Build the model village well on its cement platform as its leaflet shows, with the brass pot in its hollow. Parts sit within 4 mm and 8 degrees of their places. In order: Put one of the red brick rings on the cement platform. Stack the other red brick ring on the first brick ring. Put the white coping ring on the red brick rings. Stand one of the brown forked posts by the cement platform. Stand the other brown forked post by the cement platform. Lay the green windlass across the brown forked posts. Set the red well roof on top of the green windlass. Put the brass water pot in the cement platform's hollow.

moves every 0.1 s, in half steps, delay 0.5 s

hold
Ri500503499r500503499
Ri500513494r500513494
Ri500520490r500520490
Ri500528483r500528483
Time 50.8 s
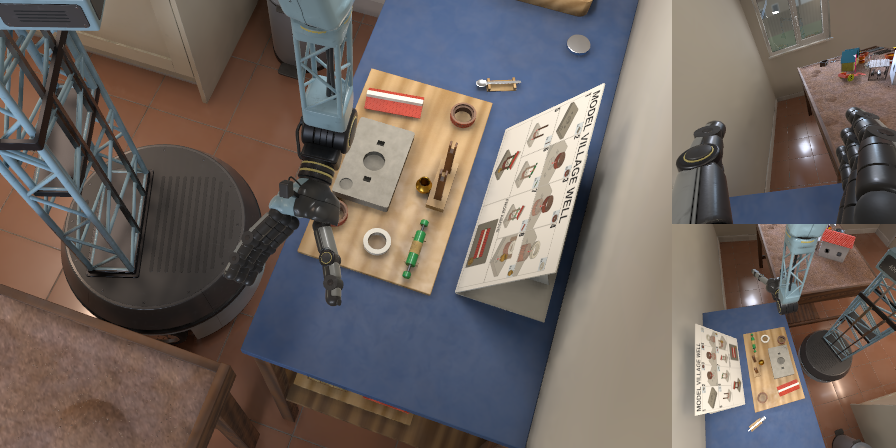C565 R470802363474524407411532533152t500408676i530590678m500590678r470590678e478669434

Ri500521485r500521485
Ri500511491r500511491
Ri500505496r500505496
hold
Ri500507494r500507494
R501506507502498501500t500504500m500497500
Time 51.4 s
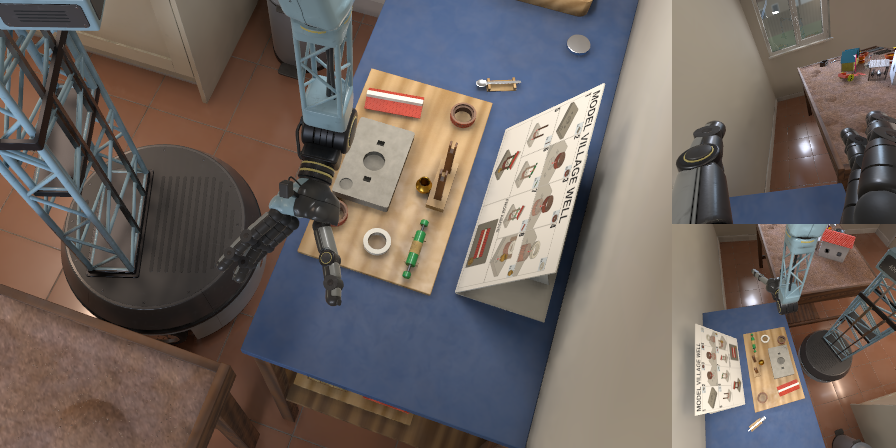C565 R470802363474524407411532533152t500407676i530616665m500590678r470616665e478669434

R505514516506496501500t500507500m500493500
R509528534514494503500t500510500m500490500
R513542551520490504500t500510499m500490499
R517556564527488505500t500510499m500490499
R518562571529486505500t500508500m500490500
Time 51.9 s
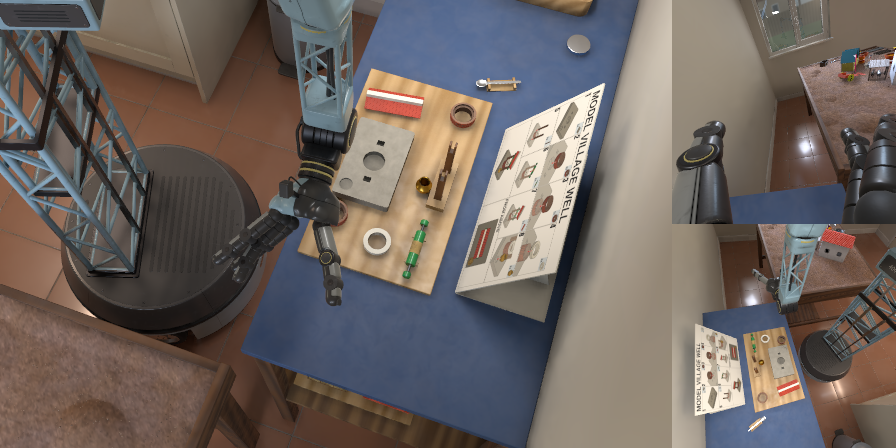C565 R470802363474524407411532533152t500407676i530622660m500590678r470622660e478669434

R519566574532484504500t500506500m500490500
R520566577534484505500t500506500m500489500
R520566577533484506500t500507500m500489500
R520566577533484506500t500508500m500489500
R521568575534484505500t500508499m500489500
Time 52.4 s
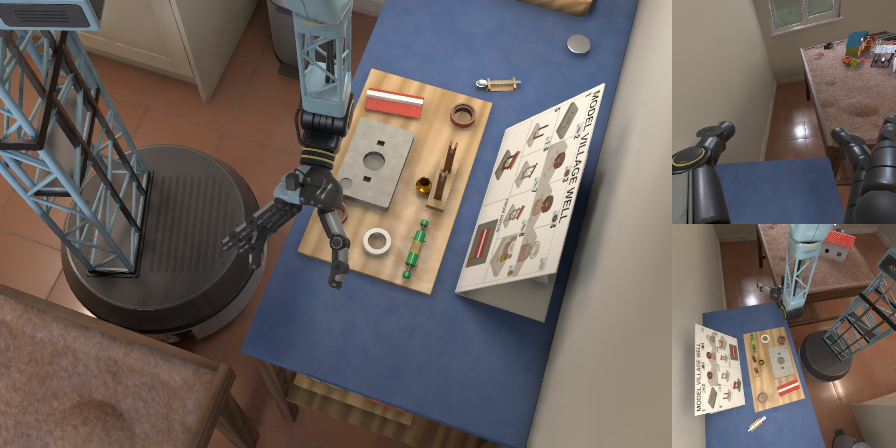C565 R473813375480539410408523531129t500422676i530625657m500574678r470625657e478670435

R521566575534484505500t500508500m500488500
R522566573534484505500t500508500m500489500
R522568573534484505500t500509500m500495500e496522477
R522568573534484505500t500510500m500496500e495526475
R519568574533484506500t500510500m500498500e495528475
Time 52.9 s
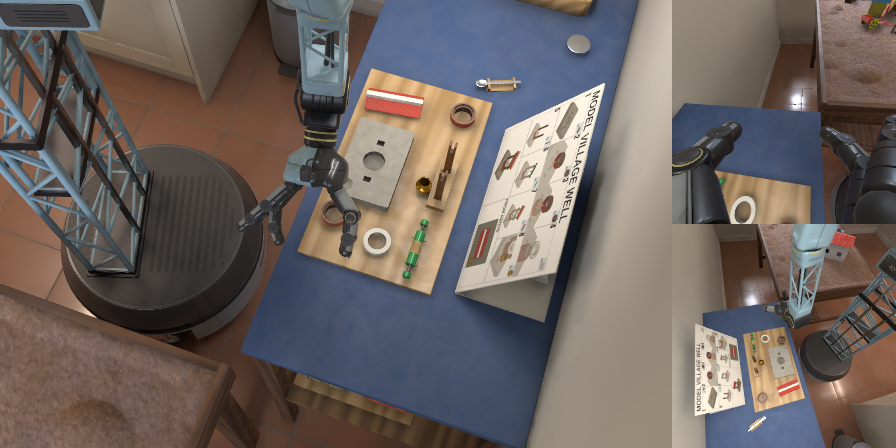C565 R479831395489562422403511522103t500432676i530625657m500558678r470625657e479672436

R519566570533484506500t500509500e497532480
R519564565529486505500t500501500m500494500
R514554549523490503500t500511499i500497503m500479497r500497503
R507540529515494501500t500502500i500500499m500501500r500500499
R505522512t500503500i500500499r500500499
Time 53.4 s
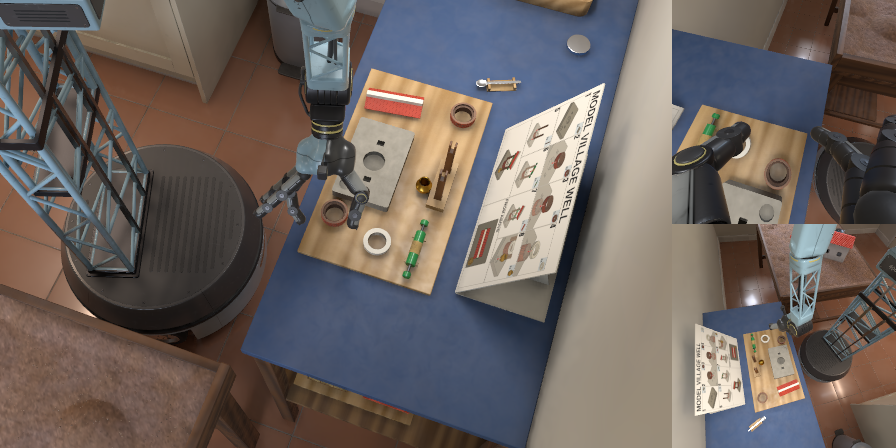C565 R484849415495581442400501510080t500444676i530625657m500547678r470625657e480678433

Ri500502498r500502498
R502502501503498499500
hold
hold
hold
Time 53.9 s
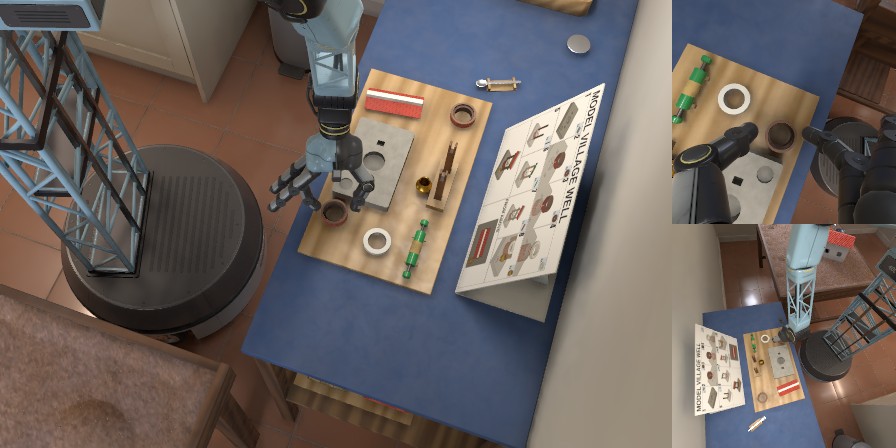C565 R488863429496591458400496501062t500453676i530623659m500538677r470623659e480687430

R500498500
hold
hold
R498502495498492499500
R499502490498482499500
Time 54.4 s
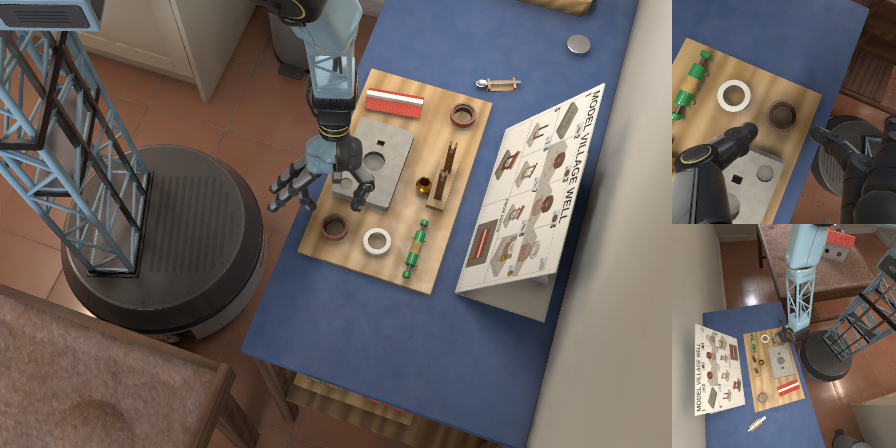C565 R488863429497591459400496500070t500452676i530625657m500545678r470625657e480688430

R497504485498472499500
R497504480498468499500
R495504479498466499500
R498504478498464499500
R498504478498464499500
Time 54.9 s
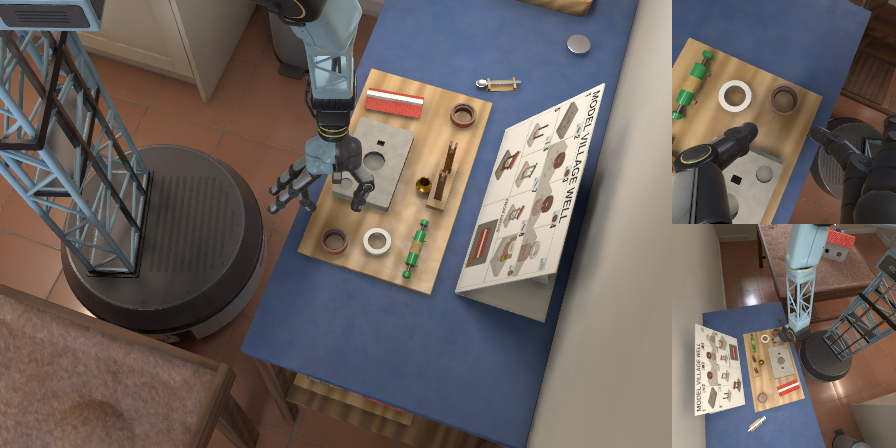C565 R488863429498591459400497498070t500452676i530625657m500545678r470625657e480688430

R496504477498466499500
R497504480498466499500
R497506480499464497500
R498508478499464497500
R496510477498466499500
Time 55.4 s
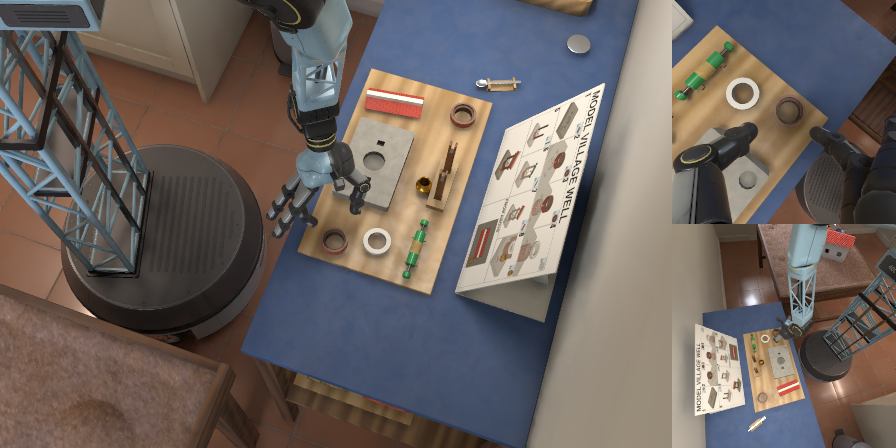C565 R488864424510590459405497469070t500452676i530625657m500545678r470625657e479688428

R498514483498472499500
R498516487498480499500
R499510493499490497500
R499504497
R500500500
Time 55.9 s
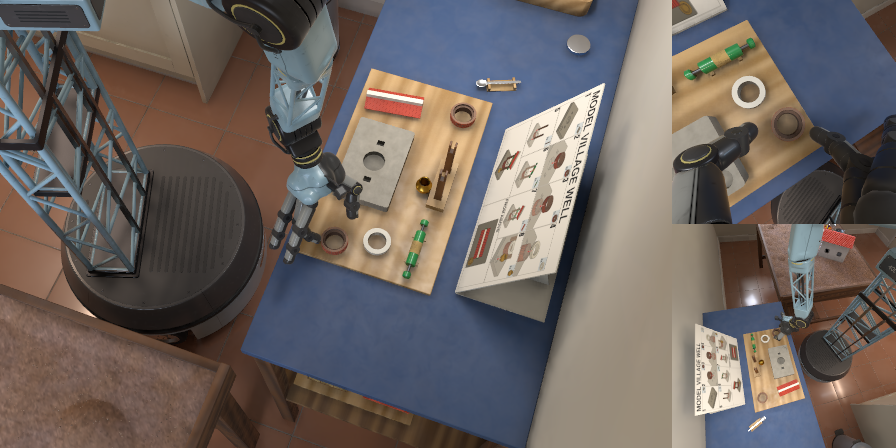C565 R487866418525590464421497438070t500452676i530625657m500545678r470625657e476690421

R500500500500500500500
hold
R499506497
R500514496502498501500
R501524494
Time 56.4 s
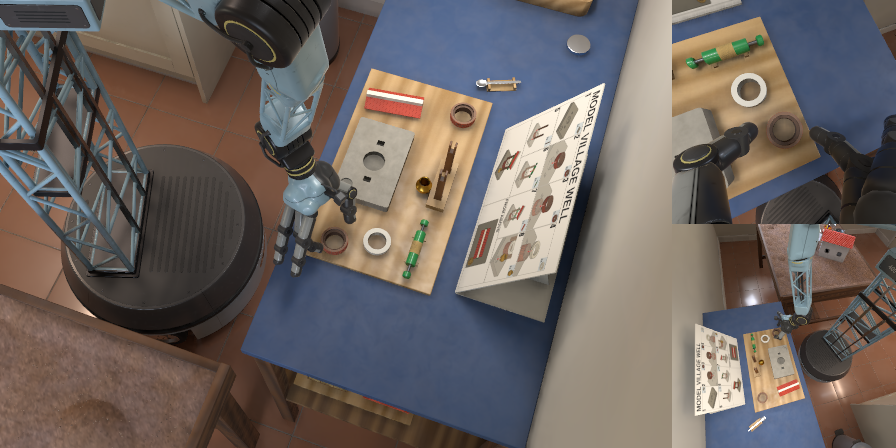C565 R487869416530589466430497429070t500452676i530625657m500545678r470625657e473693416

R501530494t500502500m500498500
R499526497t500505500m500495500
R500516500t500509500m500491500
R499508502t500511500m500489500
Rt500501500m500498500
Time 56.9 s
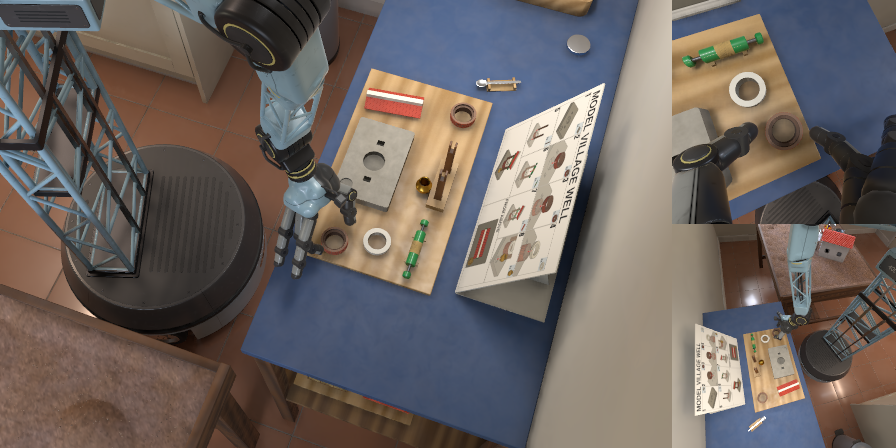C565 R487871415530589467430497428070t500452676i530625657m500545678r470625657e473694416

Rt500503499i500495504m500496499r500495504
Ri500493506m500496499r500493506
Rt500504499i500493506m500495499r500493506
Ri500493505r500493505
Ri500493505r500493505
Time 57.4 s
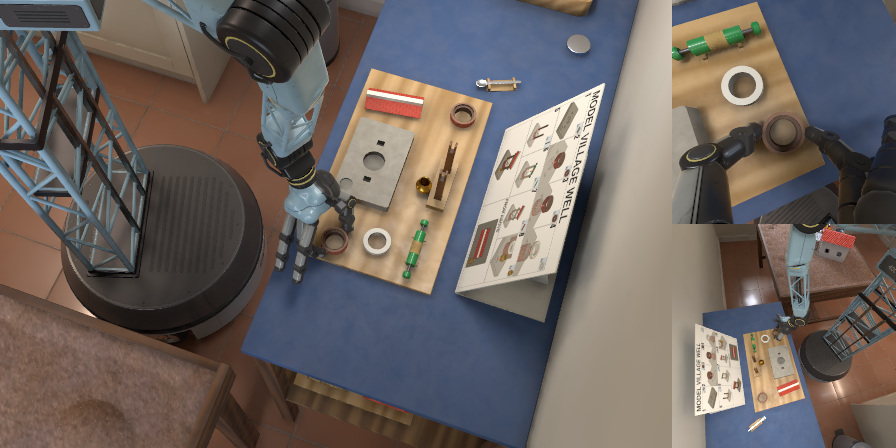C565 R487875415530589467430497428055t500459676i530625657m500538678r470625657e473700415

Ri500494504r500494504
R500498500
R501488503
R504476509500498500500
R514466533500492500500
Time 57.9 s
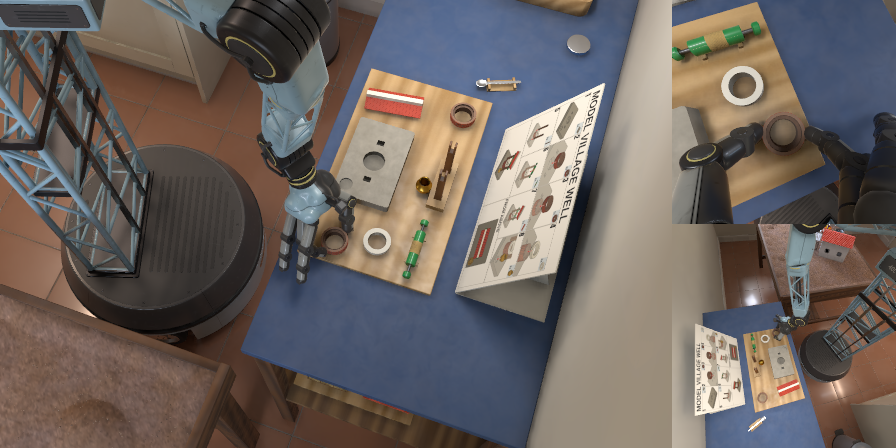C565 R487876415530589467430497428053t500460676i530617663m500537678r470617663e473700415

R525464559500484500500
R537470579500478500500
R540480590500476500500
R543484592500476500500e536486572
R542486594500474500500e533488570
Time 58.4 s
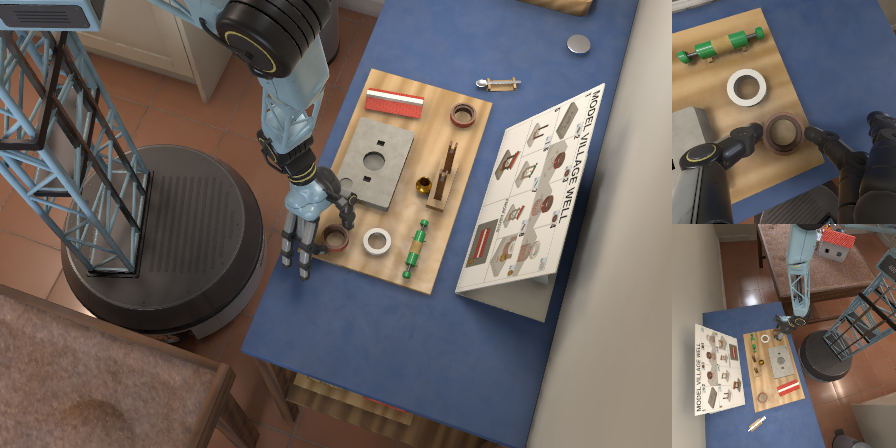C565 R488872416531589468431497428053t500460676i530611667m500537678r470611667e473697415

R544488595500474500500e529488568
R541492593500476500500
R540498585501476498500
R535508578501478498500
R524516552500486500500
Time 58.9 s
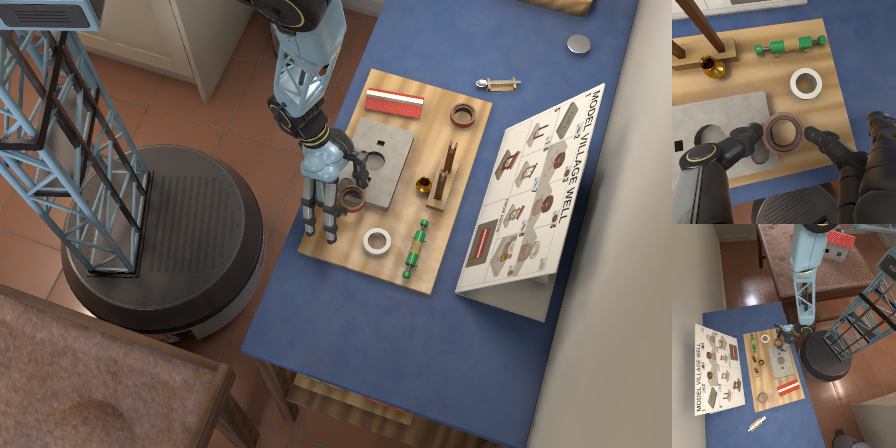C565 R498866437537589474447497415053t500460676i530611667m500537678r470611667e480691429

R512520527500494500500
R502514508
R500506500
hold
hold
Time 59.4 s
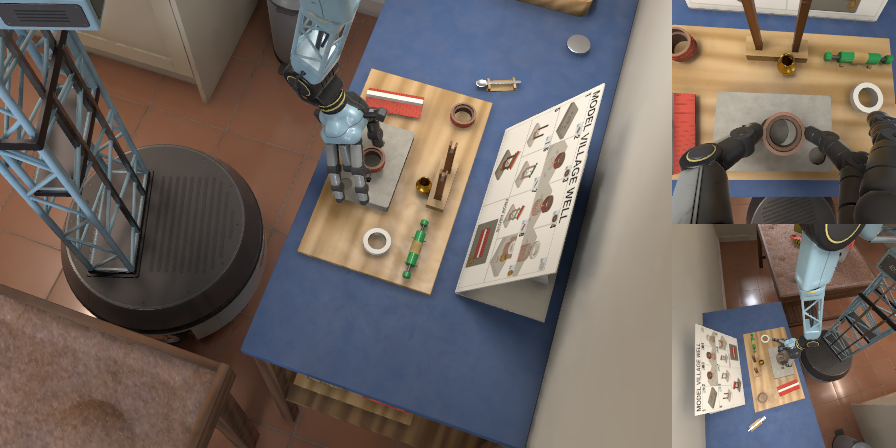C565 R508866459542589483466498406053t500460676i530611667m500537678r470611667e486690445

hold
R498504499502498501500
R498506499
R498506499
R499504502
R499506502
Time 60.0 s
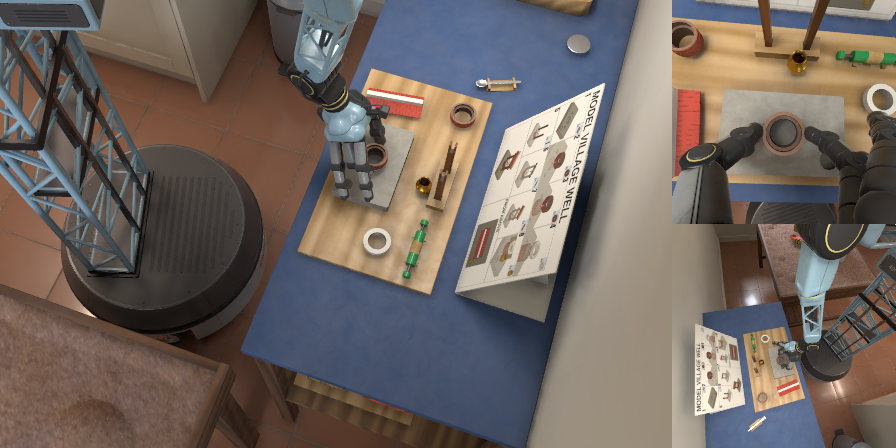C565 R509868461542589483467498406053t500460676i530611667m500537678r470611667e488694447

R500506500
R500506500
hold
hold
hold
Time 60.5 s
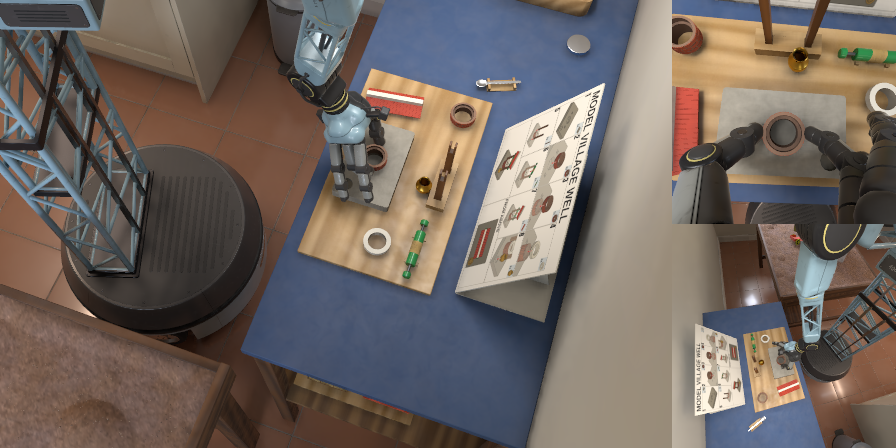C565 R509870461542590484468498405053t500460676i530611667m500537678r470611667e487695446

Rt500501500m500497500
R499502502498500499500t500499500m500499500
Rm500501500
R500502500500500500500t500499500
Rt500499500m500501500
Rt500498500m500501500
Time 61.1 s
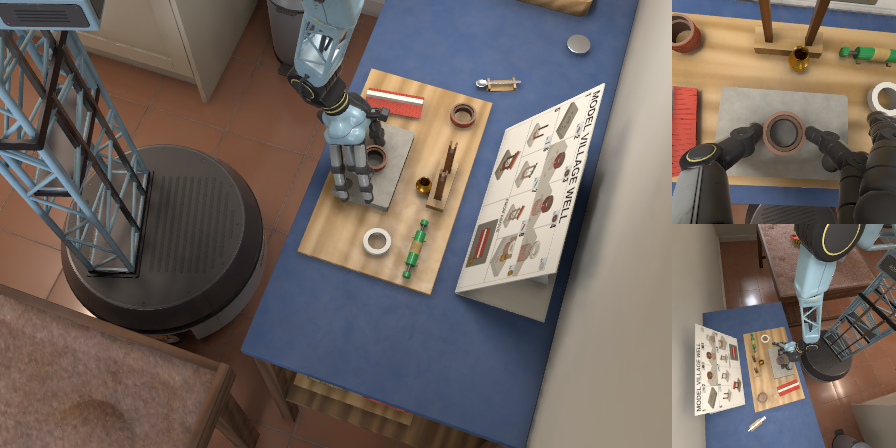C565 R509871461542589484468498405053t500461675i530611667m500538678r470611667e487696446

R500498500t500495500i500501499m500505500r500501499
Rt500494500i500507495r500507495
Ri500510493r500510493
Ri500509493r500509493
R500492500t500497500i500507495m500502500r500507495
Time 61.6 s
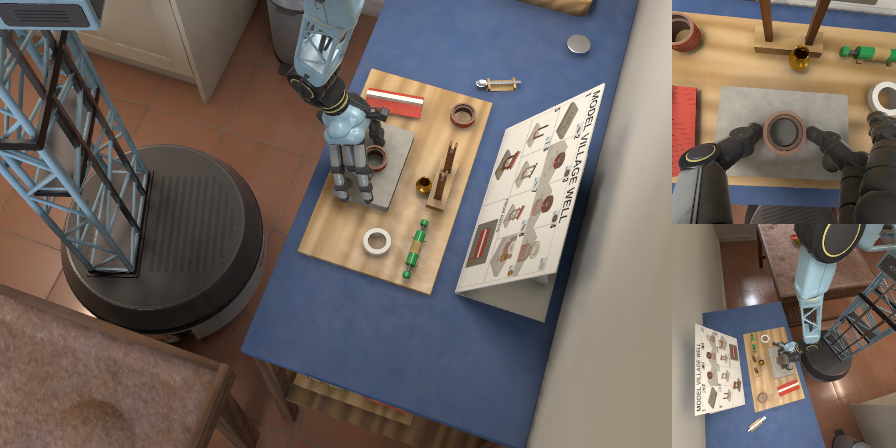C565 R509871461542589484468498405056t500460675i530611667m500539678r470611667e488696447

R501478503
R509460521i500503498r500503498
R519448549
R531444576497500501500
R537448591
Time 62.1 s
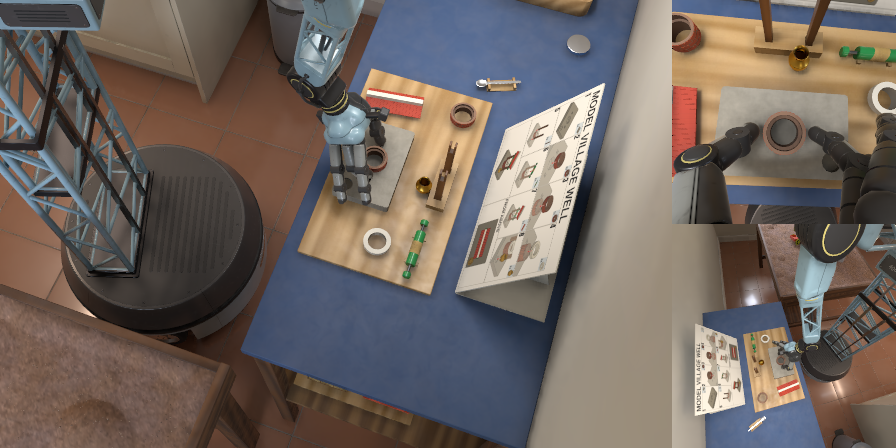C565 R509871461542589484468498405066t500454675i530620661m500544678r470620661e488696447

R546452596498500499500i500501499r500501499e510450603
R556452590496498498500
R566450579
R579448564
R592450541498500499500i500502498r500502498
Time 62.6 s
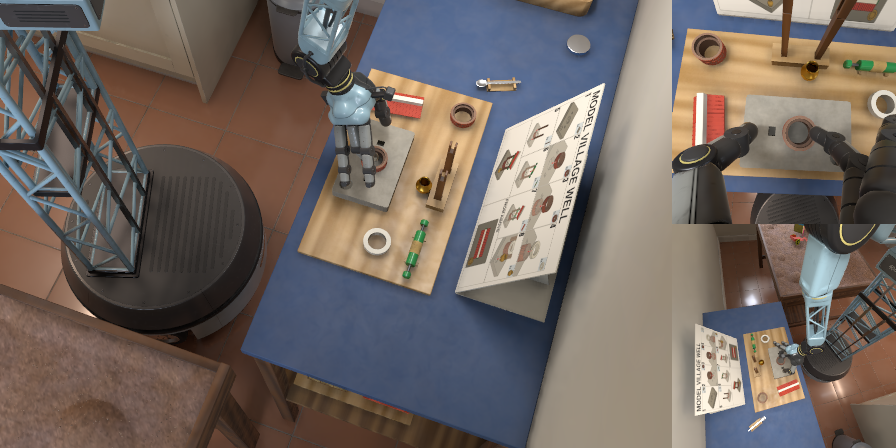C565 R511862468542589484468498405069t500453675i530624658m500545678r470624658e489686455

R601452519
R606468503496498498500
R606496494
R591536492
R567574493498500499500
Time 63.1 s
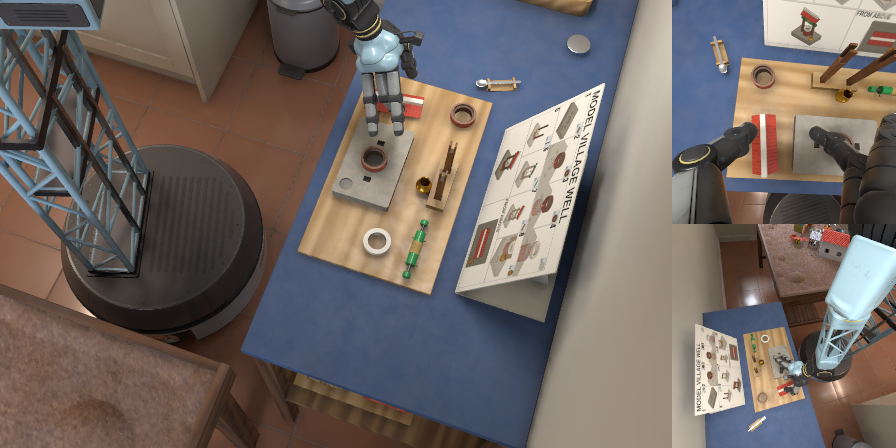C565 R526849490543589482469496405069t500452675i530623658m500545678r470623658e489673480

R540598494
R519604494
R506590497
R501566498
R498536499
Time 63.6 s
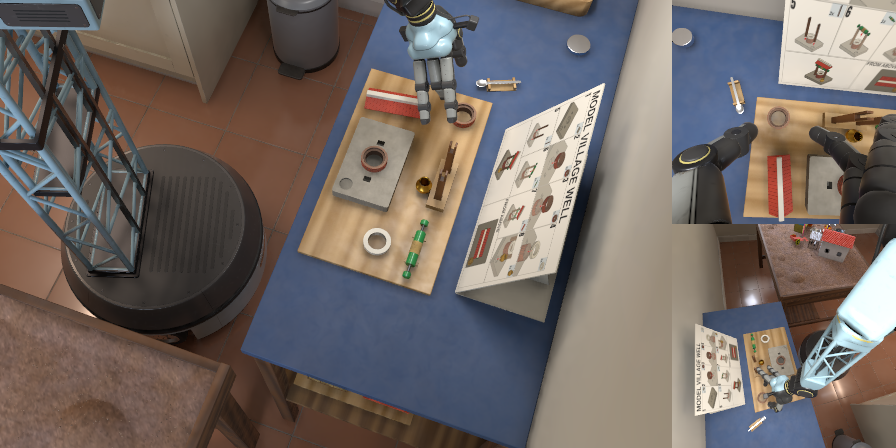C565 R552843493544588481470494405070t500452675i530623659m500545678r470623659e489674492

R498514499
R498504499
hold
hold
hold
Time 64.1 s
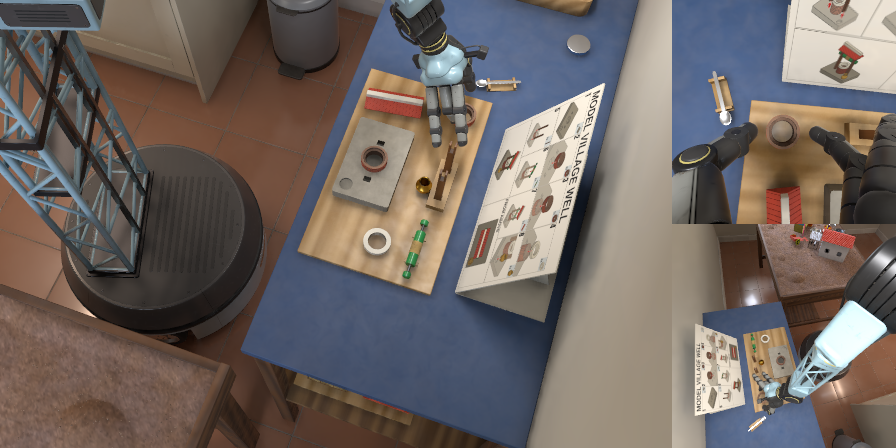C565 R560866492544588480470494405070t500452675i530623659m500545678r470623659e493697495

R500514496500498500500
R501528494t500502500i500502498m500498500r500502498
R500534496t500505500m500495500
R500528500t500508500m500491500
R499516502t500511500m500489500
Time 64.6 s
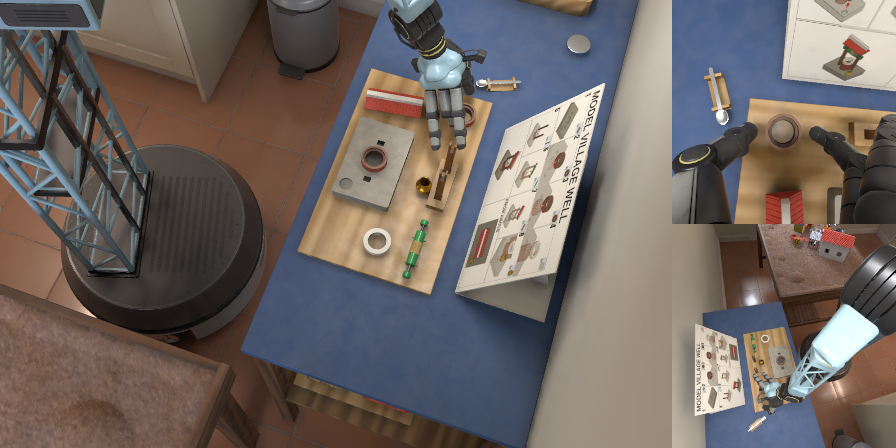C565 R560869492544588480470494405070t500452675i530623659m500545678r470623659e493699494

R500506500t500501501m500498500
Rt500503500i500500499m500496499r500500499
Ri500498502r500498502
Rt500504499i500497502m500495499r500497502
Ri500499501r500499501
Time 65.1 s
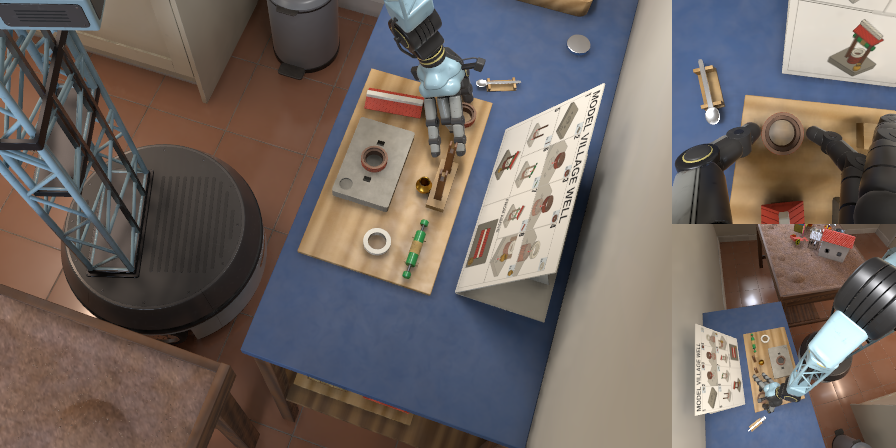C565 R560875491544588480470494405062t500456675i530622659m500541678r470622659e493705493

hold
Ri500501499r500501499
R500496500
R497484501
R490468501i500498501r500498501
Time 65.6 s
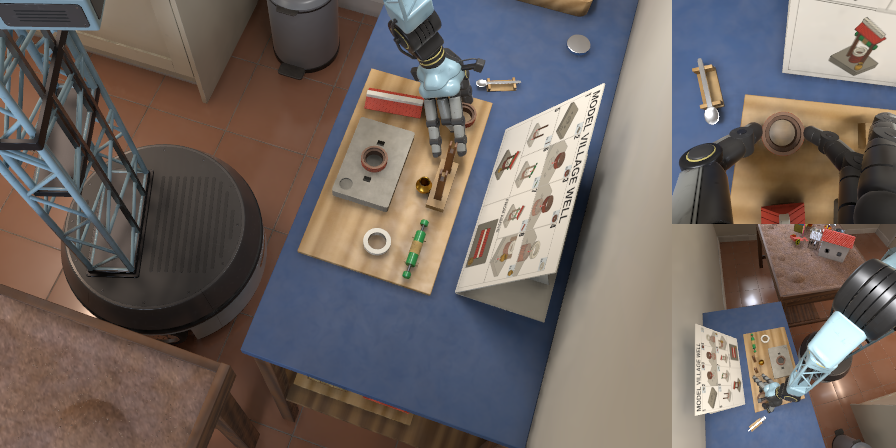C565 R560876491544588481471494405053t500460676i530616664m500537678r470617664e493706493

R464452503i500497502r500497502
R435444506i500496503r500496503
R408456509i500496503r500496503e496440477
R393472508500502500500
R386486500
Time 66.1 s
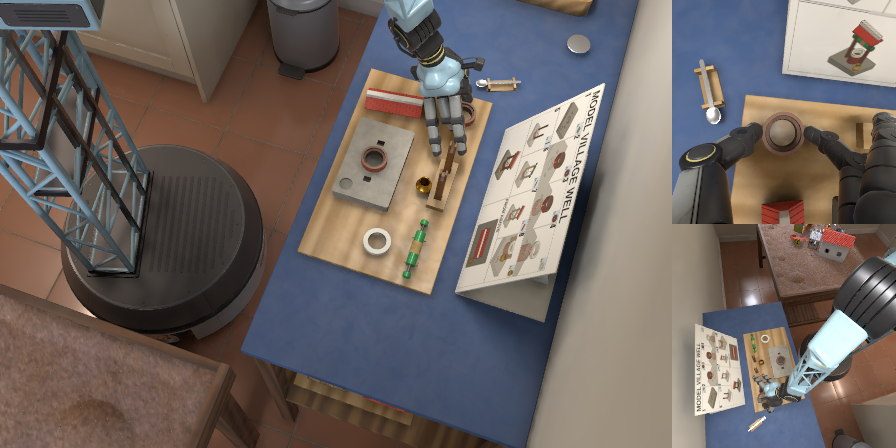C565 R560874491544588481471494405053t500460676i530616664m500537678r470616664e493704492

R388488485
R396490457500502500500
R409488432
R428490411
R444492399
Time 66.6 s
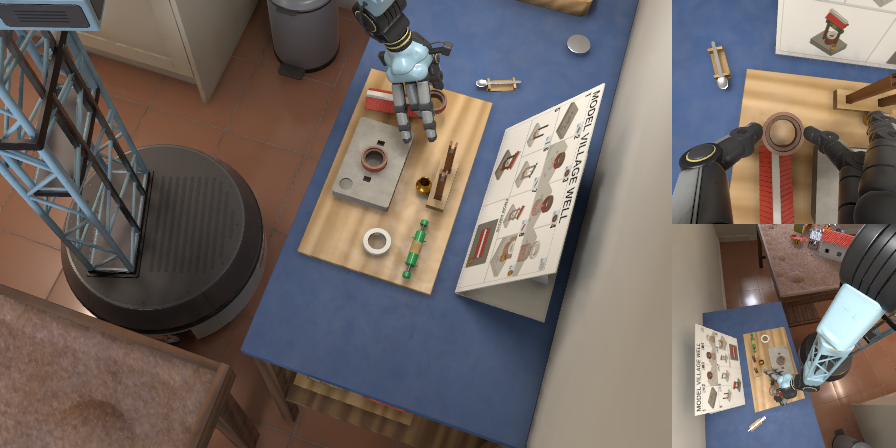C565 R539863493545587480470494405053t500460676i530611668m500537678r470611668e493690487

R452500396499502502500
R459508405
R474520436
R485524465
R495518488
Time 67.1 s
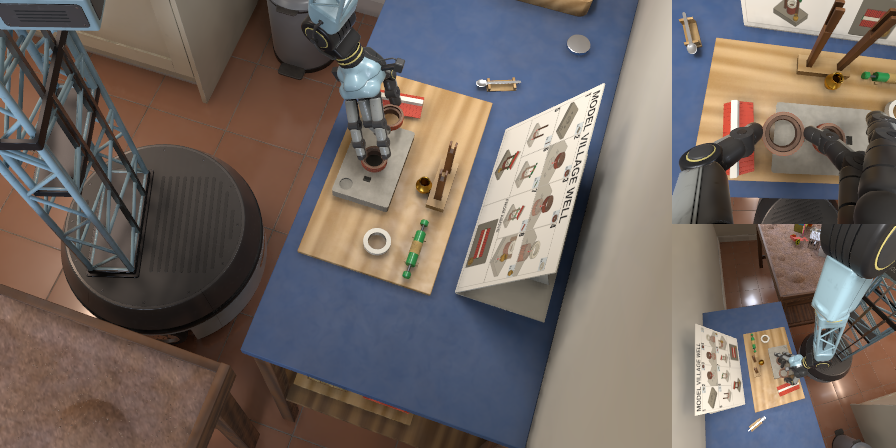C565 R516860478545587480469494405053t500460676i530611668m500537678r470611668e491686470

hold
hold
hold
R500500500
R499502502
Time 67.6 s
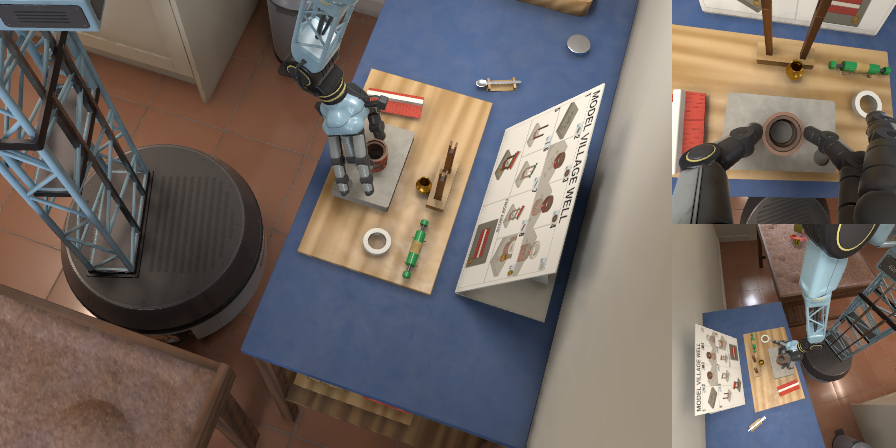C565 R509863461544588480468494405053t500460676i530611668m500537678r470611668e489689453

R499504502
R500504500501500498500
R500506500
R500508500
R500508500
R500506500
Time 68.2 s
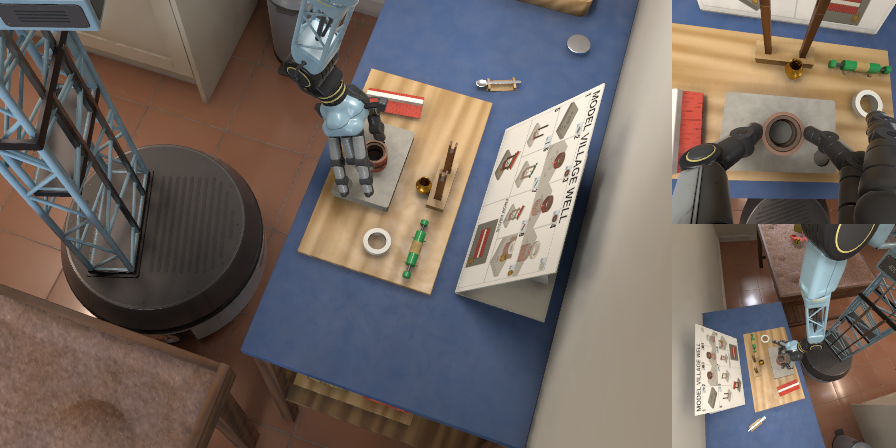C565 R508864461544587479468493405053t500460676i530611668m500537678r470611668e489690452

R500504500
hold
hold
hold
Rt500501500m500498500
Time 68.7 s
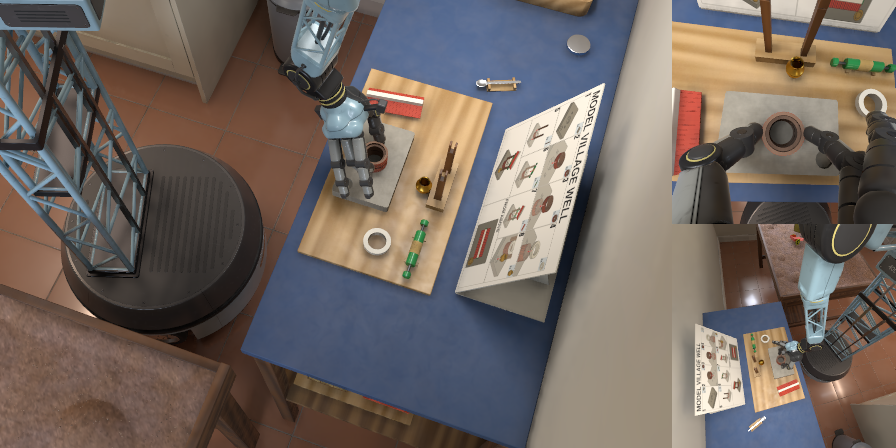C565 R509866461544587480468494405053t500460676i530611668m500537678r470611668e489692452

Rt500501500m500499500
Rt500499500m500501500
Rt500499500
Rt500498500m500501500
Rt500498500m500501500
Rt500495500i500501499m500505500r500501499
Rt500495500i500507495m500506500r500507495
Ri500510492r500510492
Ri500510492r500510492
R500498500i500507494r500507494
R498488499t500497500i500505496m500503500r500505496
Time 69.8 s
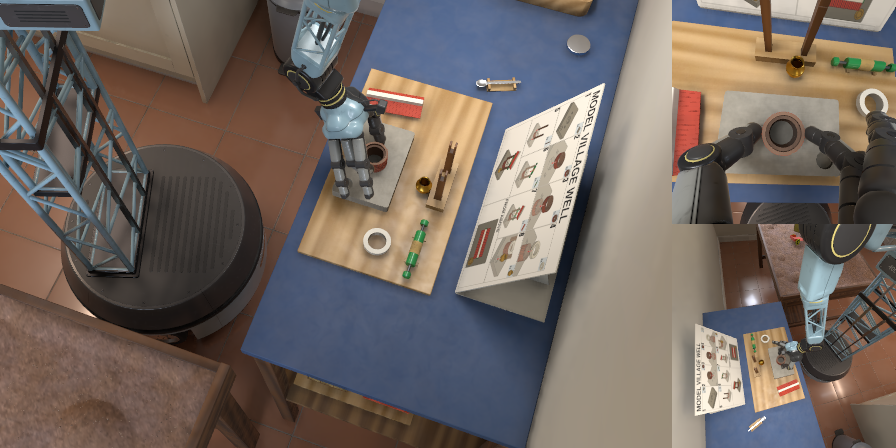C565 R509867461544587480468494405057t500458676i530611668m500538678r470611668e489693452

R498476495
R501464473502502501500
R502460446e482456465
R501474419502502501500
R500496404504502502500
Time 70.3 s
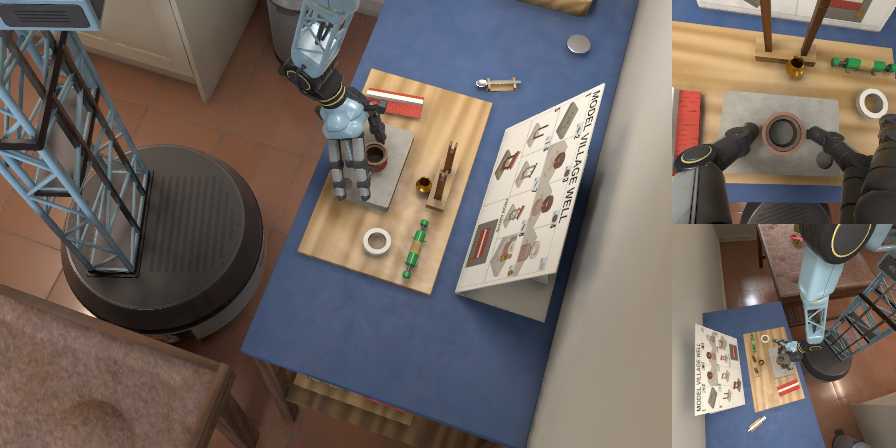C565 R509866461544587480468494405067t500454676i530622659m500544678r470622659e489693452

R502510396504502500500
R502516396504502500500
R501520398504502502500
R501522402504502502500
R500528411
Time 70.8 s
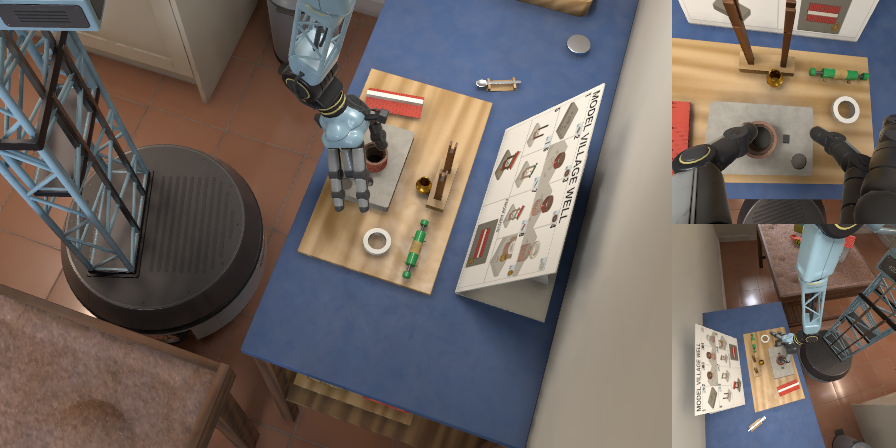C565 R509859449544588480467495406071t500452676i530624657m500546678r470624657e485684445

R501534423503502499500
R500534450e482530463
R499528477
R500516496500500500500
hold
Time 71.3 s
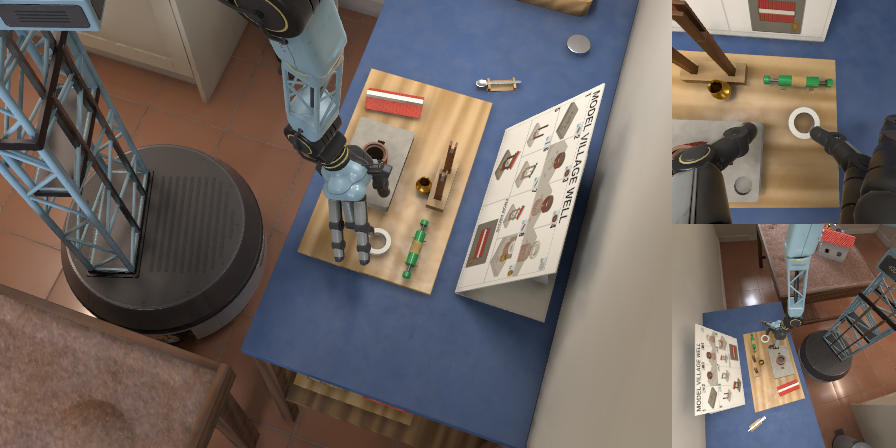C565 R509863425542589482465497406071t500452676i530624657m500546678r470624657e476687423

hold
hold
R501512503
R503526504t500502500m500498500
R503532504t500505500m500495500
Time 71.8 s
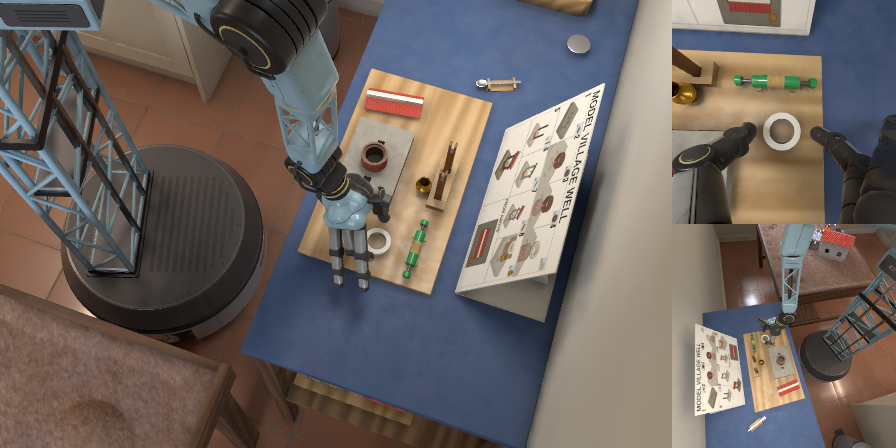C565 R509871414542589483465499406071t500452676i530624657m500546678r470624657e472694414

R502526501t500509500m500492500
R499516502t500511500m500489500
Rt500501500m500499500
Rt500502500i500498502m500496500r500498502
Ri500496504m500496499r500496504
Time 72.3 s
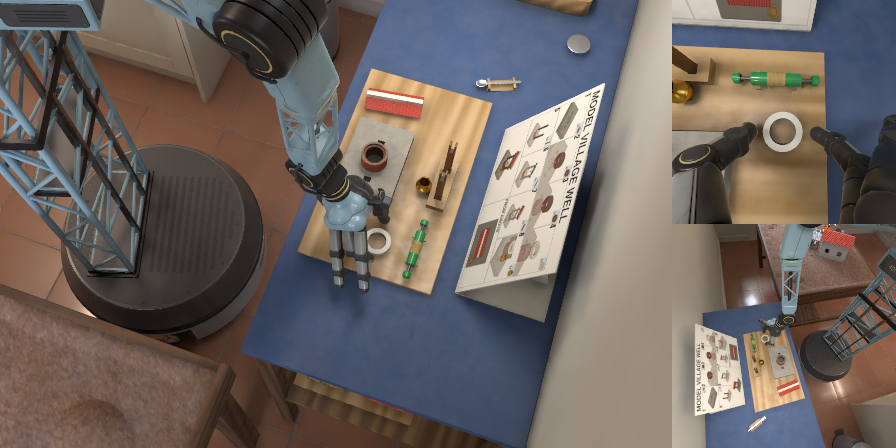C565 R510874414542589483464499407070t500452676i530624657m500546678r470624657e472696414

Rt500503500i500495505m500495499r500495505
Ri500495504r500495504
R501500498498500499500i500496503r500496503
Rt500504500
R500500500r500501499
R500498500
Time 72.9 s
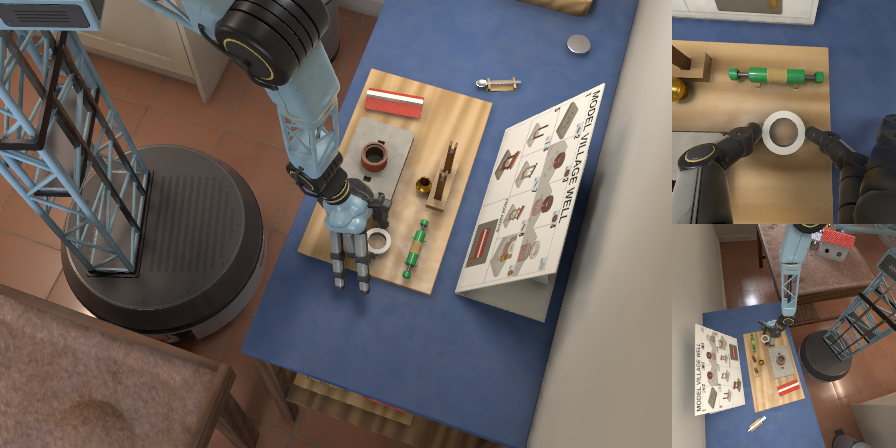C565 R510877414542589483464499407057t500458676i530623659m500538678r470623659e472700414

R499488502
R499474506
R500456525
R499444547
R500446571500498500500
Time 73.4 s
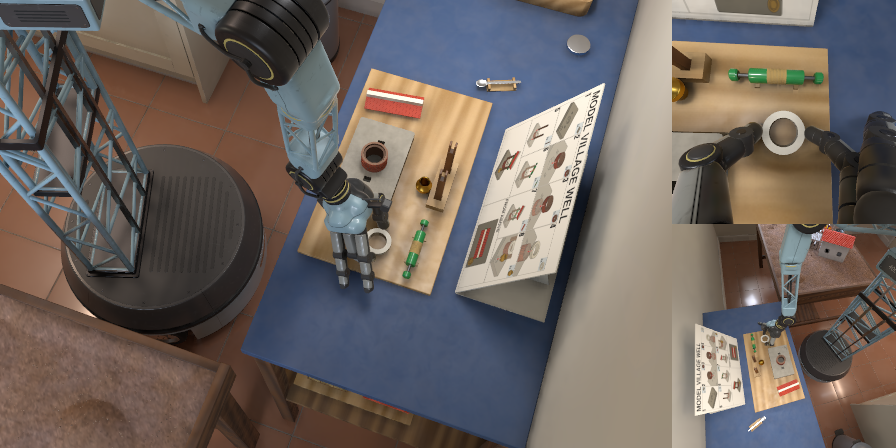C565 R510877414543589483465499407056t500459676i530613667m500538678r470613667e473700414

R498456588e528458558
R497466598e535468574
R500472600500498500500e534474575
R499478602e531482574
R498480599500498500500e527484572
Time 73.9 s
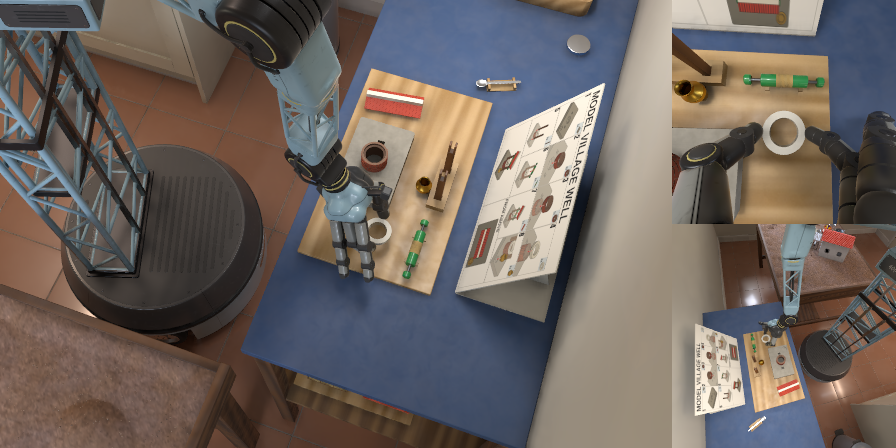C565 R510870417543589482465499406056t500459676i530613667m500538678r470613667e474692418

R499486595500498500500e525492571
R498498588e523502563
R500512559500498500500e517516544
R500520530
R501514507
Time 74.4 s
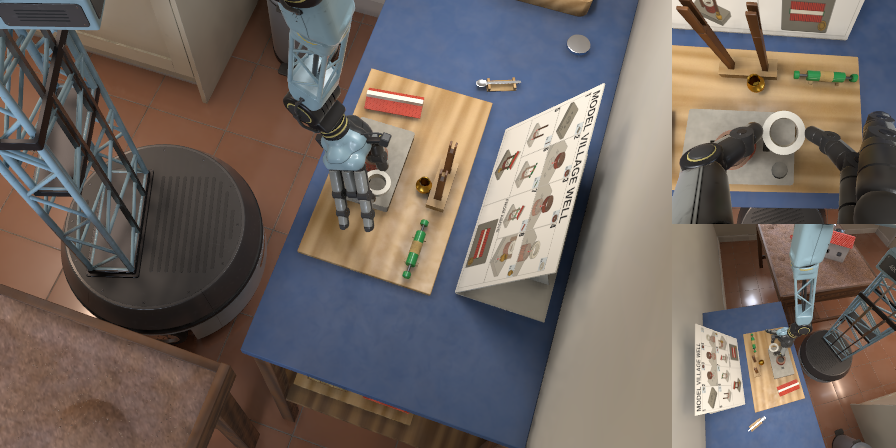C565 R509860441543589483466499406056t500459676i530613667m500538678r470613667e482684435

hold
R500500500
hold
hold
R498502499
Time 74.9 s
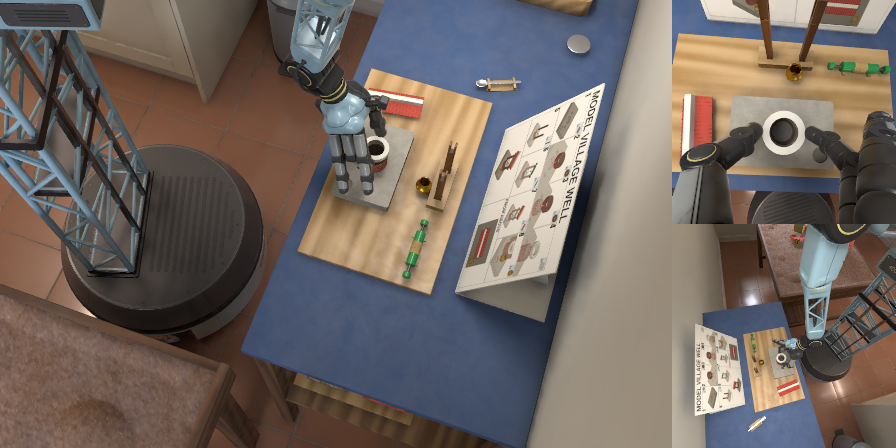C565 R509859461543589484467498405056t500459676i530613667m500538678r470613667e487685448

R496504500
R496504500
R498504499
R500506500
R500506500
R500508500
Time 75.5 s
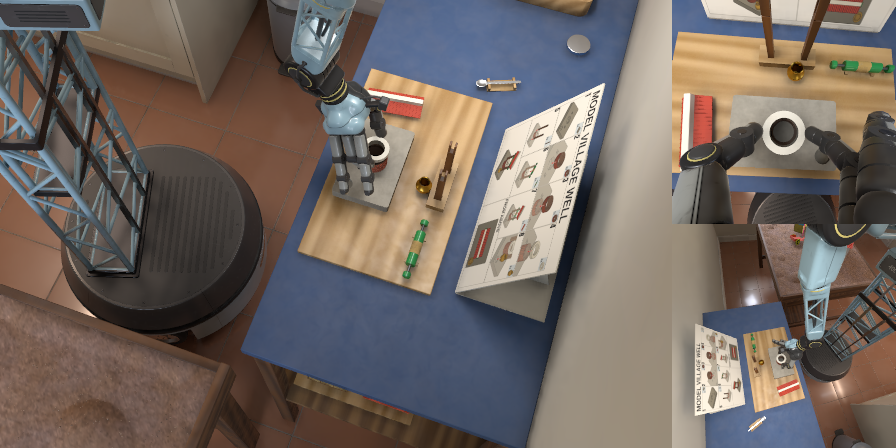C565 R509861461543589484468499405056t500459676i530613667m500538678r470613667e487686448

R500508500
hold
hold
hold
Rt500502500i500502498m500498500r500502499
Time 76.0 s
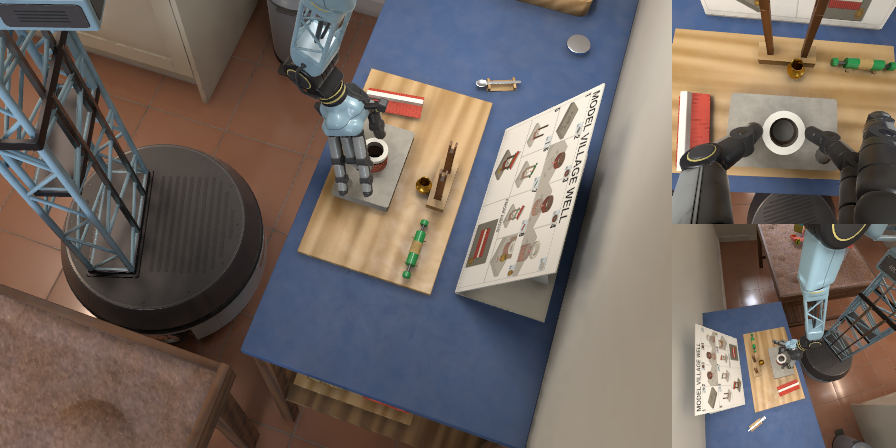C565 R508862461543589484468499405056t500459676i530613667m500538678r470613667e487688448

Rt500501500i500501500m500499500r500501500
Rt500499500m500501500
Ri500502499
Rt500498500i500501500m500501500
Rt500498500m500501500
Rt500494500i500501500m500505500
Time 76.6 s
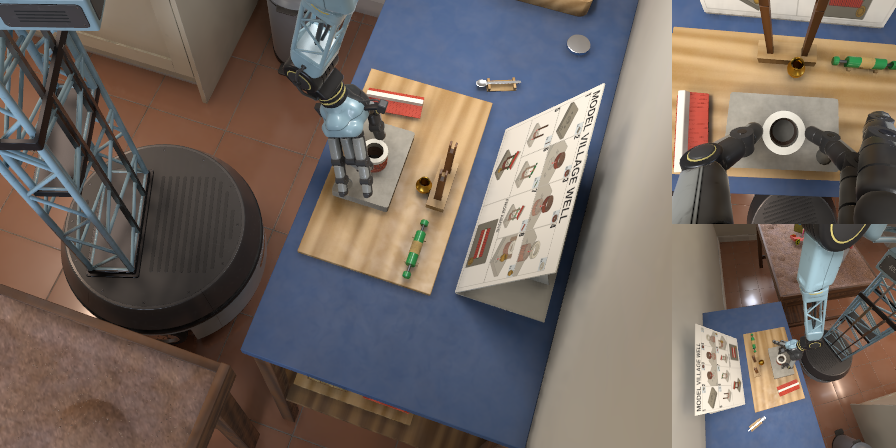C565 R508863461543589484468499405056t500459676i530612667m500539678r470613667e487689448

Ri500507495r500506495
Ri500509493r500507495
Rr500509492
R501496498i500505495r500509492
R504486497i500504496
R514472492502500501500t500503500i500504496m500498500r500504496
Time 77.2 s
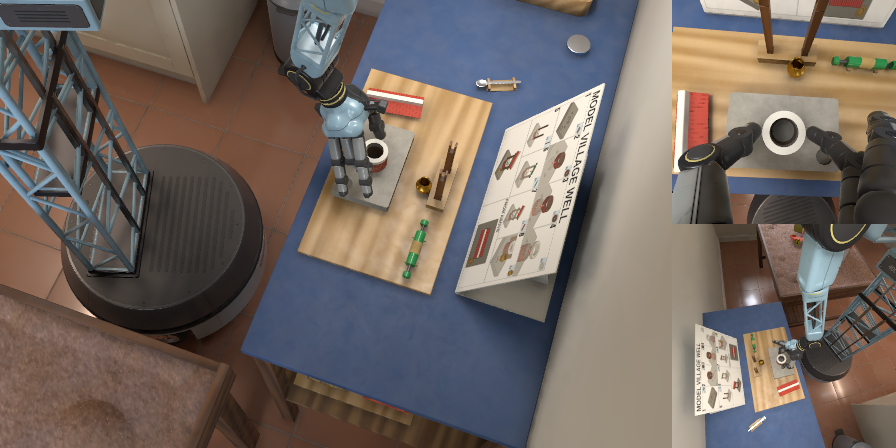C565 R508863461543589484468499405061t500457676i530613667m500541678r470613667e487689448

R535458478503500504500t500506500m500494500
R557452463t500510500m500491500
R576450452503500504500t500511500m500489500
R583450447504500505500t500512500m500488500
R584450446503500506500t500512500m500488500
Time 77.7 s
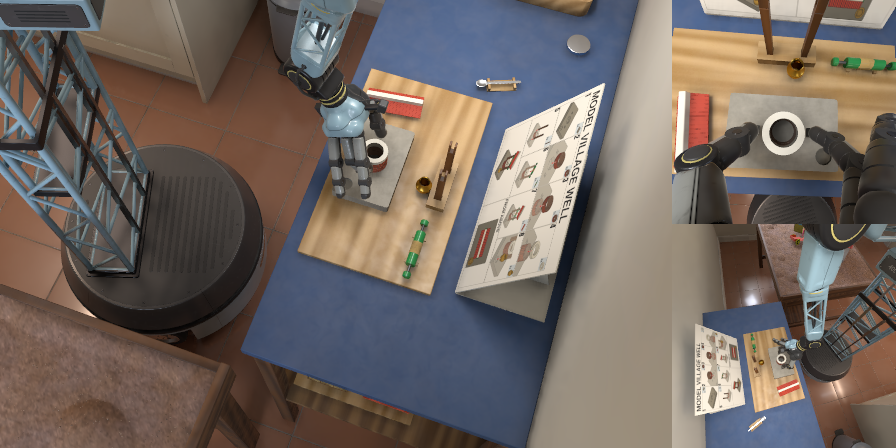C565 R509862461543589484468499405068t500453676i530619662m500545678r470623659e487688448

R581450448503500506500t500502500m500499500
R578454453t500504499i500502498m500495499r500498502
R570464456503502504500t500503500i500505496m500498500r500501500
R549482468t500506500m500495500r500501500
R530496482t500502500m500499500
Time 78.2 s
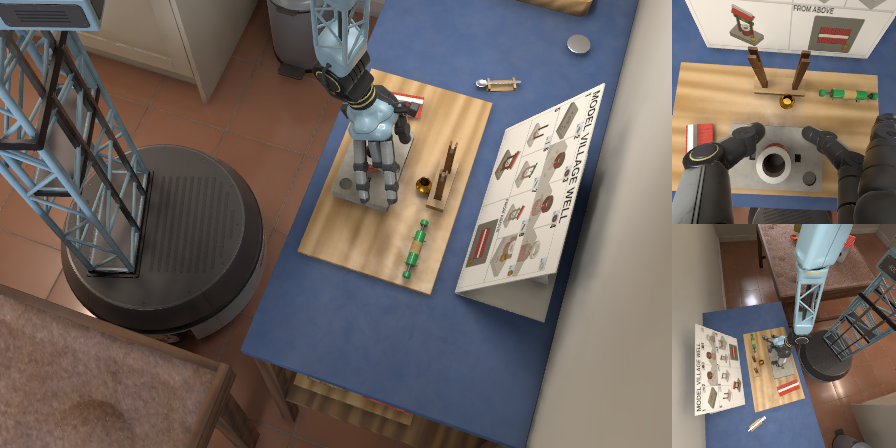C565 R524851452541590486467500405046t500464676i530620661m500533678r470624657e483674446

R513502493t500503499i500502498m500495499r500497502
Rt500502500i500502498m500498500r500499500
Rt500502499r500499500
Rt500500501m500501501r500502499
R499504502t500501500m500499500
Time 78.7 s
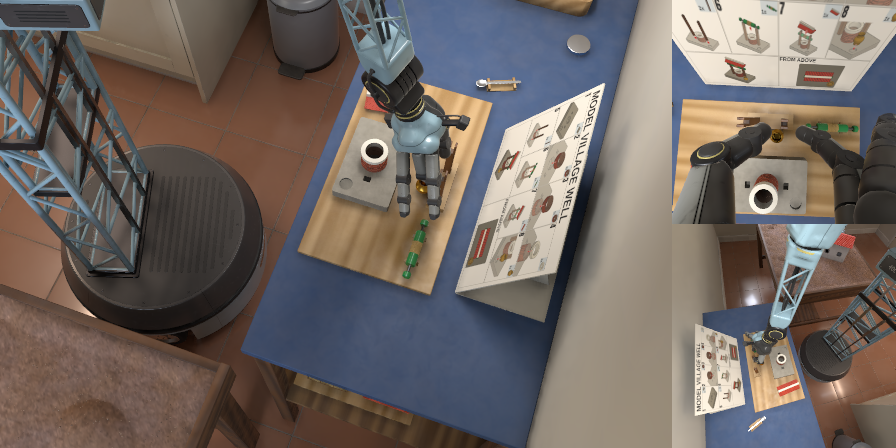C565 R542841440537592488467501406031t500472676i530621660m500526678r470626656e482666448

R499512502t500504499i500500499m500494498r500497503
R497522501t500501500i500504496m500499500r500499500
R498538499
R500550500i500503497r500502498
R500554500i500503497r500502499
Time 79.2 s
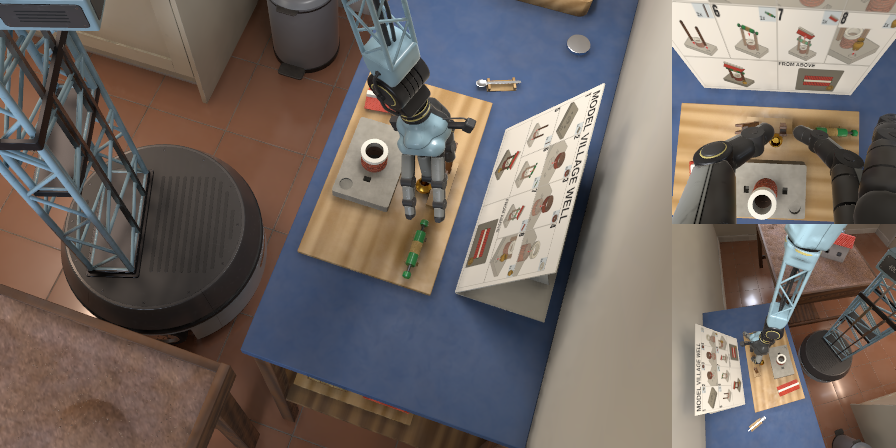C565 R544841439537592488467501406025t500475676i530622660m500523678r470623657e482667449

R500546500499498497500t500502500i500504496m500498500
R497534501t500505500m500495500
R500520500
Rt500505500m500495500
R500502500t500505500m500495500
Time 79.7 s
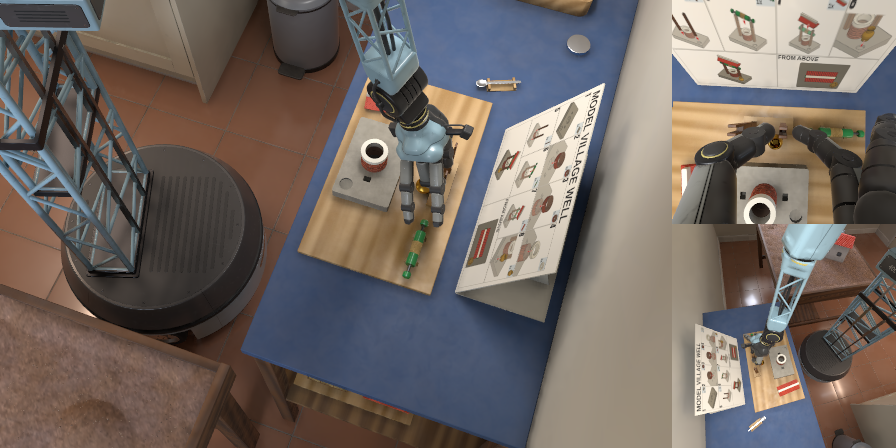C565 R543849439537592488467501406023t500476676i530620661m500522678r470624657e484674447

Rt500505500m500495500
Rt500505500m500495500
Rt500502499i500505496m500496498r500499501
Rt500503498i500501499m500494497r500495504
R500496500i500498501r500493506
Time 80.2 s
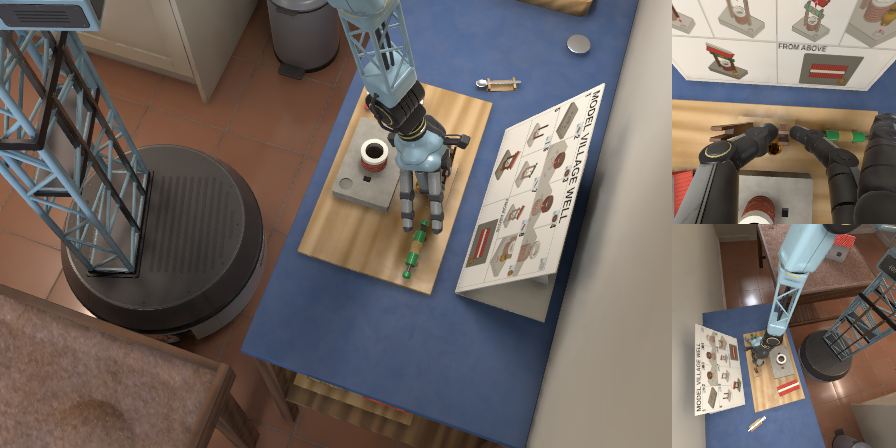C565 R544857439538592488467501405014t500480676i530619662m500517678r470625657e485682445

R500484500t500505498i500496503m500492497r500493506
R499466502i500498502r500492506e498464517
R497444510e496446525
R494436528e493436530
R485448560t500505499i500499500r500496503
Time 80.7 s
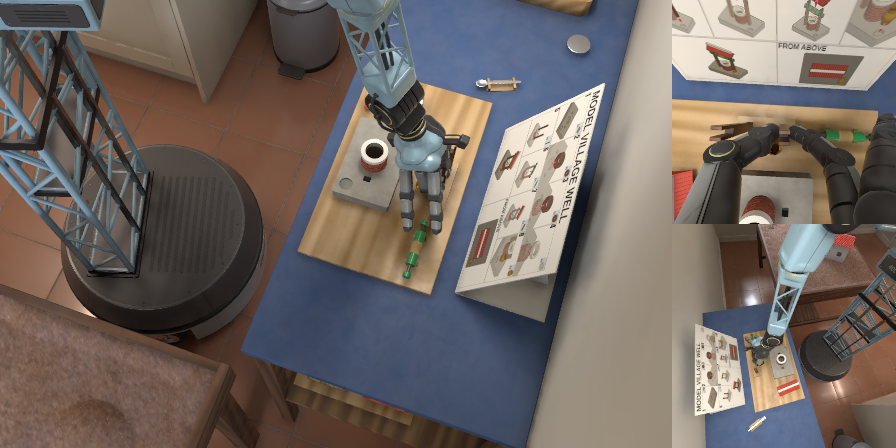C565 R543857439538592488467501405008t500483676i530620661m500515678r470623658e485682445

R473470588i500499501r500495503
R462490600i500498502
R447500594i500496502r500498501
R427504576i500499500r500497501
R411508559i500499500
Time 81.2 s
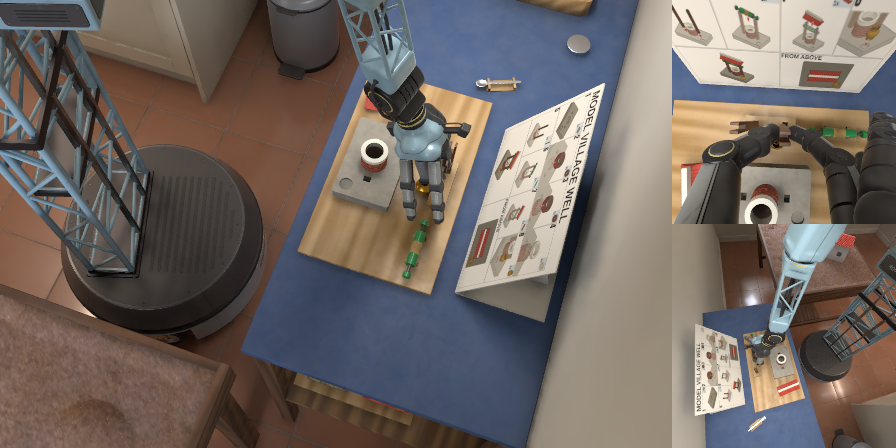C565 R543847442538592488467501405008t500483676i530615665m500514678r470612667e484672448

R410516544i500495503
R421524532
R450530521e508528498
R475528509
hold
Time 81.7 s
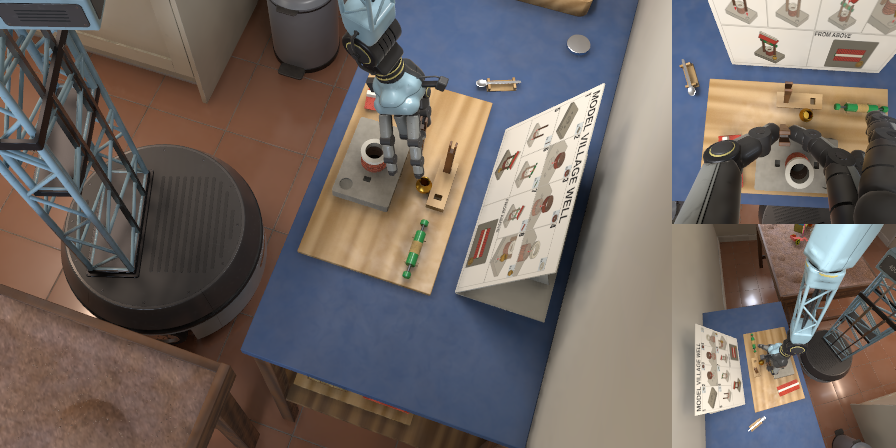C565 R531843464538592488467501405008t500483676i530610668m500514678r470607670e485666461

R498504499
hold
hold
R495502502501502503500
R491502504
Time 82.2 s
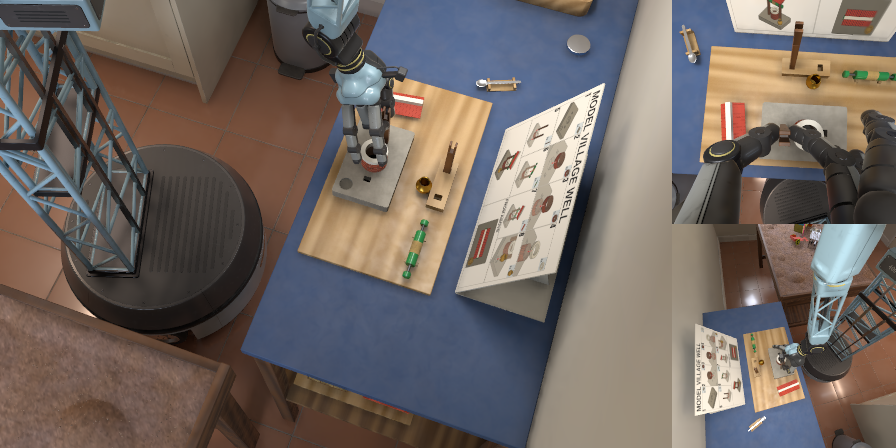C565 R514849472538592488467501405008t500483676i530606671m500514678r470605671e486671460

R492504502499502502500
R497506501
R500506500
R500504500
R500504500
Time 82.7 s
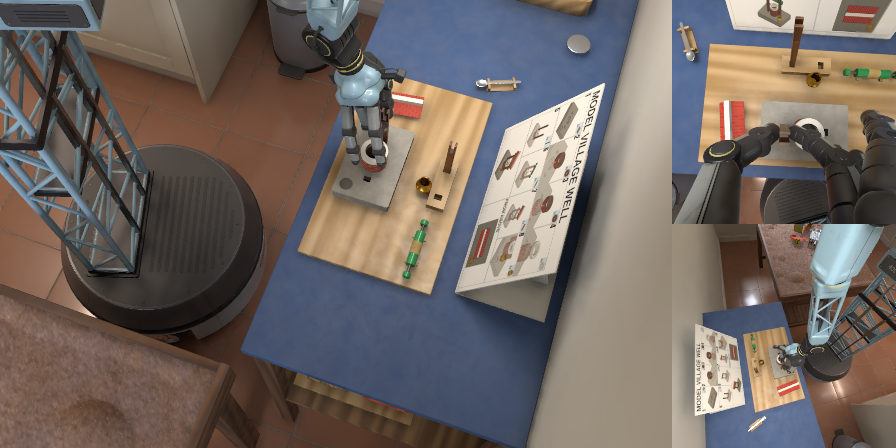C565 R514849472538592488467501405008t500483676i530606671m500514678r470605671e487671460

R500506500
R500510500
R500510500
R500506500
hold
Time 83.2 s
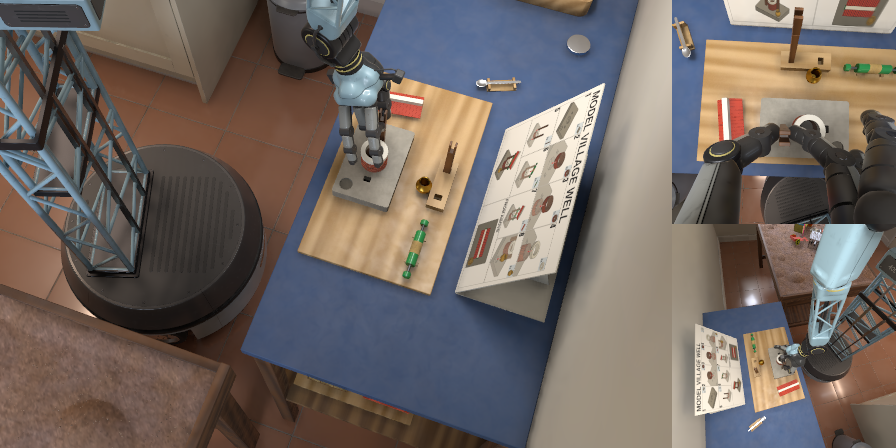C565 R513851472537592487466500406008t500483676i530606671m500514678r470605671e487673462

hold
R498504499
R498508499
R500510500
R500508500t500504499m500495499
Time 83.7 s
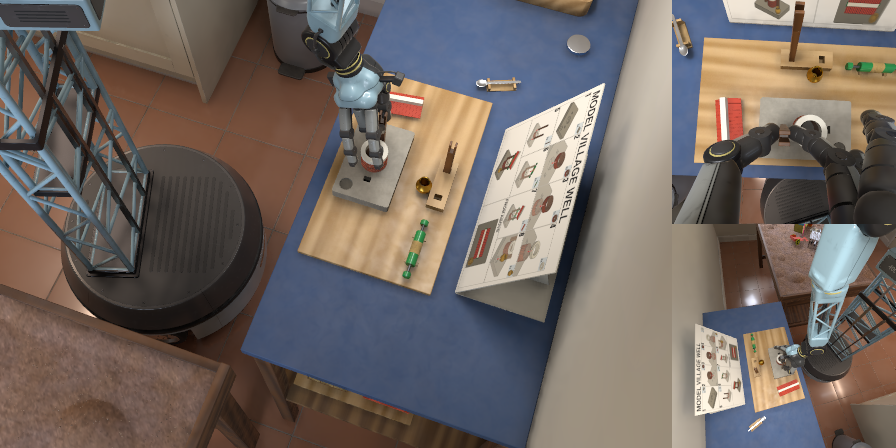C565 R513853472537592487466500406008t500483676i530606671m500514678r470605671e488675461

R500504500t500501500m500498500
Rt500499500m500500499
Rm500500499
Rt500499500m500501500
Rt500499500m500501500
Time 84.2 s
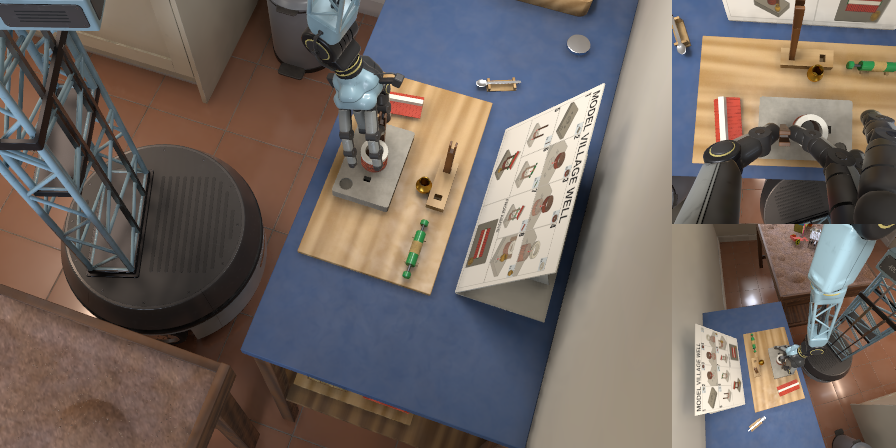C565 R513854472537592487466500406008t500483676i530606671m500514678r470605671e488676461

Rt500497500m500503500
Rt500493500i500506496m500506500r500507496
Ri500512492r500512493
Rt500496499i500514490r500515490
Rt500500499i500512491m500499500r500512491
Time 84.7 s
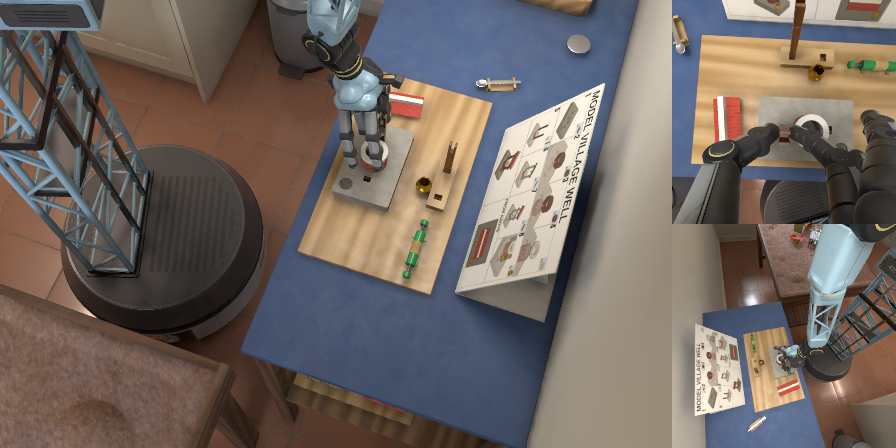C565 R513855472537592487466500406010t500482676i530606671m500516678r470605671e488677461

R500490500t500499500i500508494m500501500
R500478500t500499500i500505496r500504496
R504454497r500503498
R509432496
R528422486
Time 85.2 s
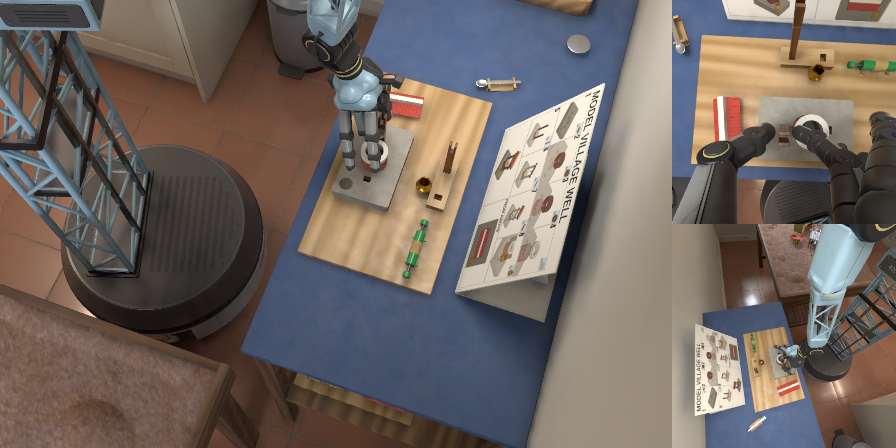C565 R513855472537592487466500406022t500476676i530616664m500522678r470616664e488677461

R546426477
R570450467
R585478462
R591502458
R593512459500498500500
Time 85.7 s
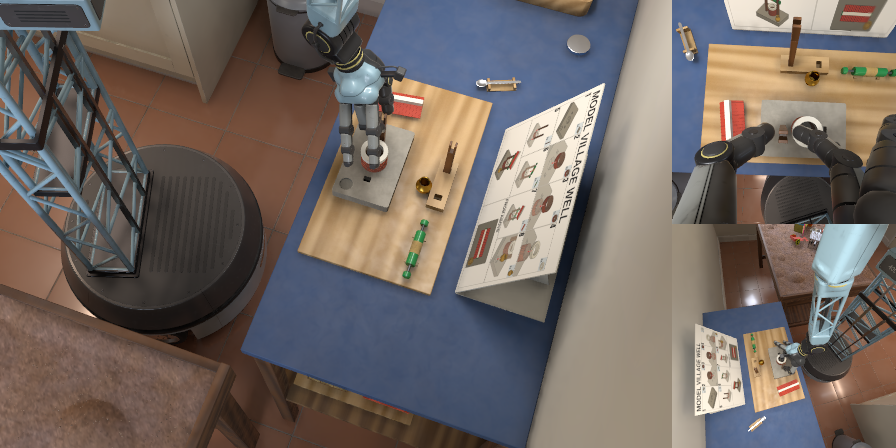C565 R514846472537592487466500406024t500475676i530624658m500522678r470624657e486668462

R585518462
R576520464
R556520473501500498500
R531518485
R513512493
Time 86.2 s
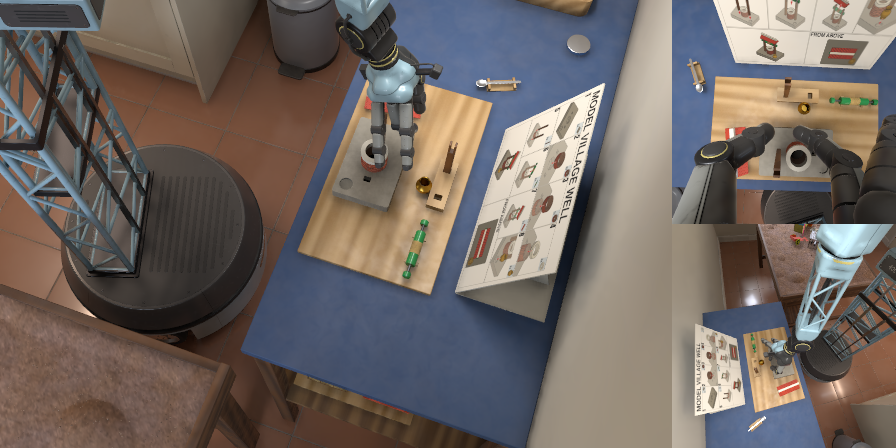C565 R532836463537592487466500406024t500475676i530624658m500522678r470625657e483659464

hold
hold
hold
R499508502499500497500
R501520503
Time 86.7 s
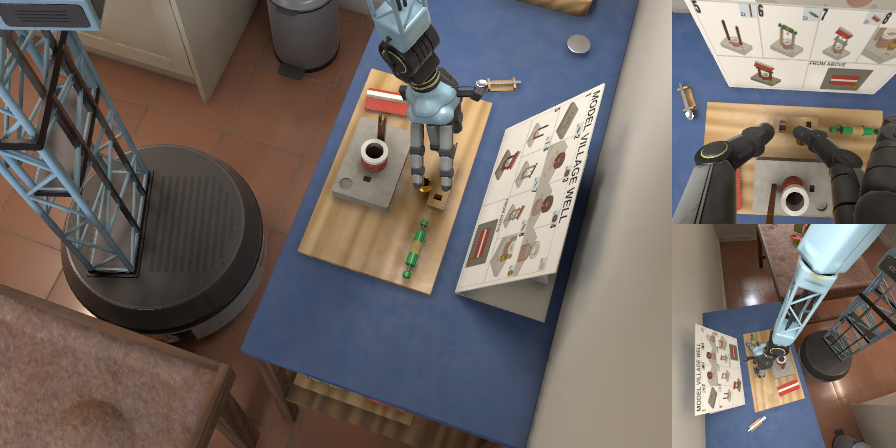C565 R548841456536592488467501406024t500475676i530624658m500522678r470625657e486667465

R501536503e511534501
R502546501
R497552501
R498548499t500502500m500497500
R499536497t500505500m500494500
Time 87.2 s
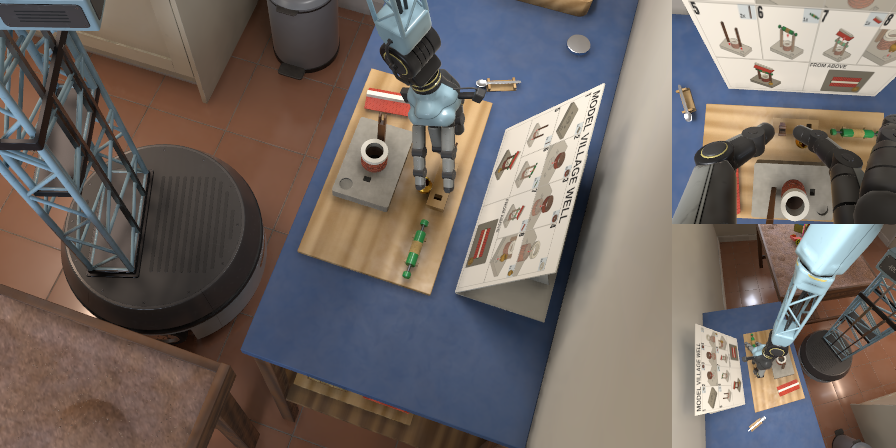C565 R549842455537592488467501406024t500475676i530624658m500522678r470625657e486668464

R500522500499500497500t500505500
R502508501t500505500m500494500
R500502500500500500500t500505500m500494500
R500500500t500505500m500494500
Rt500505500m500497500
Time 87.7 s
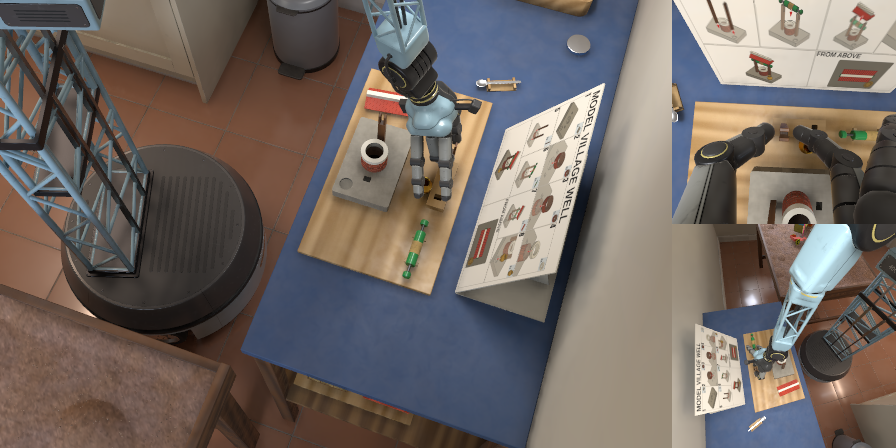C565 R549854456538592488467501406024t500475676i530624658m500522678r470625657e489679463

Rt500502499m500495498r500499501
Rt500503498i500496503m500492496r500494505
R500498500i500494505r500493506
R500486500t500506498i500493506m500491497r500492506
R498472499i500492506r500492506
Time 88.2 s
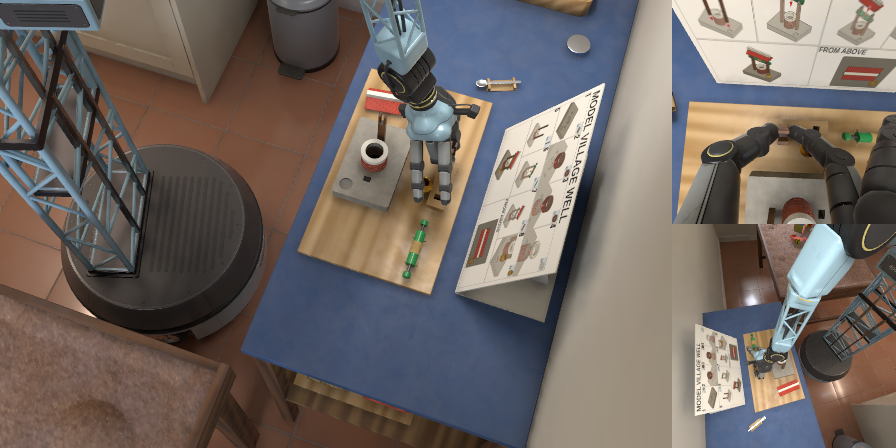C565 R550857456538592487467501406009t500482676i530624658m500514679r470625657e490682463

R494450494r500492506
R482436488r500492505
R455444469i500495503r500494504
R429466450i500495503r500496502
R410488444i500495503r500497502
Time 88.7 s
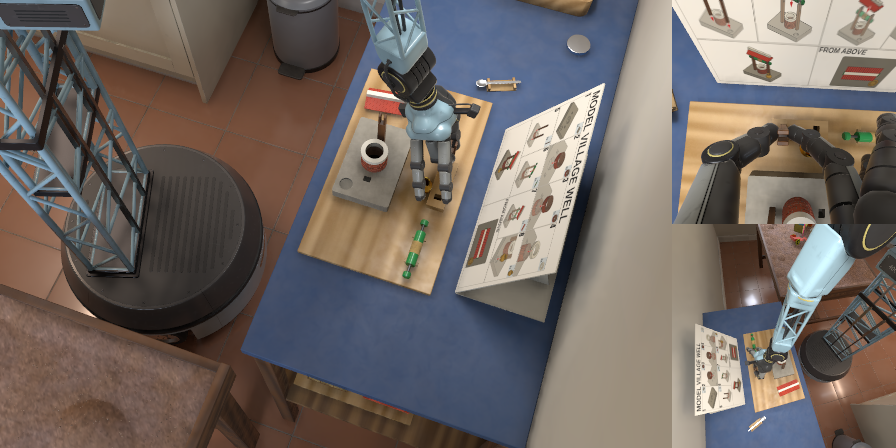C565 R549856456538592487467501406008t500482676i530619662m500513678r470618663e489681463

R400498454i500496502
R394506481
R394506506
R400514521e491510470
R412522523e499522481
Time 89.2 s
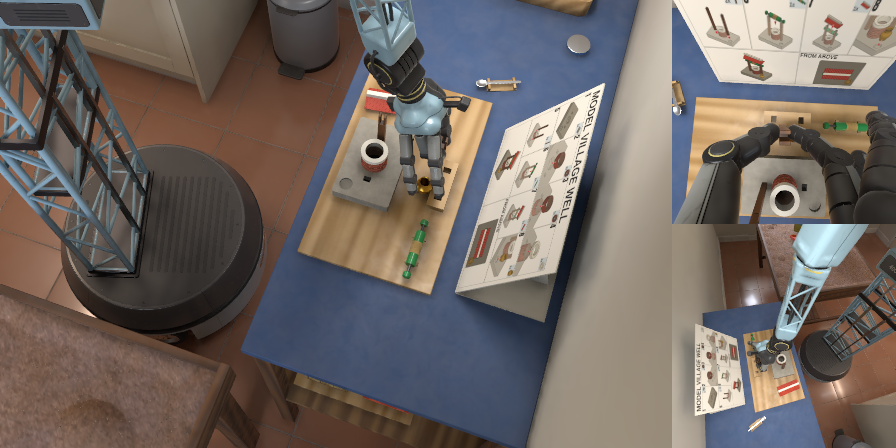C565 R541843450538591487467501406007t500483676i530609668m500514679r470607670e484668454

R442530519e505530487
R472530510e507532492
R491520504e505520496
Re501508498
hold
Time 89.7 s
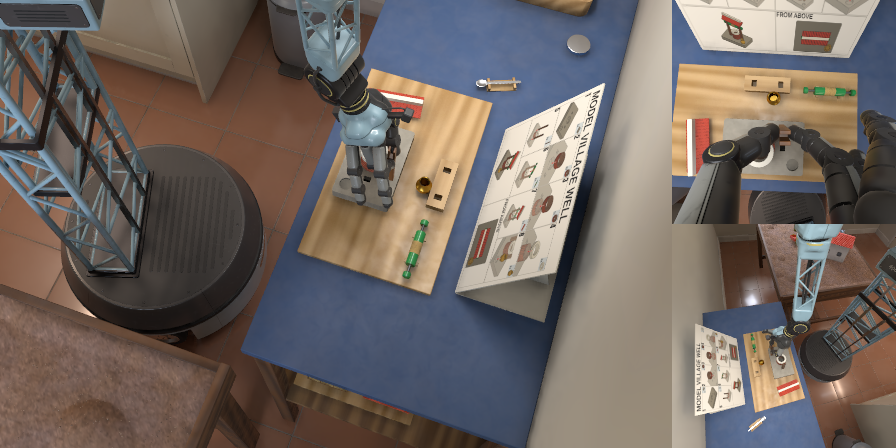C565 R514844446539591487467501406007t500483676i530605671m500514679r470605671e478666437

hold
R495498502496500503500
R491498504491502504500
R493500505
hold
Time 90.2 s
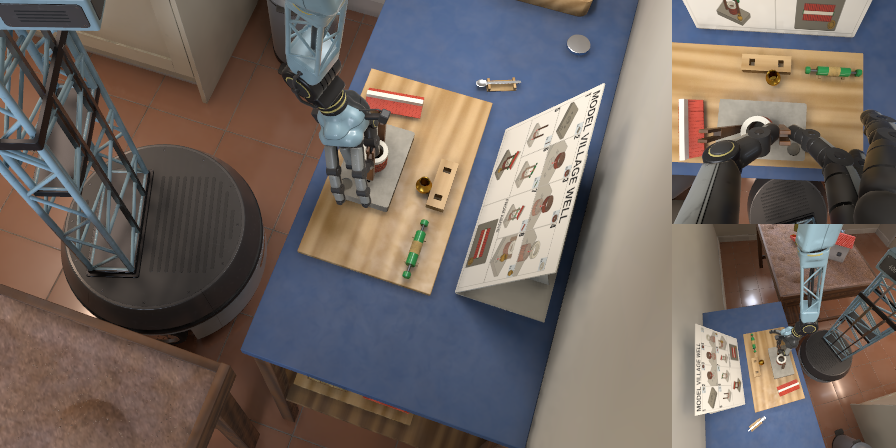C565 R506850449538591488467501406007t500483676i530605671m500514679r470605671e479672435

R498504499
R501506498
R501508503
R501506503
R498508499
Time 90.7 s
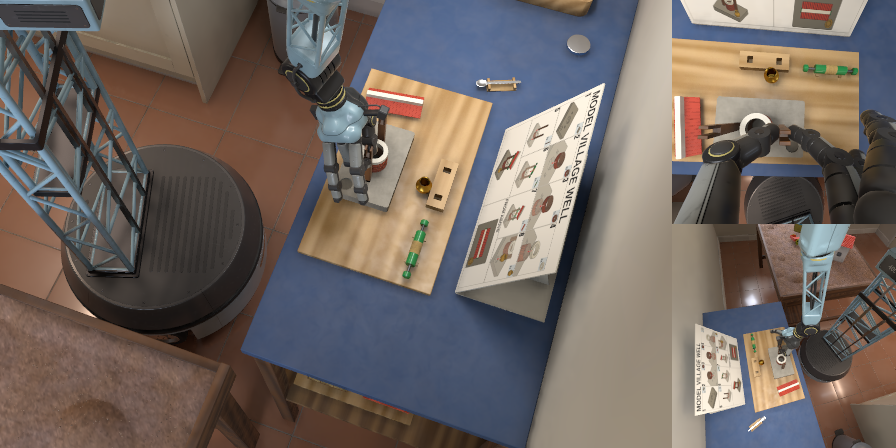C565 R505849450537592484466497406007t500483676i530605671m500514679r470605671e481671441

R499510497
hold
hold
hold
hold
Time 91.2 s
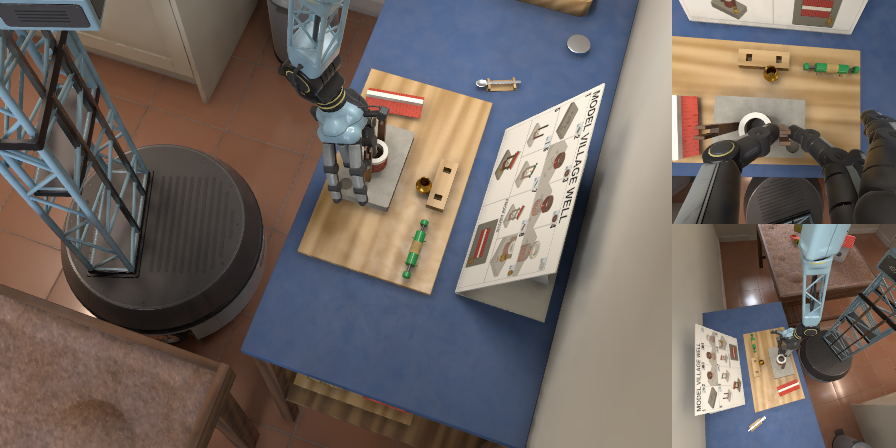C565 R505851450537592484466497406007t500483676i530605671m500514679r470605671e482673441

R500504500
R500510500
R500512500
R500512500t500503499m500493497
Rt500501500m500498499
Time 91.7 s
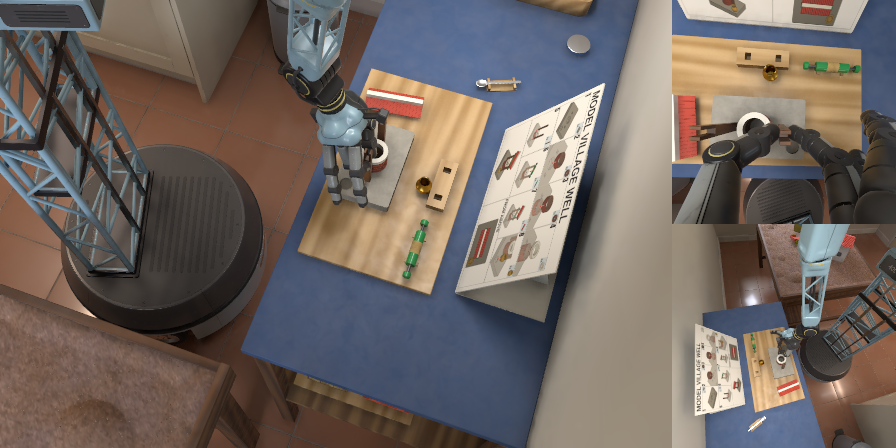C565 R505852450537592484466497406007t500483676i530605671m500514679r470605671e482674441

Rt500499500m500501500
hold
Rt500499500m500501500
Rt500499500m500501500
Rt500497500m500503500
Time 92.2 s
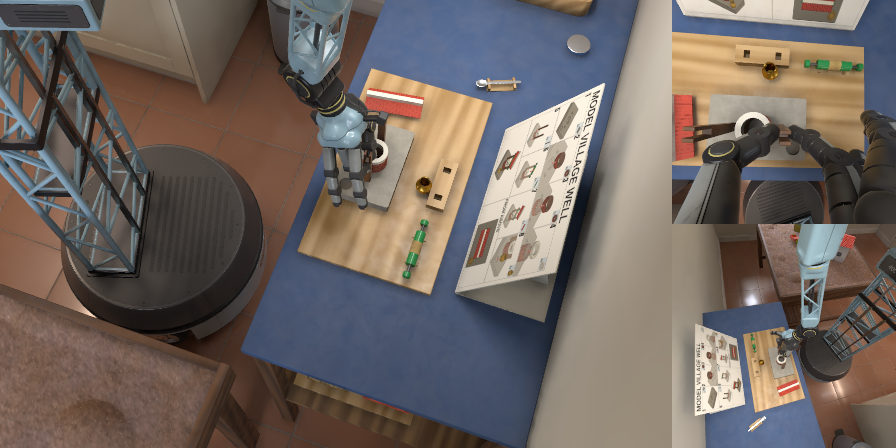C565 R505855450537592484466497406008t500483676i530605671m500514679r470605671e482677440

Rt500493500i500506496m500507500r500506496
Ri500512492m500507499r500513491
Rt500496499i500515490m500504499r500515489
Rt500499499i500512491r500512491
R500498500t500499500i500508494m500501500r500508494
R501490498t500496500m500505500
R507484495t500492500i500502498m500508500r500502498
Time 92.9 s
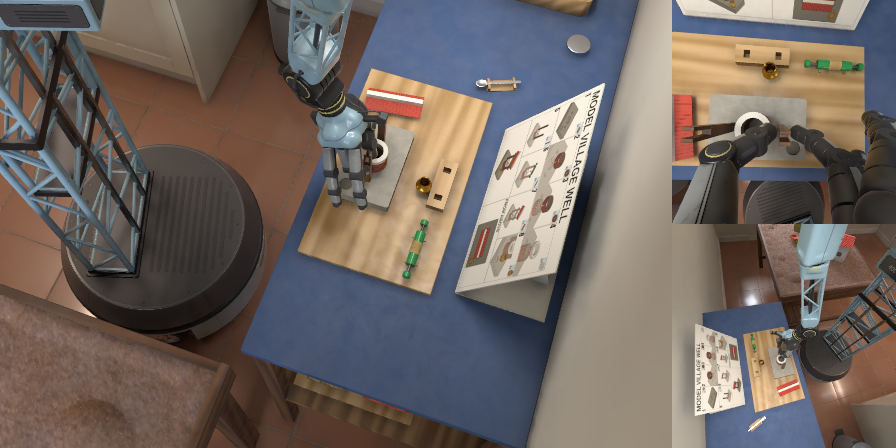C565 R505855450537592484466497406016t500479676i530606670m500518679r470606671e482677440

R528490481501500498500t500490500m500510500
R548504469t500489500i500501499m500511500
R561518458502498496500t500488500i500505496m500512500
R567524452500498496500t500488500i500505496m500512500
R563526443500500496500t500488500i500502498m500512500
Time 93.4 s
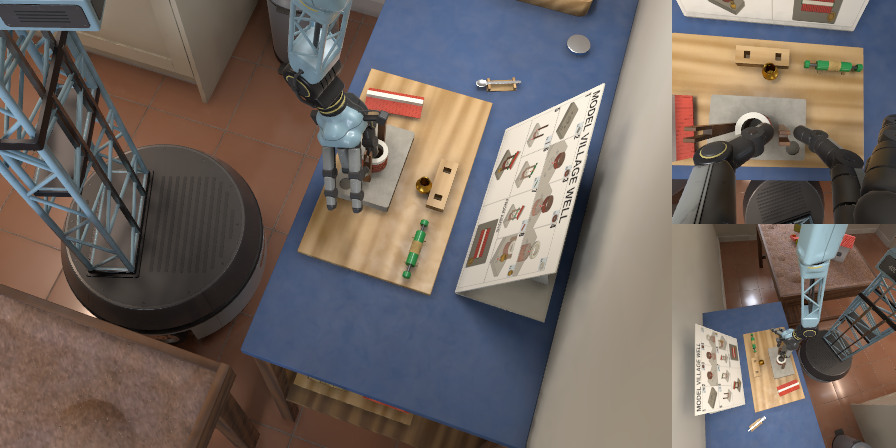C565 R505853449537592484466497406028t500473676i530624657m500525678r470624658e482676440

R555526437500500496500t500488500m500511500
R544528428500500496500t500487500m500511500
R534528421501500494500t500487500i500502498m500512500
R520528417501500494500t500487500i500503497m500512500
R511528417t500488500m500512500
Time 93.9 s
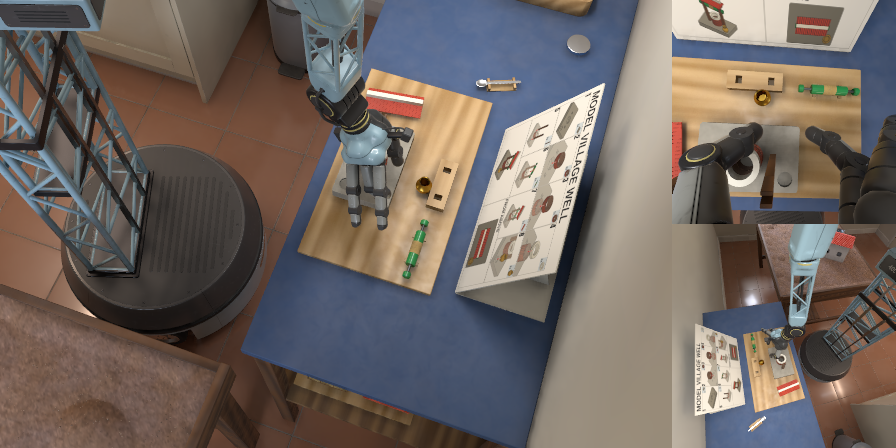C565 R517856441539591484467498406057t500459676i530625657m500540678r470624657e481678437

R508528427500500496500t500488500m500511500
R506526442500500496500t500488500m500511500
R501522464t500486500m500511500
R502516480t500487500m500512500
Rt500488499m500511499
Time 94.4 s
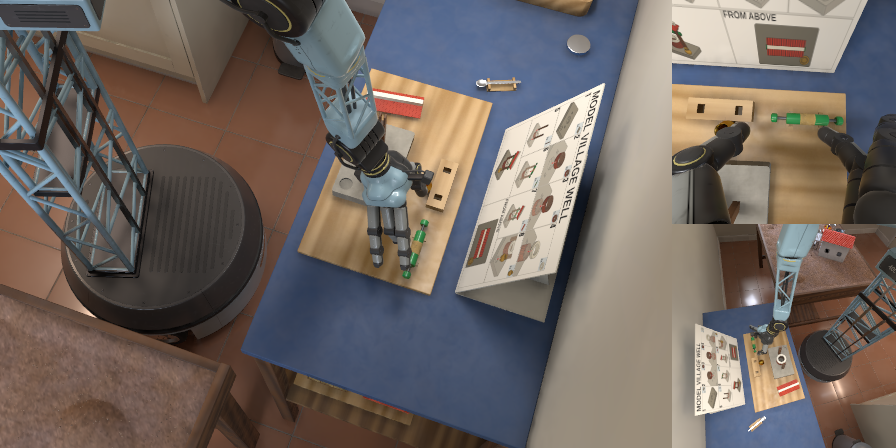C565 R529864420542589485467500406096t500440676i530622659m500559679r470624657e477688424

R499502497t500490500m500511500
Rt500492500m500507500
Rt500495500
hold
R502504501501500498500
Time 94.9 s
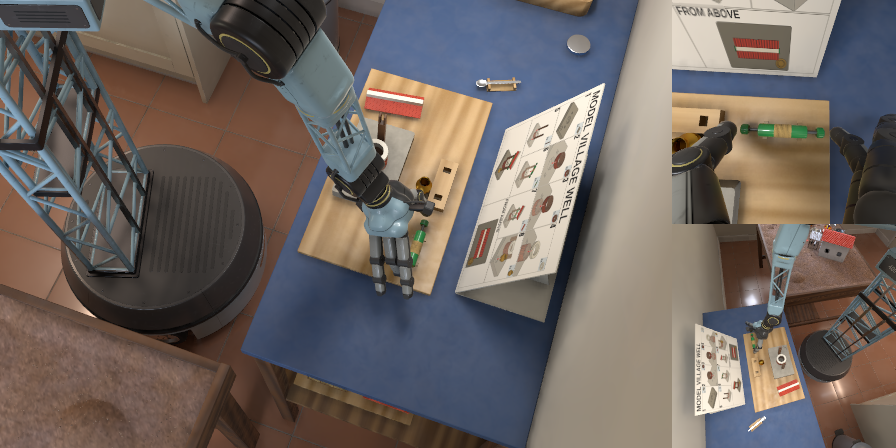C565 R530869410544589485467501406128t500423676i530622659m500575679r470624657e472695414

R504510502
R502520501
R503530504
R500532504t500504500i500503497m500498500
R501522503501500498500t500508500m500494500e502524501
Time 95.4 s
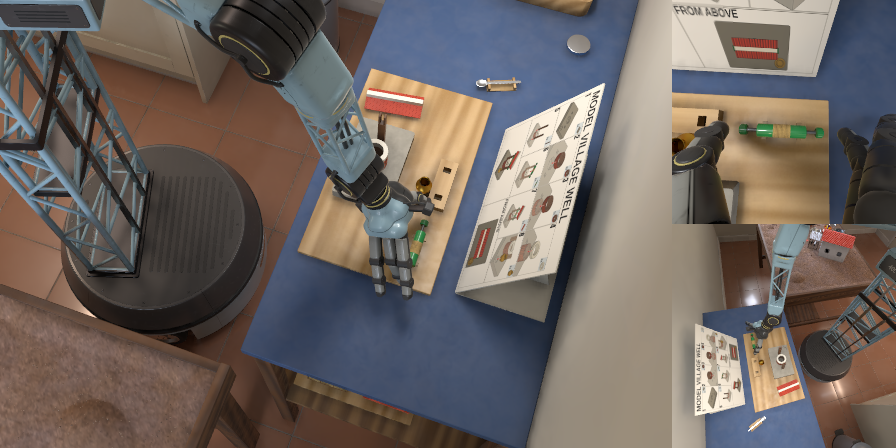C565 R530870409544588485467501406150t500412676i530622659m500586679r470624657e472696413

R500512500t500510500m500491500
Rt500510500i500503497m500490500
Rt500499500i500502498m500499500r500499501
Rt500499501i500499500m500498501r500494505
Rt500501501i500498501m500495501r500493506
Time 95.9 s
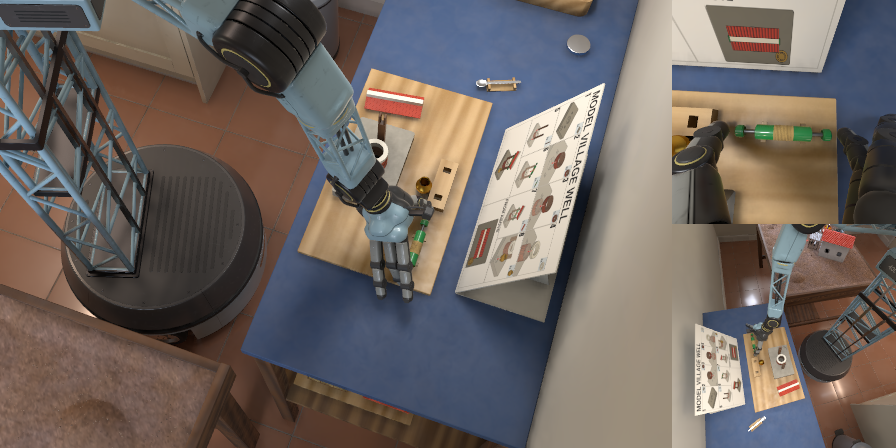C565 R531876410545588485467501406147t500414676i530622660m500584679r470624657e471702413

Rt500503501i500499501r500492506
Ri500501499r500493506
Rt500504501i500502498r500494505
Rr500495503
R499492502t500504500i500497502r500499500
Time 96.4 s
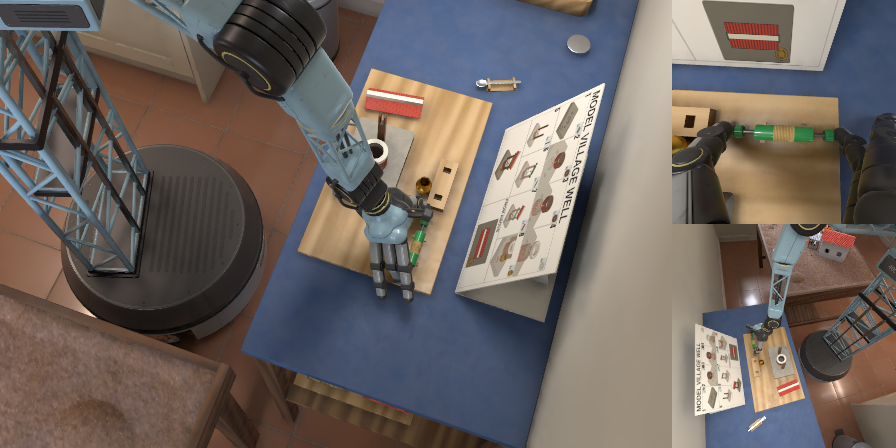C565 R530877410545588486467502406137t500418676i530618663m500578679r470621660e471703412

R498480504i500495504m500496501r500500499
R493462517i500494504r500499500
R482448542
R475436564
R467434578
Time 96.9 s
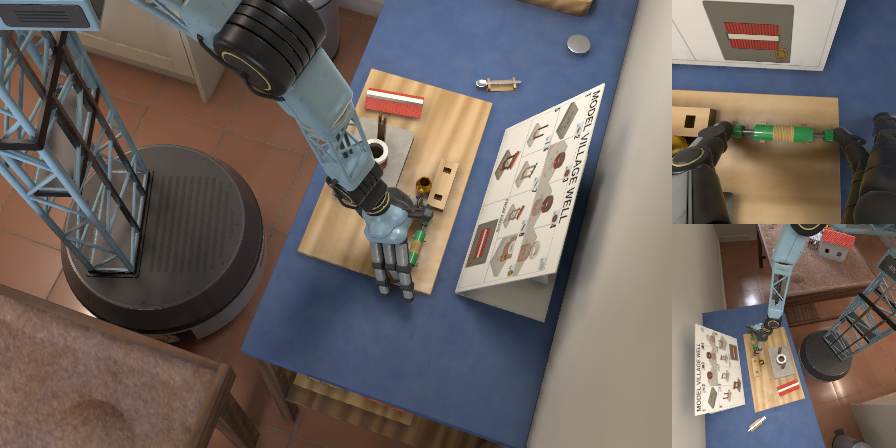C565 R530877410545588486467502406135t500419676i530617663m500577678r470611667e471703412

R467434582
R467434582
R467434582
R466434584
R466436584
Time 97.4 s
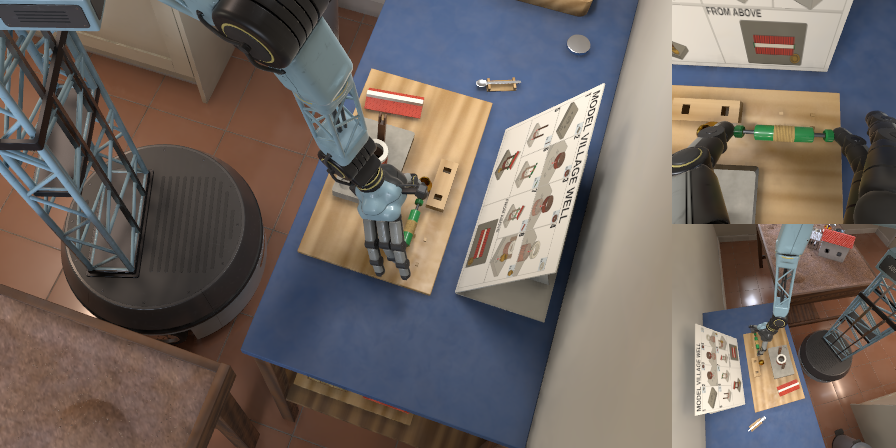C565 R527866417546588486467502406135t500420676i530610668m500578678r470610667e473692416

R466438584
R465448586e512452561
R466466584
R473492567
R486516538
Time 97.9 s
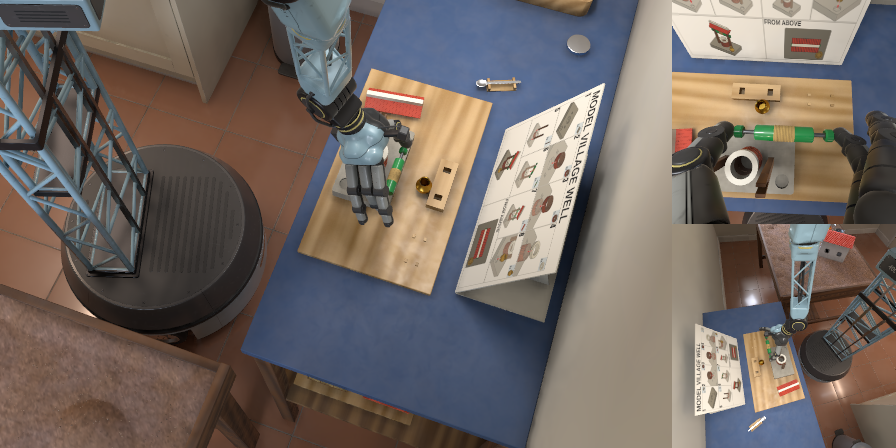C565 R518849439546588486467502406135t500420676i530610668m500578678r470610667e476675427

R495522513
hold
hold
hold
R502504501
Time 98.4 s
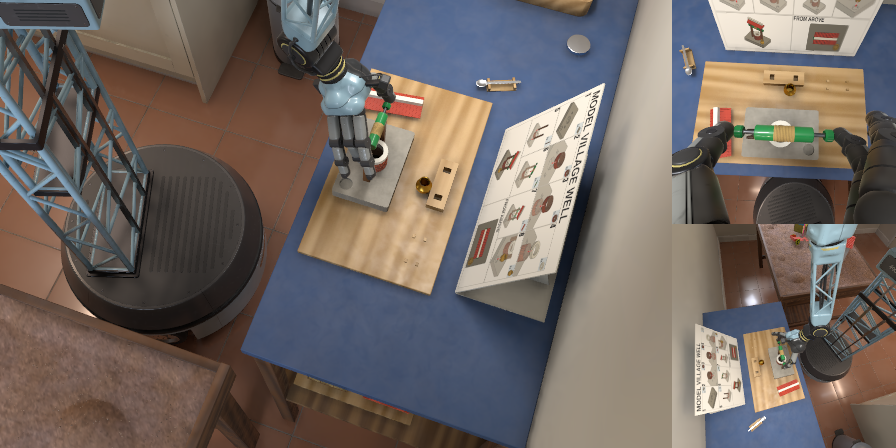C565 R509838459545588486467502406135t500420676i530610668m500578678r470610667e479665440

R502506501500498500500
R500508500
R500508500
R500510500
R500512500
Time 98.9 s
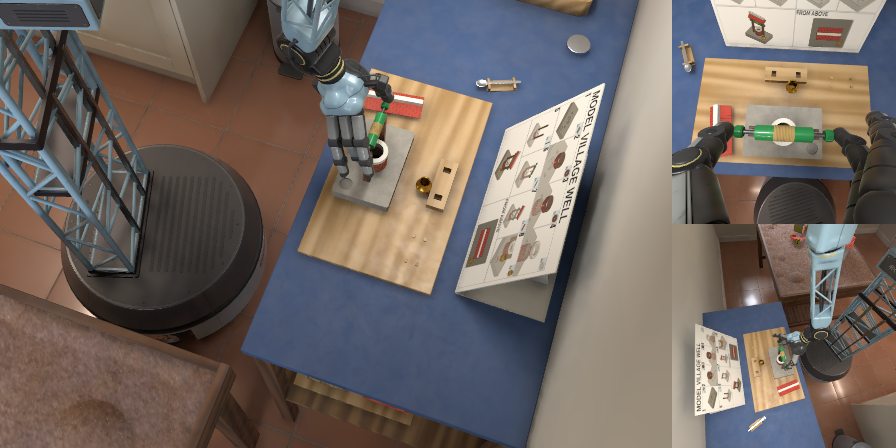C565 R509841461545588486467502406135t500420676i530610668m500578678r470610667e480668441

R499520502
R499526502
R500528500
R501524498
R498516499
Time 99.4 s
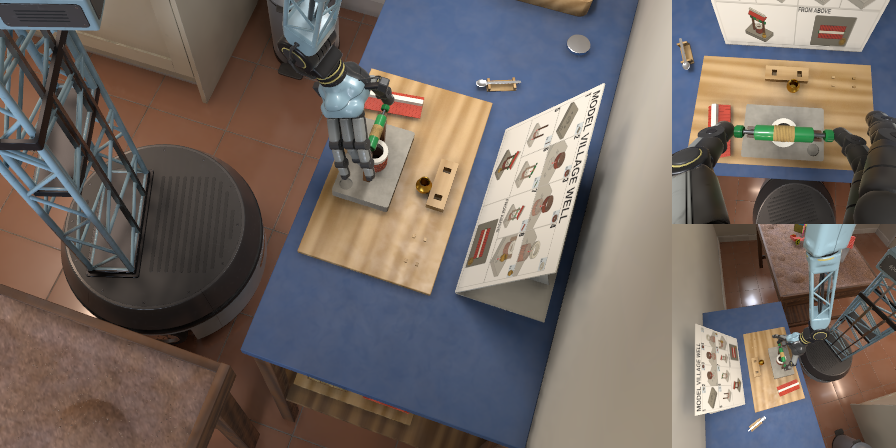C565 R509843461545588486468502405135t500420676i530610668m500578678r470610667e481670441

R500510500
R500504500
hold
hold
Rt500501501m500497501
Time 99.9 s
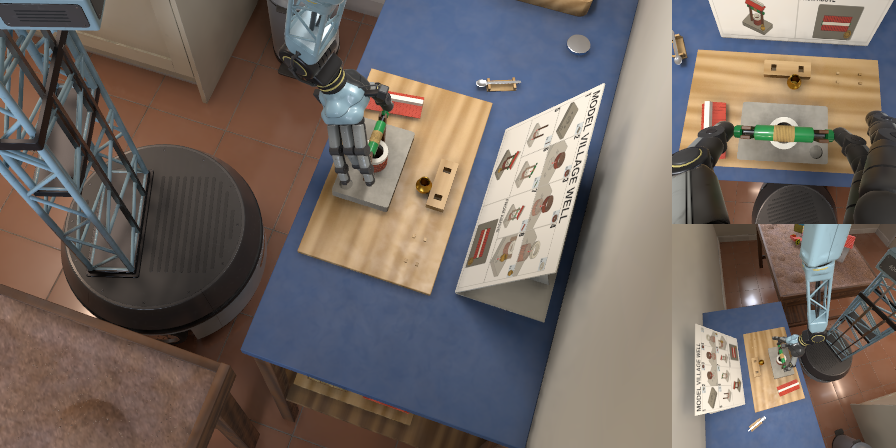C565 R509850461545588486468502405135t500420676i530610668m500578678r470610667e482676440

R500500500498500499500t500499500m500500501
Rm500501500
R499500502500500500500
Rt500499500m500501500
Rt500498500m500501500
Rt500495500i500501499m500505500r500501499
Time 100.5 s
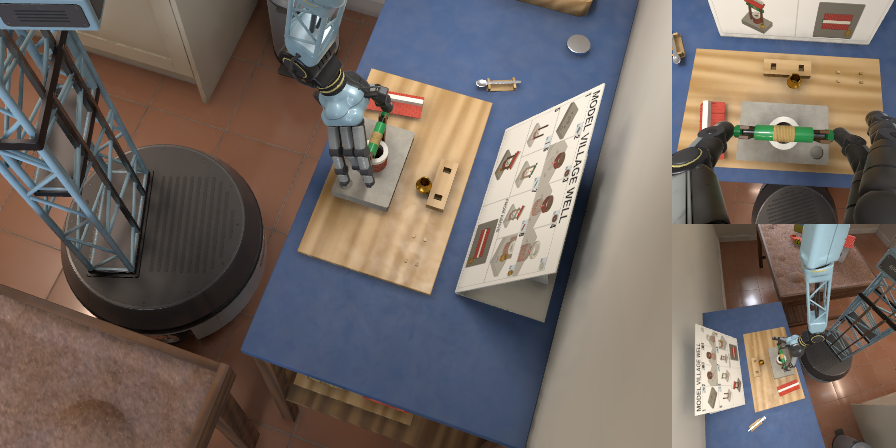C565 R509850461546588486468502405135t500420676i530610668m500578678r470610667e482678440

R500500500t500495500i500507495r500507495
Rt500496500i500511492r500509494
Ri500510492m500501500r500508495
R500498500i500507494r500506496
R500488500i500504496r500506496
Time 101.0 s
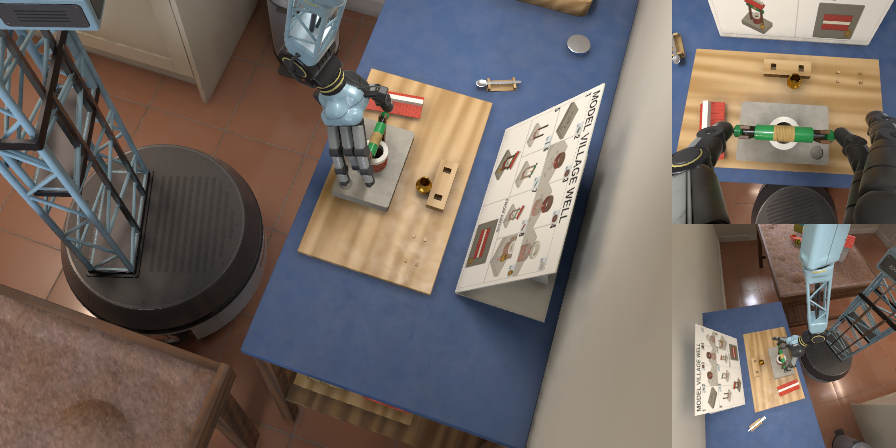C565 R509850461546588486468501405140t500418676i530610668m500580678r470610667e483678440

R499474502500502500500i500503498
R503458511500510500500i500502499r500502498
R506448522500520500500t500502500m500499500
R511460531502530501500t500504501i500498502m500495501r500501499
R512478536501536503500t500501500i500499500m500499500r500503497
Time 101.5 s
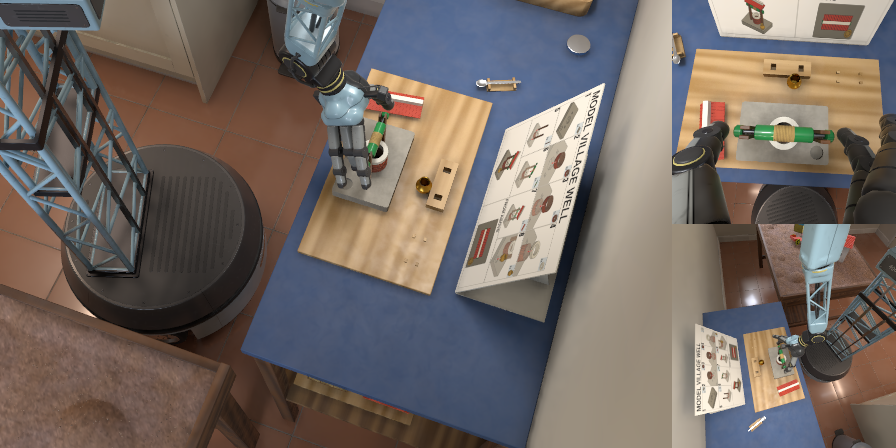C565 R509850461546588486468501405149t500413676i530621659m500585678r470620661e483678440

R513494539499538502500r500505496
R515502540499536502500i500502498
R513510539499536502500i500503497r500503497e518510567
R514512537500538500500i500503497
R513514539500538500500i500505496
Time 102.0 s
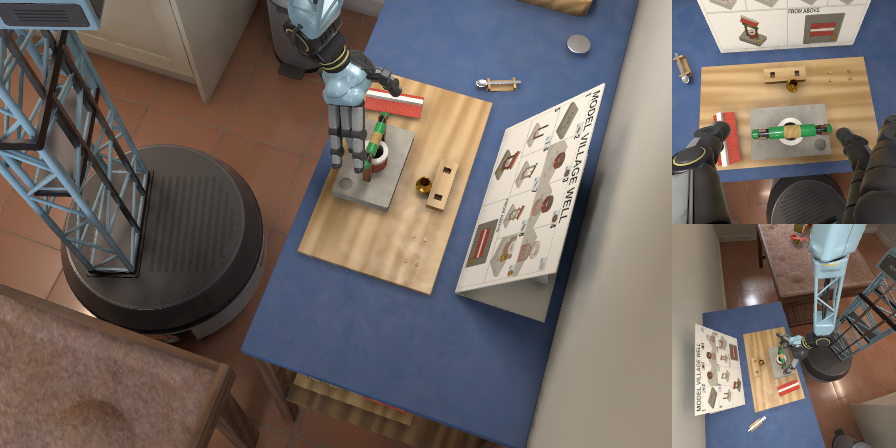C565 R510840466543588479453502412144t500415676i530624658m500582679r470621660e482668446

R513516539499538502500i500505496
R512518536499536502500
R512518536499536502500
R513518539502536501500
R514520537502538501500
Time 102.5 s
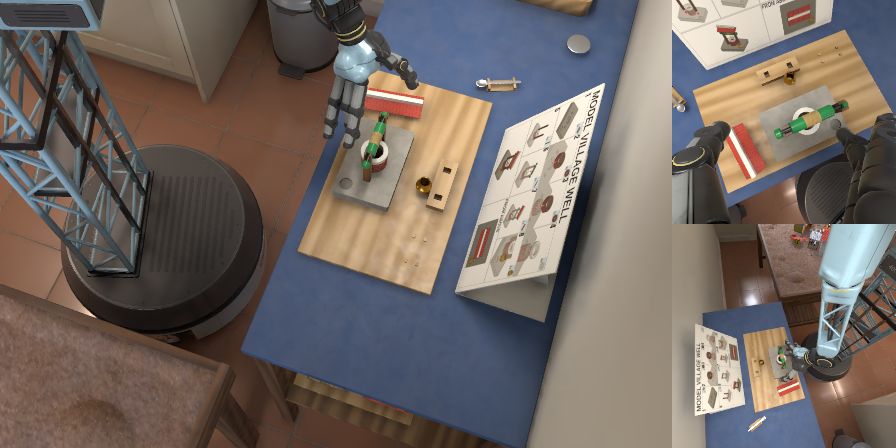C565 R513842474534588467428502430146t500414676i530620661m500583678r470625657e486670462

R514520537499538502500
R512520536499536502500
R512522536502536501500
R512526536502536501500
R513528534500536500500
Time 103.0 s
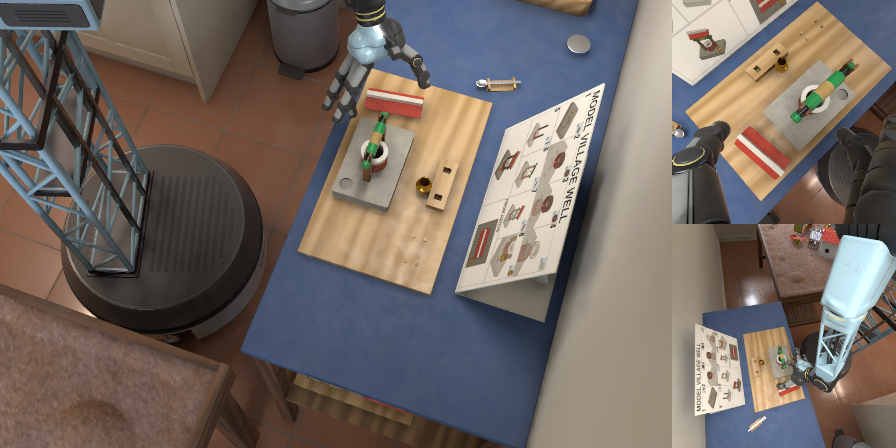C565 R517847485518589458408501462146t500414676i530625657m500583678r470625657e490677472

R514532537500536500500
R513542534500536500500
R512550529502532501500
R507548520502522501500
R506538510500510500500
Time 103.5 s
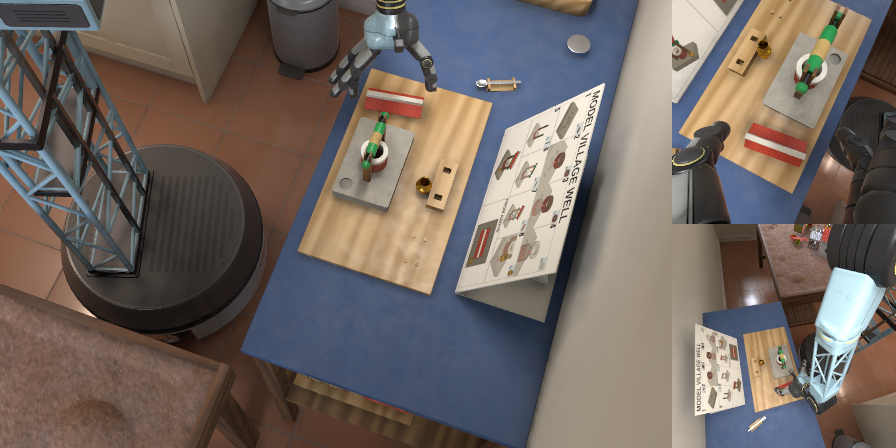C565 R520853494502589454400500495146t500414676i530625657m500583678r470625657e492688476

R503520504
R500508500501500498500
hold
hold
R500506500
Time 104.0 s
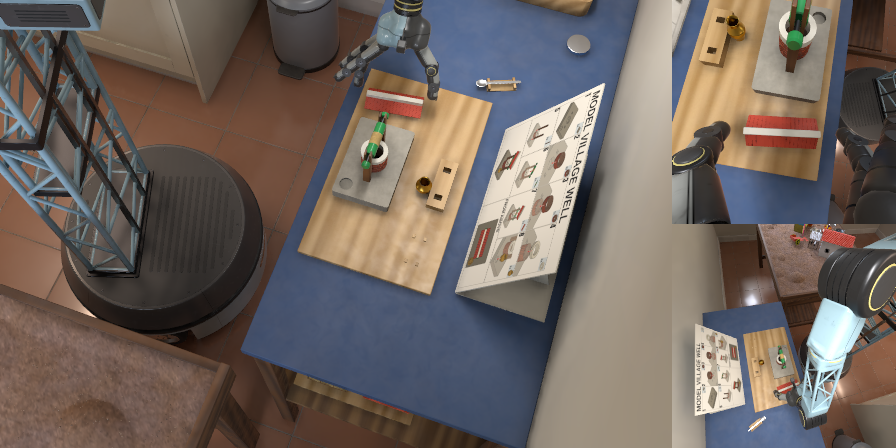C565 R522864502489589455402498522146t500414676i530625657m500583678r470625657e493704480

R500516500500498500500
R498530499
R498538499t500502500m500499500
R500534500t500506500m500495500
R502520501t500509500m500492500
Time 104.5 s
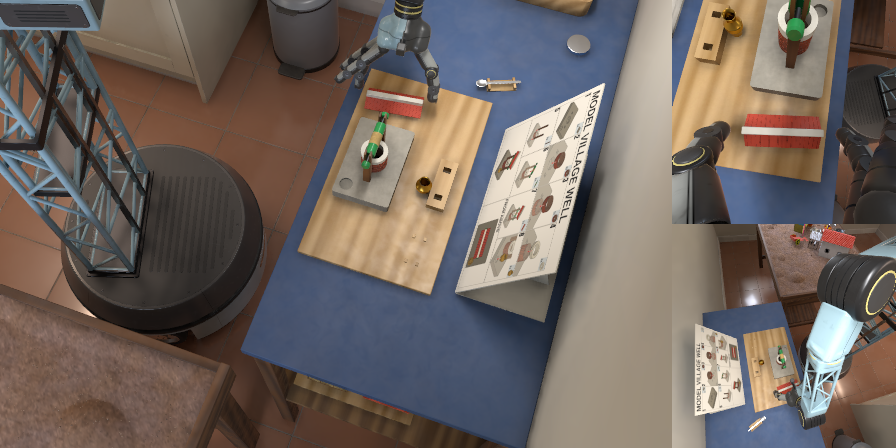C565 R523866502489589456402499522146t500414676i530625657m500583678r470625657e493707481

R500510500t500510500m500490500
Rt500509500m500491500
Rt500496500m500501500
Rt500497501i500497502m500496501r500496503
R501498498498500499500t500498501i500495504r500493506
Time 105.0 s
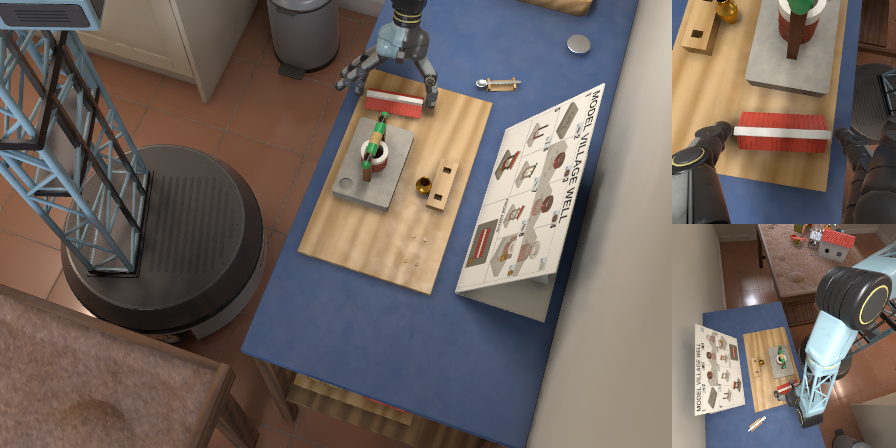C565 R523873502489589455402499521138t500418676i530625657m500580678r470625657e493713482

Rt500503501i500493506m500493501r500493506
R500500500i500493505r500494505
Rt500504500i500492506r500492506
R500496500i500493505
R500484500
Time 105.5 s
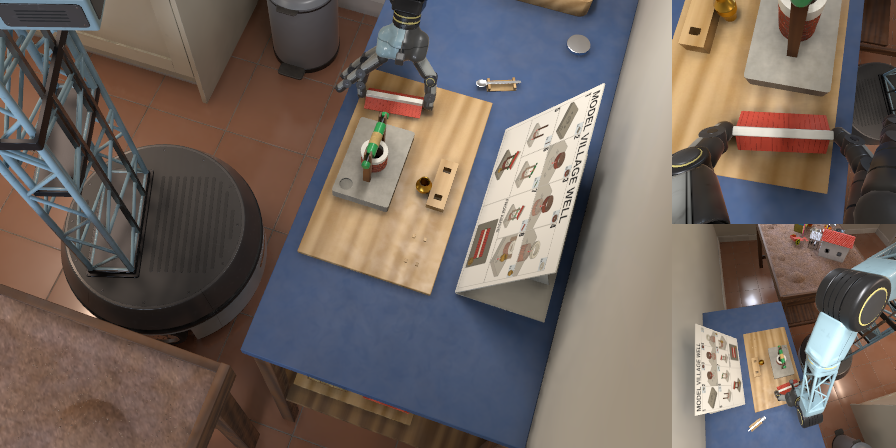C565 R522874502490589455402499521131t500420676i530623658m500574678r470623658e493714483

R500466500500498500500
R499438497500496500500
R497414494500494500500
R496398486500488500500
R491394479500480500500
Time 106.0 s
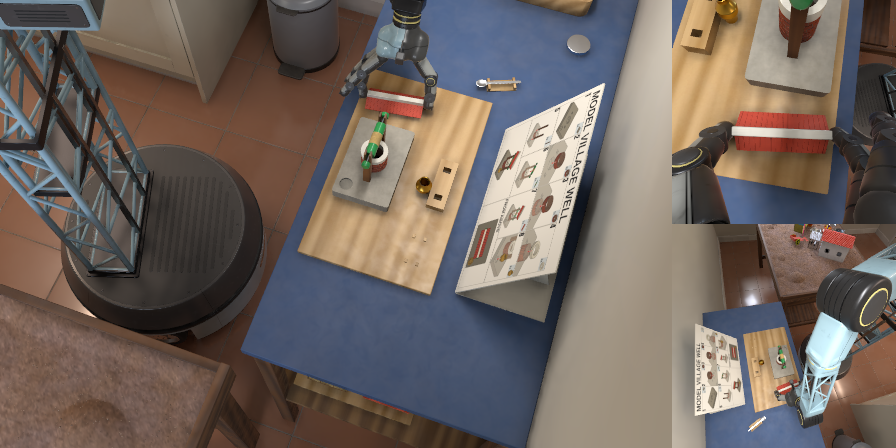C565 R523874502490589455402500521129t500421676i530613666m500573678r470613666e493714483

R488406471499474502500
R487422466499468502500
R486444463499464502500
R486458463499464502500
R484470462500464500500
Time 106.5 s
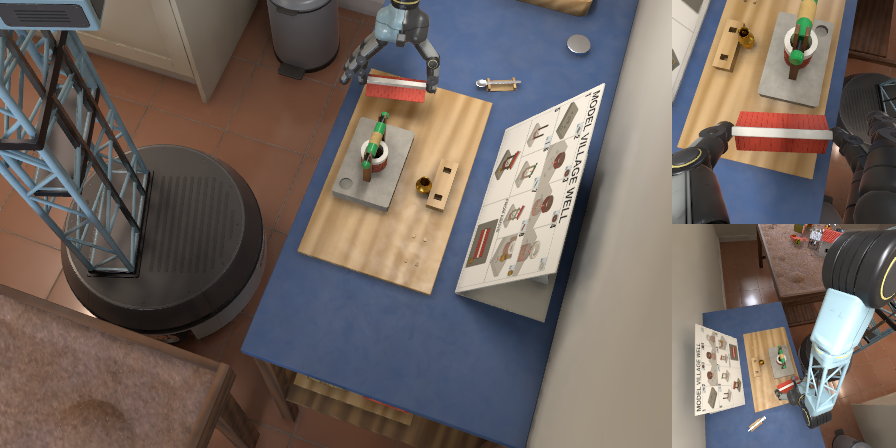C565 R522854500494589454401500514129t500421676i530611667m500573678r470612667e493697480

R484478462498462499500
R484488462498462499500
R484492462499462502500
R485496460500462500500
R486498458500462500500
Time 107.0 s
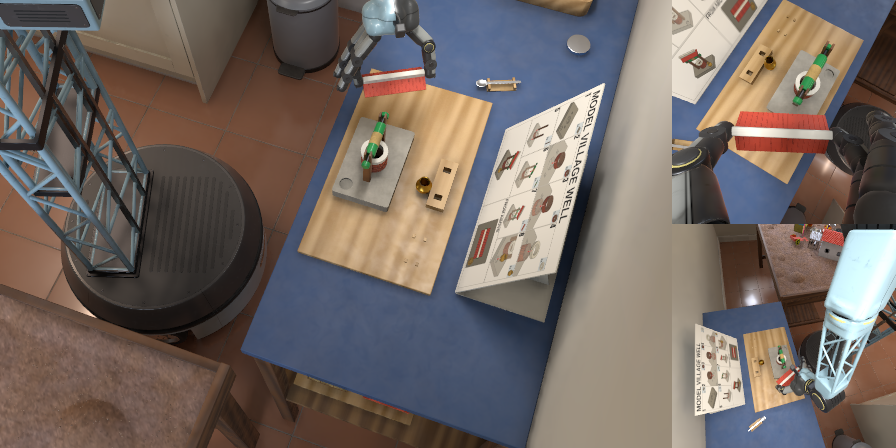C565 R519838492506589455401500486129t500421676i530611667m500573678r470612667e489675474

R483498459500462500500
R485498460500462500500
R485498460500462500500
R485500460501462498500
R484498457499462497500
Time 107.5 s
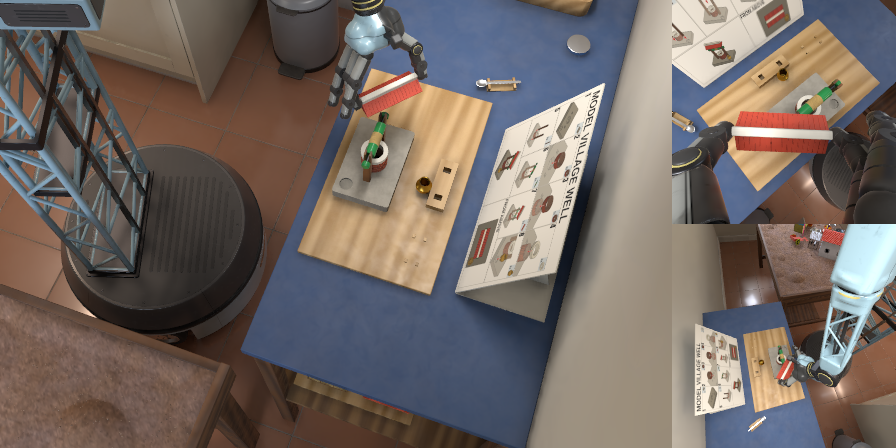C565 R515835481523589460413500450129t500421676i530611667m500573678r470612667e486666470

R484500457501462498500
R486502458500462500500
R486504458500464500500
R489508466500468500500
R491512475501476498500
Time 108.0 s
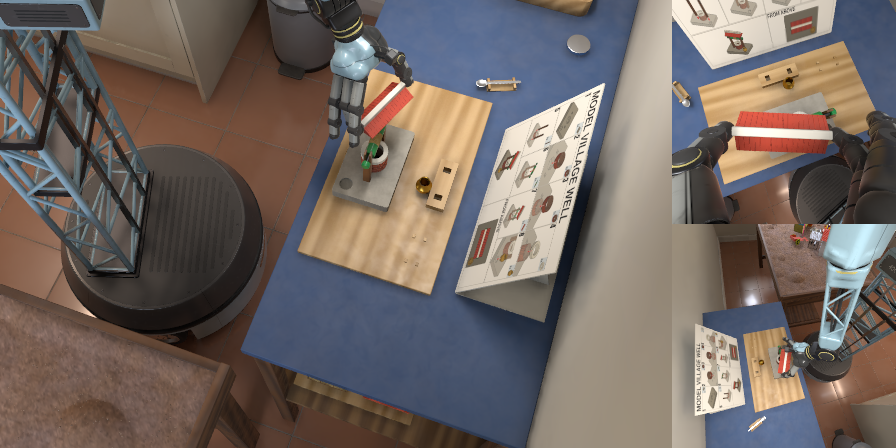C565 R512835471536589471436501423129t500421676i530611667m500573678r470612667e483662460

R494510485501488498500
hold
R500500500500500500500
hold
R500500500
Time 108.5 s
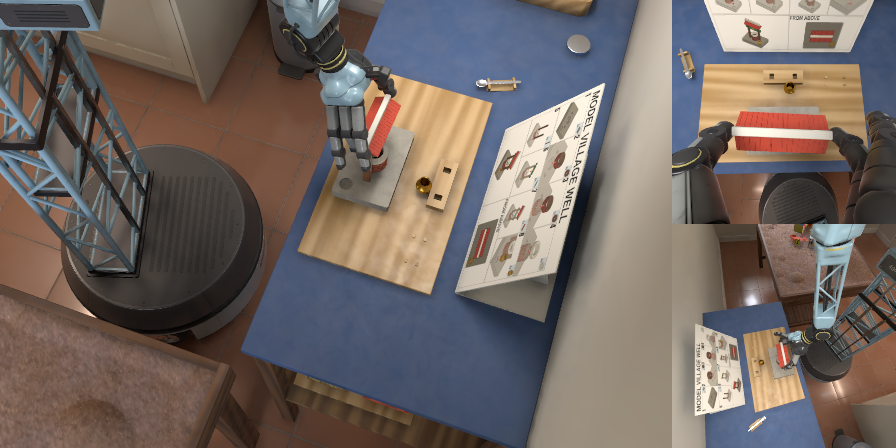C565 R509836461544588483464500407129t500421676i530611667m500573678r470612667e479662444

R500502500
R501506503
R501506503
R499506502
R498506499
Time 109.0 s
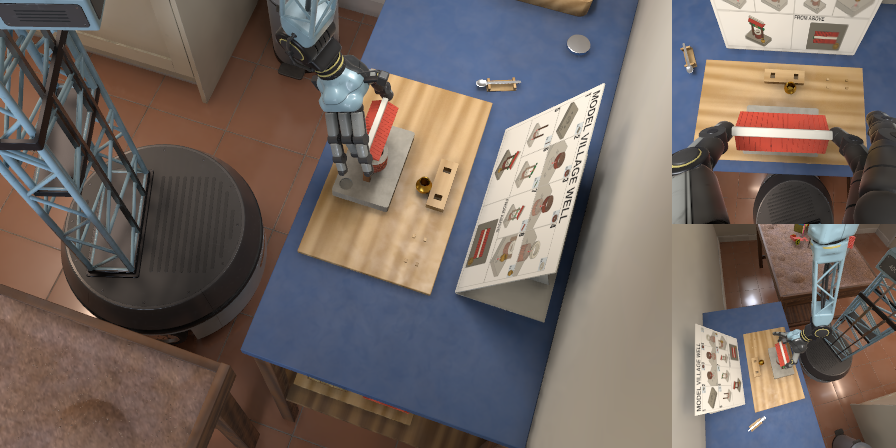C565 R508837460545588485467501406129t500421676i530611667m500573678r470612667e478664441

R500508500
R500510500
R500510500
R500508500
hold
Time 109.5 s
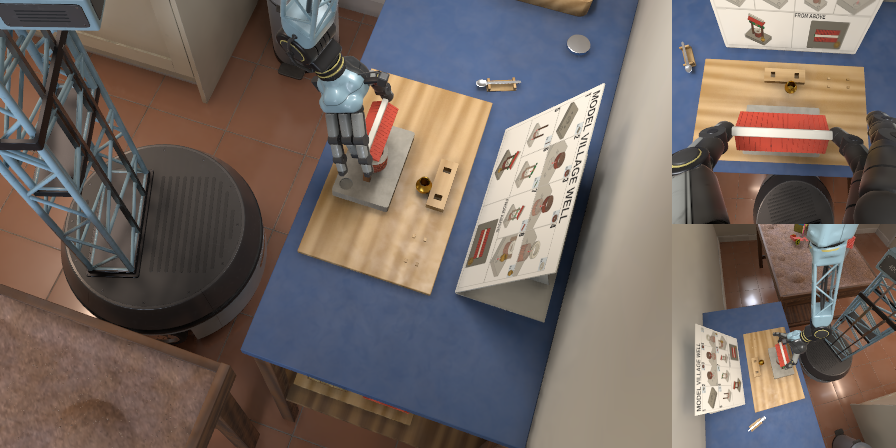C565 R508838461545588485467501406129t500421676i530611667m500573678r470612667e479665441

hold
hold
Rt500502500m500498500
Rt500499500m500499500
Rm500501500
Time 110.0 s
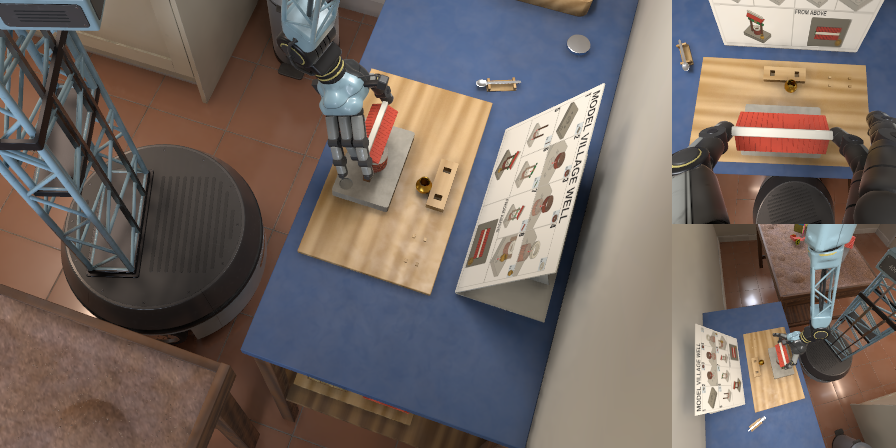C565 R508841461545588485467501406129t500421676i530611667m500573678r470612667e480667440

Rt500499500
Rt500499500m500501500
Rt500499500m500501500
Rt500495500i500501499m500505500r500501499
Rt500496500i500507495m500507500r500507495
Ri500510493r500510493
Ri500510492r500510493
R500496500i500506495r500506495
R501484498t500501500i500504496r500503497
R506468497499496502500r500503498
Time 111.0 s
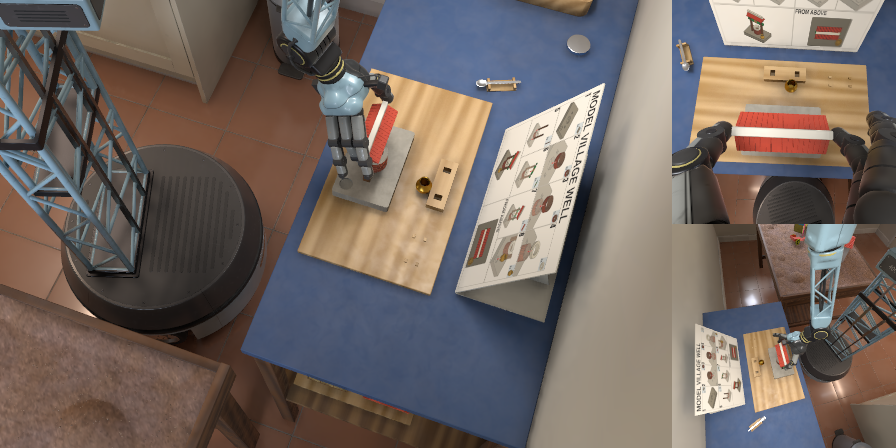C565 R508841461545588485467501406133t500419675i530611667m500575678r470612667e480668440

R518456492499484502500r500504497
R535454485500472500500t500503501i500501499m500498500r500503497
R555466478498464499500t500507501m500494500r500501499
R573482474498462499500t500510500m500491500
R582498471498462499500t500511500m500490500
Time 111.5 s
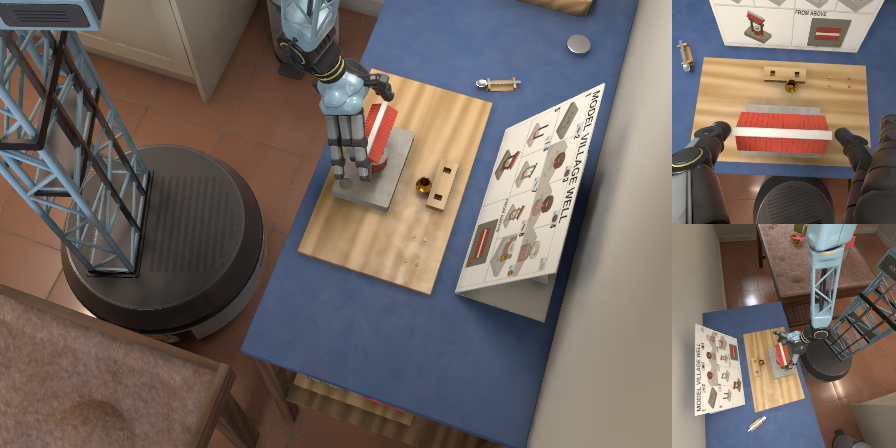C565 R509839461545588485467501406143t500415675i530623659m500582678r470622660e479666440

R581508469500462500500t500508500m500489500
R574518468500462500500t500506500m500489500
R569526469499462497500t500505500m500489500
R559536475499460497500t500506500m500489500
R549542477499460497500t500507500m500489500
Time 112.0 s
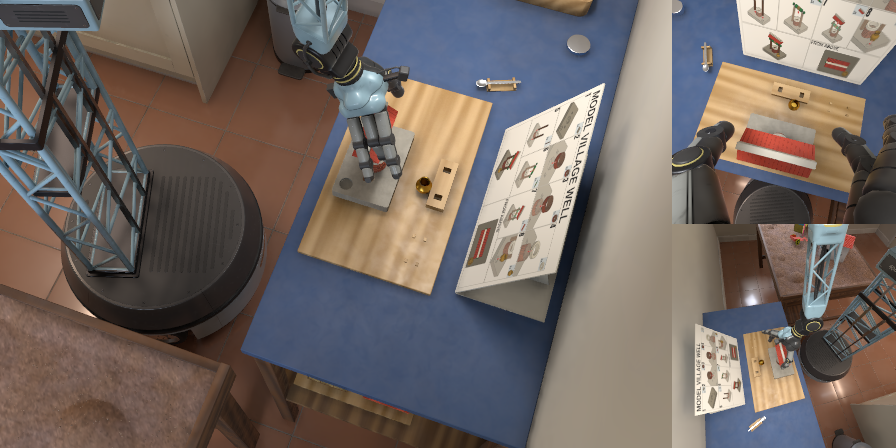C565 R520831457547588495490499400131t500422676i530624657m500576678r470623659e474657437

R535548478500462500500t500508500m500489500
R521554482500462500500t500509500m500488500
R510558485499462497500t500509500m500488500
R500562488499462497500t500509500m500488500
R488562489501462498500t500509500m500488500
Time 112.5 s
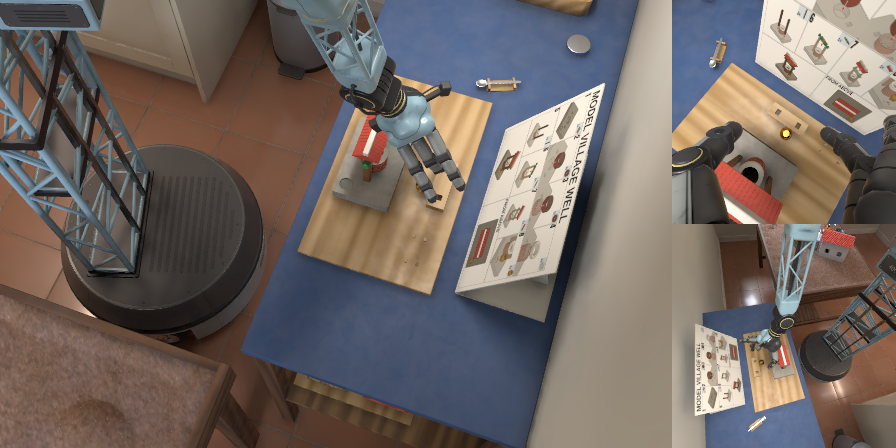C565 R539836450547588510525498403104t500432676i530624657m500559678r470623659e471666424

R481562492501464498500t500509500m500488500
R475558496499464497500t500509500m500495500
R472552501498464499500t500510500m500495500
R474542502498468499500t500511500m500496500
R479530500500476500500t500512500
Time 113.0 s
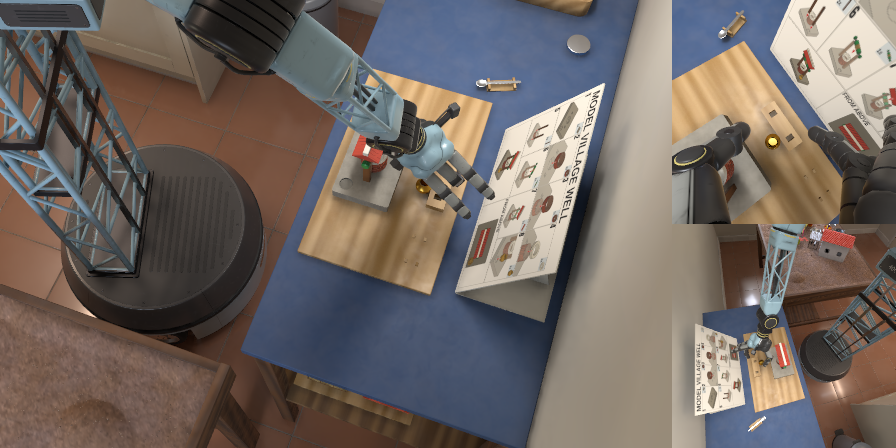C565 R544848446542588523554496416078t500442676i530624657m500544678r470623659e465687406

R488514500t500512500
R497502501500496500500t500502499i500499501m500496499r500501499
R498500504t500502499i500501500m500499500r500502498
Rt500503499m500501500
Rt500503500i500500501m500499500
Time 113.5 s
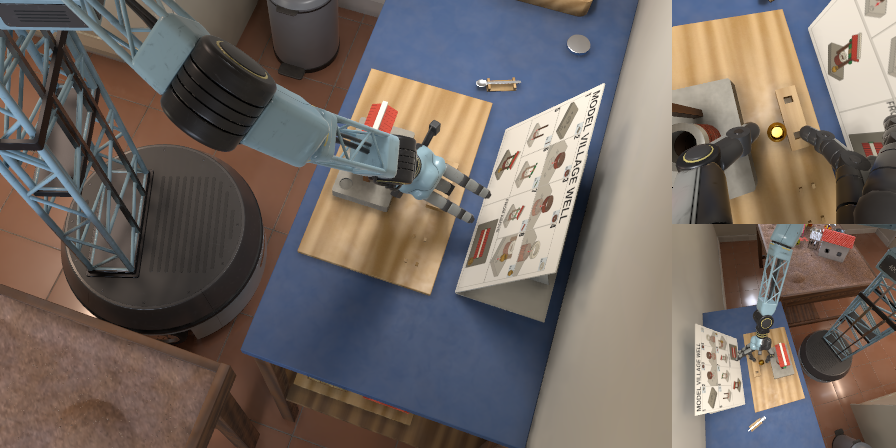C565 R538864445532588535581495441051t500456676i530624657m500531678r470622659e455708393

R500500500t500503500i500495505m500496499r500500499
R501510503t500499500i500498501m500501500r500502498
R503524504t500502500i500501499r500504496
R503532504i500503497r500503497
R504530502t500500501m500500501r500505495
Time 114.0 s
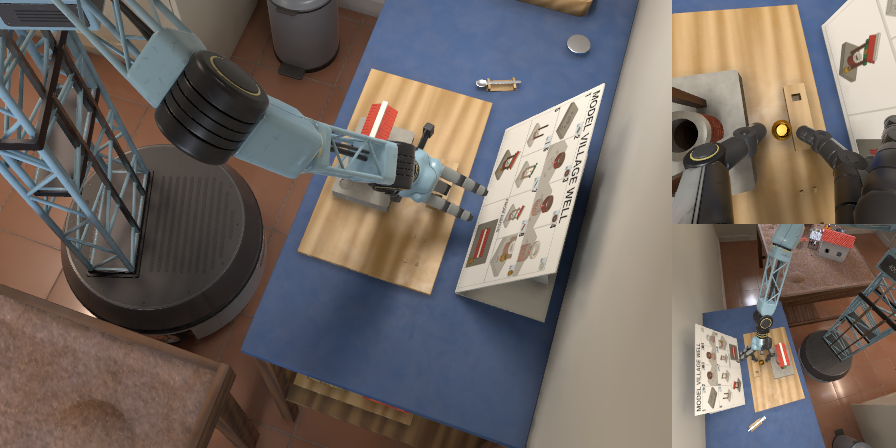C565 R536866445530588537584495446039t500465676i530625656m500527678r470622660e453712391

R499520502t500503500m500496500
R500510500501500498500t500506500m500492500
R501500498t500509500m500490500
Rt500511500m500489500
Rt500511500m500495500
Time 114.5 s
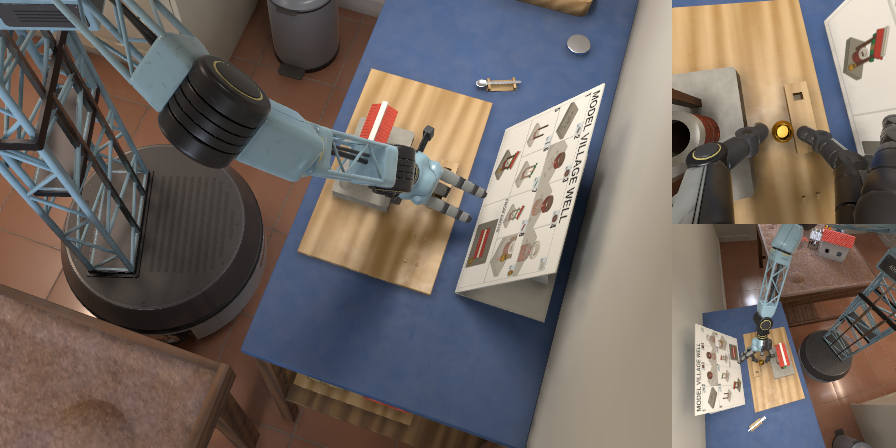C565 R537870445529588537584495446037t500468676i530624657m500528678r470619662e453716392

Rt500501499m500498499
Rt500501498i500496504m500494497r500504497
Ri500493506r500501499
Rt500504499i500493506m500492498r500499500
Ri500495504r500497502
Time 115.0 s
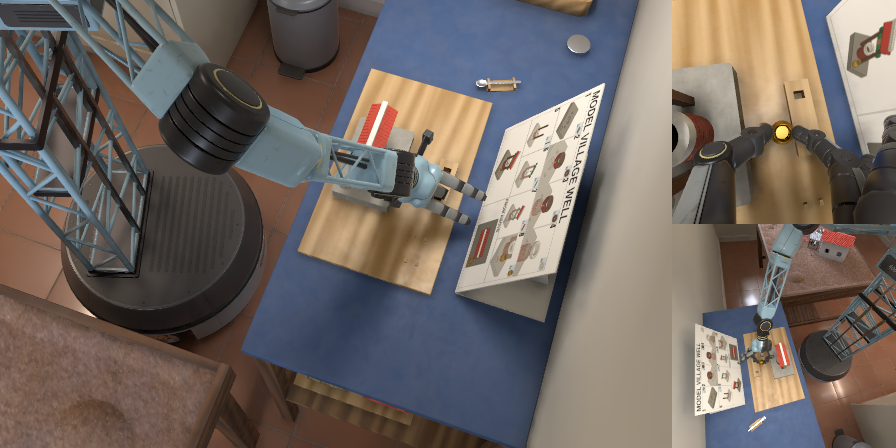C565 R537872446530588538584495446021t500475676i530625657m500519678r470619662e452719392

Ri500495504m500494499r500494504
R497492496500502500500i500495504r500493505
R493480492
R480474469500508500500
R460476440500516500500
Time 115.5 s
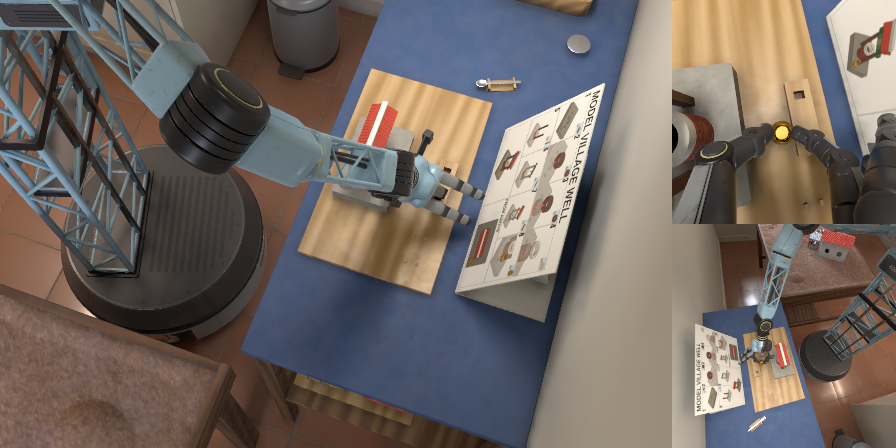C565 R537872446530588538584495446019t500475676i530619662m500518678r470619662e452719392

R442480418500524500500
R435482415500528500500
R427486424500530500500
R419486440500534500500
R417484477500536500500
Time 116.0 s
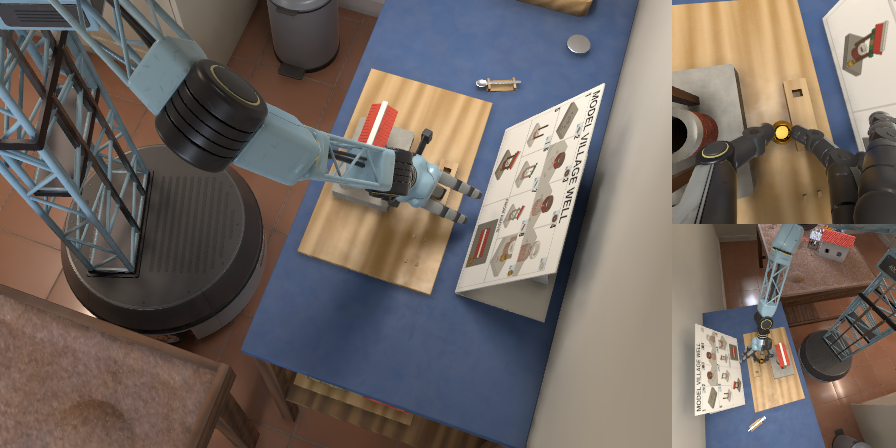C565 R536870444531588537583495445019t500476676i530614666m500518679r470612667e451715390

R416484520499536502500e536434531
R425486562499534502500e567442557
R435488585499530502500e576458566
R443496592499526502500e575482568
R447504589499522502500e568504564
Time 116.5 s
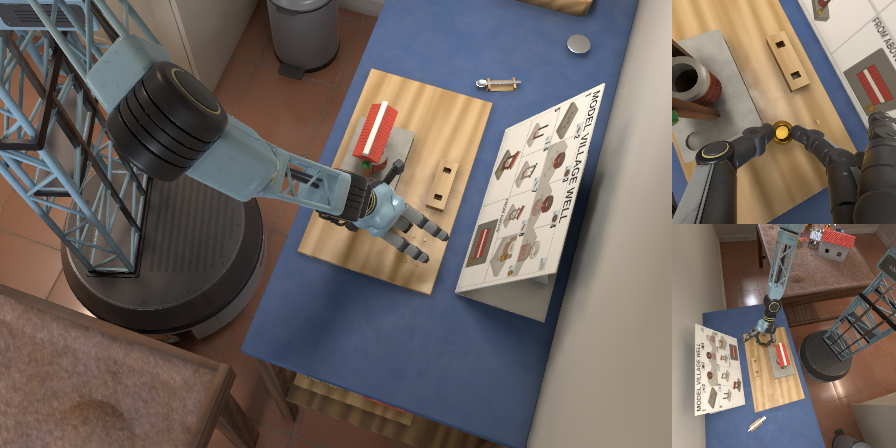C565 R518865423540588528565494424019t500476676i530613667m500518679r470611667e440702381

R462516570499516502500
R478524540500510500500
R493520517500504500500
hold
R501500503
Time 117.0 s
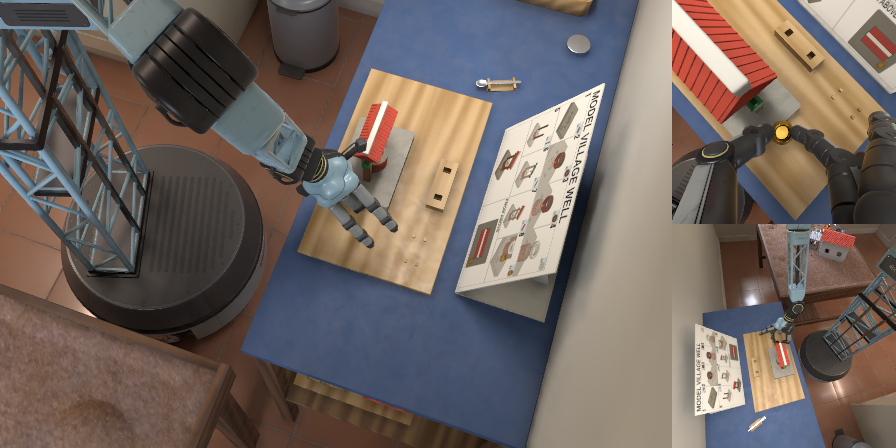C565 R500861435545588516542495409019t500476676i530613667m500518679r470611667e453691392

hold
hold
hold
R500500500
R500502500
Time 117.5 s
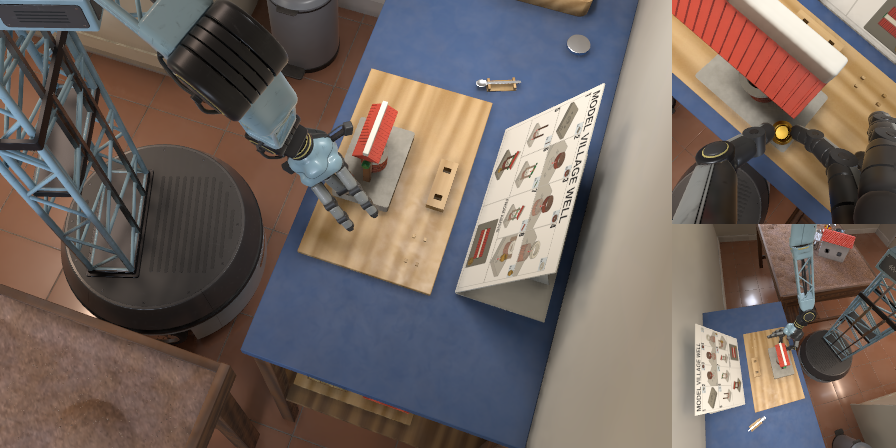C565 R493865446546588510532494405019t500476676i530613667m500518679r470611667e460696398

R498504499
R498506499
R500506500
R500508500
R500508500
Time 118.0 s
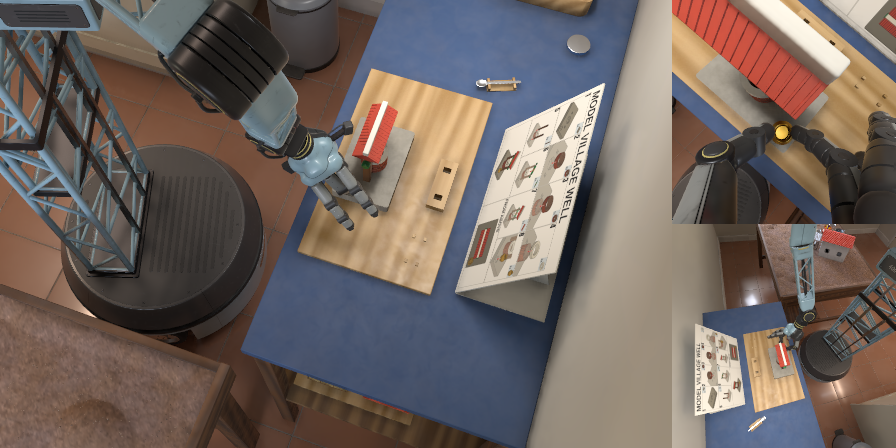C565 R493865447546588511532494406019t500476676i530613667m500518679r470611667e460696399

R500506500
hold
hold
Ri500501499r500499501
R500500500501500498500t500502499m500497499
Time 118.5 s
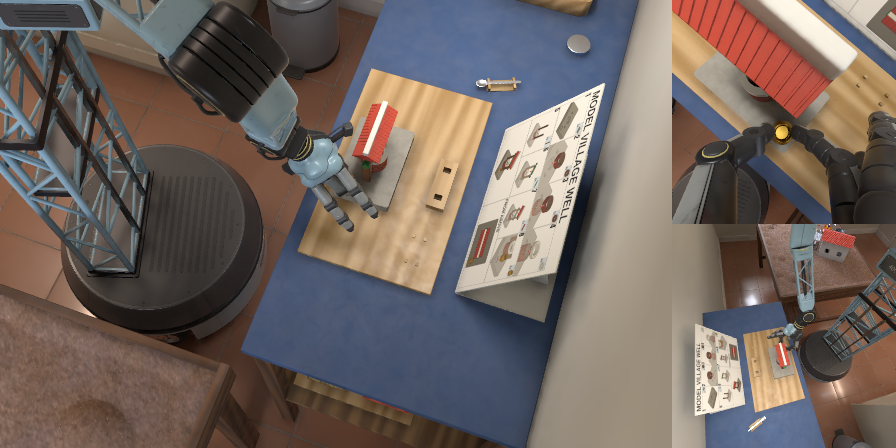C565 R493867447546588511532494406019t500476676i530613667m500518679r470611667e460697398

Rt500499500i500500501m500501500r500500499
R500500500500500500500r500500499
Rt500499500i500499501m500501500r500501499
Rt500499500m500501500
Rt500498500m500502500
R498500499t500495500i500502498m500506500r500502499
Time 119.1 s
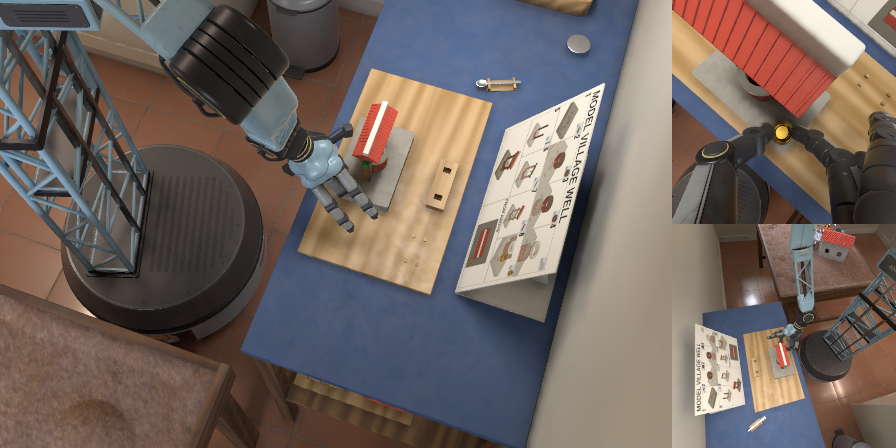C565 R493868447546588511532494406019t500476676i530613666m500518679r470611667e459698398

Rt500493500i500505496m500508500r500507495
Rt500495499i500509492m500506499r500509494
Rt500499499i500511491r500509493
R500498500t500501500r500506495
R500488500i500507494
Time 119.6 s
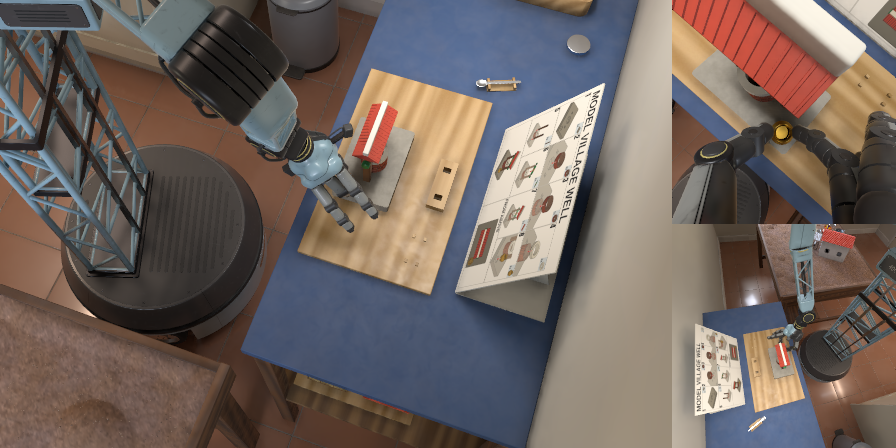C565 R493868447546588511532495406023t500474676i530613667m500521679r470612667e460698398

R497472501
R491446500i500505496
R480428496r500505496
R460422490i500503497
R443426487
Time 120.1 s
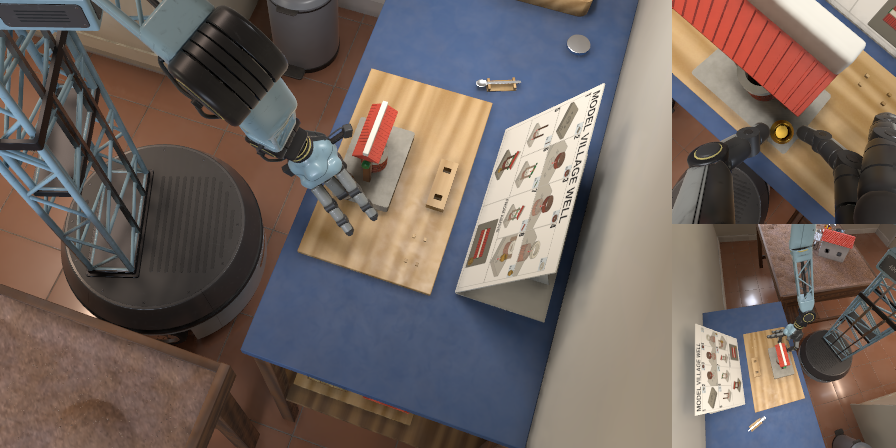C565 R493868447546588511532495406036t500469676i530619662m500528678r470621661e459698398

R434434487
R439448487
R453472490
R472492494
R488502498
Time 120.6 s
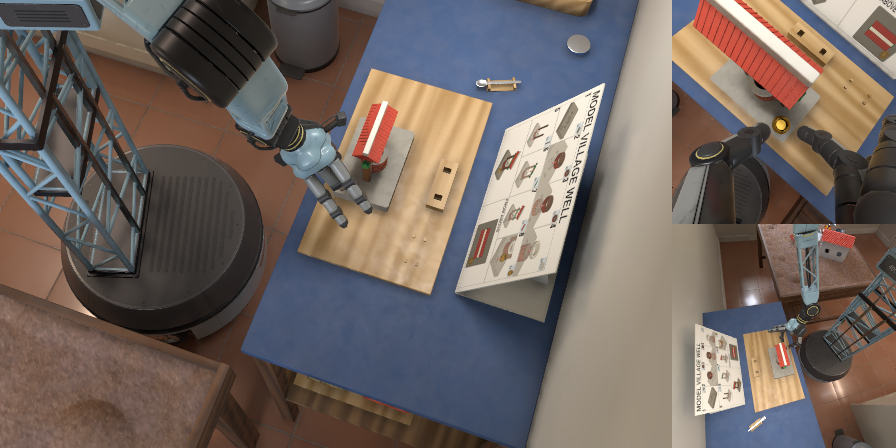C565 R489854446547588510532494405035t500470676i530624657m500528678r470623658e456684397

hold
R497500501
hold
hold
hold
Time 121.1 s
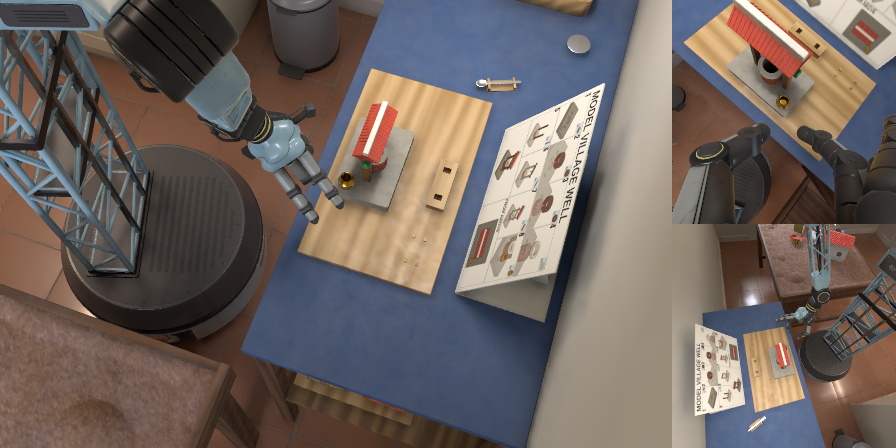C565 R476843443547588511532494405035t500470676i530625657m500528678r470625657e447675391

hold
hold
hold
hold
hold
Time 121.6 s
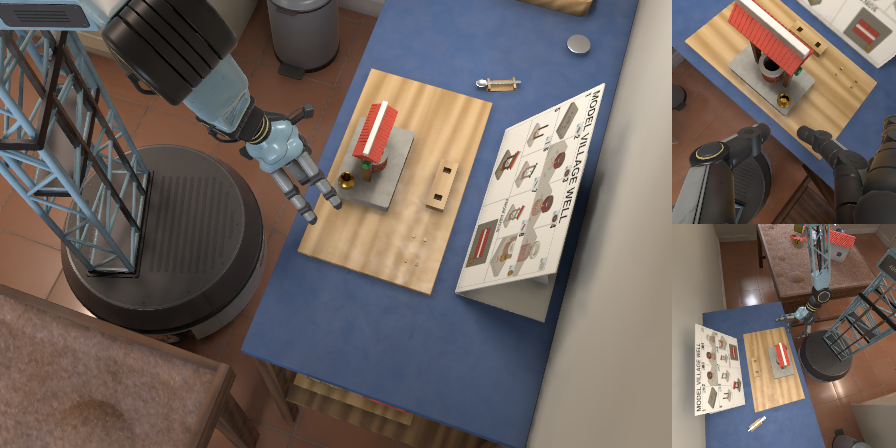C565 R475843443547588511532495406035t500470676i530625657m500528678r470625657e447675391

hold
hold
hold
hold
hold
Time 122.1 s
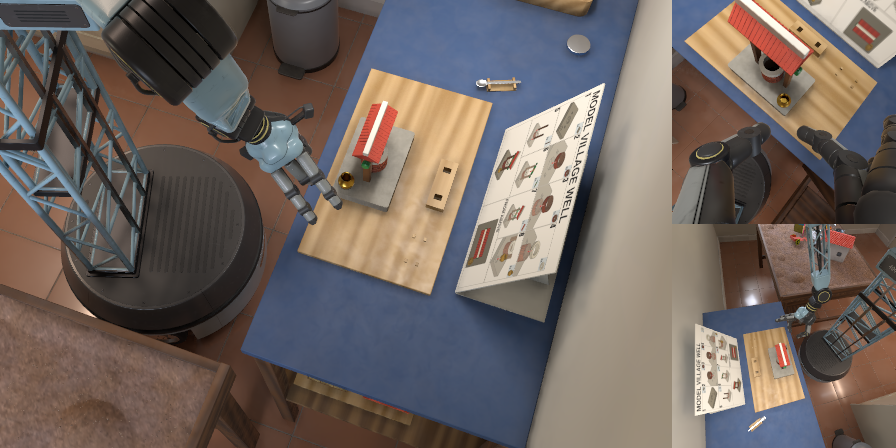C565 R475843443546588511532495406035t500470676i530625657m500528678r470625657e447675391

done
